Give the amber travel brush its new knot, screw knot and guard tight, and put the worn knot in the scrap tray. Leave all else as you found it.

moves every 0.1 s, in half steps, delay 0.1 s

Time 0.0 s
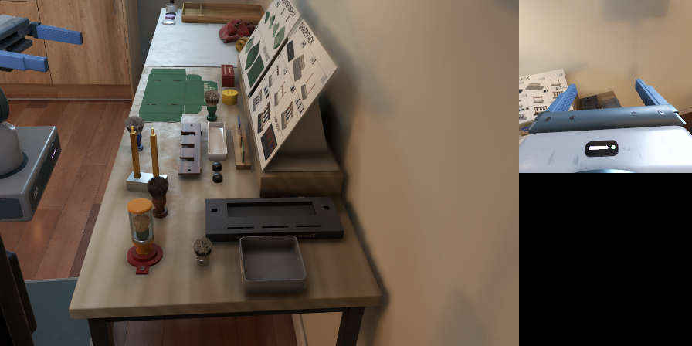C531 R428562435599508488488505401110e324526510

hold
R502500501
R508504503502498504500
R517512504507494507500
R529520508511488512500
R538530512515484518500
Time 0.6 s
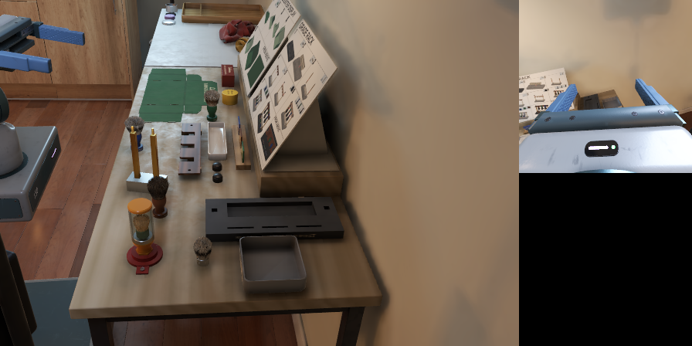C531 R429563435599510490490506401110e325525509

R546538518517482524500
R549550520521482532500
R553562522524482539500
R552572520525484547500
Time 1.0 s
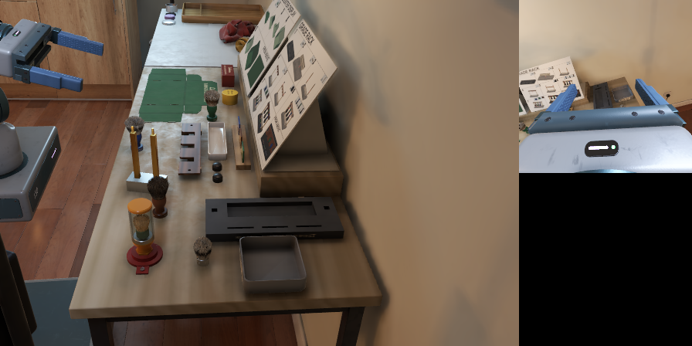C531 R438570439596527505500518402110e335524504

R548582519525488554500
R541590514523492561500
R535594510519498563500
R528594502514506566500
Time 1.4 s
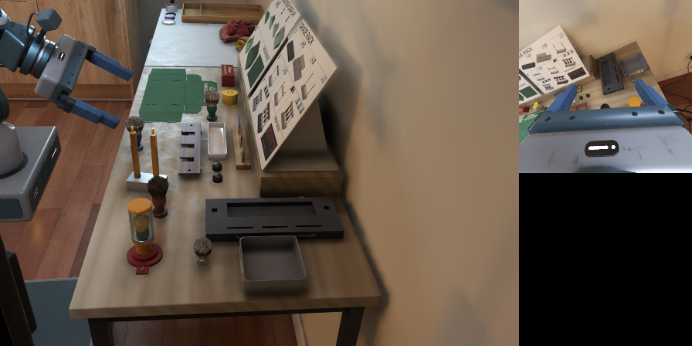C531 R448587442579558521498535406110e351524497

R521590495509510567500
R514584488503516566500
R509578480498520562500
R508566479492522556500
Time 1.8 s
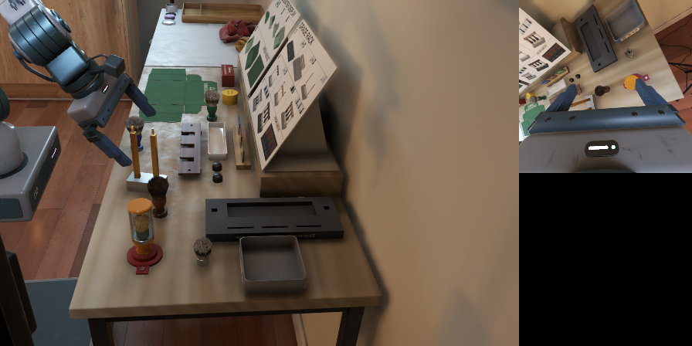C531 R452605441546586522475536410110e369529492

R507556476487522550500
R506546475483520542500e561528497
R504536476483518535500e548526497
R503524478484516526500e538522498
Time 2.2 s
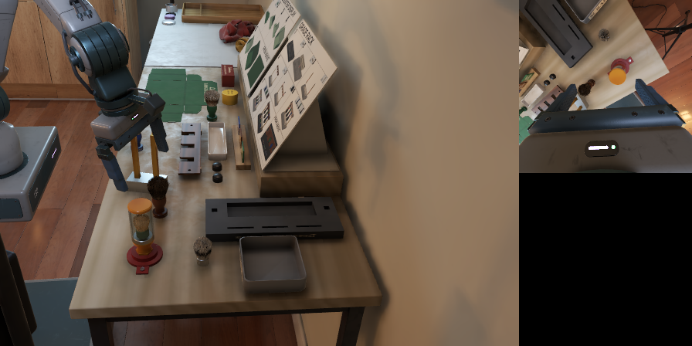C531 R454618437514598510452516414110e385535491

R503518485487512518500e529518501
R503510492492508511500e517510500
R501504496
hold
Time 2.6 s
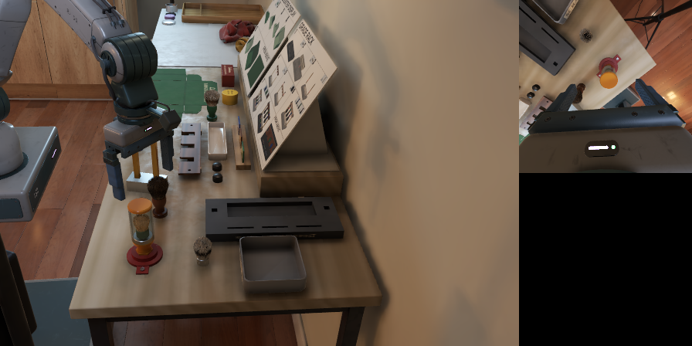C531 R454622433500600501443501418110e391539490

hold
R496510502498500499460
R492522501498500499460
R487540505500500500460
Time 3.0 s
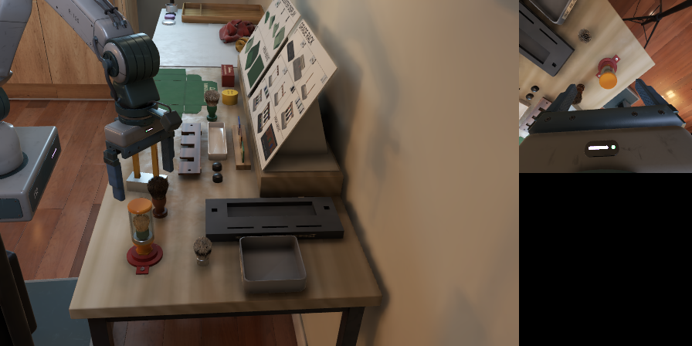C531 R454622433500600500443500418108e391539490

R485552504500500500489
R488558504
R492558501
R494556501
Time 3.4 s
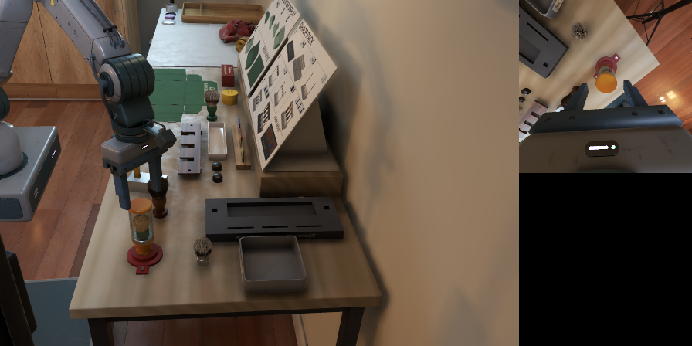C531 R451632434500600500443500418066e392539491

R500550500
R500536500
R500522500
R500508500
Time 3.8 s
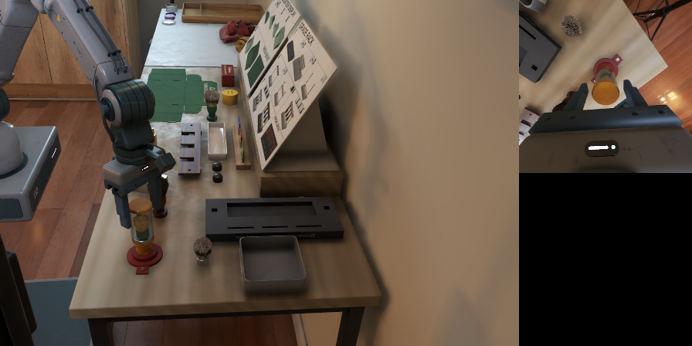C531 R451642434500600500443500418066e395542489

hold
R500500500
R500500500500500500460
R500500500500500500460
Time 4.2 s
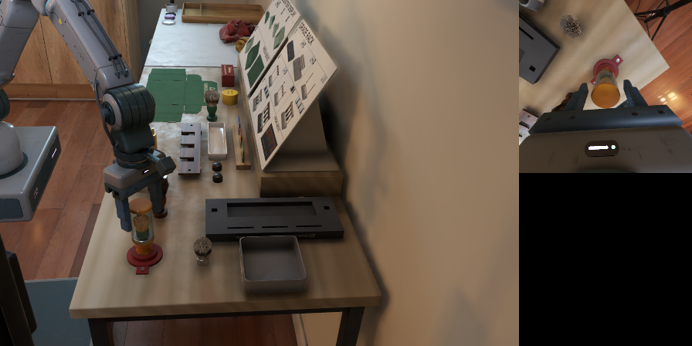C531 R451643434500600500443500418066e396542489

R500500500500500500460
R500500500500500500490
R500500500500488500490
R500500500500466500490
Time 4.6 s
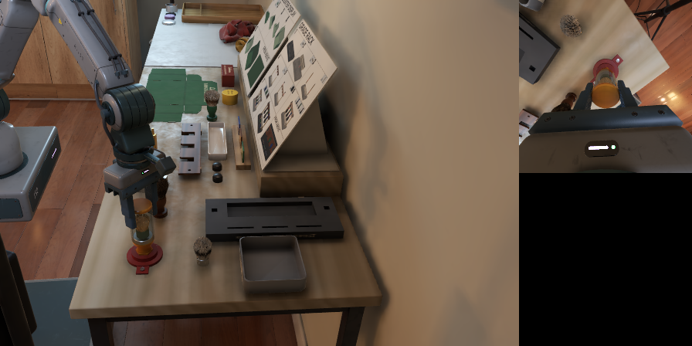C531 R451643434500600500443500418044e396542489

R500500500500438500500
R500500500499408502500
R500500500499392502500
R498500499497386500500
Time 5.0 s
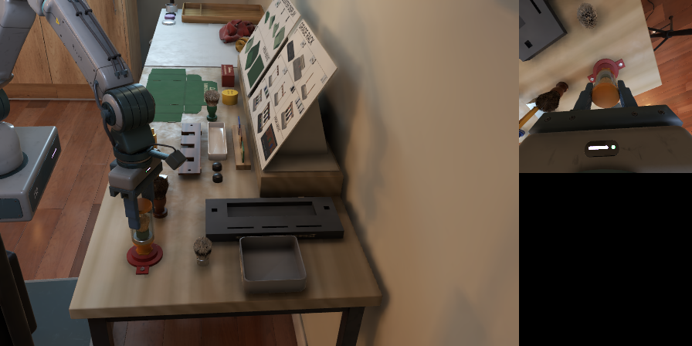C531 R451643434500600500480500402044e394541487

R500500497497386500500
R500500497497386500500e480496473
R501500496497386500500
R501500496497386498500
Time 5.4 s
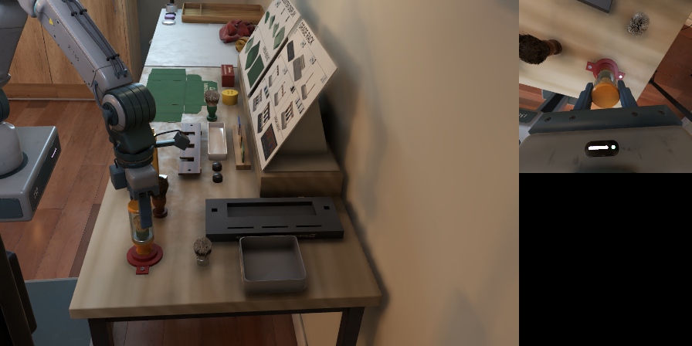C531 R451643435499600501557501418044e391541482

R502500497497386498500
R502498497497386498500
R502498497497386498500
R502498497497386498500
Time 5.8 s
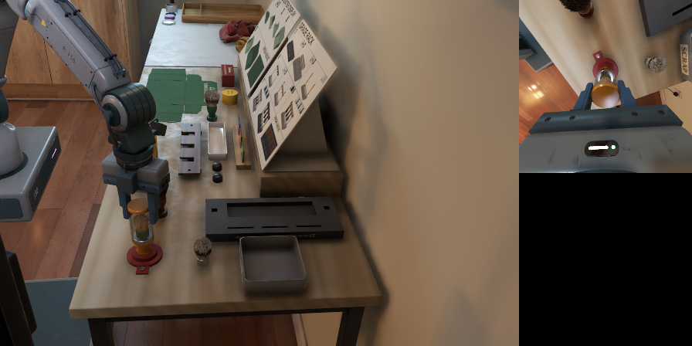C531 R450643434499600501599501485044e387540477

R504500498497386498500
R503500500498386499500e482500473
R503500500498386499500
R501498498498386499500
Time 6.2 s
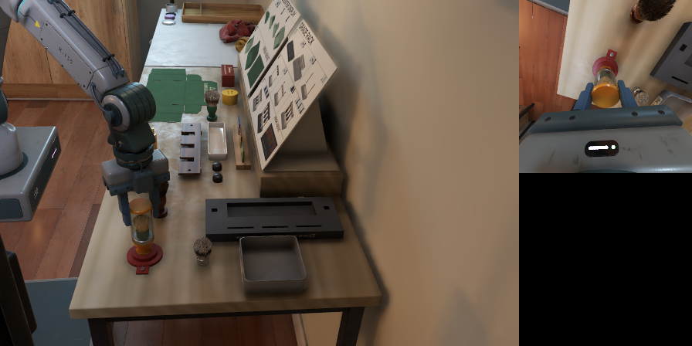C531 R450643434499600500579500561044e384540473

R501498498498384499500
R501500498497386500500
R501500498497386500500
R501500498497386500500e482506473
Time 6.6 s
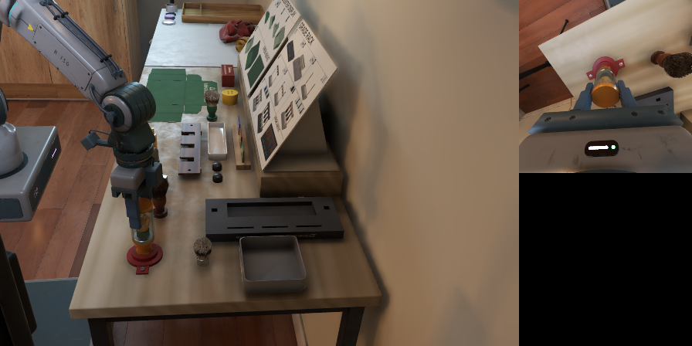C531 R451643434500600501509499600044e381541468

R500500497498386499500
R500500497497386498500
R500500497497386498500
R502500497496386499500
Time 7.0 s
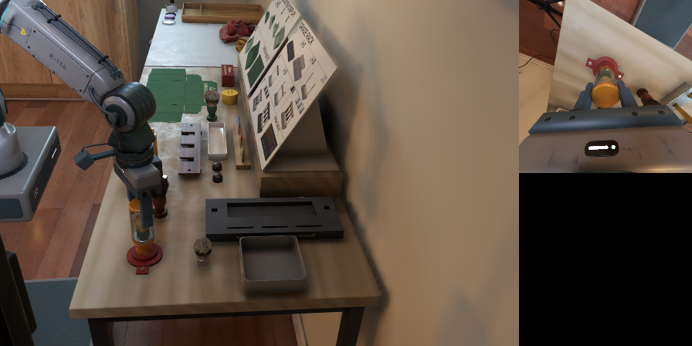C531 R450643434500600501434499575044e378542462

R502500497496386499500
R502500497497386498500e481512467
R501500498497386498500
R501500498498386499500
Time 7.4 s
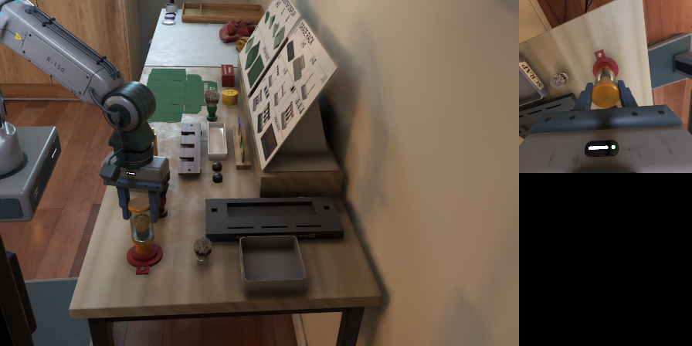C531 R450643434499600500400499504044e375545456

R501500498498386499500
R501500498498386499500
R500500500498398499500
R500500500500420500500
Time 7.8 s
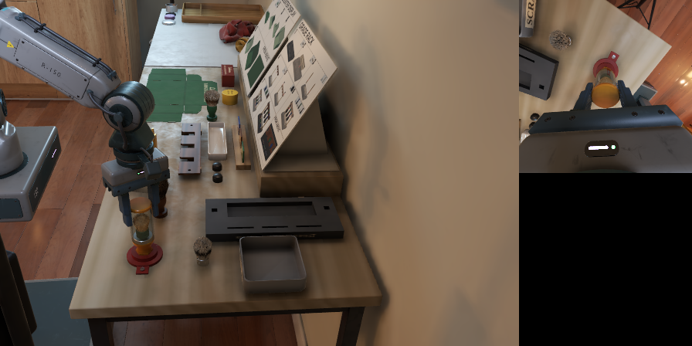C531 R451643434500600500428500430044e372548450

R498500499499448502516e491514479
R498500499500476500500
hold
R502500501500500500500
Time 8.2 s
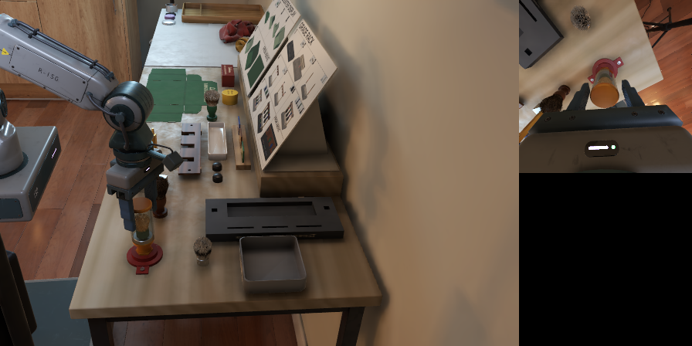C531 R451643434500600500462500407060e369550446

hold
R500500500
hold
hold
hold
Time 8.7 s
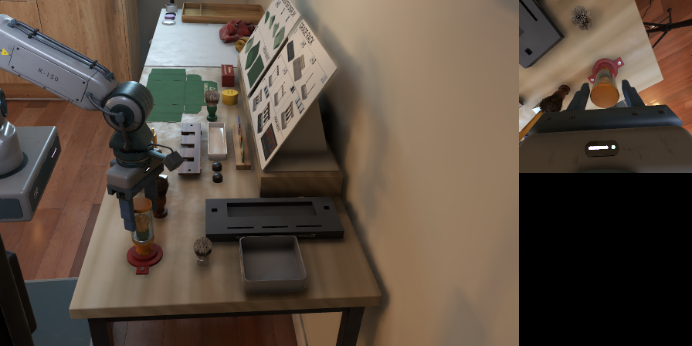C531 R451643434500600500462500407060e370551446

R500500500500522500500
R500500500500548500500
R499500502500580500500
R500498500501600498500
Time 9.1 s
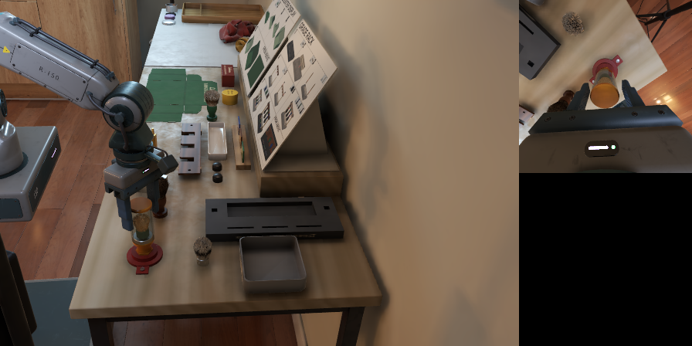C531 R451643434500600500443500418060e370549447

R500498500501612498500
R500500500501614498500
R502500501502614501500
R502500501502614501500
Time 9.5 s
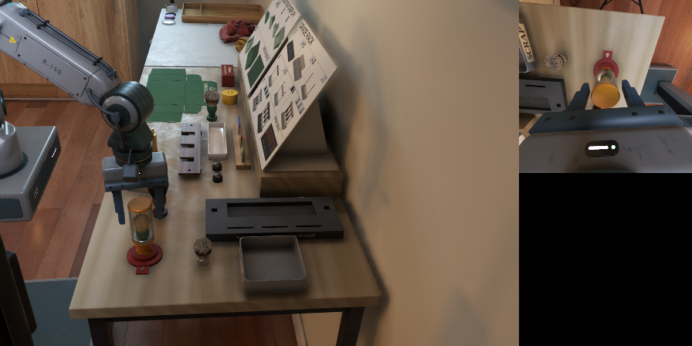C531 R450643434500600500401500483060e373545454

R500498500500614500500
R500498500501614498500e510490527
R500500500501614498500
R500500500501614498500
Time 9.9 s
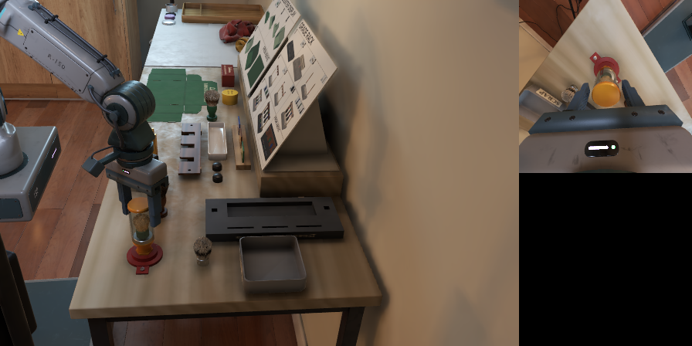C531 R451643434500600500420500560060e377543461

R499500502502612501500
R499500502502612501500
R501500498500614500500
R500500500501614498500
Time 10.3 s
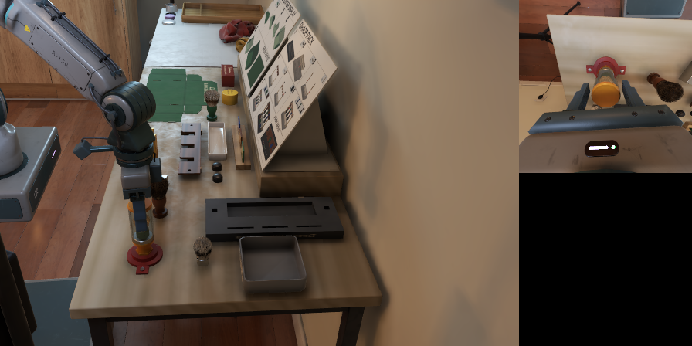C531 R451643434500600500488500599060e380541466

R500500500501614498500
R500500500503614500500e512496518
R502498501503614500500
R500500500501614498500
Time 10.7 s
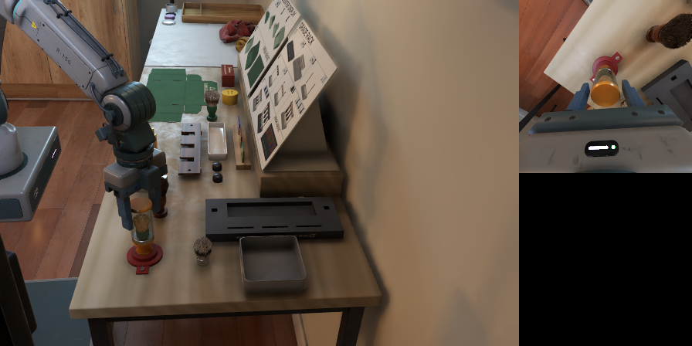C531 R451643434500600500564500577060e383540471

R500500500500614500500
R499500502502614501500
R500500500503614500500
R498500499501614498500
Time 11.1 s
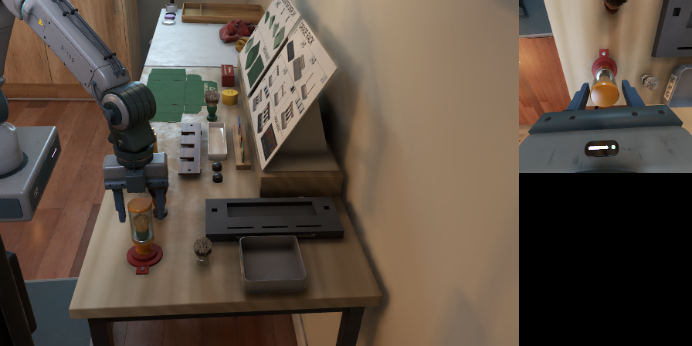C531 R451643434500600500600500506060e386540476

R500500500500614500500e512502518
R500500500502614501500
R500500500503614500500
R500500500501614498500
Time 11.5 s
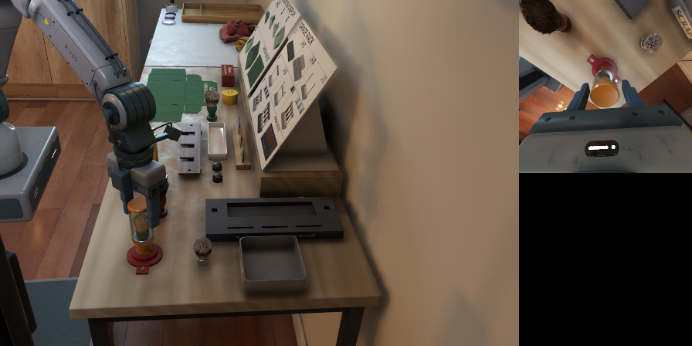C531 R450643434499600500573501431060e389540480

R500500500500614500500
R500500500500614500500
R500500500501612498500
R500500500501610498500
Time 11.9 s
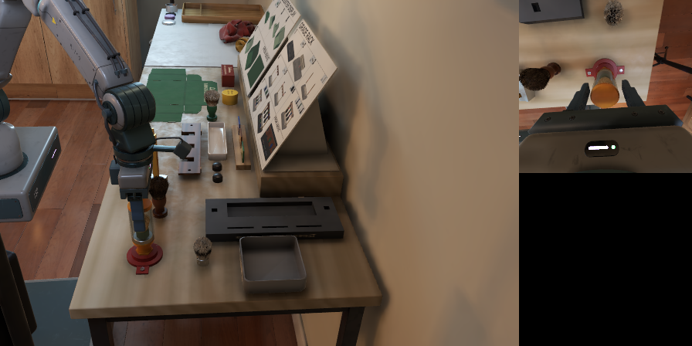C531 R451643434500600500500500400060e393541485

R500502500502592501500
R500502500502566501460
R500500500500536500460
R498498499500514500460
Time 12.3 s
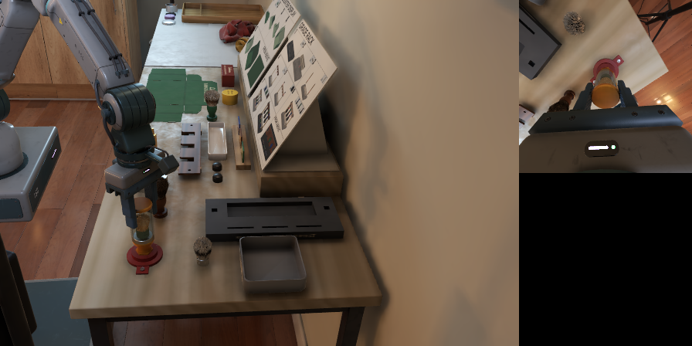C531 R451643434500600500445500416044e396542489

R500498500500502500490
R500498500500496500490
R500498500500476500490e492496490
R500500500499452502500
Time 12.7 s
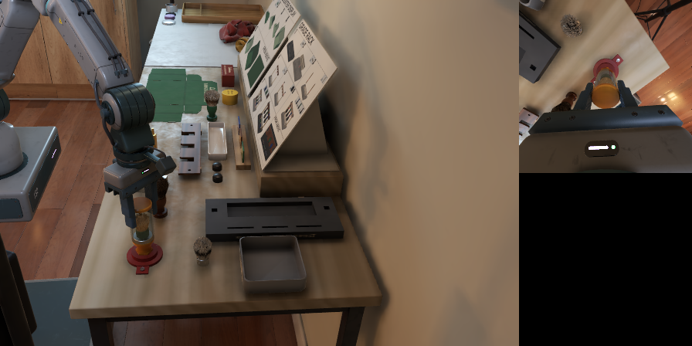C531 R451643434500600500445500417044e396542490

R500500500497422500500
R498498499497400500500
R498498499498388499500
R500498497498386499500
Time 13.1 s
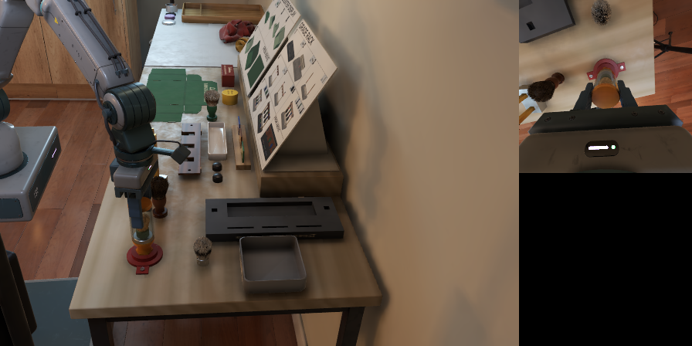C531 R451643435500600500500500400044e394541486

R500498497497386500500
R501498496496386499500e481496475
R501498496496386499500
R501498496497386498500
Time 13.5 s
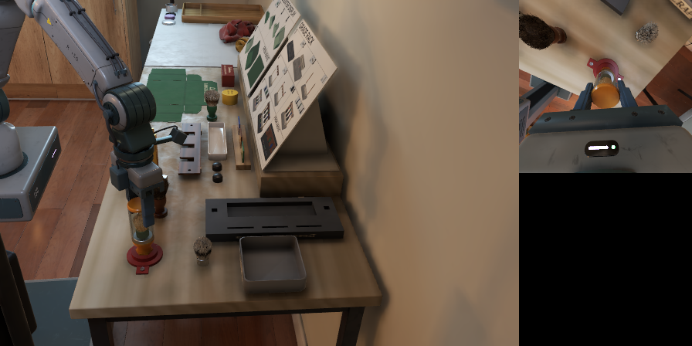C531 R450643435499600501573501431044e390540481

R502498497497386498500
R504498498497386498500
R504498498497386498500
R504498498497386498500
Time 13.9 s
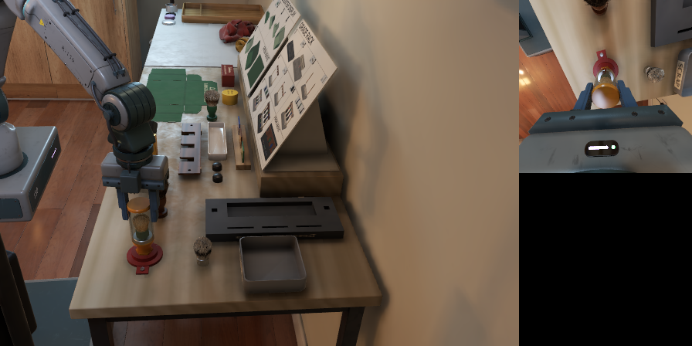C531 R450643434499600501600501505044e387540477

R504498498497386498500e480500473
R504498498497386498500
R503498500500386497500
R502500501498386499500
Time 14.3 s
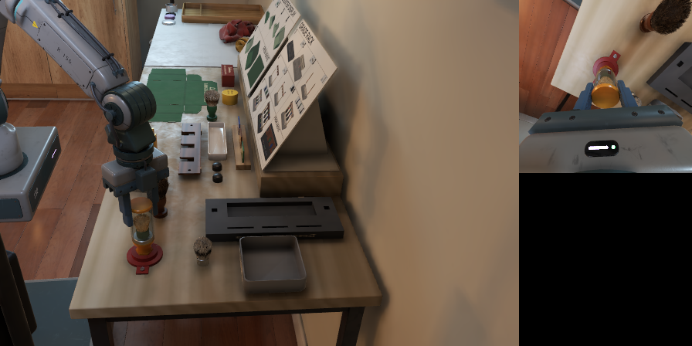C531 R450643434499600500565500576044e384540472

R502500501498386499500
R502500501498386499500
R501498498500386500500
R501498498499384502500
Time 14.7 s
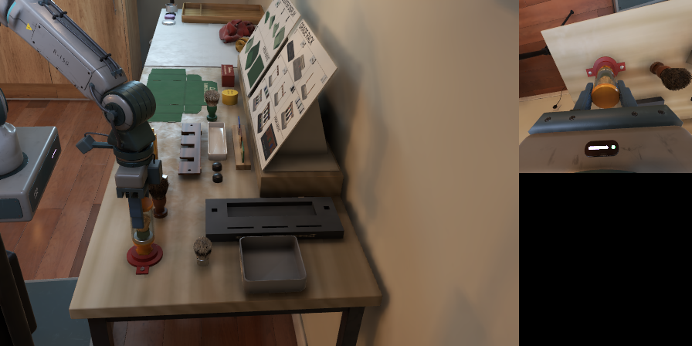C531 R450643434500600500490500599044e381541468

R500500500497386500500e482506470
R500500500498386499500
R500500497498386499500
R501500498498386499500
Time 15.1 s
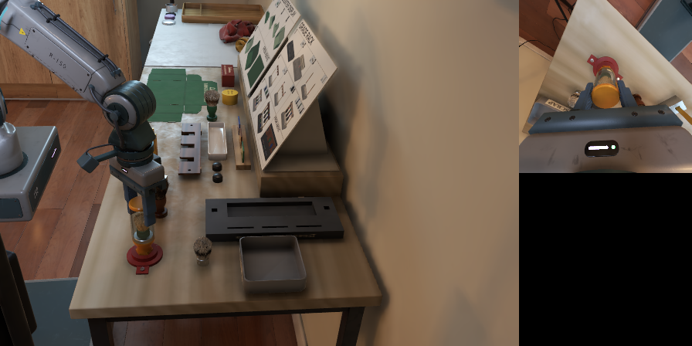C531 R451643435500600501420499560044e378542462

R501500498498386499500
R501500498497386498500
R501500498497386498500
R501500498497386498500e481516467
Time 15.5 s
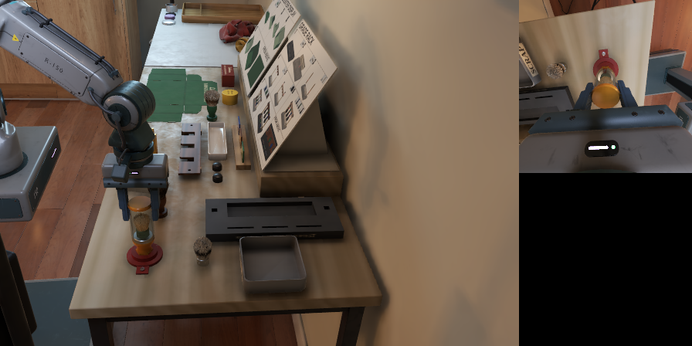C531 R450643434499600501401500484044e375545456

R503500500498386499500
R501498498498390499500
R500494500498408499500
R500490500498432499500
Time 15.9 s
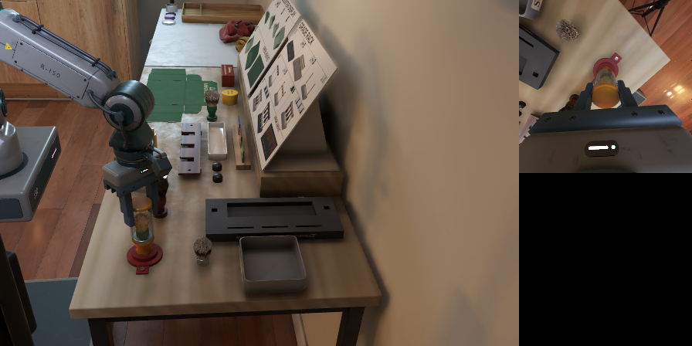C531 R451642434500600500442500419044e371548449

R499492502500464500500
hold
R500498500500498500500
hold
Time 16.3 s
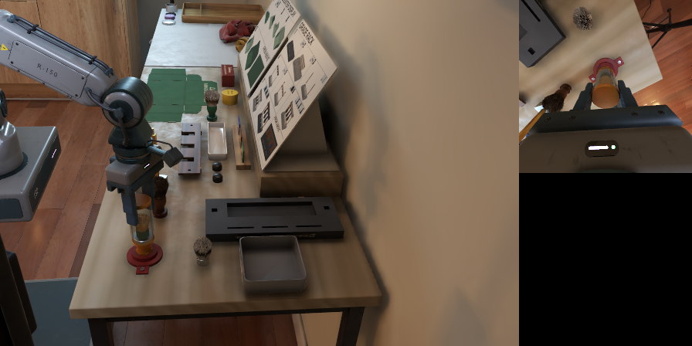C531 R451641434500600500462500408045e369549447

R500500500
hold
R500498500500502500500
R500492500500508500500
R500482500500520500500
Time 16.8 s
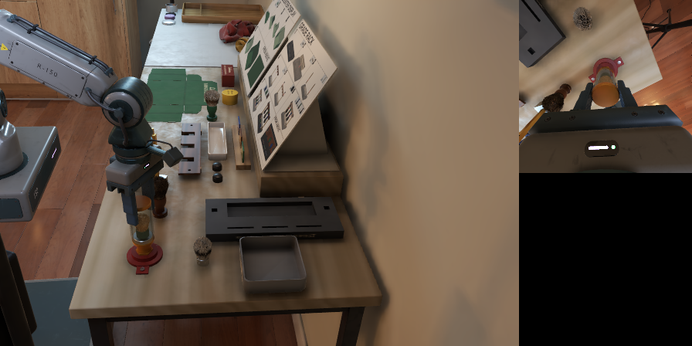C531 R451641434500600500462500408044e369549447

R499462502502548501500
R499442502502574501500
R497430505500596500500
R489432509500610500500e489460554
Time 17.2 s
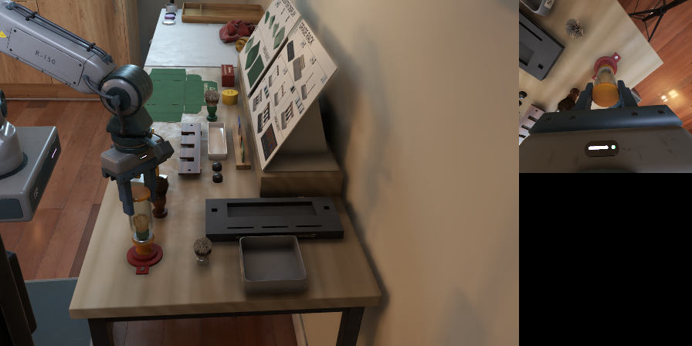C531 R451634434500600500435500424044e369545452

R473448525501616498500
R455472537503616500500
R443498550502616501500
R442518552502616501500
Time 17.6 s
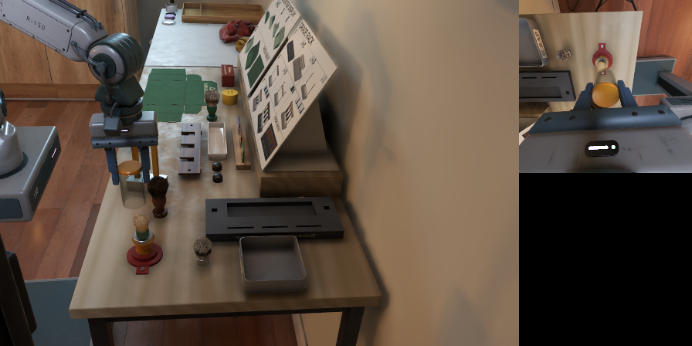C531 R445623439501600500400501494044e366536465

R451544546500616500500
R460562536501616498500
R473576525503616500500
R484580513503616500500
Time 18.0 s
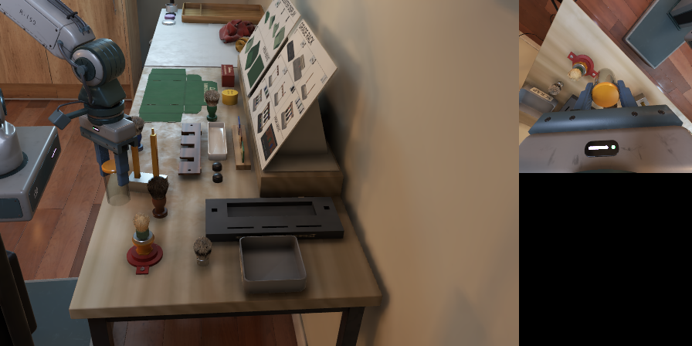C531 R435631448500600499428501569044e363530478

R494580505503614500500e533516481
R499576502500608500500
R500564500500582500500
R500548500500554500500
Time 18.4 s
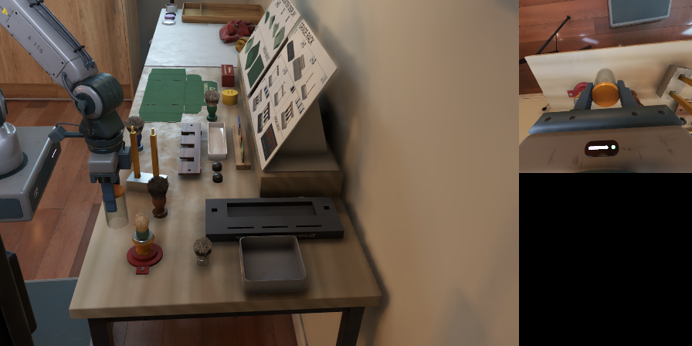C531 R433647450500600500500500600044e369533475

R500530500501526498500
R500516500
hold
R500508500500500500500
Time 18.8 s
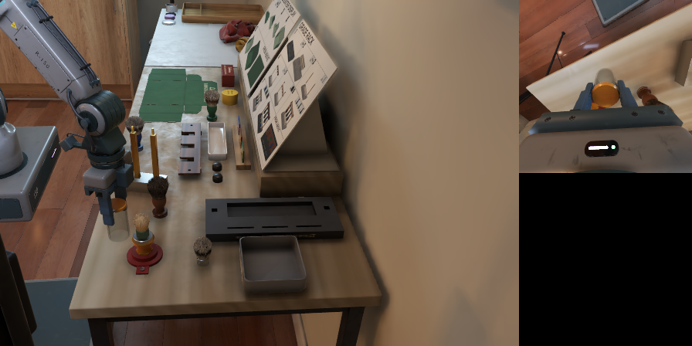C531 R433654450500600500524500597044e373535474

hold
hold
R499508502500500500518
hold
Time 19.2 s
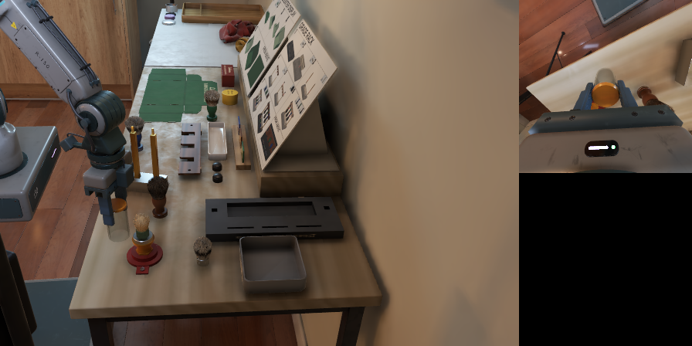C531 R433654450500600500525500597044e373535474

hold
hold
R498496499
R500490500500502500500
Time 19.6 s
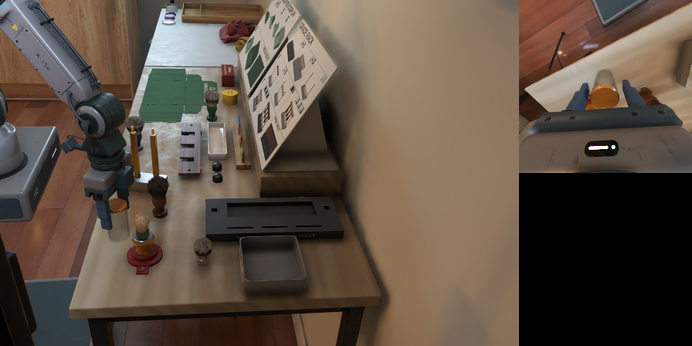C531 R433655450500600500525500597062e373535474

R500478500500510500500
R500458500500538500500
R500442500500568500500
R505436496501592498500
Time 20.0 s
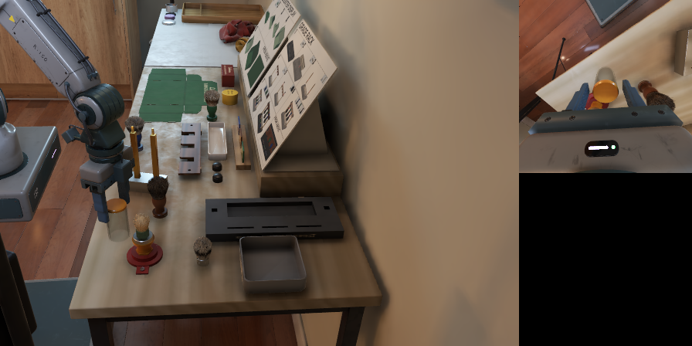C531 R433649450500600500542500591062e372533476

R510442492501606498500
R519454484503614500500
R526468477503616500490
R534480470503616500500e524510490
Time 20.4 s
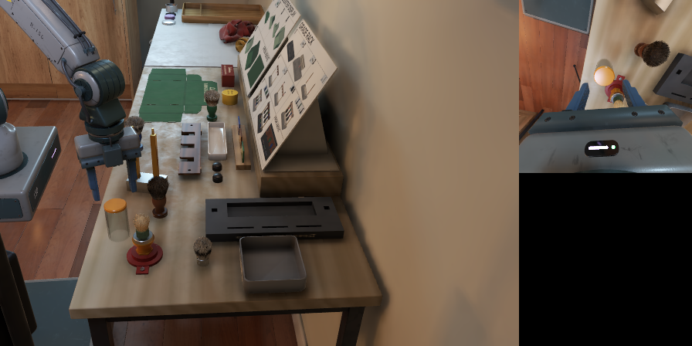C531 R435638448500600500593500537061e370531483

R539490466502616501500
R541496463502616501500
R543500464501616498500
R537504468500616497500
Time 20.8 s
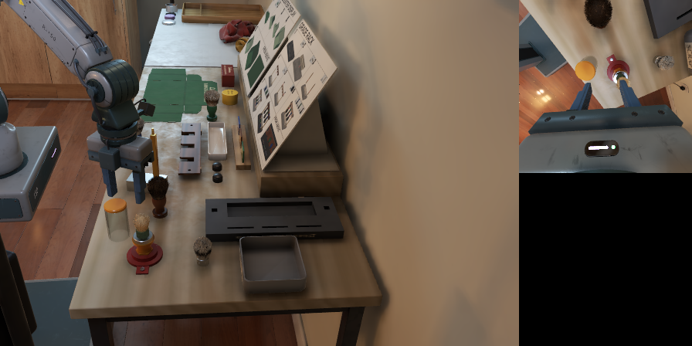C531 R443636440499600501590501457052e376534481

R531510473500616500500
R525516478500616500500
R519522484501616498500e532518500
R510532490501616498500e528516502
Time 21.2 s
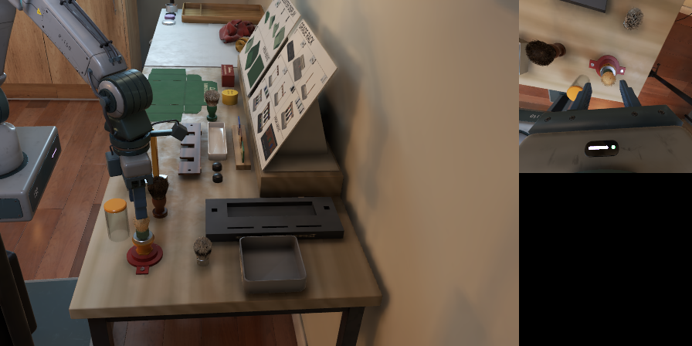C531 R450638435500600500530500405052e385538481

R506542495501612498500
R504548498500598500500
R502546501500580500496e538518519
R498534499500550500500e532514520
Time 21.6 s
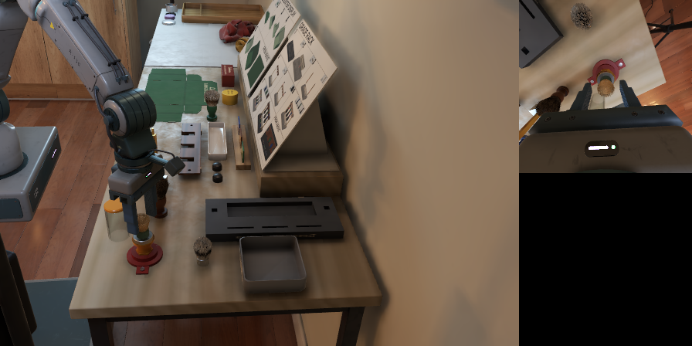C531 R451647434500600500457500410051e392541482

R500518500500522500460e521510515
R500508500500506500460
R500504500500500500490
R500504500500498500490
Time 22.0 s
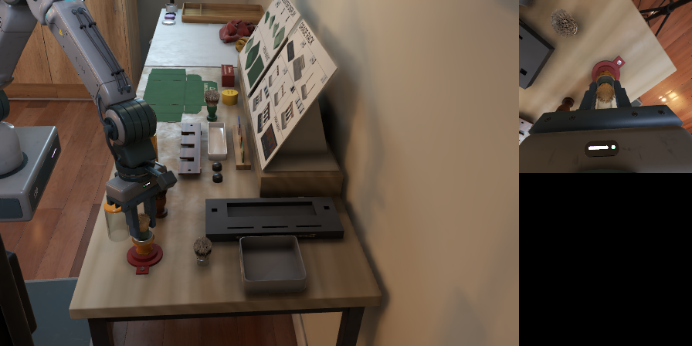C531 R451650434500600500443500418031e396543485

R500504500500498500490
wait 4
R500504500500476500500e505502506
R500504500500450500500
R500504500497420500500
R500504500497398500500
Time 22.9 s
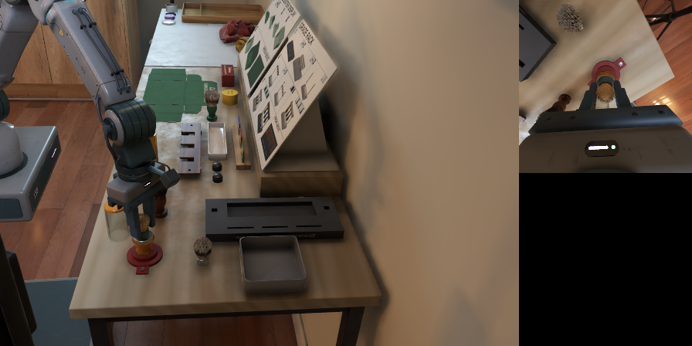C531 R451650434500600500456500410031e397544485

R500504500497384500500
R500504497497382500500
R500504497497382500500
R500504497497384500500
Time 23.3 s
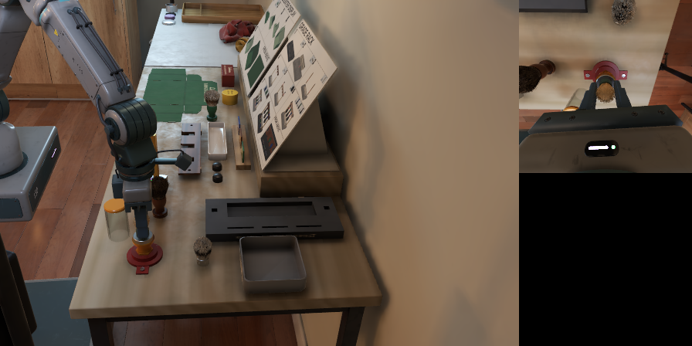C531 R451650434500600500529500404031e394543481

R500504497498384499500
R501504498498382499500
R502504497498382499500e479500468
R502504497497382500500
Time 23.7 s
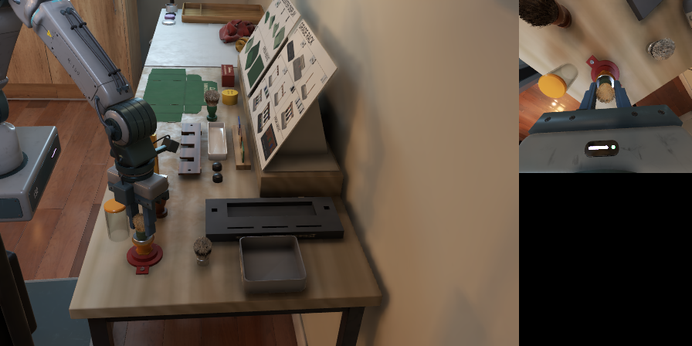C531 R450650435500600500589500455031e390542476

R502504497498384499500
R501504498498384499500
R501504498498384499500
R501504498497382500500
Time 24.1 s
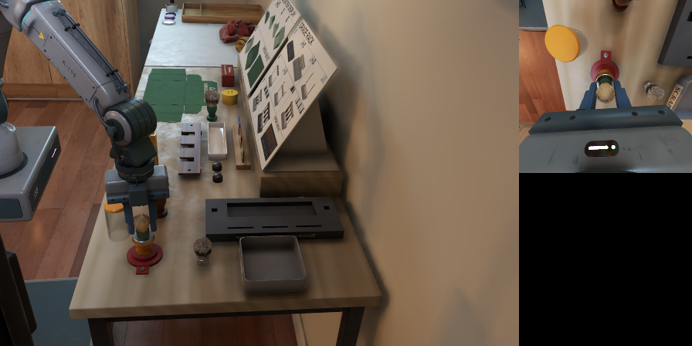C531 R450650434500600500594500534030e386542471

R501504498499382502500e483506466
R501504498499382502500
R500504497499384502500
R500504497497384500500
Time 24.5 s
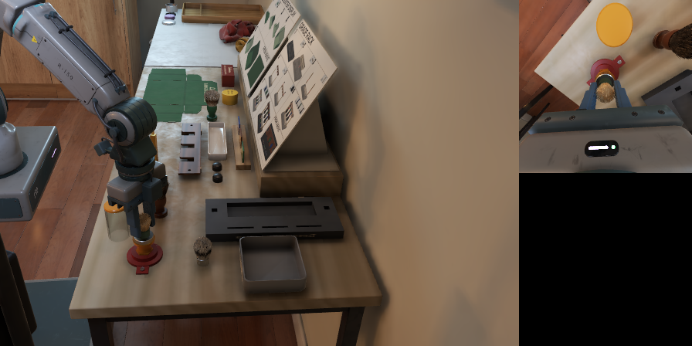C531 R451650434500600501540499592030e383543465

R500504497497382500500
R500504497497382500500e480512466
R501504496496384499500
R502504497497384498500
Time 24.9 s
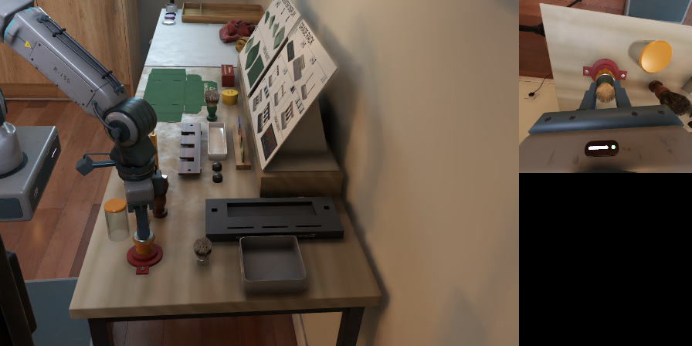C531 R450650435499600501461499592030e380545459

R502504497498382499500
R501504498497382500500
R501504498498384499500e480518462
R503504500498384499500
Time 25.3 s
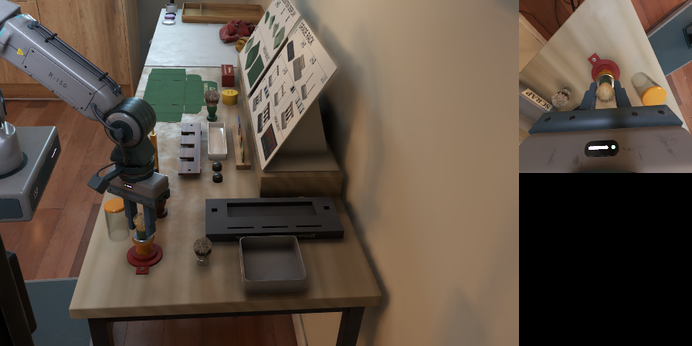C531 R450650434499600501406499535030e376548453

R501504498498382499500
R501504498498382499500
R500504500498384499500e479532456
R500504500500388500500e479540451
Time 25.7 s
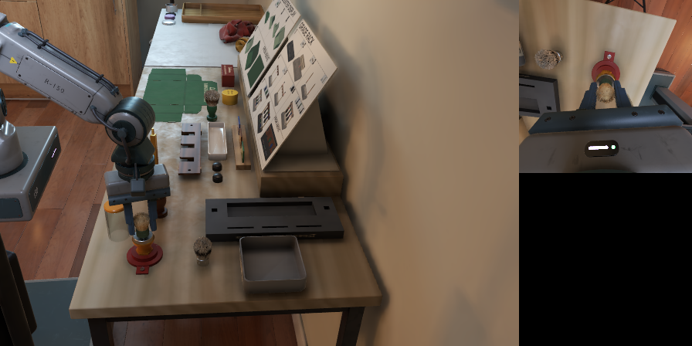C531 R451650434500600500410500456030e372552446

R500504500500406500500
R500504500500430500516
R500504500498460499500
hold
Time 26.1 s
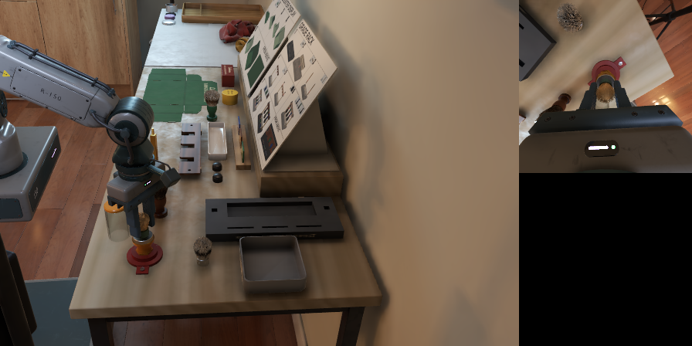C531 R451650435500600500456500410039e369557438

hold
R498498499500502500500
R501500498500522500500
R500500500500546500500
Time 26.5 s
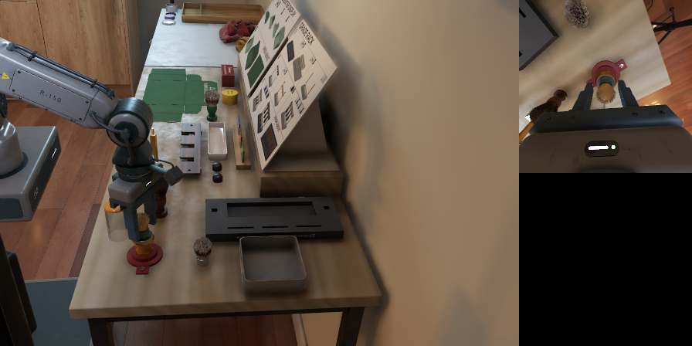C531 R451650434500600500462500408046e369558438

R502498501500578500500
R500498500500600500500e512478525
R500498500501612498500
R498500499503614500500
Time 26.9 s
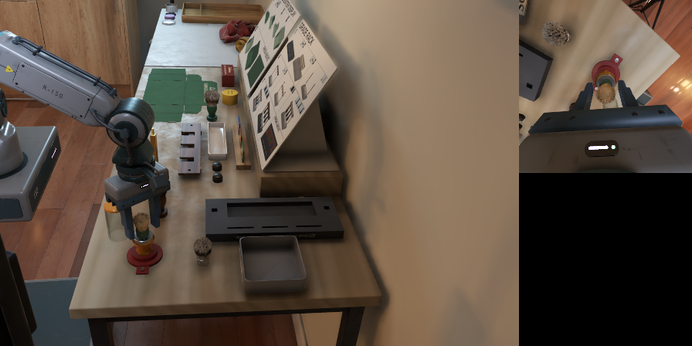C531 R451650434500600500422500437046e371554442

R500500500503614500500
R500500500500614500500
R500500500500614500500
R502498501501614498500
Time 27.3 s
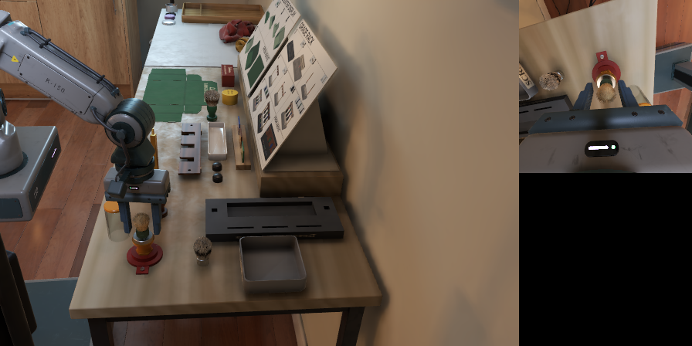C531 R451651434500600500401500514046e374549449

R500500500501614498500e515488530
R500500500500614500500
R498500499502614501500
R500498500503612500500
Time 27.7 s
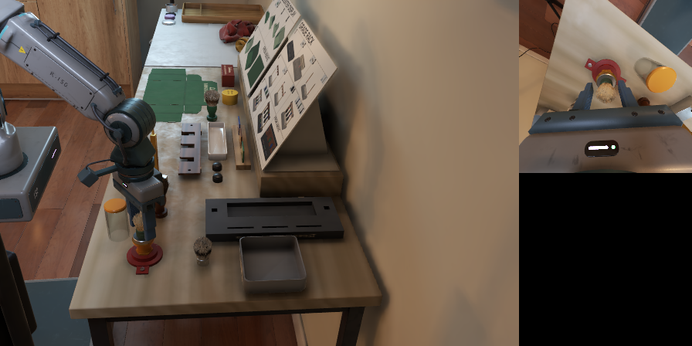C531 R450651434500600500442500581046e378546456

R500500500501614498500
R500498500501614498500
R502500501502614501500e515492523
R500500500503614500500
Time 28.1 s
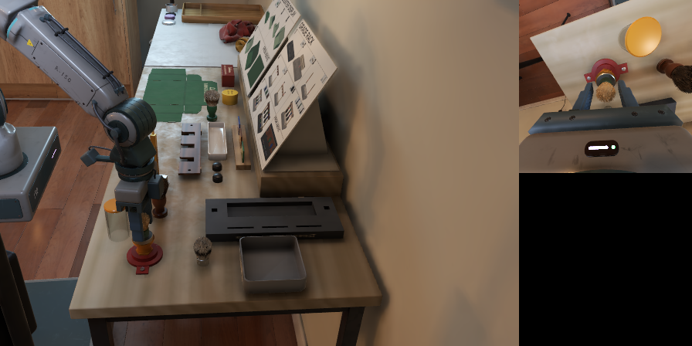C531 R451650434500600500519500598046e382544463

R500500500501614498500
R500500500500614500500
R500500500502614501500
R500500500503614500500
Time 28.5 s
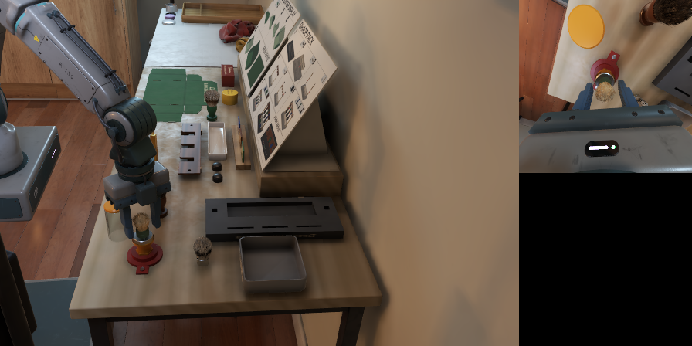C531 R451650434500600500584500554046e385542468

R500498500501612498500
R500500500500612500500e512500521
R500500500500614500500
R498500499501614498500
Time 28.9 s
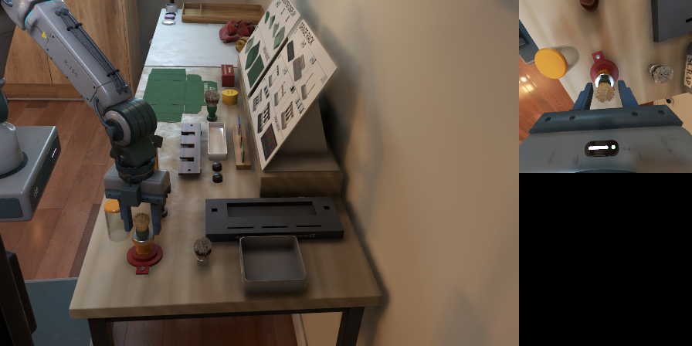C531 R451650434500600500597500476046e388542474

R500498500501614498500
R500500500503614500500
R500502500503614500500
R500500500500614500500
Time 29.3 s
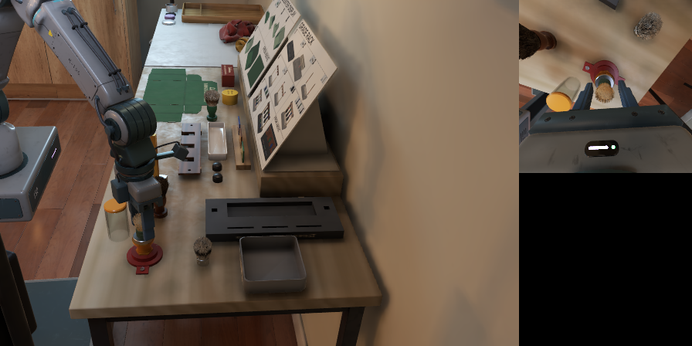C531 R451650434500600500549500413046e392542479

R500500500500614500500
R500500500502610501500e515504520
R500500500503592500500
R500500500500566500500
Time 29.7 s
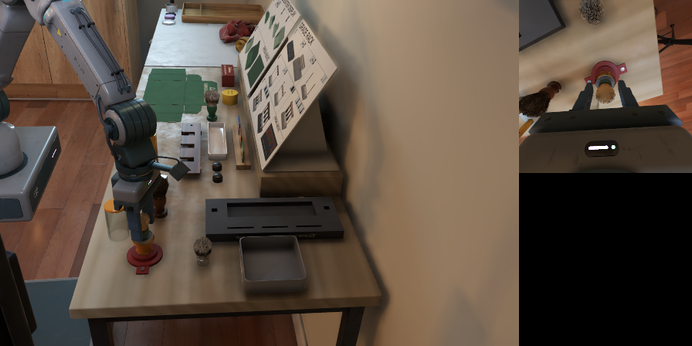C531 R451650434500600500471500404046e396543484

R500500500500536500500e510504517
hold
R500500500500502500500
R499500502500500500460
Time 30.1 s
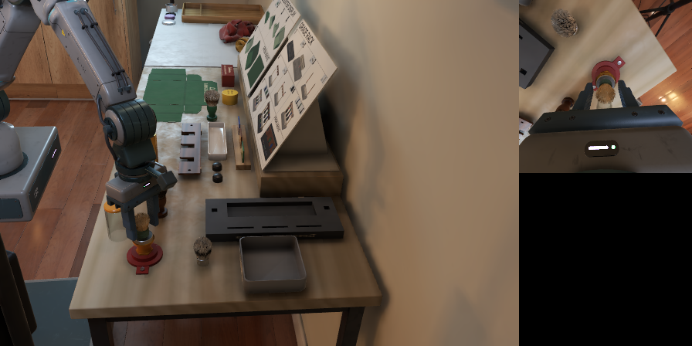C531 R451650434500600500443500418046e398544486

R499500502500500500460
R500500500500498500460
R500500500500498500490
R500500500500500500490
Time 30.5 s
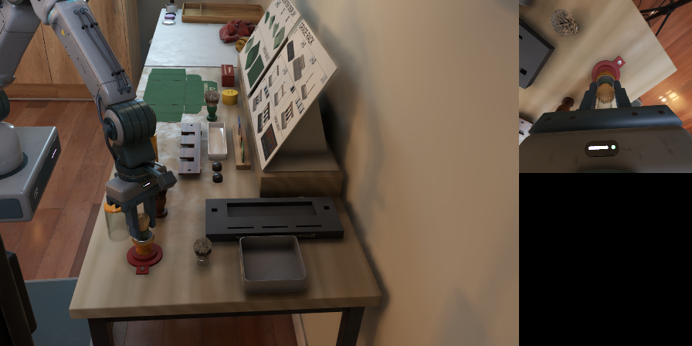C531 R450650434500600500443500418031e397544487

R500500500500500500490
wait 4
R500500500500478500500
R500500500498452499500
R500500500498422499500
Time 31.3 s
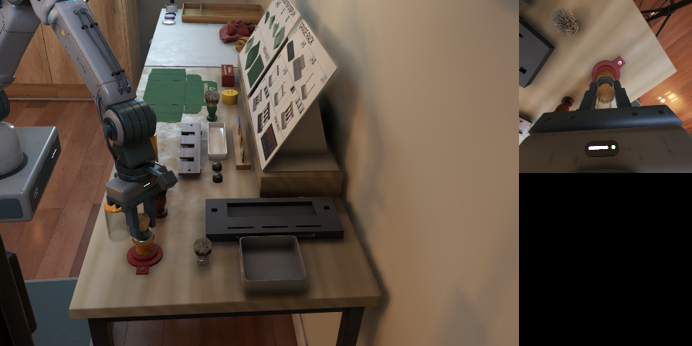C531 R451650434500600500448500415031e397544486

R501500498497400500500
R501500498497388500500
R500500497497386500500
R500500497497386500500e479496471
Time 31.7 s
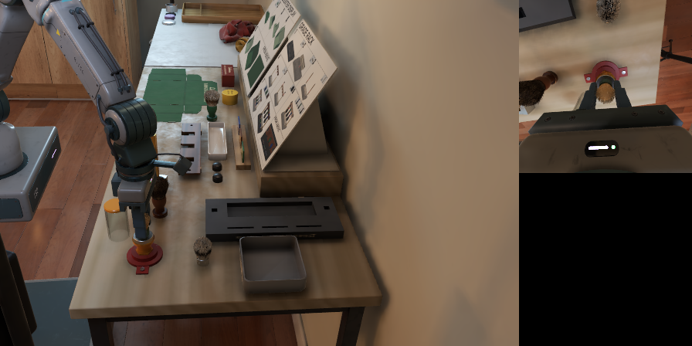C531 R451650434500600500510500401031e394543482

R500500497497386500500
R501500496497386500500
R502500497498386499500
R502500497498386499500
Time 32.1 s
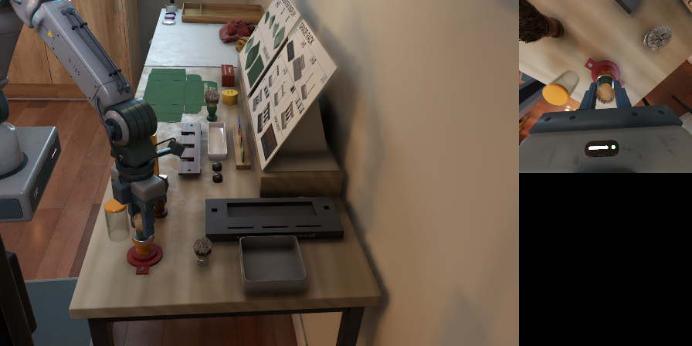C531 R450650435499600501579501439031e391542477

R502500497497386498500
R504500498497386498500
R504500498498386499500e479500471
R504500498498386499500
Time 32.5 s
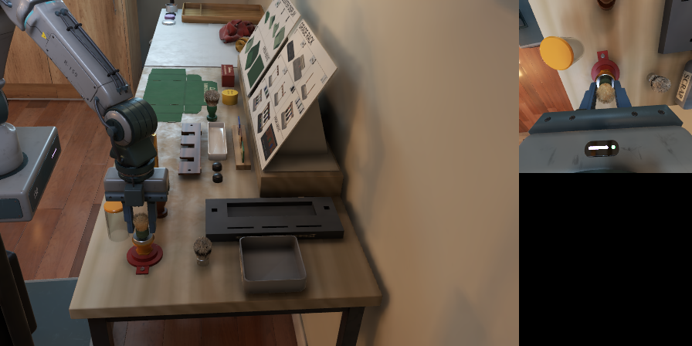C531 R450650434499600500599501515031e388542472

R503500500500386497500
R502500501498386499500
R502500501500386500500
R500500500499386502500
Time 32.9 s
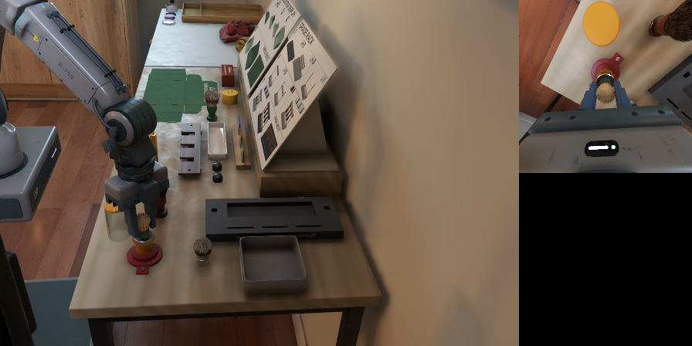C531 R450650434500600500557500582031e384543467

R500500500500386500500e480508466
R500500500500386500500
R498500499499386502500
R498500499497386500500
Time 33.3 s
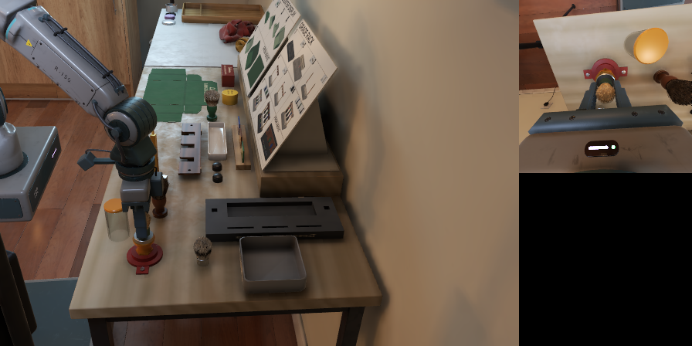C531 R451650434500600501479499598031e380544460

R500500497497386500500e481512467
R500500497497386500500
R501502498498386499500
R503500500498386499500
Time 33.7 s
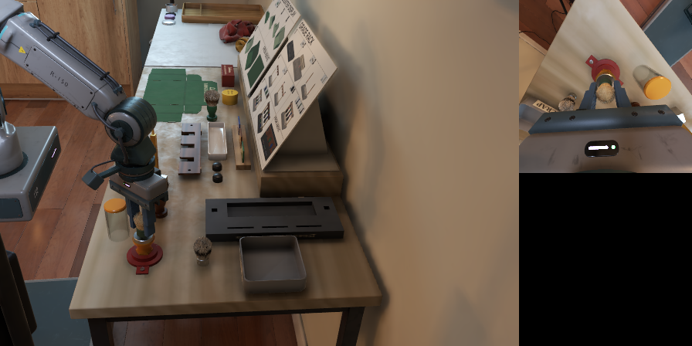C531 R450650434499600501415499552031e377547454

R503500500498386499500
R503500500498386499500e479522463
R501500498498386499500
R500502500498386499500
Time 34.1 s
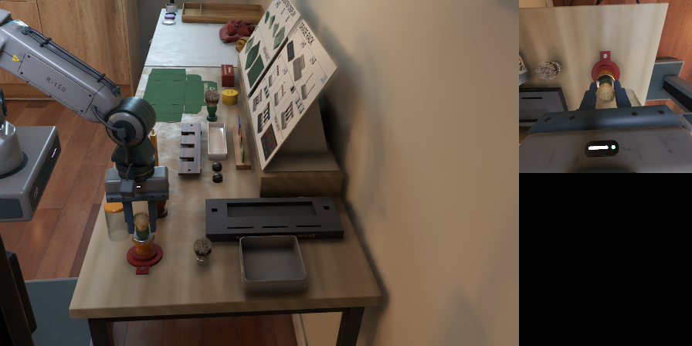C531 R450650434499600500403499474031e373551447

R500502500500390500500
R500500500500408500500
R500502500500432500516
R500502500500462500500
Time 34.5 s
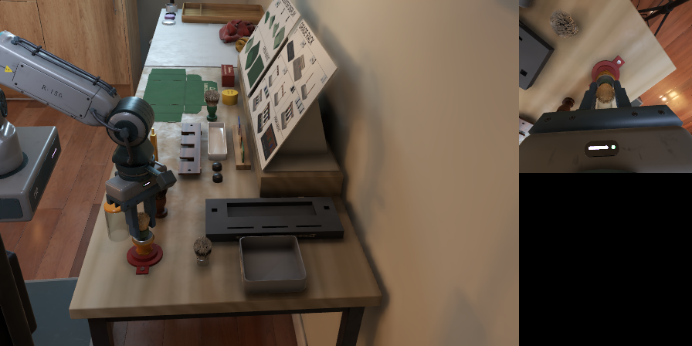C531 R451650434500600500447500415031e370555441

hold
hold
R499500502500506500500
R499498502500524500500e500496503
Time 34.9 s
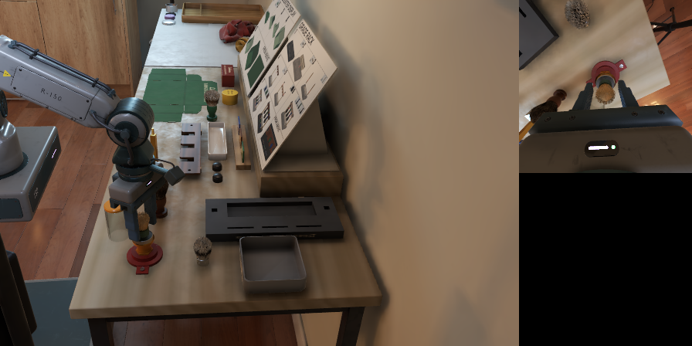C531 R451650434500600500463500407047e370557439

R500500500500546500500
R500500500500576500500
R500500500500600500500
R500498500501612498500
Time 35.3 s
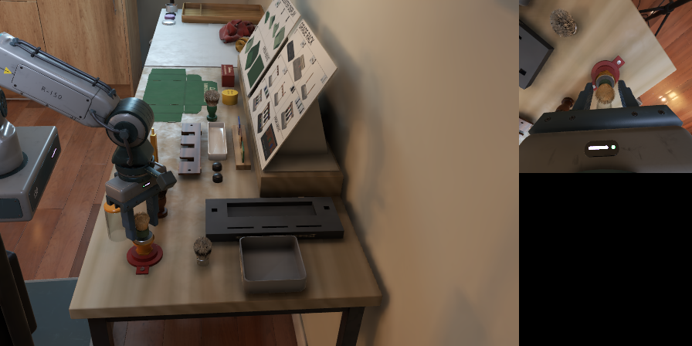C531 R451650434500600500436500423047e371555441

R500498500501614498500
R500498500501614498500e514480532
R502500501500614500500
R500500500502614501500
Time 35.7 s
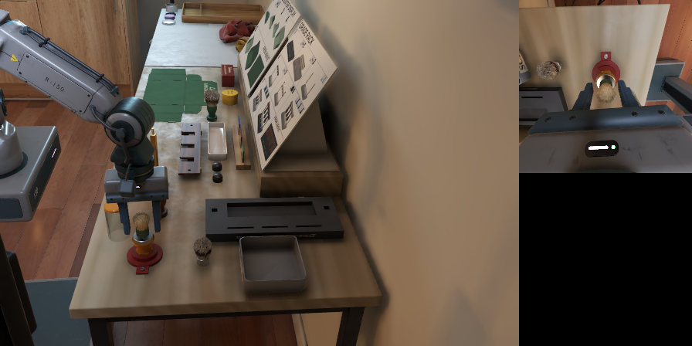C531 R451650434500600500400500493047e374549449

R500500500503614500500
R500498500501614498500
R500498500500614500500
R502498501500614500500
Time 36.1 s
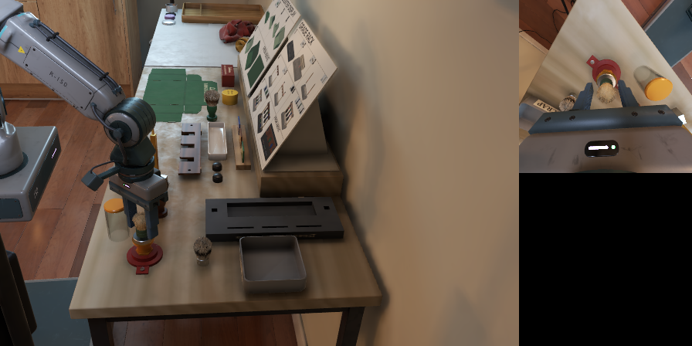C531 R451650434500600500426500568047e378546456

R500500500501614498500e514492525
R500500500501614498500
R497500500503614500500
R502500501503614500500
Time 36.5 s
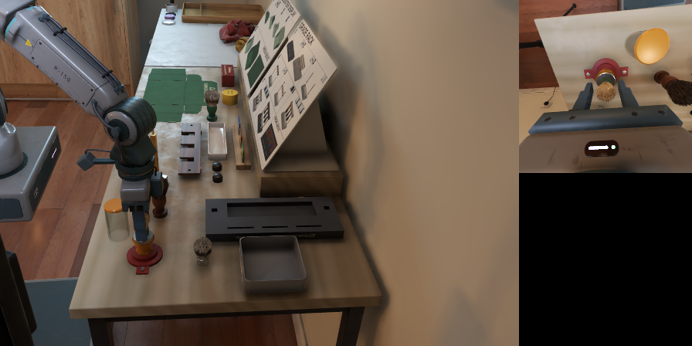C531 R450650434500600500499500600047e381544462

R500500500501614498500
R500500500500614500500
R499500502502612501500
R500500500503612500500e515498520
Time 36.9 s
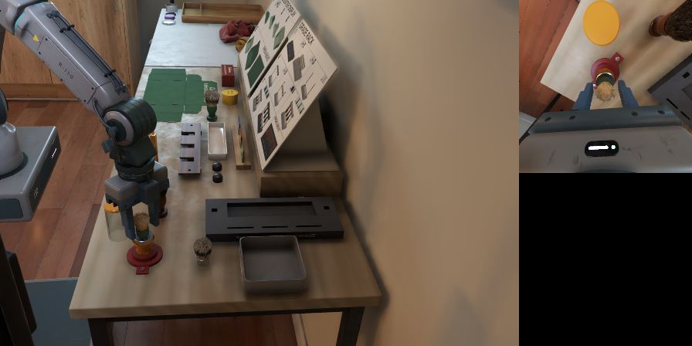C531 R451650434500600500572500570047e385543468

R501500498501614498500
R500498500501614498500
R500498503500614500500
R500500500502614501500
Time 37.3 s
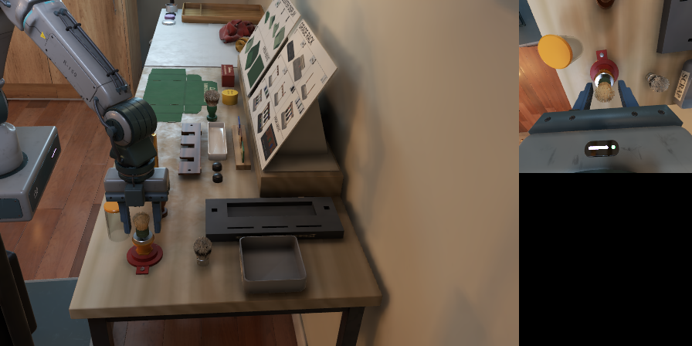C531 R451650434500600500600500496047e388542473

R500500500503614500500e513502519
R500500500501614498500
R498500499501614498500
R500500500500614500500
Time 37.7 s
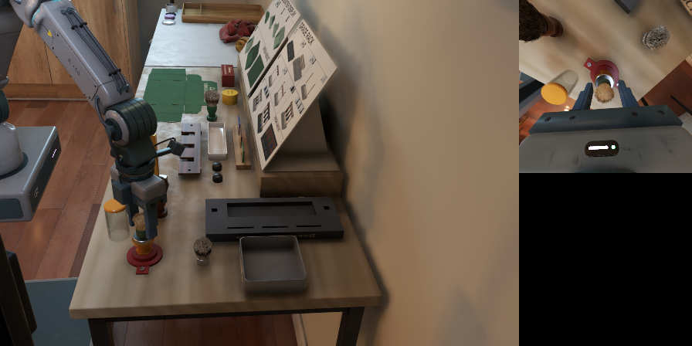C531 R451650434500600500566500425047e391542478

R500500500502614501500
R500500500500614500500
R500500500501610498500
R500502500501590498500e511504515
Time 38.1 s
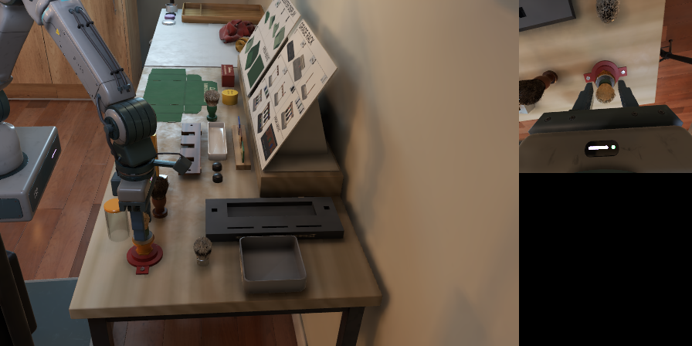C531 R451650434500600500490500400047e395543484

R500500500500566500500
R500500500500536500500
R500500500500514500500e508502510
R498500499
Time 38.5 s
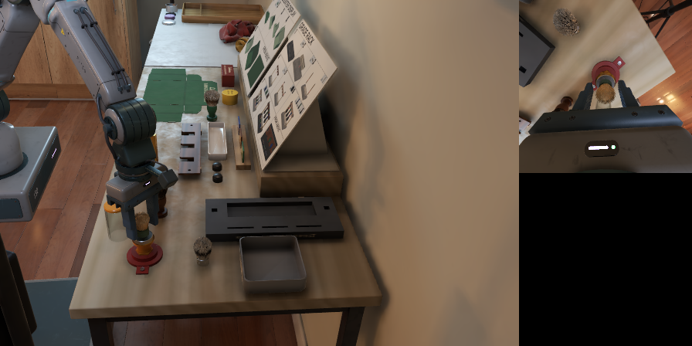C531 R451650434500600500444500417047e397544487

R500500500500500500460
R502500501500500500460
R500500500500498500468
hold
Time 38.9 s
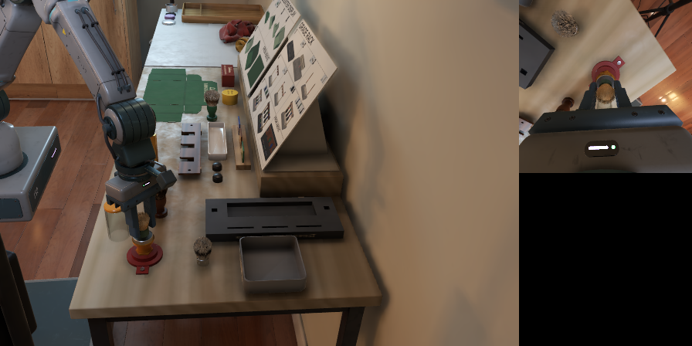C531 R451650434500600500443500418031e398544488

hold
hold
R500500500500478500500
R500500500500452500500
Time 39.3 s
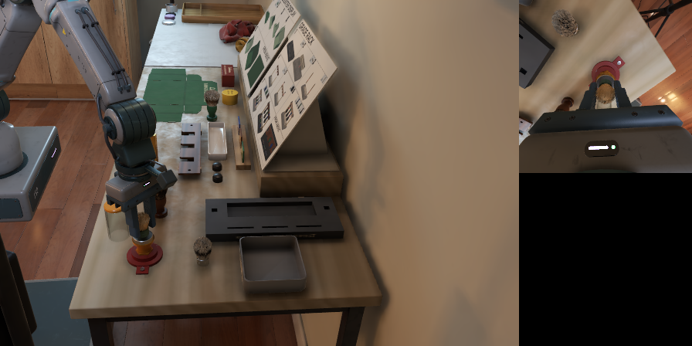C531 R451650434500600500444500417031e398544488

R500500500500422500500
R500500500499400502500
R500500500499388502500
R498500499497386500500
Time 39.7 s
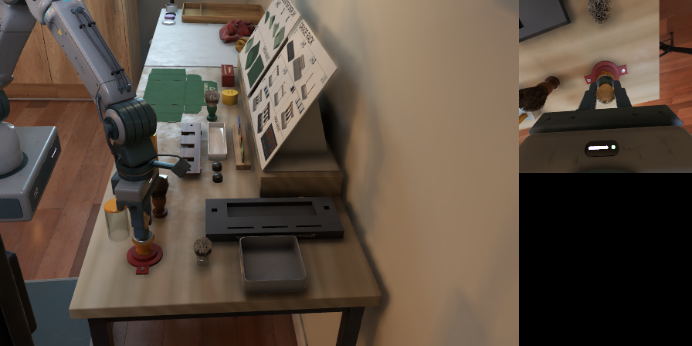C531 R451650434500600500500500400031e396543484

R500500497498386499500
R500500497498386499500e479496471
R501500498497386500500
R502500497496386499500
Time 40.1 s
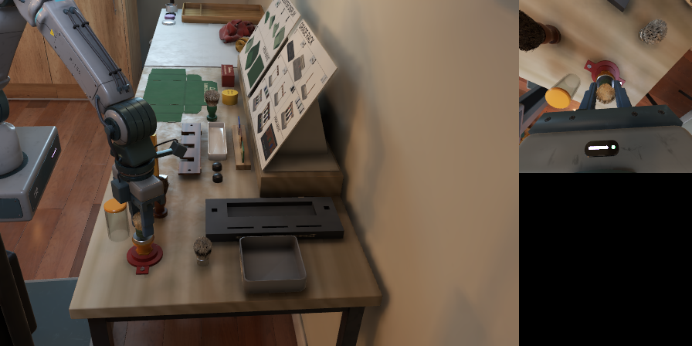C531 R450650435500600501573501431031e392542479

R502500497498386499500
R502500497498386499500
R502500497498386499500e479500471
R503500500498386499500
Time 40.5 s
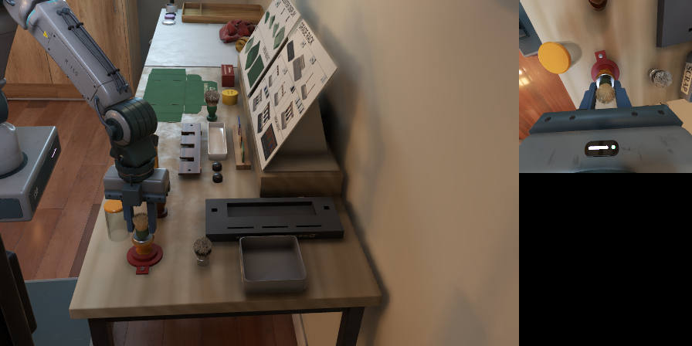C531 R450650434499600500600501506031e389542474

R503500500498386499500
R503500500498386499500
R502500501498386499500
R500500500500386500500
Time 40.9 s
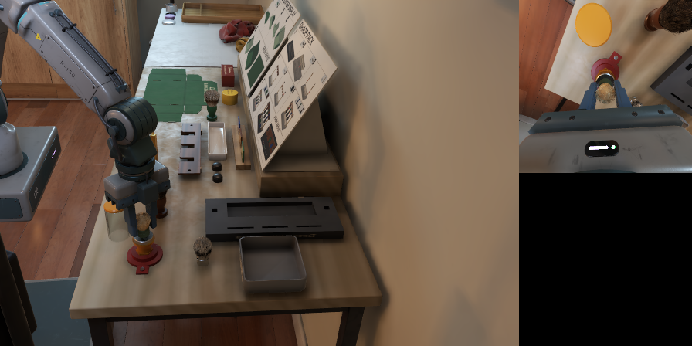C531 R451650434500600500565500576031e385542469

R500500500499386502500e481506467
R500500500499386502500
R498500499497386500500
R498500499498386499500
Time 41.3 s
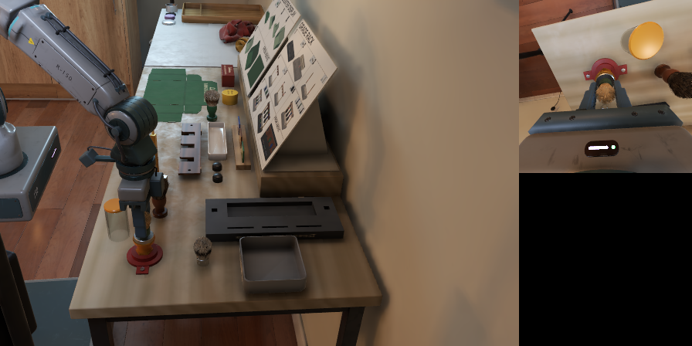C531 R451650434500600501489499599031e382544463

R500500497497386500500
R500500497497386500500
R501500498497386500500e481514467
R501500498498386499500
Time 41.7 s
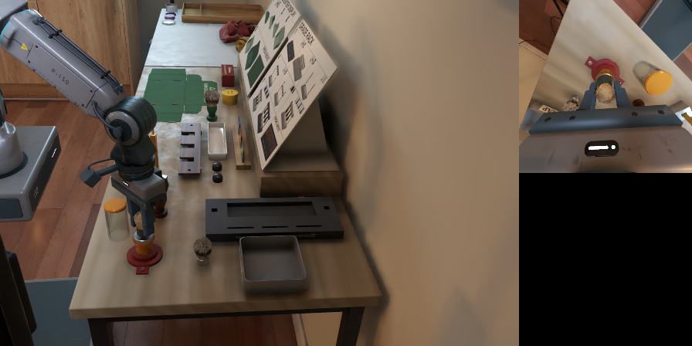C531 R450650435499600501420499560031e378545457

R501500498498386499500
R501500498498386499500
R503500500498386499500
R503500500498386499500
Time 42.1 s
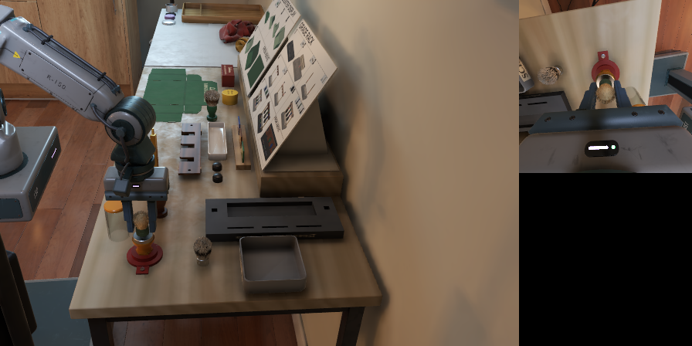C531 R450650434499600500401499484031e375549450

R502500501498386499500e479524461
R500500500500390500500
R500496500500408500500
R500490500500432500500
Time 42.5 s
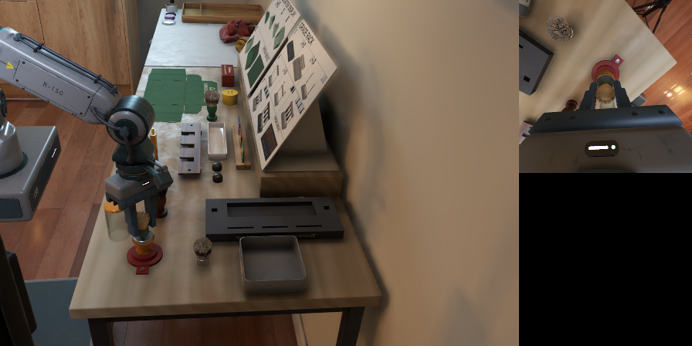C531 R451649434500600500442500418031e371554443

R499492502500464500500
hold
R500500500500498500500
hold
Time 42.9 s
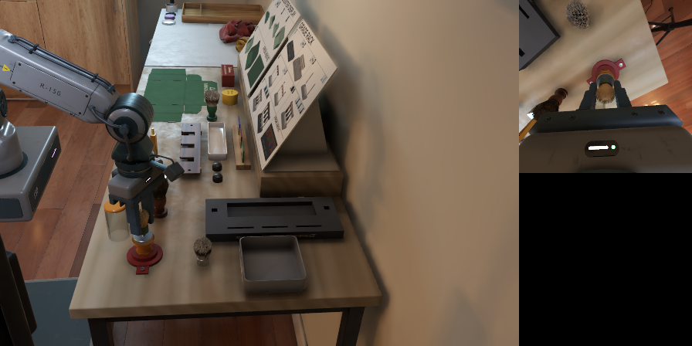C531 R451648434500600500462500407031e369555441

hold
R500494500
R506488499500502497500
R521478498497504493500
R538472495495506487500
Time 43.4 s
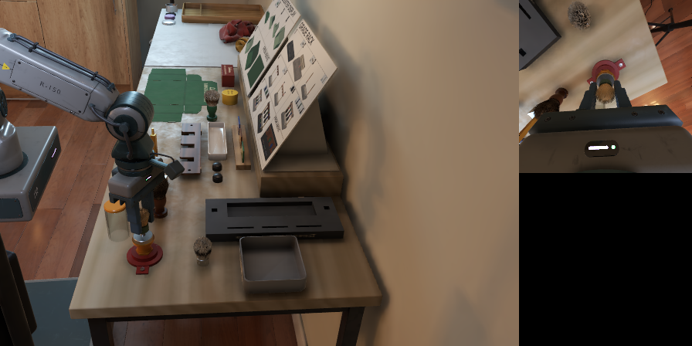C531 R451647434501600500462500407031e369555441

R560474491491508479500
R574480489488512472500
R582488487489514468500
R586492489488514465500
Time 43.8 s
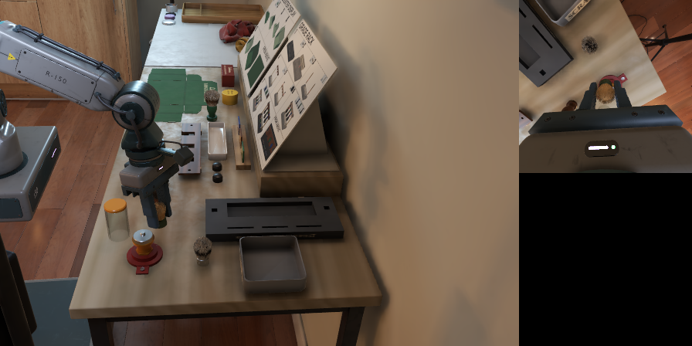C531 R462642432514599493457500410031e372553443

R587496488490514466500
R591500488491514467500
R596508489496514475500e550530501
R601514488498512482500
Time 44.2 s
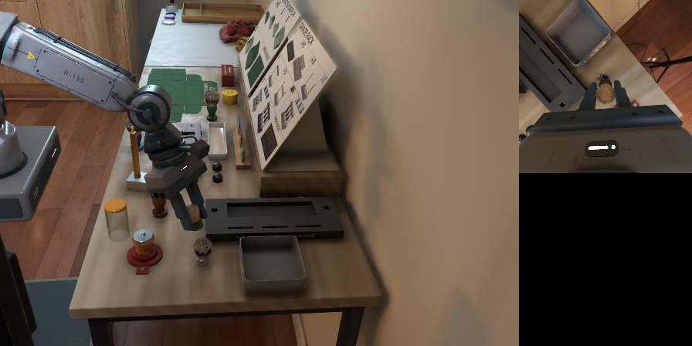C531 R480642430535592484448505415031e378554446

R604522488501512488500
R601528488501512491500
R592538491502510497500
R579548492504506501500
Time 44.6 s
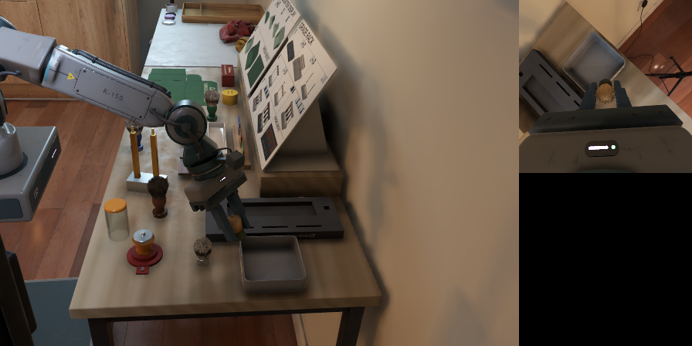C531 R501646427541589481442510419031e393565446

R561554494505504506500
R541554494503502507500
R524546497502500504500
R511536498
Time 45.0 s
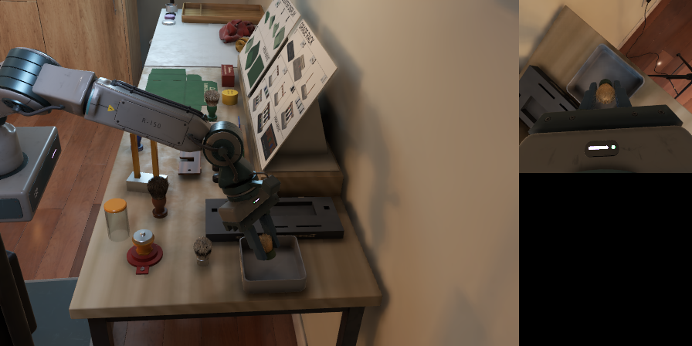C531 R514656426538591482439510422031e407580447

R504522501
R502514501
hold
R498502499
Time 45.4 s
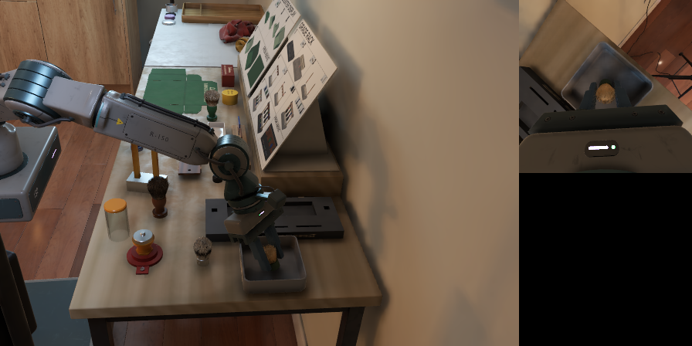C531 R515662426538591483439510421031e409584447

hold
hold
R500500500499500502519
hold
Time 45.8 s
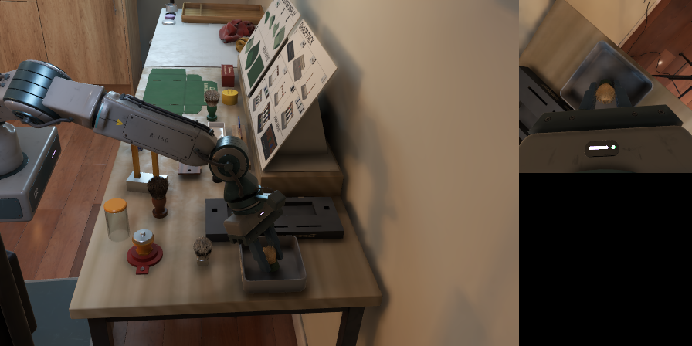C531 R515662426537591483439510422031e409585447

hold
hold
R498498499
R496490502
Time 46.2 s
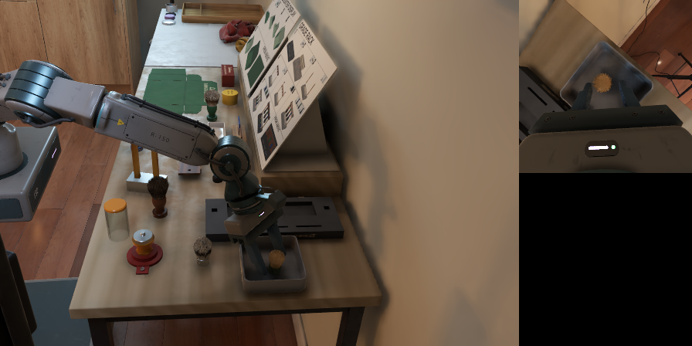C531 R515662426537591482439510421050e409585448

R489478505
R480456508503502500500
R468440511504506498504
R449430510505516496500e446430494
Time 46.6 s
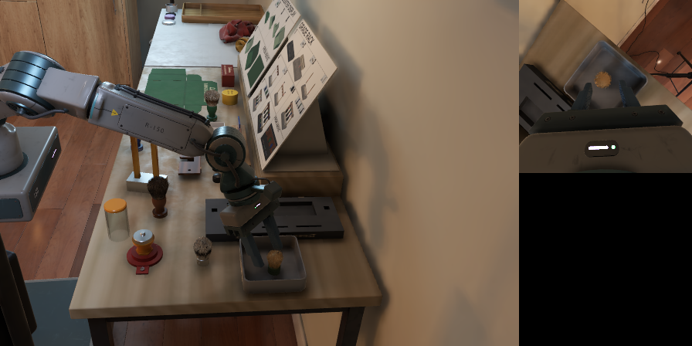C531 R512656427537591483438511422053e407581447

R430434509509526494500
R419452504514534498500
R418472506518536503500
R429494504519532511500
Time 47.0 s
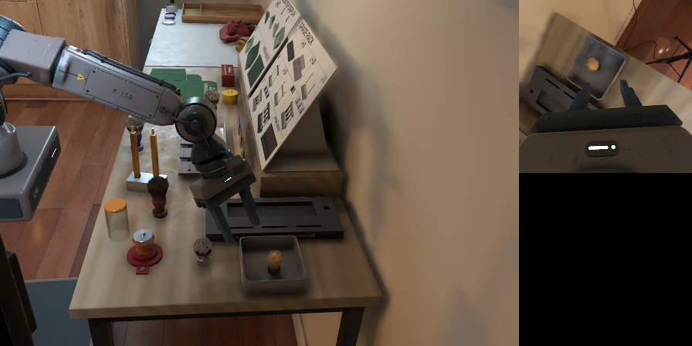C531 R498644428536591482425517437054e394565447

R442504503519524521500
R452510505521516529500
R458512507521512532500
R464512506520510531500
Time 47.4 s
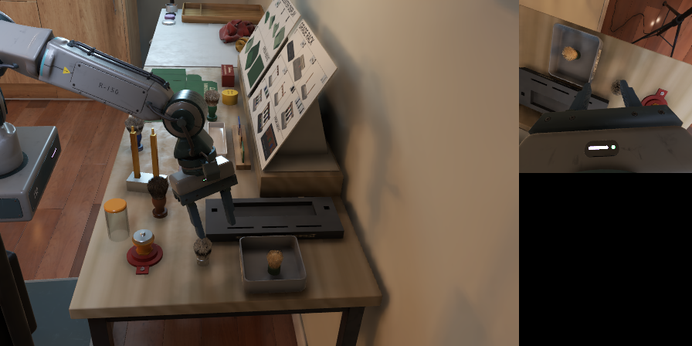C531 R486644429520598490413513452054e390562447

R468510504515510528500
R478506504509508521500
R485502504507504515500
R492502501
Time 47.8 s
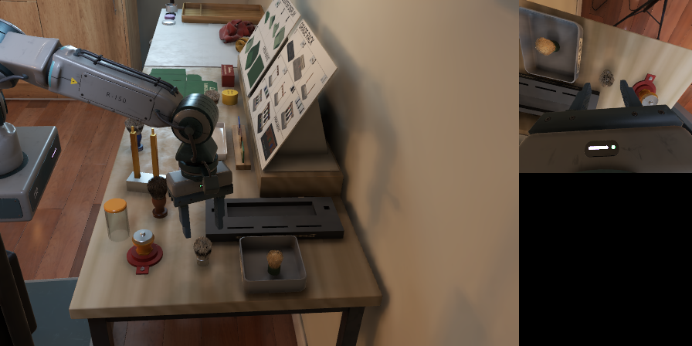C531 R481646430502600499409502458054e394566446

hold
hold
hold
R502512501500500500496
R504526501
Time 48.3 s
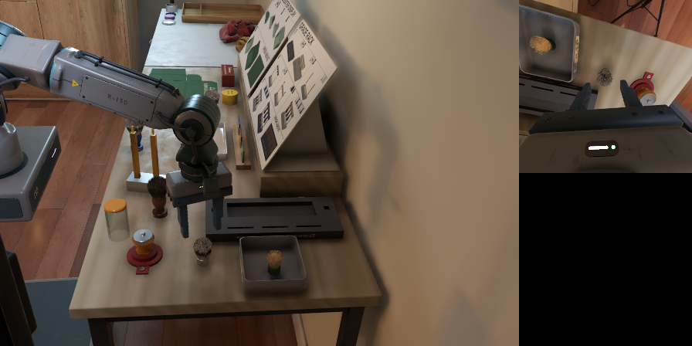C531 R480646430500600500409500458054e395567446

R504546501
R503556500
R500558503
R502552501
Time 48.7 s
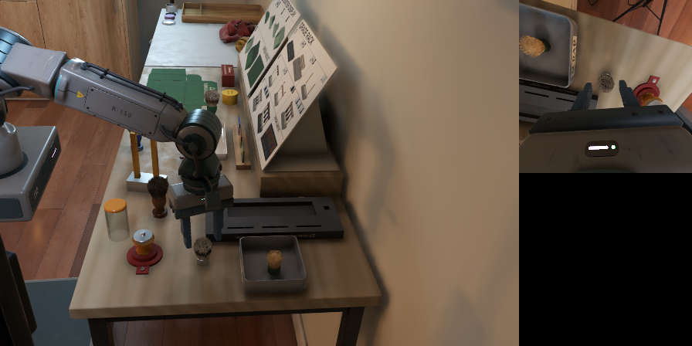C531 R480654430500600500409500458050e397571444

R500538500
R498524499
R500508500
R500502500
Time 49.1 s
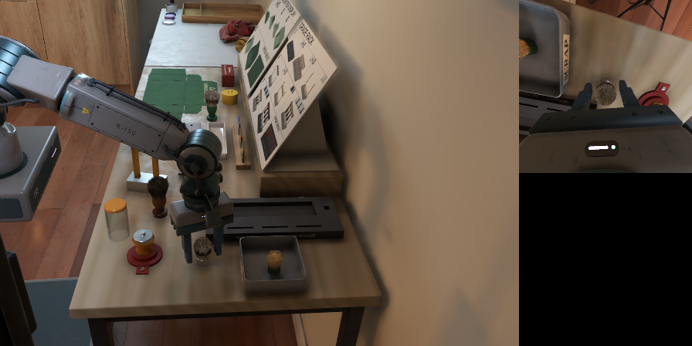C531 R480663431500600500409500458050e398574443

hold
R500500500500502500460
R500498500500502500460
R500498500500500500460
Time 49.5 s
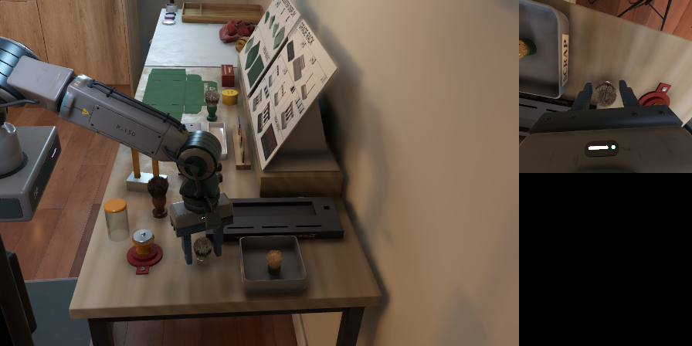C531 R480663431500600500409500459042e398574443

R500500500500498500490
R500500500500500500490
R500500500500500500490
hold
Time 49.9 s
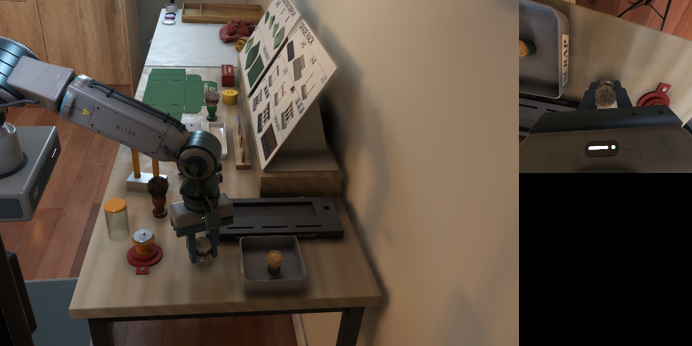C531 R480663431500600500409500458032e398574443

hold
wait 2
R499488502
R499474502e493492500
R494446501498496499500e482476502
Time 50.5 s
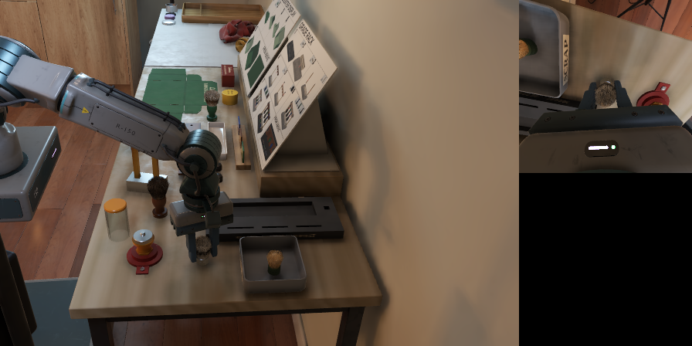C531 R480662431500600500409500458032e398574443

R484426501497492498500e468458507
R469414503495478494500
R451420504493462493500
R429440507492438494500
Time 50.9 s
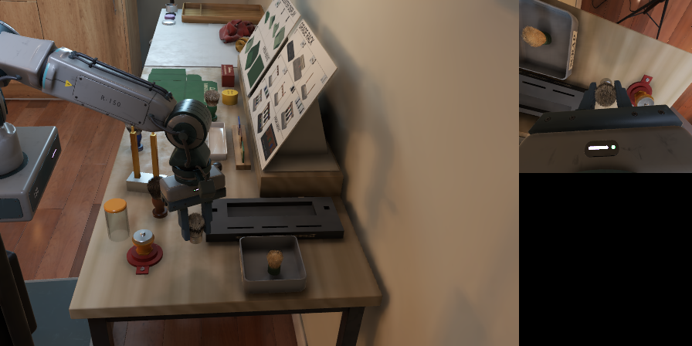C531 R476647431504600497414502449032e392566444

R413466509492422497500
R404490511498424506500
R409502512504438512500e433486480
R433508512505460513500
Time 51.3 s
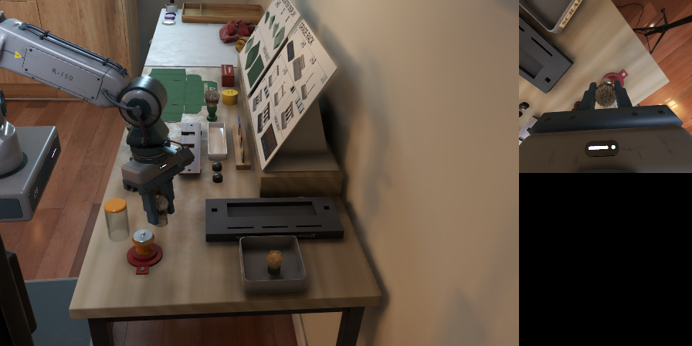C531 R458641433505600497450500414032e374554444

R458508507505480511500
R480506503
R494502501502498501500
hold
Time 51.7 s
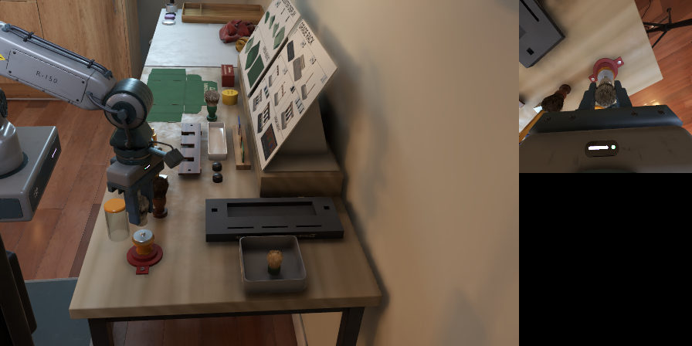C531 R451642434500600500462500408032e368553442

hold
R502508501
R502516501
R502524501
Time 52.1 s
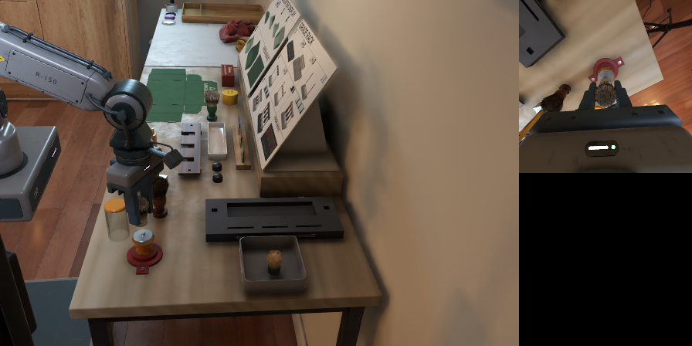C531 R451643434500600500462500407032e368554441

R502528501
R500524500
R501518498
R501510498
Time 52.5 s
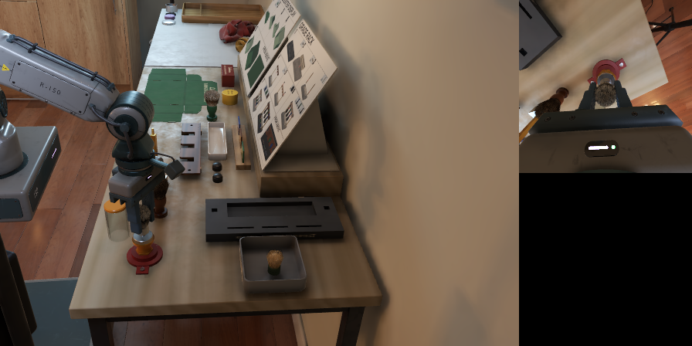C531 R451648435500600500462500407032e369555440

R500508500500504500500
R498506499500522500500
R500506500500546500500
R500506500500578500500
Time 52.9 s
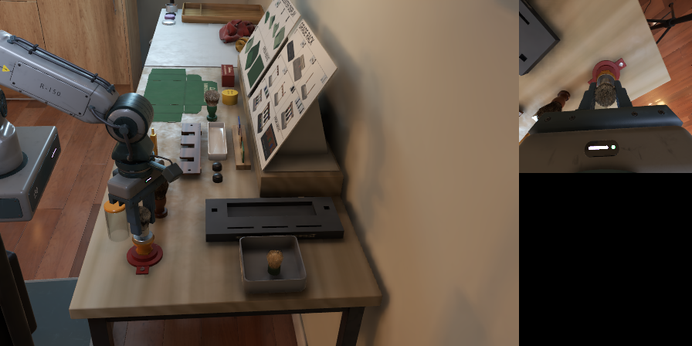C531 R451648434501600500453501412032e369555440

R500506500502602501500
R500506500502614501500e518480530
R500506500502616501500
R500506500501616498500
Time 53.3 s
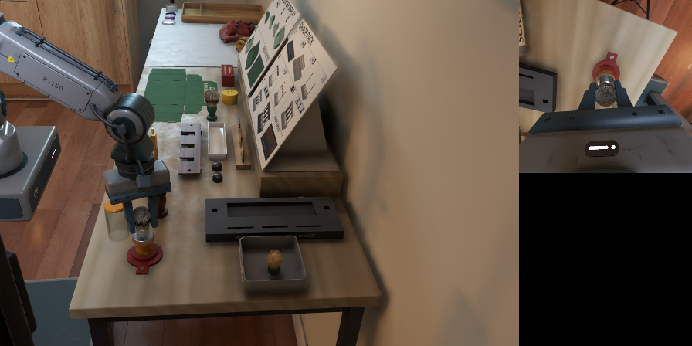C531 R451648434500600500407500463032e372551446

R500506500501614498500
R500506500503614500500
R503506500503616500500
R503506500501616498500e516490529
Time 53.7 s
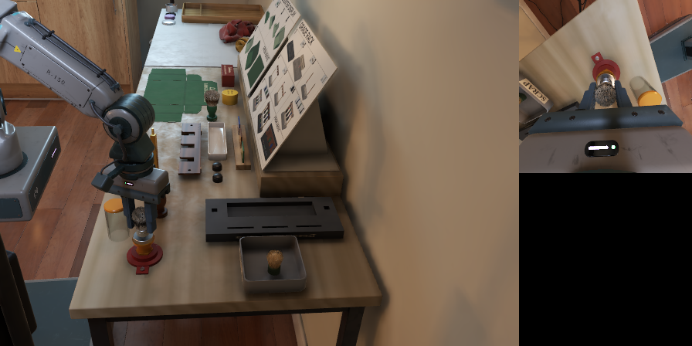C531 R450648434500600500409500541032e375547453

R500506500500616500500
R500506500500616500500
R500506500501616498500
R500506500503616500500
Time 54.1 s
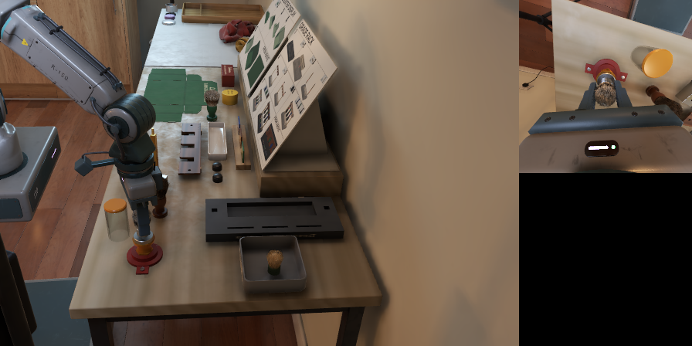C531 R450648434500600500468500595032e379544460

R500506500503616500500
R502506501503616500500
R500506503503616500500e515496523
R502506504503616500500
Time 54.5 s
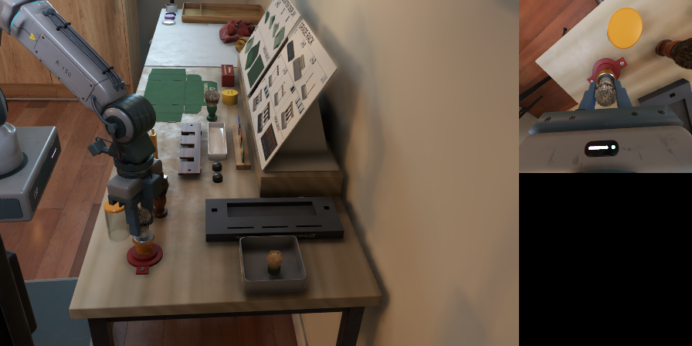C531 R450648434500600499547500588032e383543466

R502506504503616500500
R503506502501616498500
R503504502502616497500
R503504502502616497500
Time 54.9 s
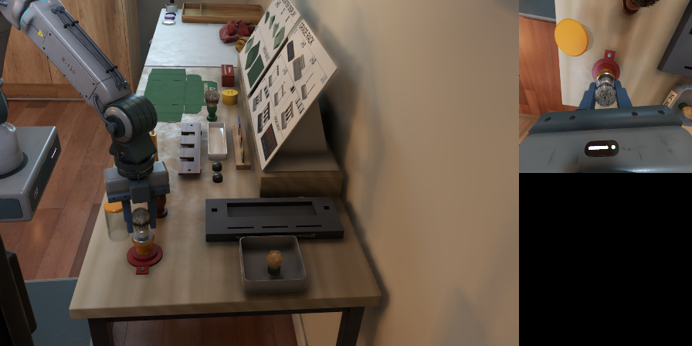C531 R450649434499600499596501527032e386542472

R504504501502614497500e513500519
R504504501502614497500
R504504501500616497500
R504504501500616497500
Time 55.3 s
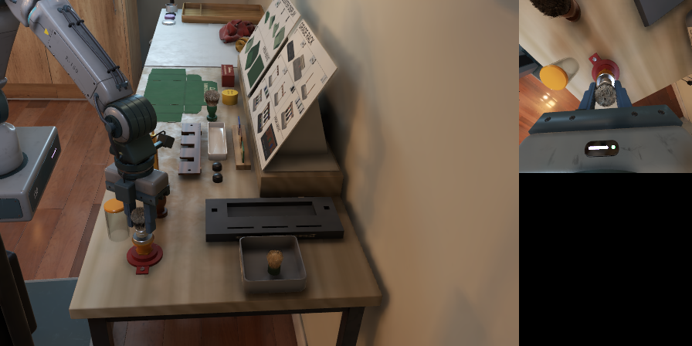C531 R450649434499600501586501449032e389542476

R504504498500616497500
R502504497501616498500e516504519
R502504497501616498500
R501504498500616500500
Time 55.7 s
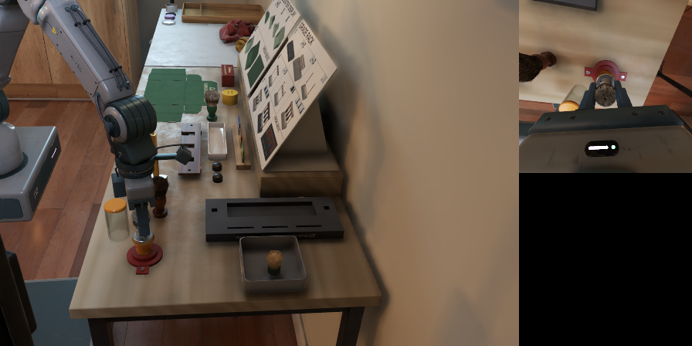C531 R451649434500600501522501402032e393542481

R500504500500612500500
R500504500500594500500
R502504501500570500500
R502504501500538500500
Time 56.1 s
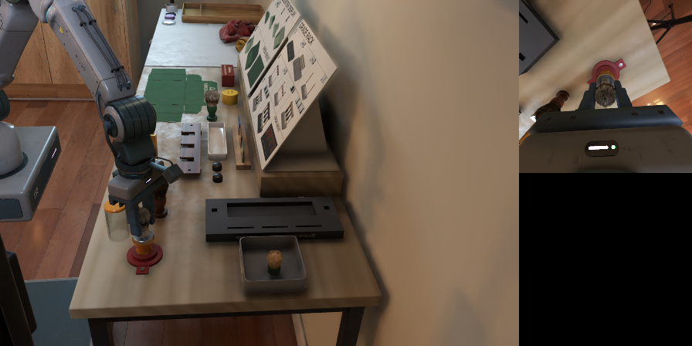C531 R451649434500600500453500412032e396543486

hold
hold
R502504501501500498516
hold
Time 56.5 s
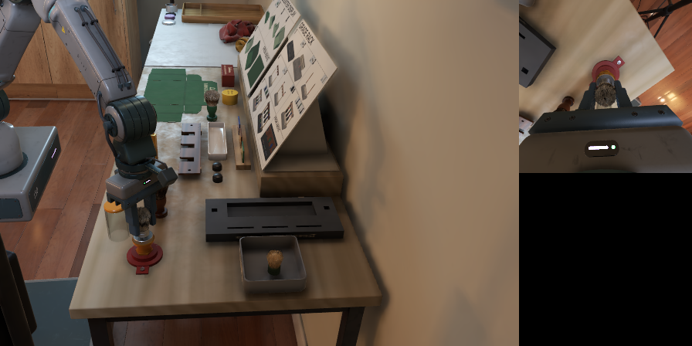C531 R451649434500600500443500418032e398544488

hold
hold
R500498500500498500500
R500500500500478500500
R500500500499454502500
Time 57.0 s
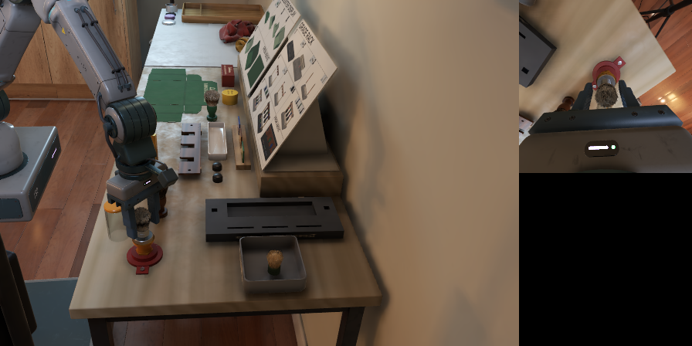C531 R451649434500600500445500416048e398544487

R498500499499424502500
R500498500500400500500
R500498500500388500500
R500500500498386499500
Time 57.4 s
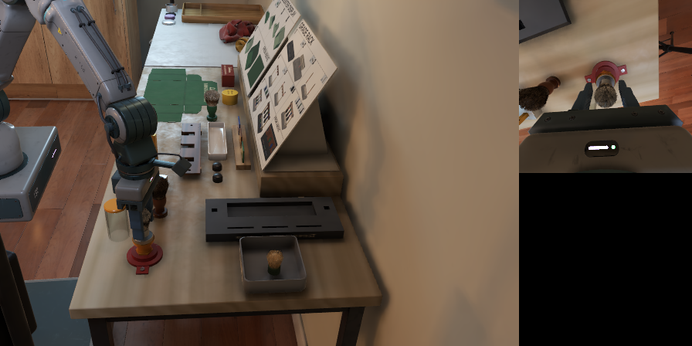C531 R451649434500600500500500400048e396543484

R500502500497386500500
R498500499497386500500
R500498500499386502500
R500498500500386500500
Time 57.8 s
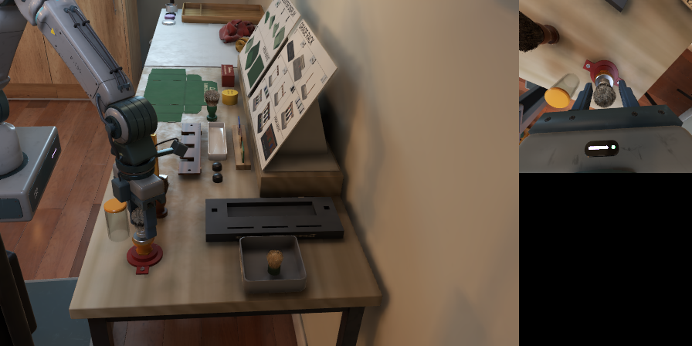C531 R451649434500600500573500431048e392542480

R500500500500386500500e480498469
R500500500500386500500
R500500500499386502500
R500500500497386500500
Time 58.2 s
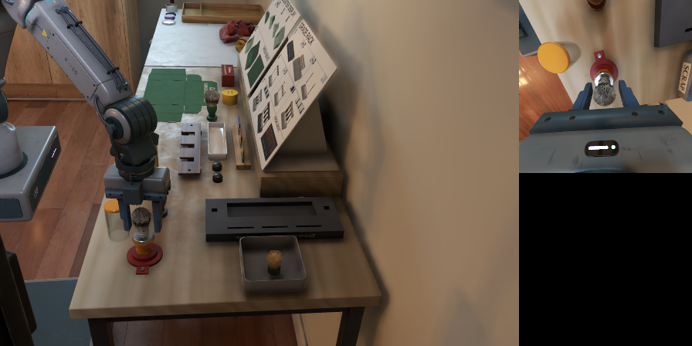C531 R451649434500600500600500506048e388542474

R500500500497386500500
R500500500500386500500
R500500500499386502500e480506469
R500500500499386502500
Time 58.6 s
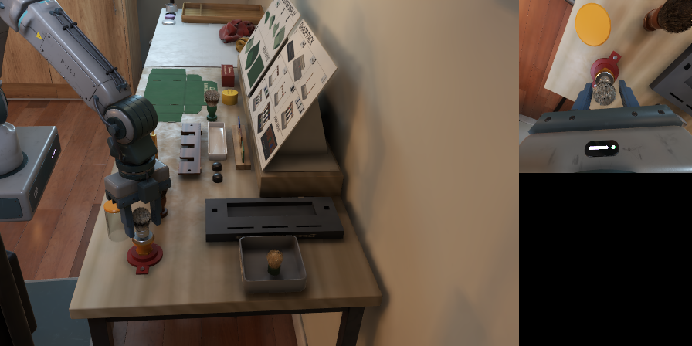C531 R451649434500600500564500576048e385542470

R499500502499386502500
R499500502500386500500
R500502500500386500500
R498500499497386500500
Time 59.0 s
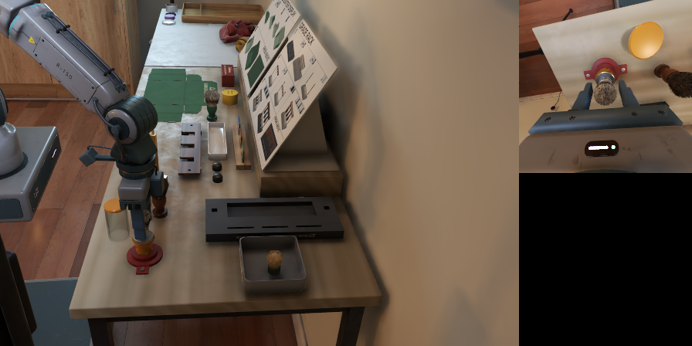C531 R451649434500600500489500599048e382543464

R500500500497386500500e481510467
R499500502499386502500
R498500499500388500500
R500500500500386500500
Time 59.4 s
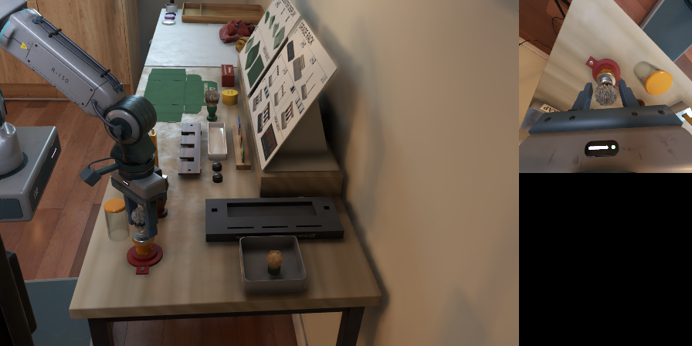C531 R451649434500600500420500560048e378545457

R500500500499386502500
R500500500497386500500
R500500500500386500500e482520463
R500500500500386500500
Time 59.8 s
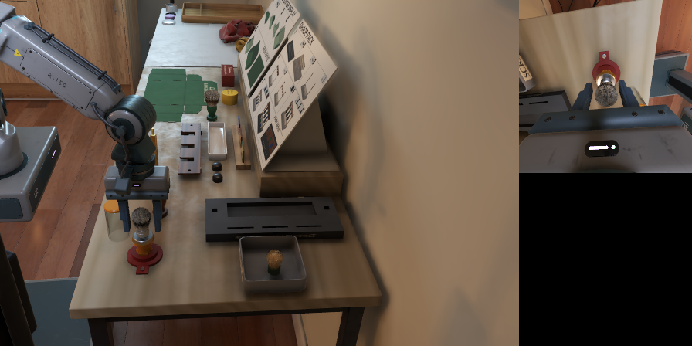C531 R451649434500600500401500483048e375548451

R500502500499388502500
R499500502497390500500
R499500502500408500500e483524468
R498500499500434500500
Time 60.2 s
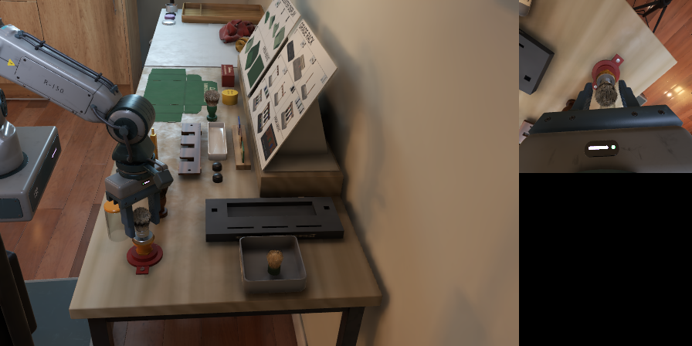C531 R451649434500600500442500418048e371552444

R501500498500464500500
hold
hold
R500500500500500500460
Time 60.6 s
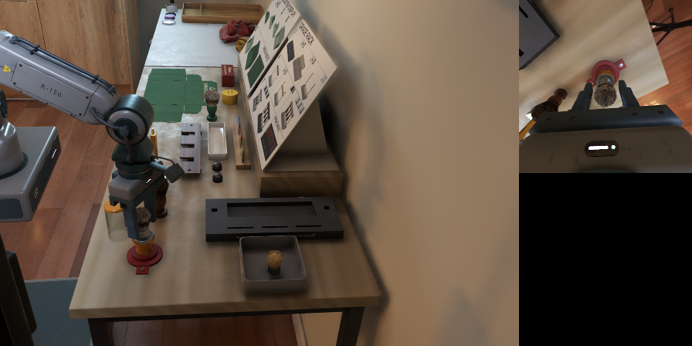C531 R451649434500600500462500407048e370555441

R499500502500500500460
R499500502500500500463
hold
R500500500500504500500
R500500500500524500500
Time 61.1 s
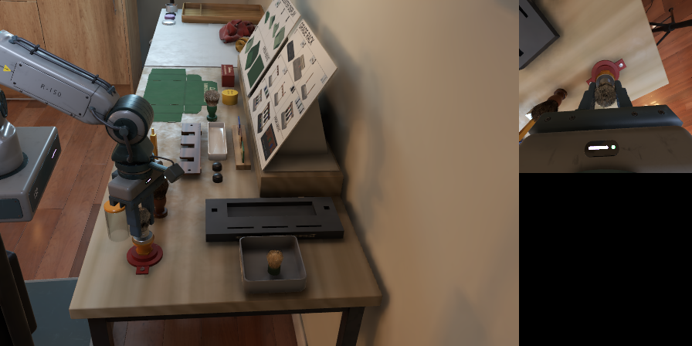C531 R451649434500600500463500407033e370555441

R500500500502548501500
R502500501503578500500
R502500501501600498500
R500500503501610498500
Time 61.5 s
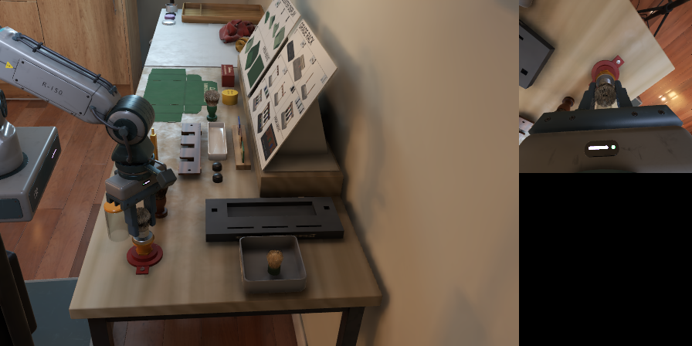C531 R451649434500600500435500424033e371553444

R502500501501612498500e514480529
R502500501501614498500
R503500502501614498500
R503500502501614498500
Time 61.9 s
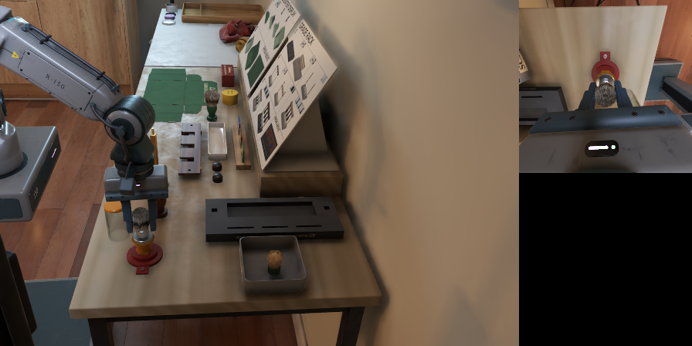C531 R450649434499600500400499493033e375548451

R504500501502614497500
R503500500501614496500
R504500498500614497500
R504500498500614497500e515490528
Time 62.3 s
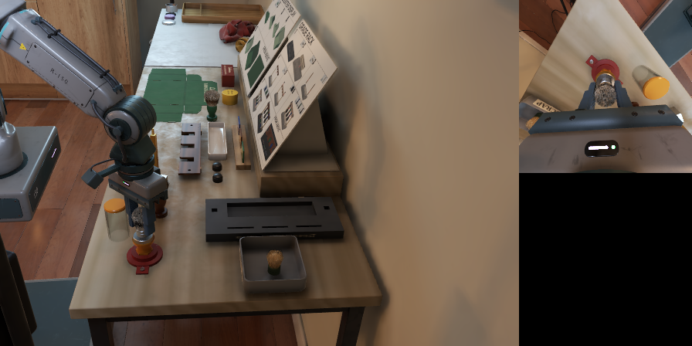C531 R450649434499600501426499567033e378545458

R504500498500614500500
R501500498500614500500
R501500498500614500500
R500500500500614497500
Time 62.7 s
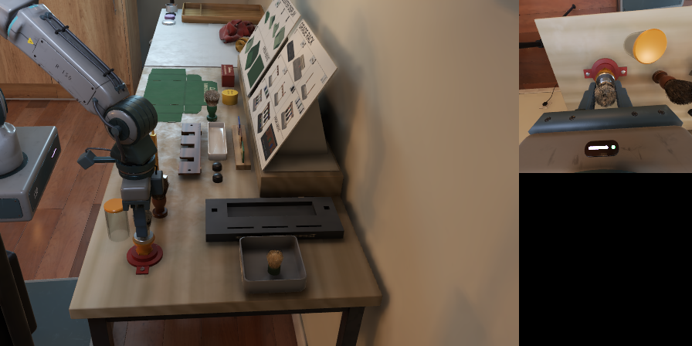C531 R451649434499600501498499600033e382544463

R500500500501614498500
R500500500501614498500e514496522
R500500500503614500500
R502500501503614500500
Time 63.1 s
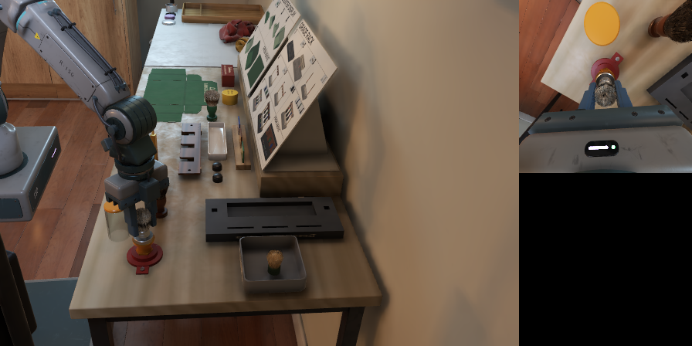C531 R451649434500600500571500570033e385542469

R502500501503614500500
R502500501501614498500
R502500501501614498500
R502500501501614498500
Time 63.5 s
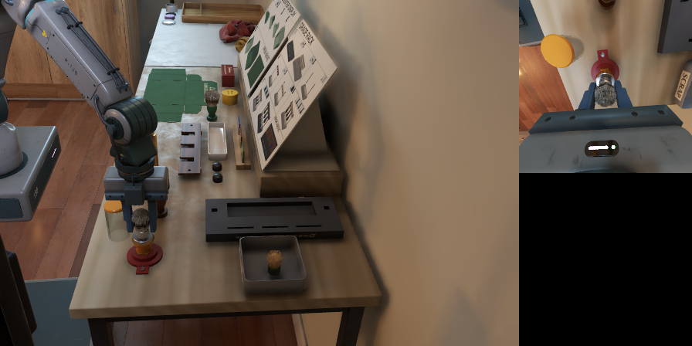C531 R450649434499600500600501496033e389542475

R503500500501614498500e512500521
R503500500500614497500
R503500500500614497500
R503500500500614497500
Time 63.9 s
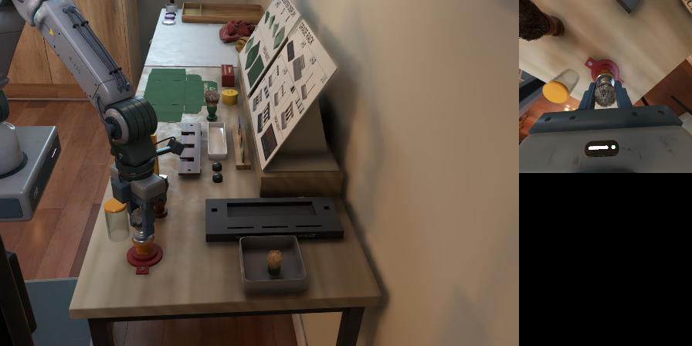C531 R450649434499600500566501425033e392542479

R501500498501614498500
R501500498501614498500
R500500500500612500500e514506522
R500500500500592500500
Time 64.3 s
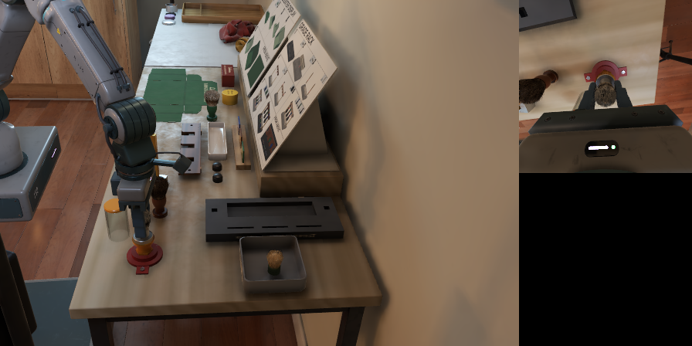C531 R451649434500600501491501400033e396543485

R499500502500566500500
R499500502502536501500e513504516
R499500502502514501500
hold
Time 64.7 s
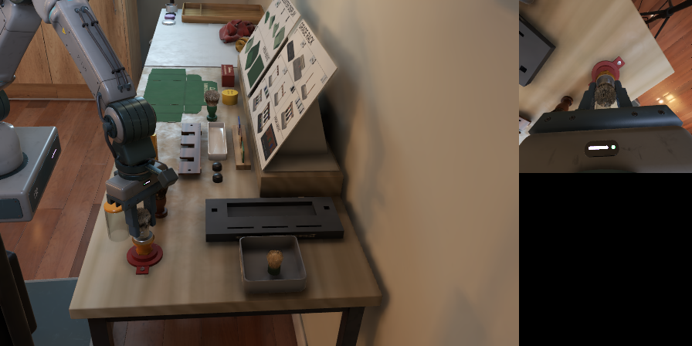C531 R450649434500600500444500417033e398544488

hold
R502500501500500500515
hold
hold
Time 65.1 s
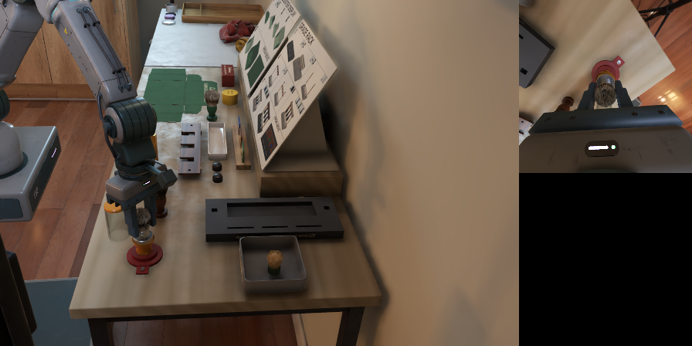C531 R451649434500600500443500418047e399544489

hold
R498500499501488498500
R500500500500466500500
R498500499500438500500
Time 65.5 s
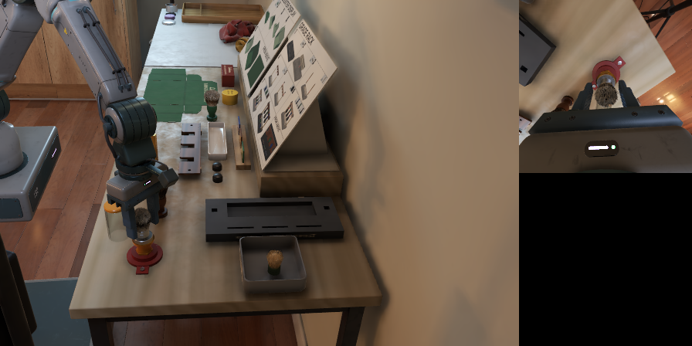C531 R451649434500600500448500415048e399544488

R500500500500410500500
R500498500498392499500
R500498500497386500500
R500500500497386500500
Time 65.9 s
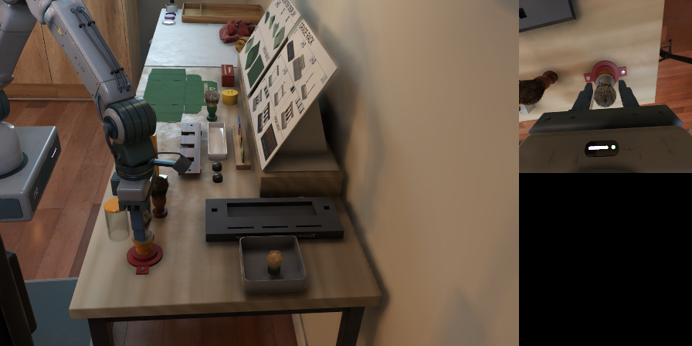C531 R451649434500600500510500401048e396543485

R500500500499386502500
R500500500500386500500e479496468
R500498500500386500500
R500500500500386500500
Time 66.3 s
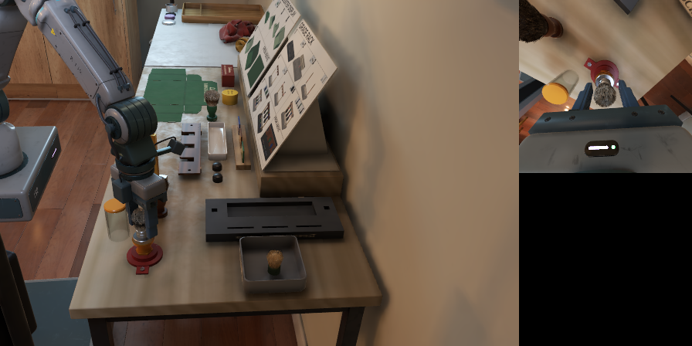C531 R451649434500600500579500439048e392542480

R500500500497386500500
R500500500497386500500
R500498500499386502500
R500500500499386502500
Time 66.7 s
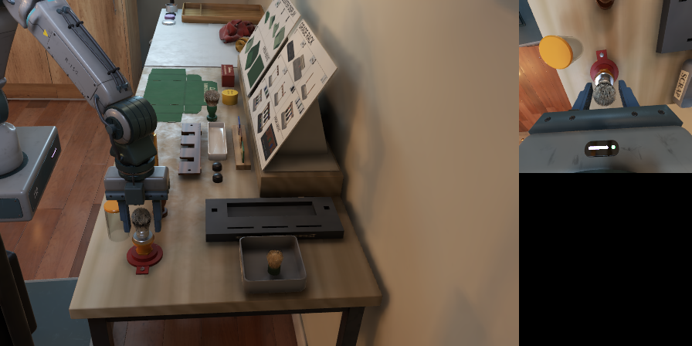C531 R451649434500600499599500516048e389542475

R500500500500386500500
R499500502500388500500e480504469
R500500500499388502500
R500500500497386500500
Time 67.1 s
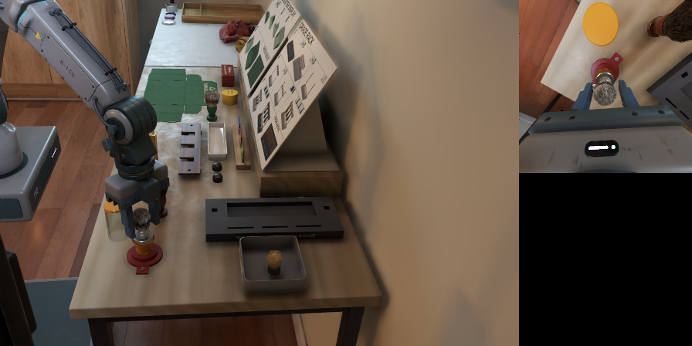C531 R451649434500600500557500582048e385542469

R500500500497386500500
R500500500499386502500
R500502500499386502500
R500502500500386500500e481510465
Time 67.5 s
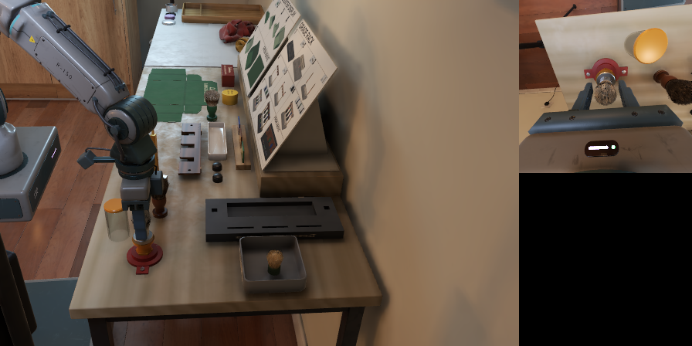C531 R451649434500600500479500598048e382543464

R499500502500386500500
R498500499499386502500
R500500500497386500500
R500500500497386500500
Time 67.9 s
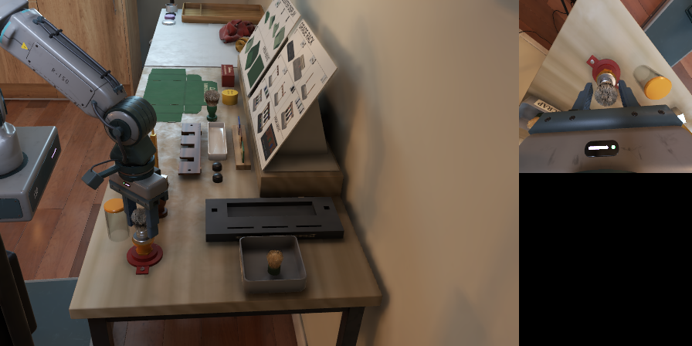C531 R451650434500600500414500552048e378545458

R500500500500386500500e480518462
R500500500500386500500
R500500500499386502500
R499500502497386500500
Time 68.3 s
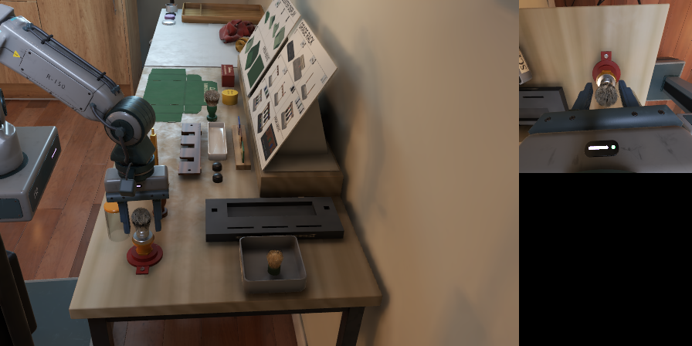C531 R451649434500600500404500473048e375548451

R502502501499386502500
R498500499500400500500e484526464
R500500500500420500500
R500500500500448500500
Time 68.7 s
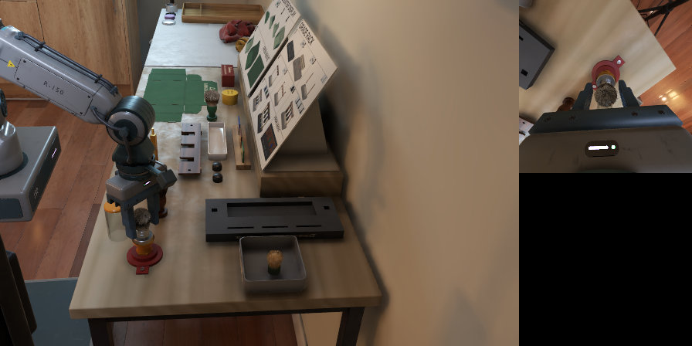C531 R451650434500600500448500415048e372553444

hold
hold
R500500500500500500500
R500500500500500500460
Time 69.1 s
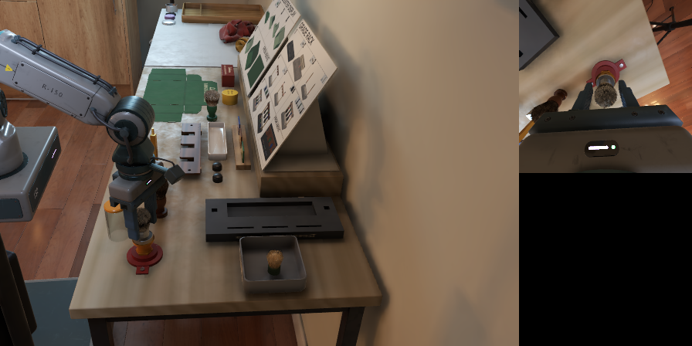C531 R451650434500600500462500407048e370555442

R500500500500500500460
R500500500500500500466
hold
R500500500500512500500
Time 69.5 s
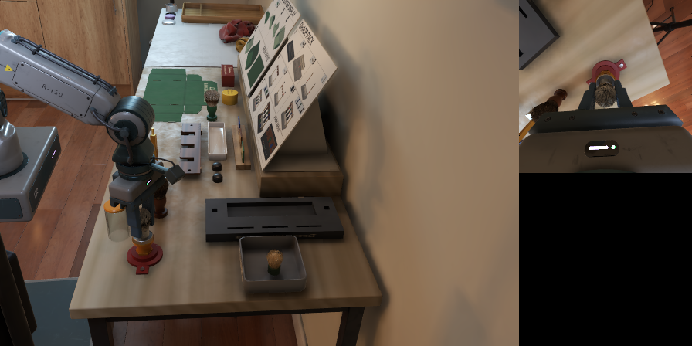C531 R451650434500600500463500407033e370555442

R500500500500534500500
R500500500500564500500
R500500500500590500500
R499500502501606498500
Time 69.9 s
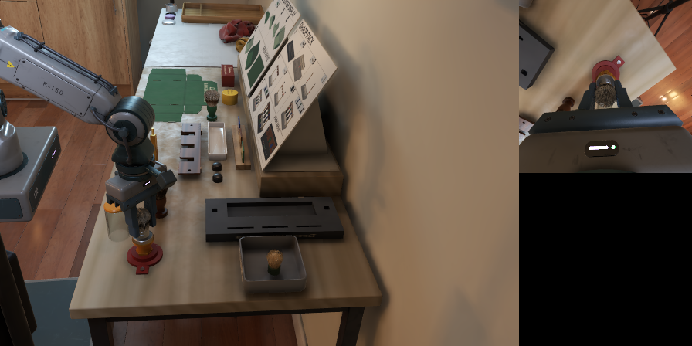C531 R451650434500600500436500424033e371553444

R500500503501612498500
R502500501501614498500e515482530
R502500501501614498500
R503500500501614498500
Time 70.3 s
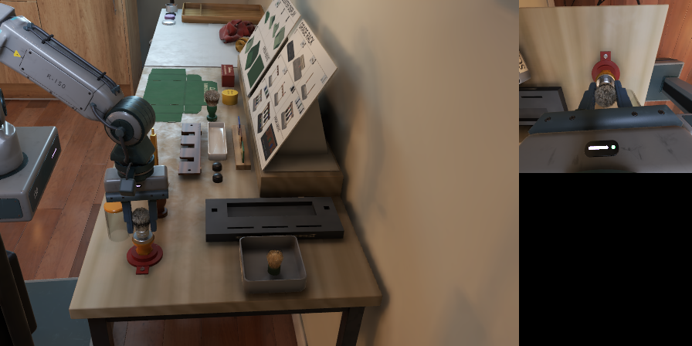C531 R450650434500600500400500493033e375548451

R503500500501614498500
R503500500501614498500
R503500500501614498500
R503500500501614498500
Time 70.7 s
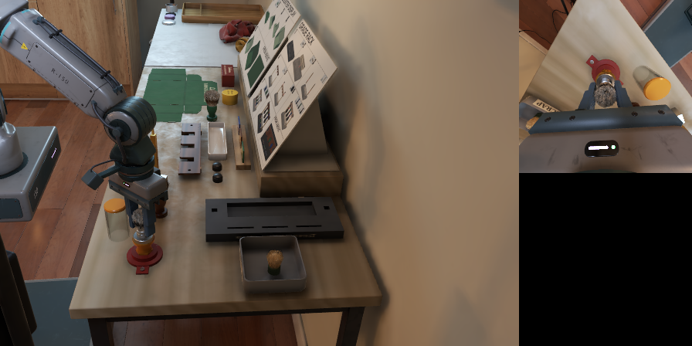C531 R450650434500600501426499567033e378545458

R503500500500614500500
R500500500500614500500e514492525
R500500500500614500500
R500500500501614498500
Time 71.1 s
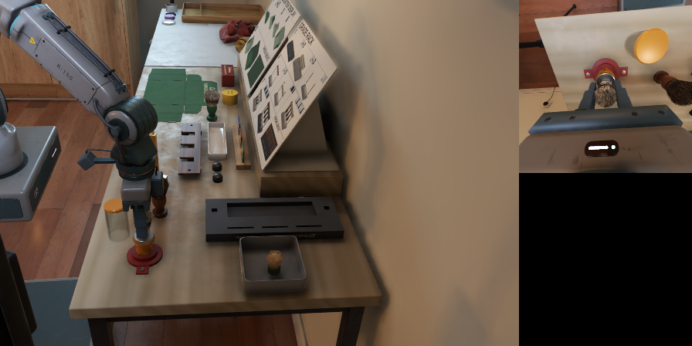C531 R451650434500600500498500600033e382543464

R500500500501614498500
R502500501501614498500
R502500501503614500500
R502500501504614498500
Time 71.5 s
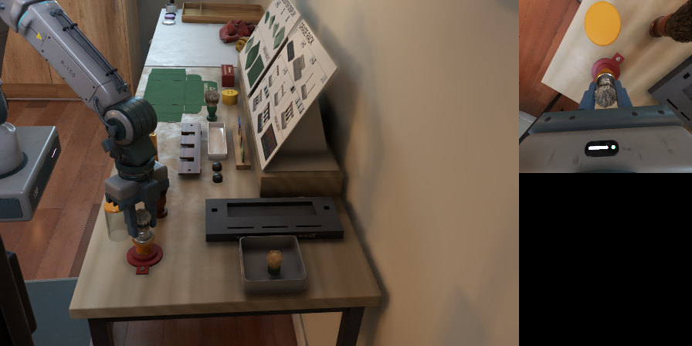C531 R450650434499600499571501570033e386542470

R503500502502614497500
R503500502501614498500e511498520
R503500502501614498500
R503500500501614496500
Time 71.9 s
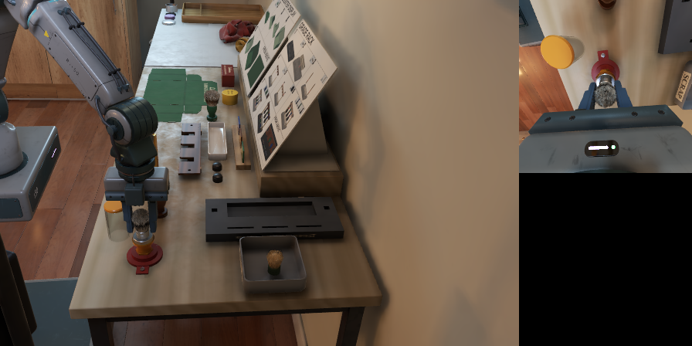C531 R450650434498600500600502496033e389542475

R503500500501614496500
R503500500500614497500
R504500498501614498500
R501500498501614498500
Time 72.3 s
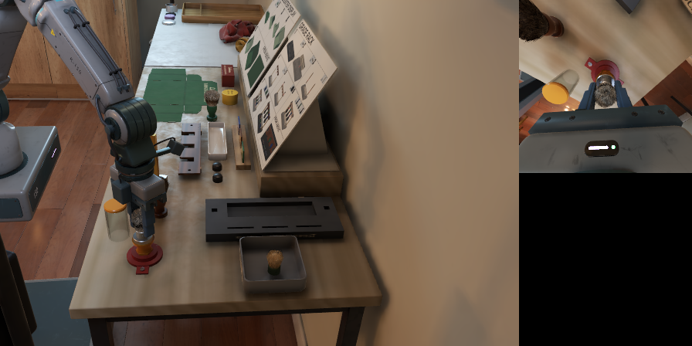C531 R450650434499600500566501425033e392542480

R501500498500614500500
R500500497500614500500
R500500500500616500500e515506523
R500500500500604500500
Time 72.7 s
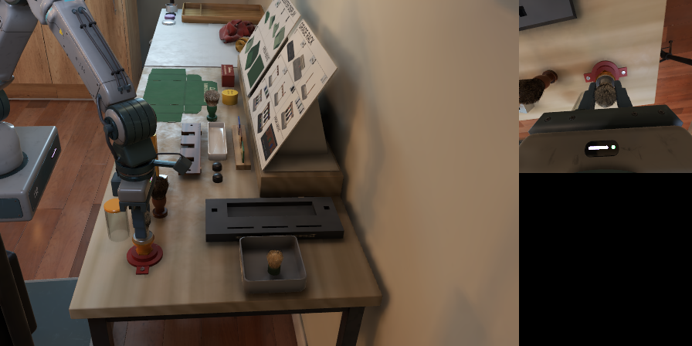C531 R451650434500600500492500400033e396543485

R499500502500582500500
R500500500500554500500
hold
R499500502500510500500
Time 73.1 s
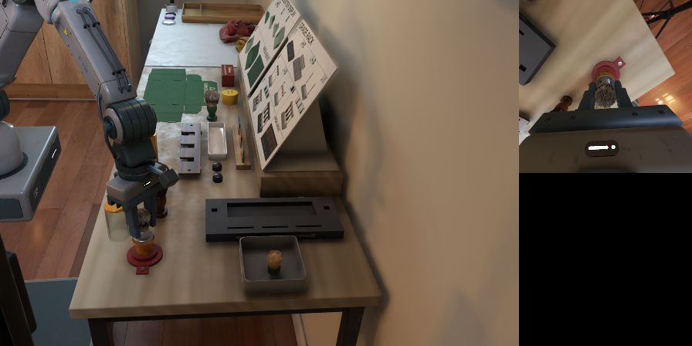C531 R451650434500600500445500417033e399544489

hold
hold
R500500500500504500519
hold
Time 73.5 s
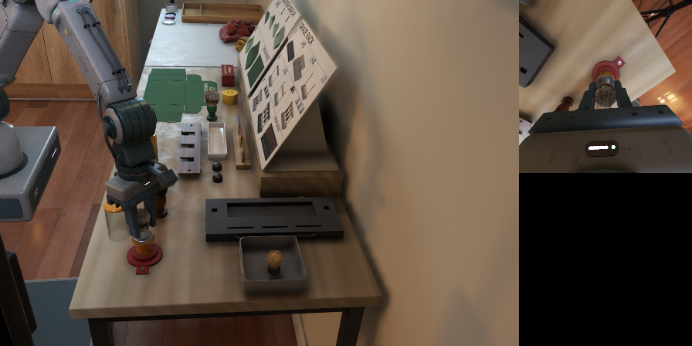C531 R451650434500600500444500417033e399544489

hold
hold
R500494500500494500500
R500486500500482500500
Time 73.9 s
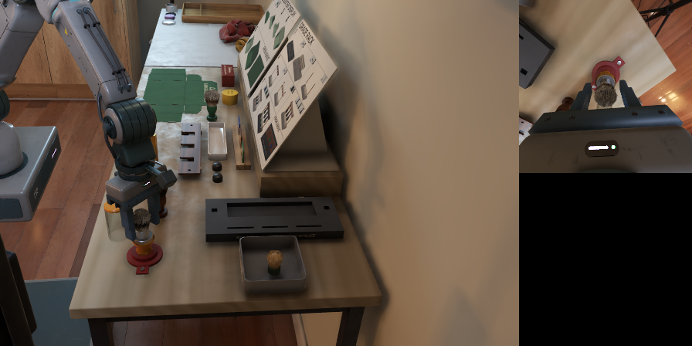C531 R451650434500600500443500418052e399544489

R500468500500460500500
R500450500500430500500
R497438500499406502500
R492440504499392502500
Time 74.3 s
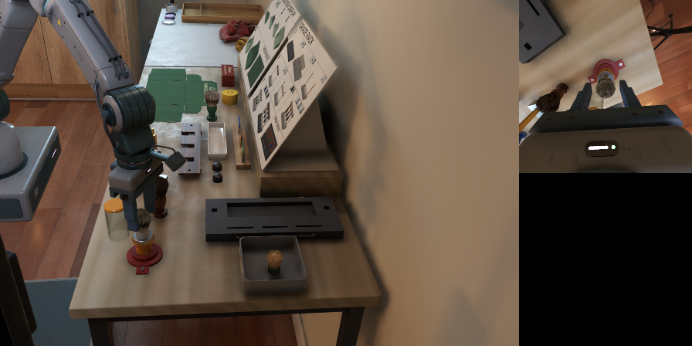C531 R451642434500600500476500403052e395542488

R489450509497386500514
R481464516500384500500
R474480523500384500500
R472492526499384502500
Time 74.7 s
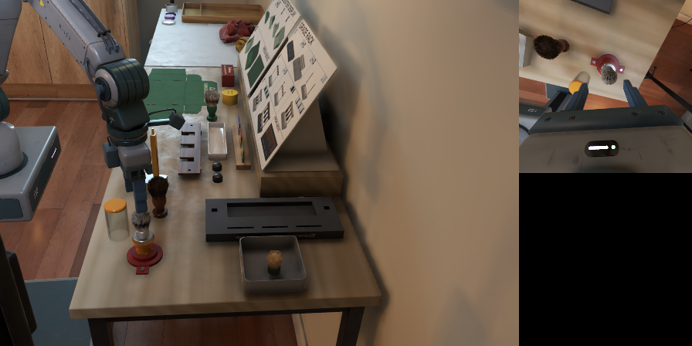C531 R448633436500600500554500416066e387537487

R469500527497384500500
R469504527499384502500
R469504527499384502500e462484495
R470504528499384502500
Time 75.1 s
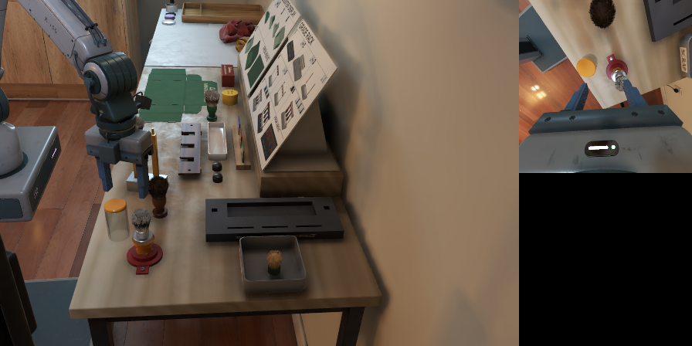C531 R441633442500600500599500483066e379533487

R469508527499384502500
R473512525499384502500
R476522520499386502500
R481530516500386500500
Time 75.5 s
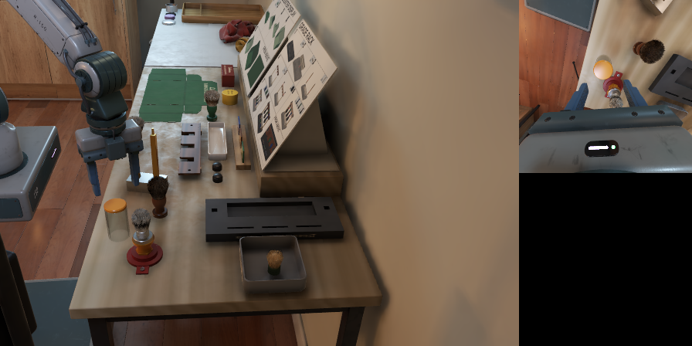C531 R436635447500600499579500561066e372530487

R484532513499402502500
R490524508499426502500
R495514507500456500500
R498506503500480500500
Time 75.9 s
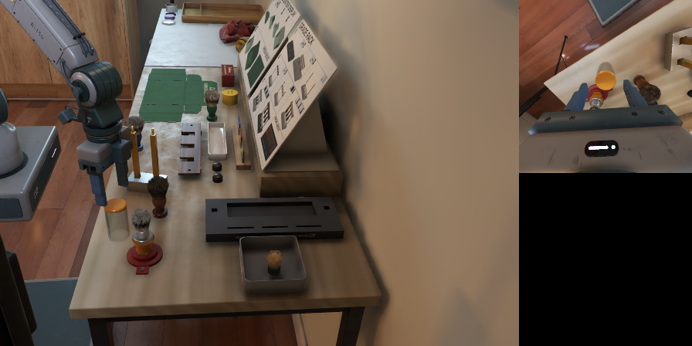C531 R433640450500600500528500596066e370530486

hold
hold
hold
R501510498
R501522498
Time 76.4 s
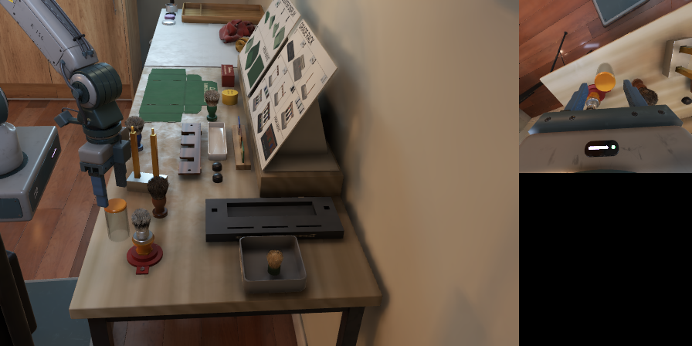C531 R433641450500600500524500597066e370530486

R502536497
R503544500
R503546500
R500542500
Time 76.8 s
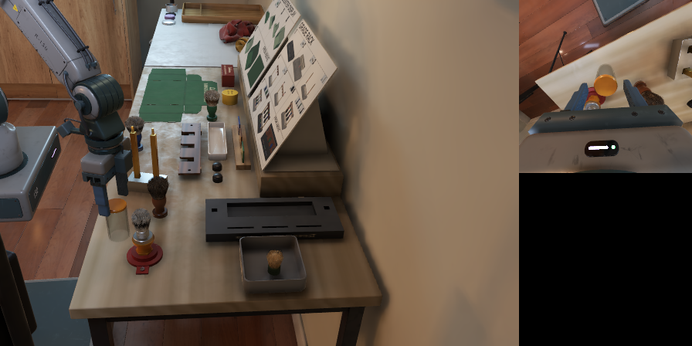C531 R433647450500600500524500597066e374532483

R498532499
R500522500
R502512501
hold
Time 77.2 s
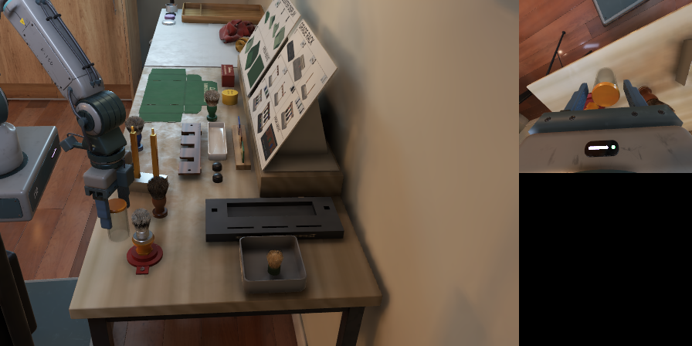C531 R433654450500600500524500597066e377534481

hold
R500498500500500500460
R500498500500500500460
R500500500500500500460
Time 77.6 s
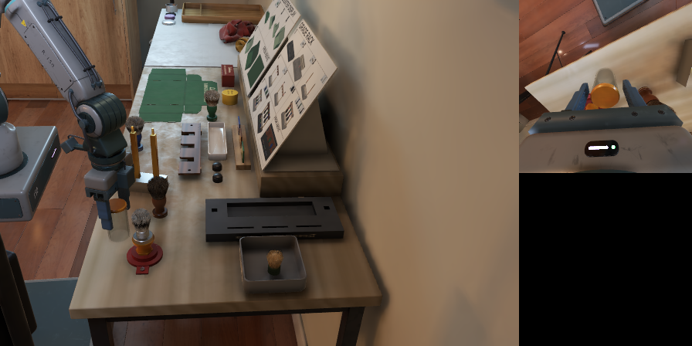C531 R433655450500600500524500597048e378534481

R500500500500500500490
R500500500500500500490
R500500500500500500490
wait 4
R500490500500496500500
R500476500500486500500
R501454498500458500500
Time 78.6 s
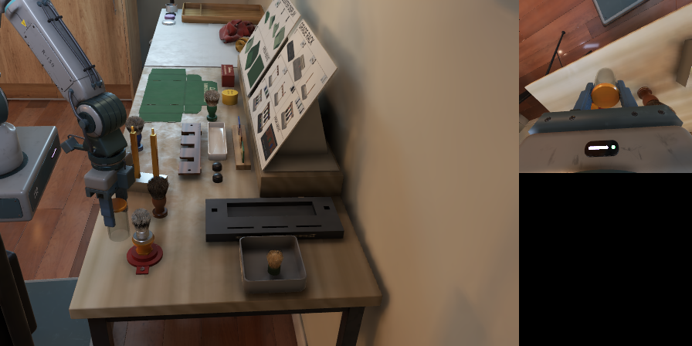C531 R433654450500600500523500597044e377534481

R502438497500428500500
R503426495499404502500
R505422493499390502500
R509424491499384502500
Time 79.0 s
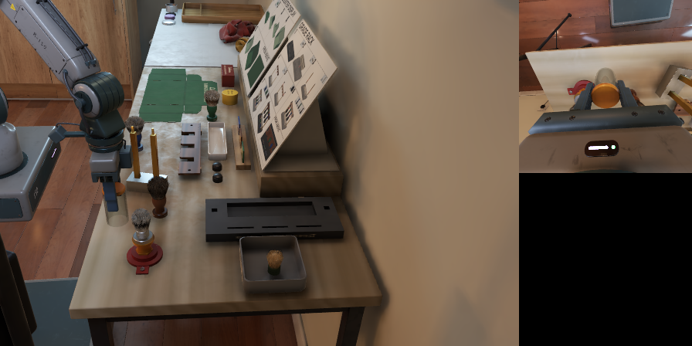C531 R434643449500600500478500598044e371531483

R514428488499384502500
R523434482499384502500e485500487
R529442476499384502500
R531460470500384500500
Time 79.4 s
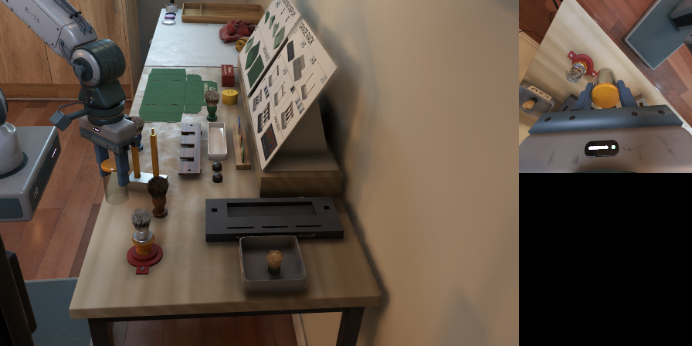C531 R437628447500600500414500550044e366530483

R534476470500384500500
R534490470498384499500
R535496471498384499500
R535500471498384499500
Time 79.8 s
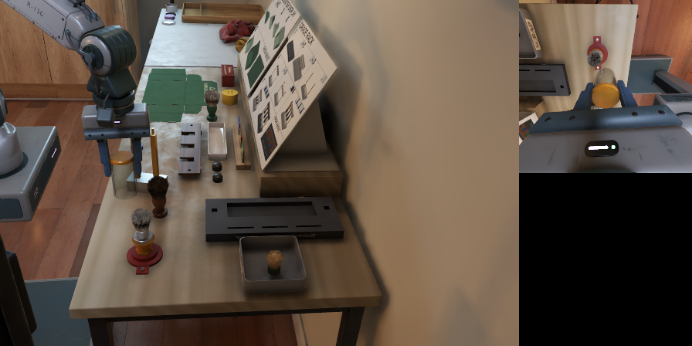C531 R443622441500600500404500471044e368532476

R531504473497390500500
R525506478499414502500e507524451
R515506489500440500500e492528438
R507502493500470500500e486522451
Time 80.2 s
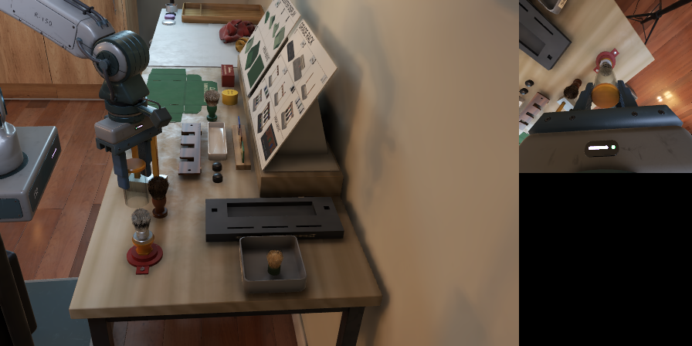C531 R450622435500600500450500413044e371537466

hold
hold
R502500501500500500500
R498502499
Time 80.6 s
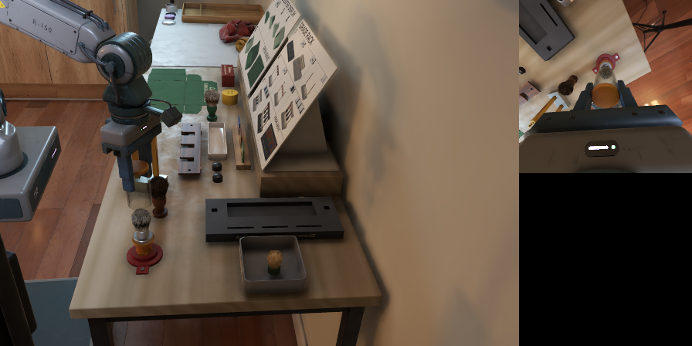C531 R451622435500600500462500408044e369540460

R500510500
R503520500e500510486
R503534500e500516473
R501546498e502518472
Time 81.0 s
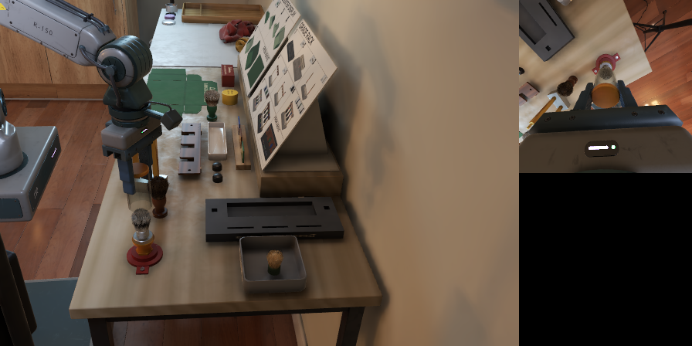C531 R451624434500600500462500407044e370541459

R500554500
R502556501
R501550498
R500542500
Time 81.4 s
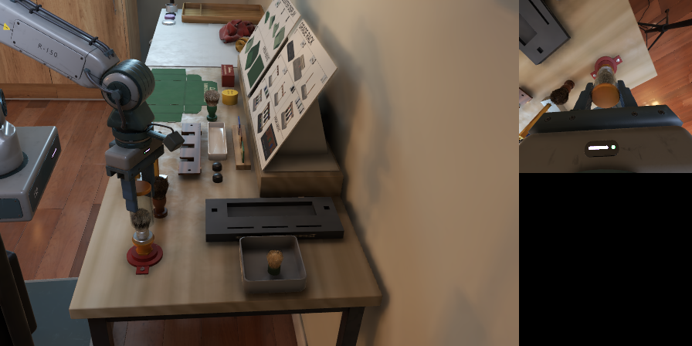C531 R451635434500600500462500407044e371545454

R500532500
R500522500
R498514499
R498512499500504500500
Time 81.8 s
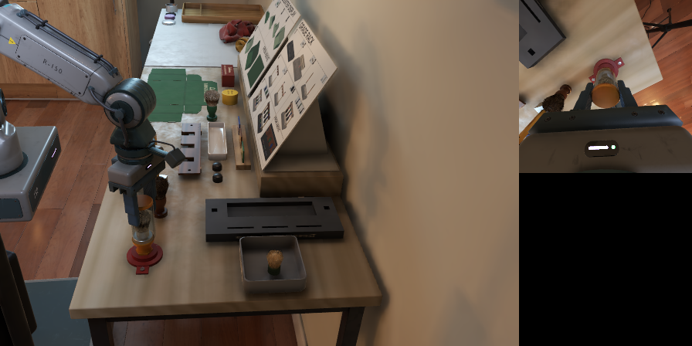C531 R451641434500600500462500407044e373547452

R498512499500522500500
R498512499500548500500
R500512500501578498500
R500512500501600498500
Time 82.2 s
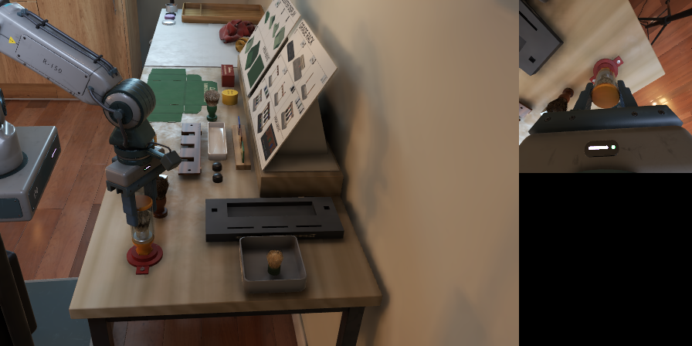C531 R451642434500600500448500414044e373546453

R500504500501612498500
R500504500501614498500
R502504501503616500500
R502504501503616500500
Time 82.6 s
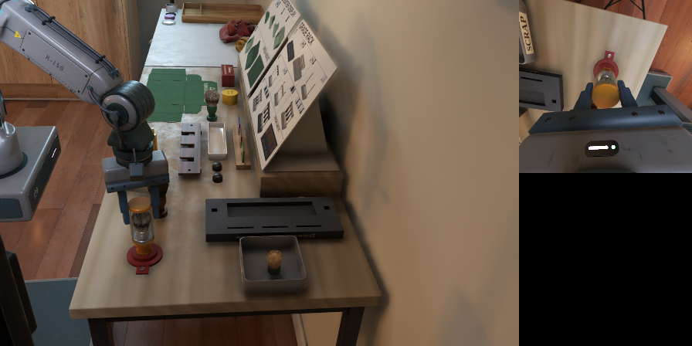C531 R451643434500600500404500473044e376543459

R502504501503614500500
R502504501502614497500
R502504501502616497500
R503504502502616497500
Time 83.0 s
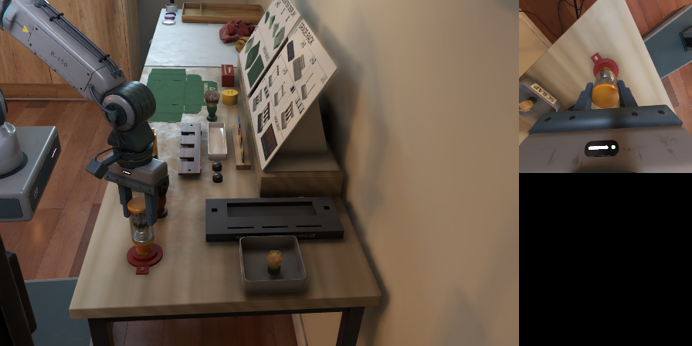C531 R450643434499600500414499551044e380541465

R503504502501614498500
R503504502501614498500
R503504502501616498500
R503504502501616498500
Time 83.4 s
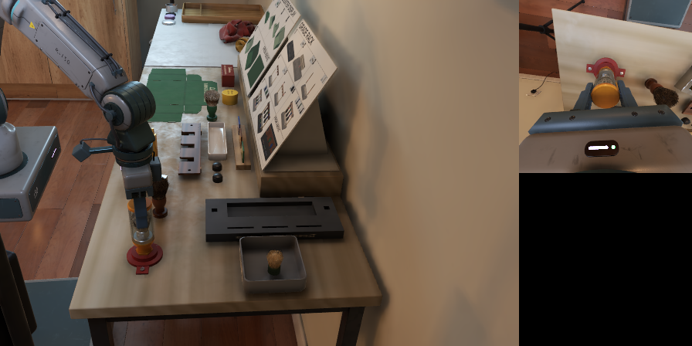C531 R450643434499600500478500598044e383540471

R503504502501614498500
R503504502501614498500
R503504502502616497500
R503504502502616497500
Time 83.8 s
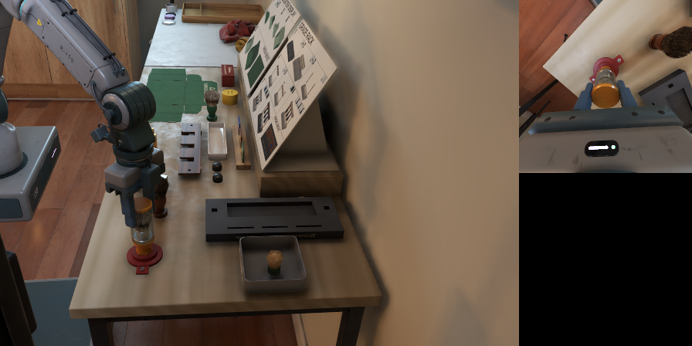C531 R450643434499600500556501583044e386540476

R504504501502614497500
R506504502502614497500
R506504502502616497500
R506504502502616497500
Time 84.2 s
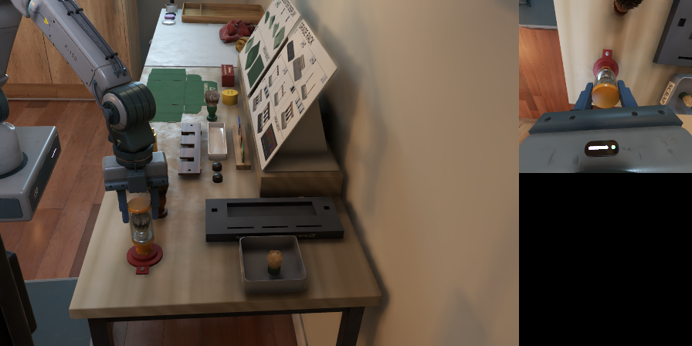C531 R450643434499600500599501517044e390540481

R506504502501614496500
R507504500501614496500
R506504499500614497500
R507504497500614497500e515506518
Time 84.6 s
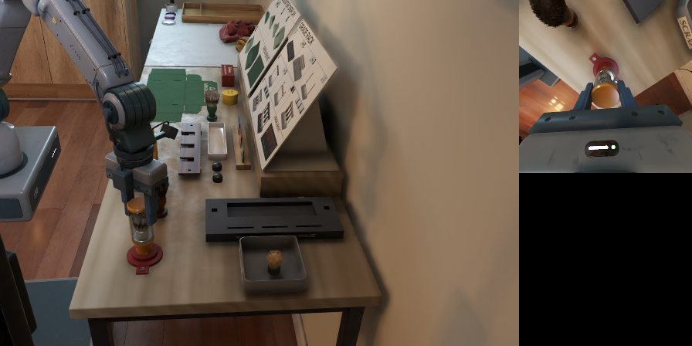C531 R450643435499600500580501440044e393541486

R504504498500616497500
R504504498500616497500
R504504498500616497500
R502504497498610499500
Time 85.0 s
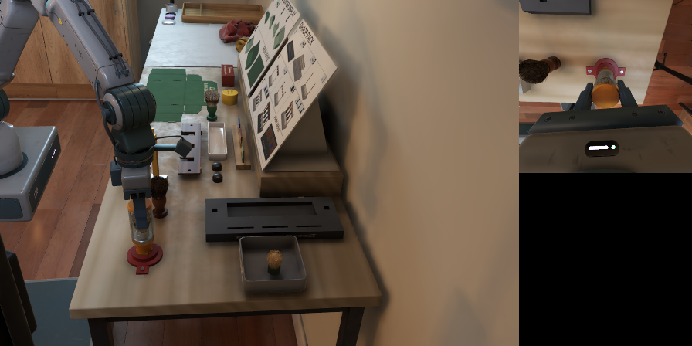C531 R451643434499600501511501401044e397542490

R501504498500592500500
R501504498500568500500
R501504498500538500500
hold
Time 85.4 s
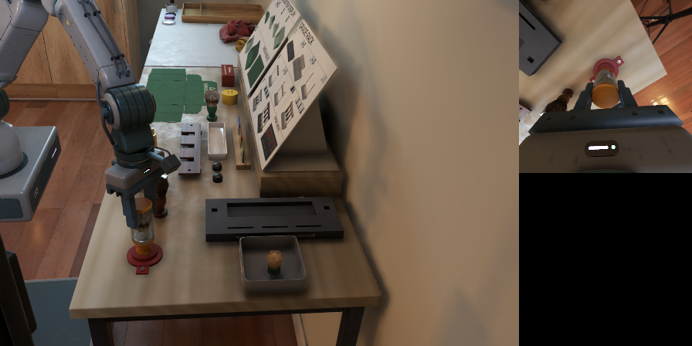C531 R451643434500600500448500414044e400544494

hold
hold
R502504501498500499516
hold
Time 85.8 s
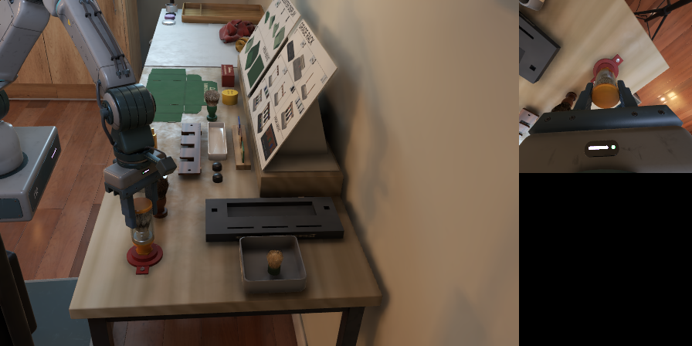C531 R451643434500600500443500418044e400544494

R503504500500500500500
hold
R500498500500488500500
R499498502500466500500
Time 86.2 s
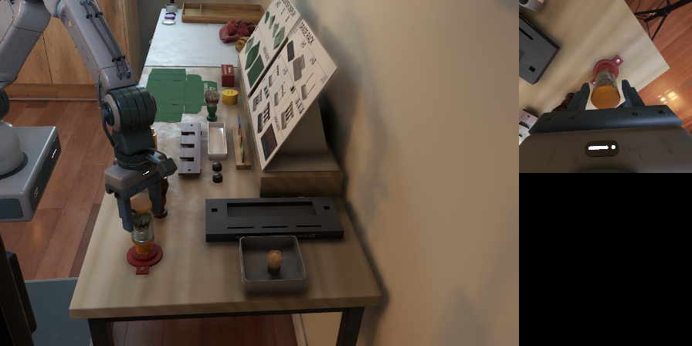C531 R451643434500600500443500418060e401545494

R500498500500436500500
R500500500498408499500
R500500500498390499500
R500498500497384500500
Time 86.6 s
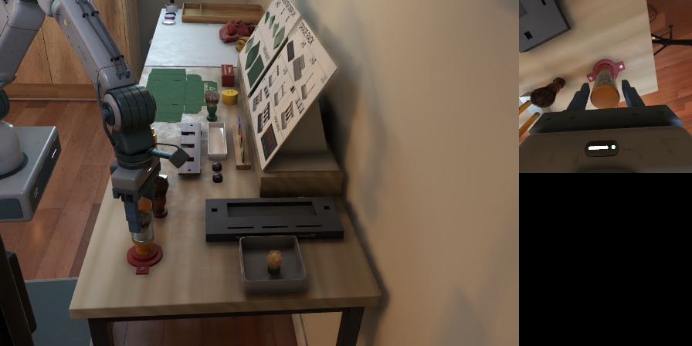C531 R451643434500600500491500400060e398543492

R500498500499384502500
R500500500499384502500
R500500500500384500500
R500500500498384499500
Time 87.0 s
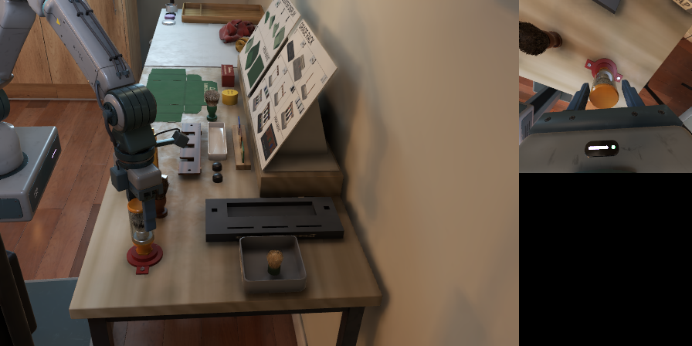C531 R451643434500600500567500426060e395542487

R500500500498386499500e478494472
R500500500499384502500
R498498499499384502500
R500498500499384502500
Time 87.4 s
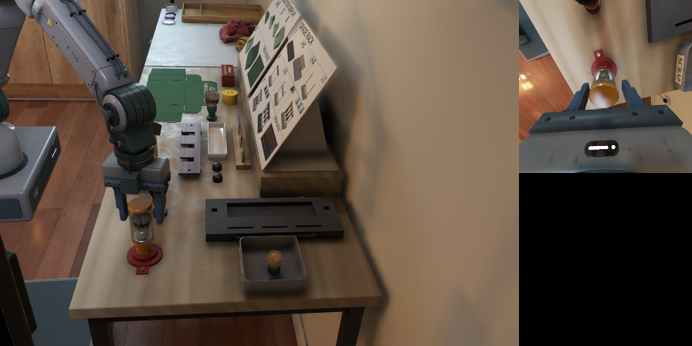C531 R451643434500600500600500499060e391541482

R499500502498384499500
R500500500500384500500
R500500500499384502500
R500500500497384500500
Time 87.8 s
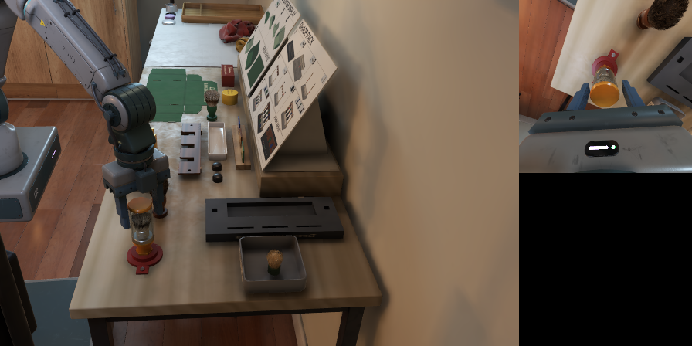C531 R451643434500600500568500573060e387540477

R499500502497384500500
R499498502499386502500
R500500500499386502500e482502470
R500500500500384500500
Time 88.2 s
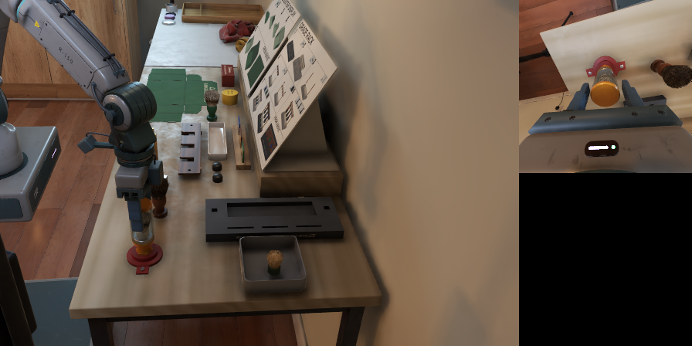C531 R451643434500600500493500600060e384540473

R498500499500384500500
R500500500499384502500
R500502500497384500500
R500500500498384499500
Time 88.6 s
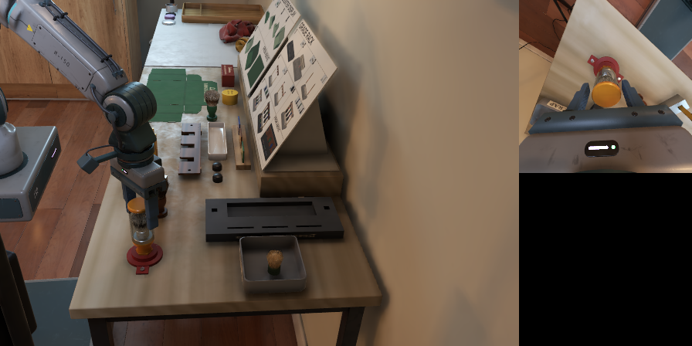C531 R451643434500600500422500562060e381541467

R500500500500384500500
R500500500499384502500
R500500500497384500500
R499500502498384499500
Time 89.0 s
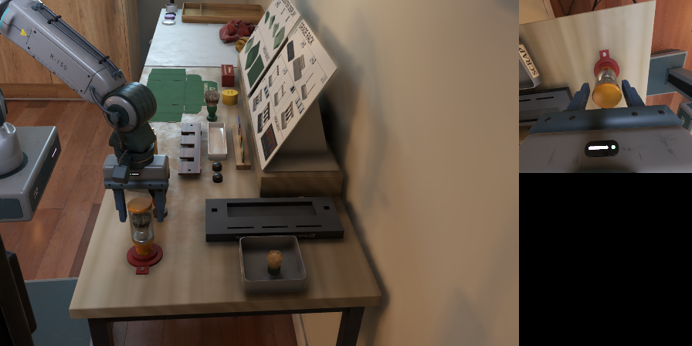C531 R451643434500600500401500485060e378542462

R500500500500384500500e481514465
R500500500499384502500
R500500500499398502500
R499500502500420500500e482518463
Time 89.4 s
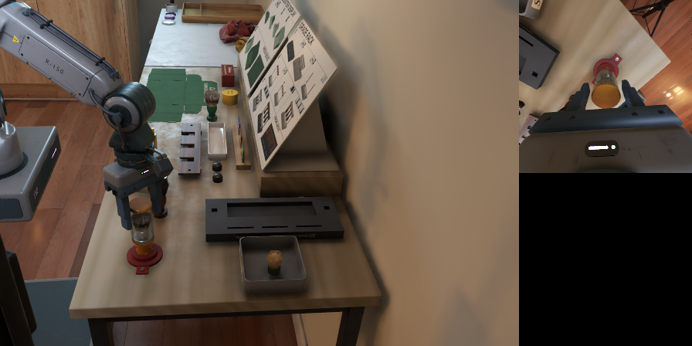C531 R451643434500600500444500417060e375545455

R500500500500448500500e482520463
R500500497500476500500
hold
hold
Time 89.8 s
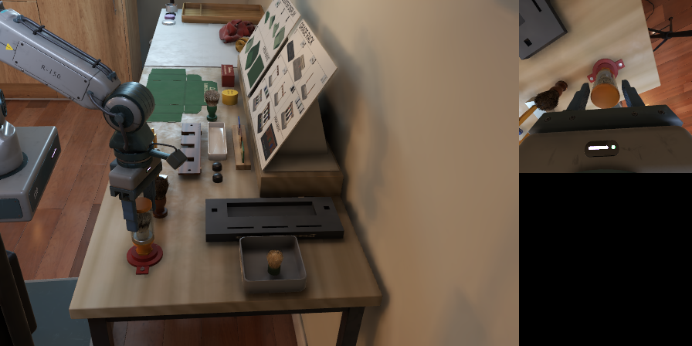C531 R451643434500600500473500404060e372548449

R498500499500500500460
R500500500500500500460
R500500500500500500460
R500500500500500500490
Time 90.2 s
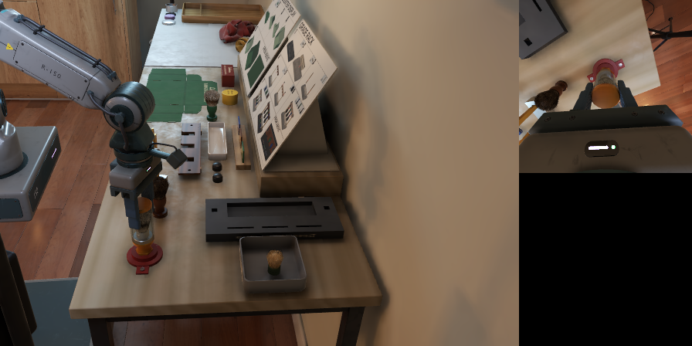C531 R451643434500600500473500404045e372548449

R500500500500514500490
R500500500500536500490
R499500502501564498500
R499500502501590498500
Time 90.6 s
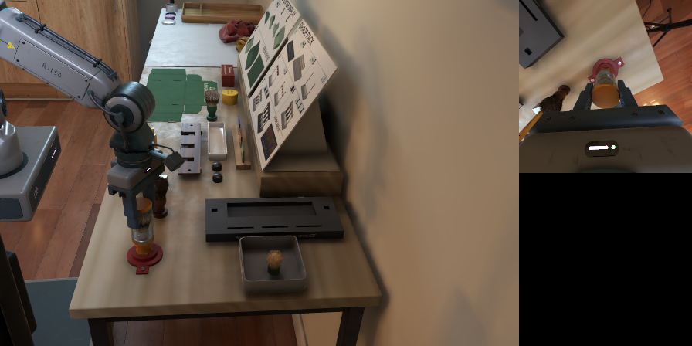C531 R451643434500600500457500410044e372548450

R500500503501608498500
R503500502503614500500
R503500502503616500500
R503500502501616498500
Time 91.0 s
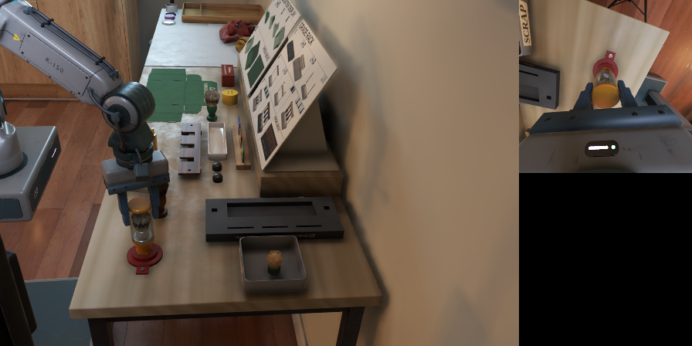C531 R450643434499600500407499464044e375544457

R503500502502616497500
R503500502502616497500
R503500502502616497500
R506500502501616496500
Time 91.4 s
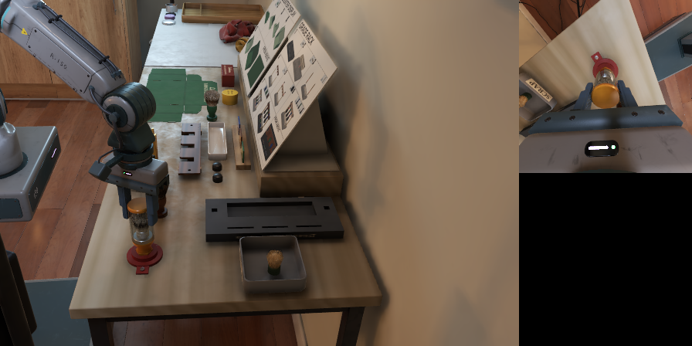C531 R450643434499600500410499544044e379542463

R506500502501616496500
R504500501501616496500e509494521
R504500501501616496500
R506500499500616497500
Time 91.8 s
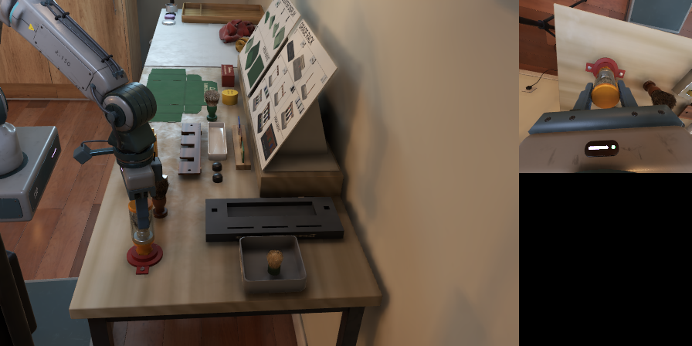C531 R450643434499600500472499596045e382541468

R506500499500616497500
R504500498500616497500
R503500500501616496500
R503500500500616497500
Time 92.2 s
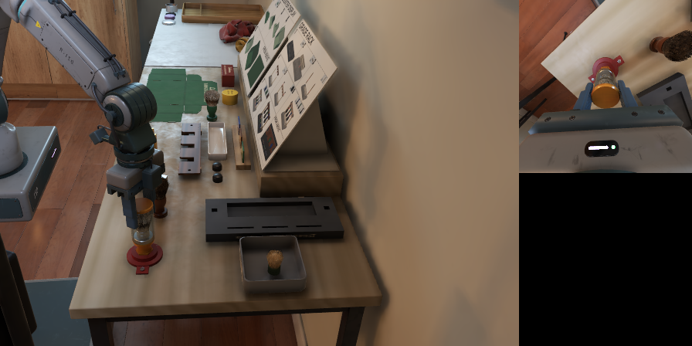C531 R450643434499600500552500586044e385540473

R503500500501616498500
R503500500501616498500
R503500500500616497500
R503500500500616497500e509500519
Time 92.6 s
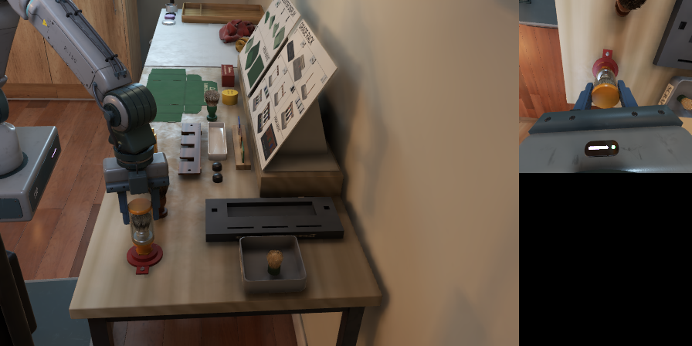C531 R450643434499600500598501520044e388540478

R503500500500616497500
R503500500501616496500
R503500500500616497500
R503500500500616497500
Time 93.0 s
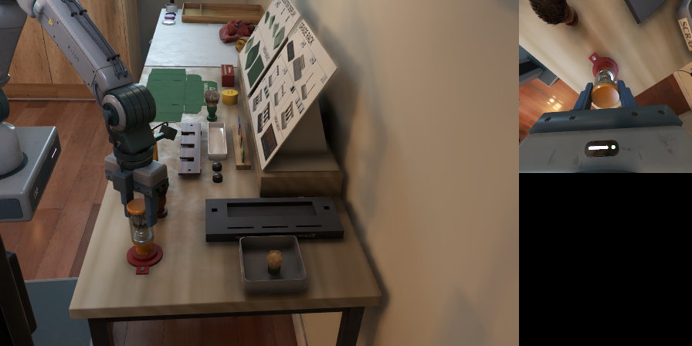C531 R450643434499600500581501441044e391541483

R503500500501616498500
R503500500500616497500
R503500500500616497500
R503500500500616497500
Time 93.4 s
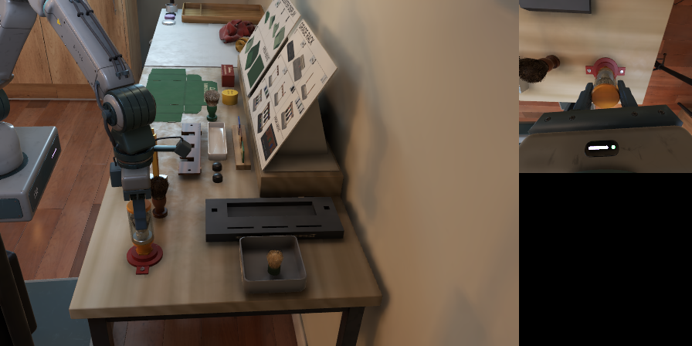C531 R450643434499600500512500401044e395542488

R503500500500604497500
R503500500500582497500
R503500500500554497500
hold
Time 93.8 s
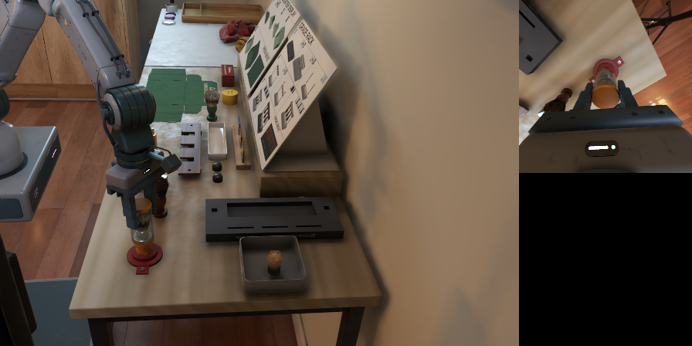C531 R451643434500600499450500413045e398543492

R499500502502512501500
R499500502502506501500
hold
R499500502502502501522
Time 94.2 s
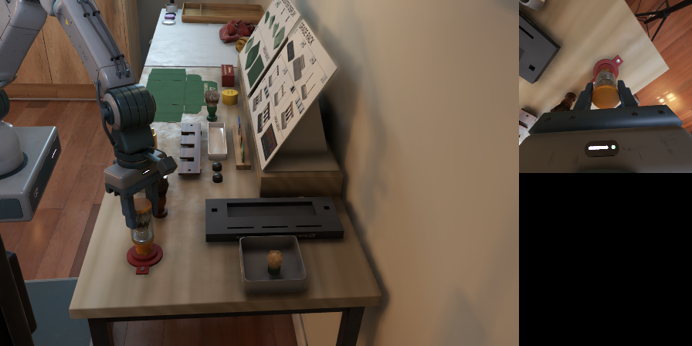C531 R451643434500600499444500417044e399544493

hold
hold
hold
R498496499500498500500
R498488499500492500500
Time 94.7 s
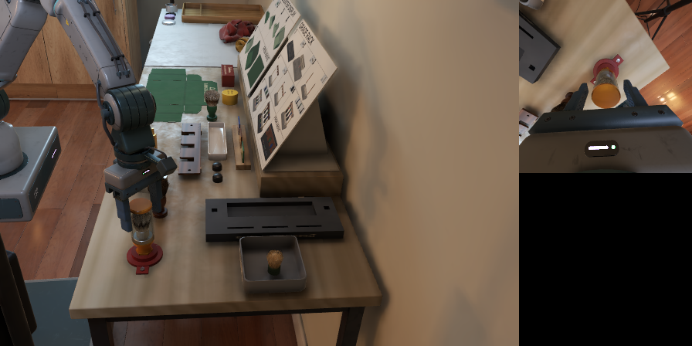C531 R451643434500600500443500418066e399544493

R499474502500480500500
R499460502498468499500
R495446504496456495540
R488440506491444491540
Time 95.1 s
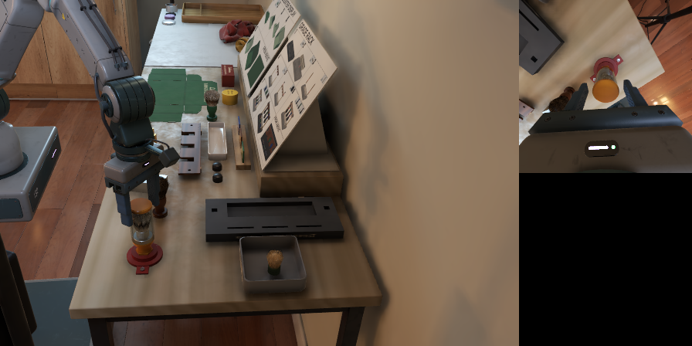C531 R450639434500600500455500411066e396542493

R479438512485436487535
R474440516478434482500
R471440521473432479500
R468442521469432478500
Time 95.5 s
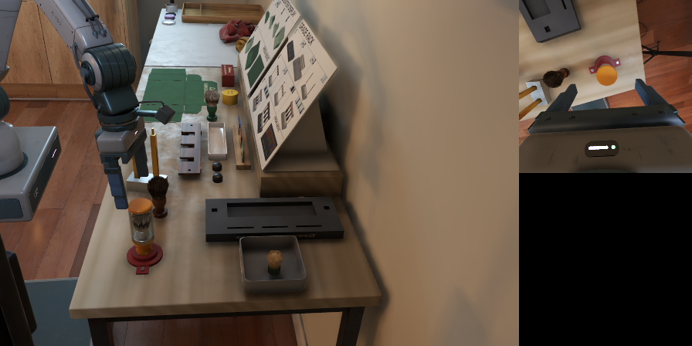C531 R447626436511599492496492400110e381533496

R468446521467436481500
R472450519468444487500
R480460515473456490500
R484474508480472493500
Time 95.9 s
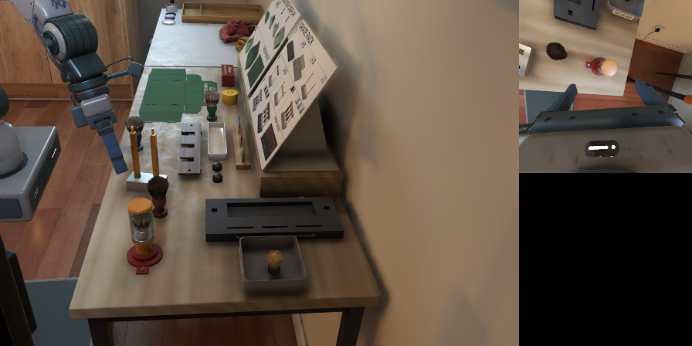C531 R441615441530593480537469413110e357525500

R492486504490484498500
hold
hold
hold
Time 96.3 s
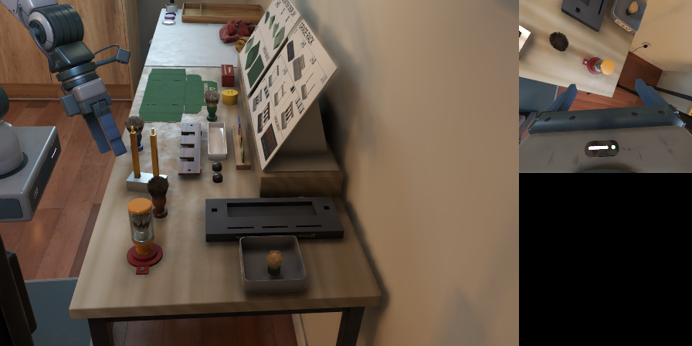C531 R439611442536590476549460422110e349524501

hold
hold
hold
hold
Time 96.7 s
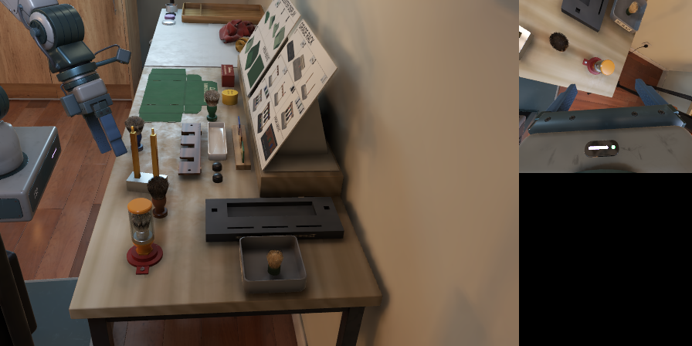C531 R439611442536590476548460422110e350524501

hold
hold
hold
hold
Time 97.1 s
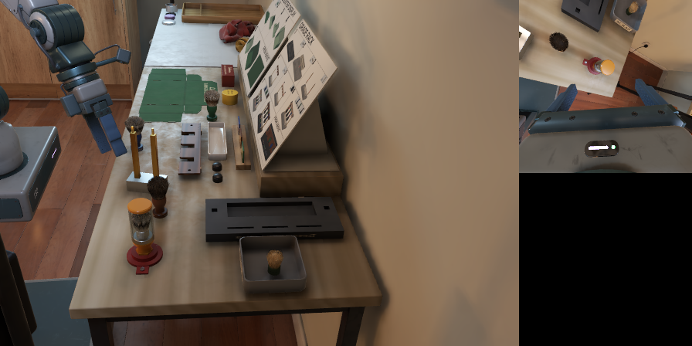C531 R439611442536590476548460422110e350524501

done
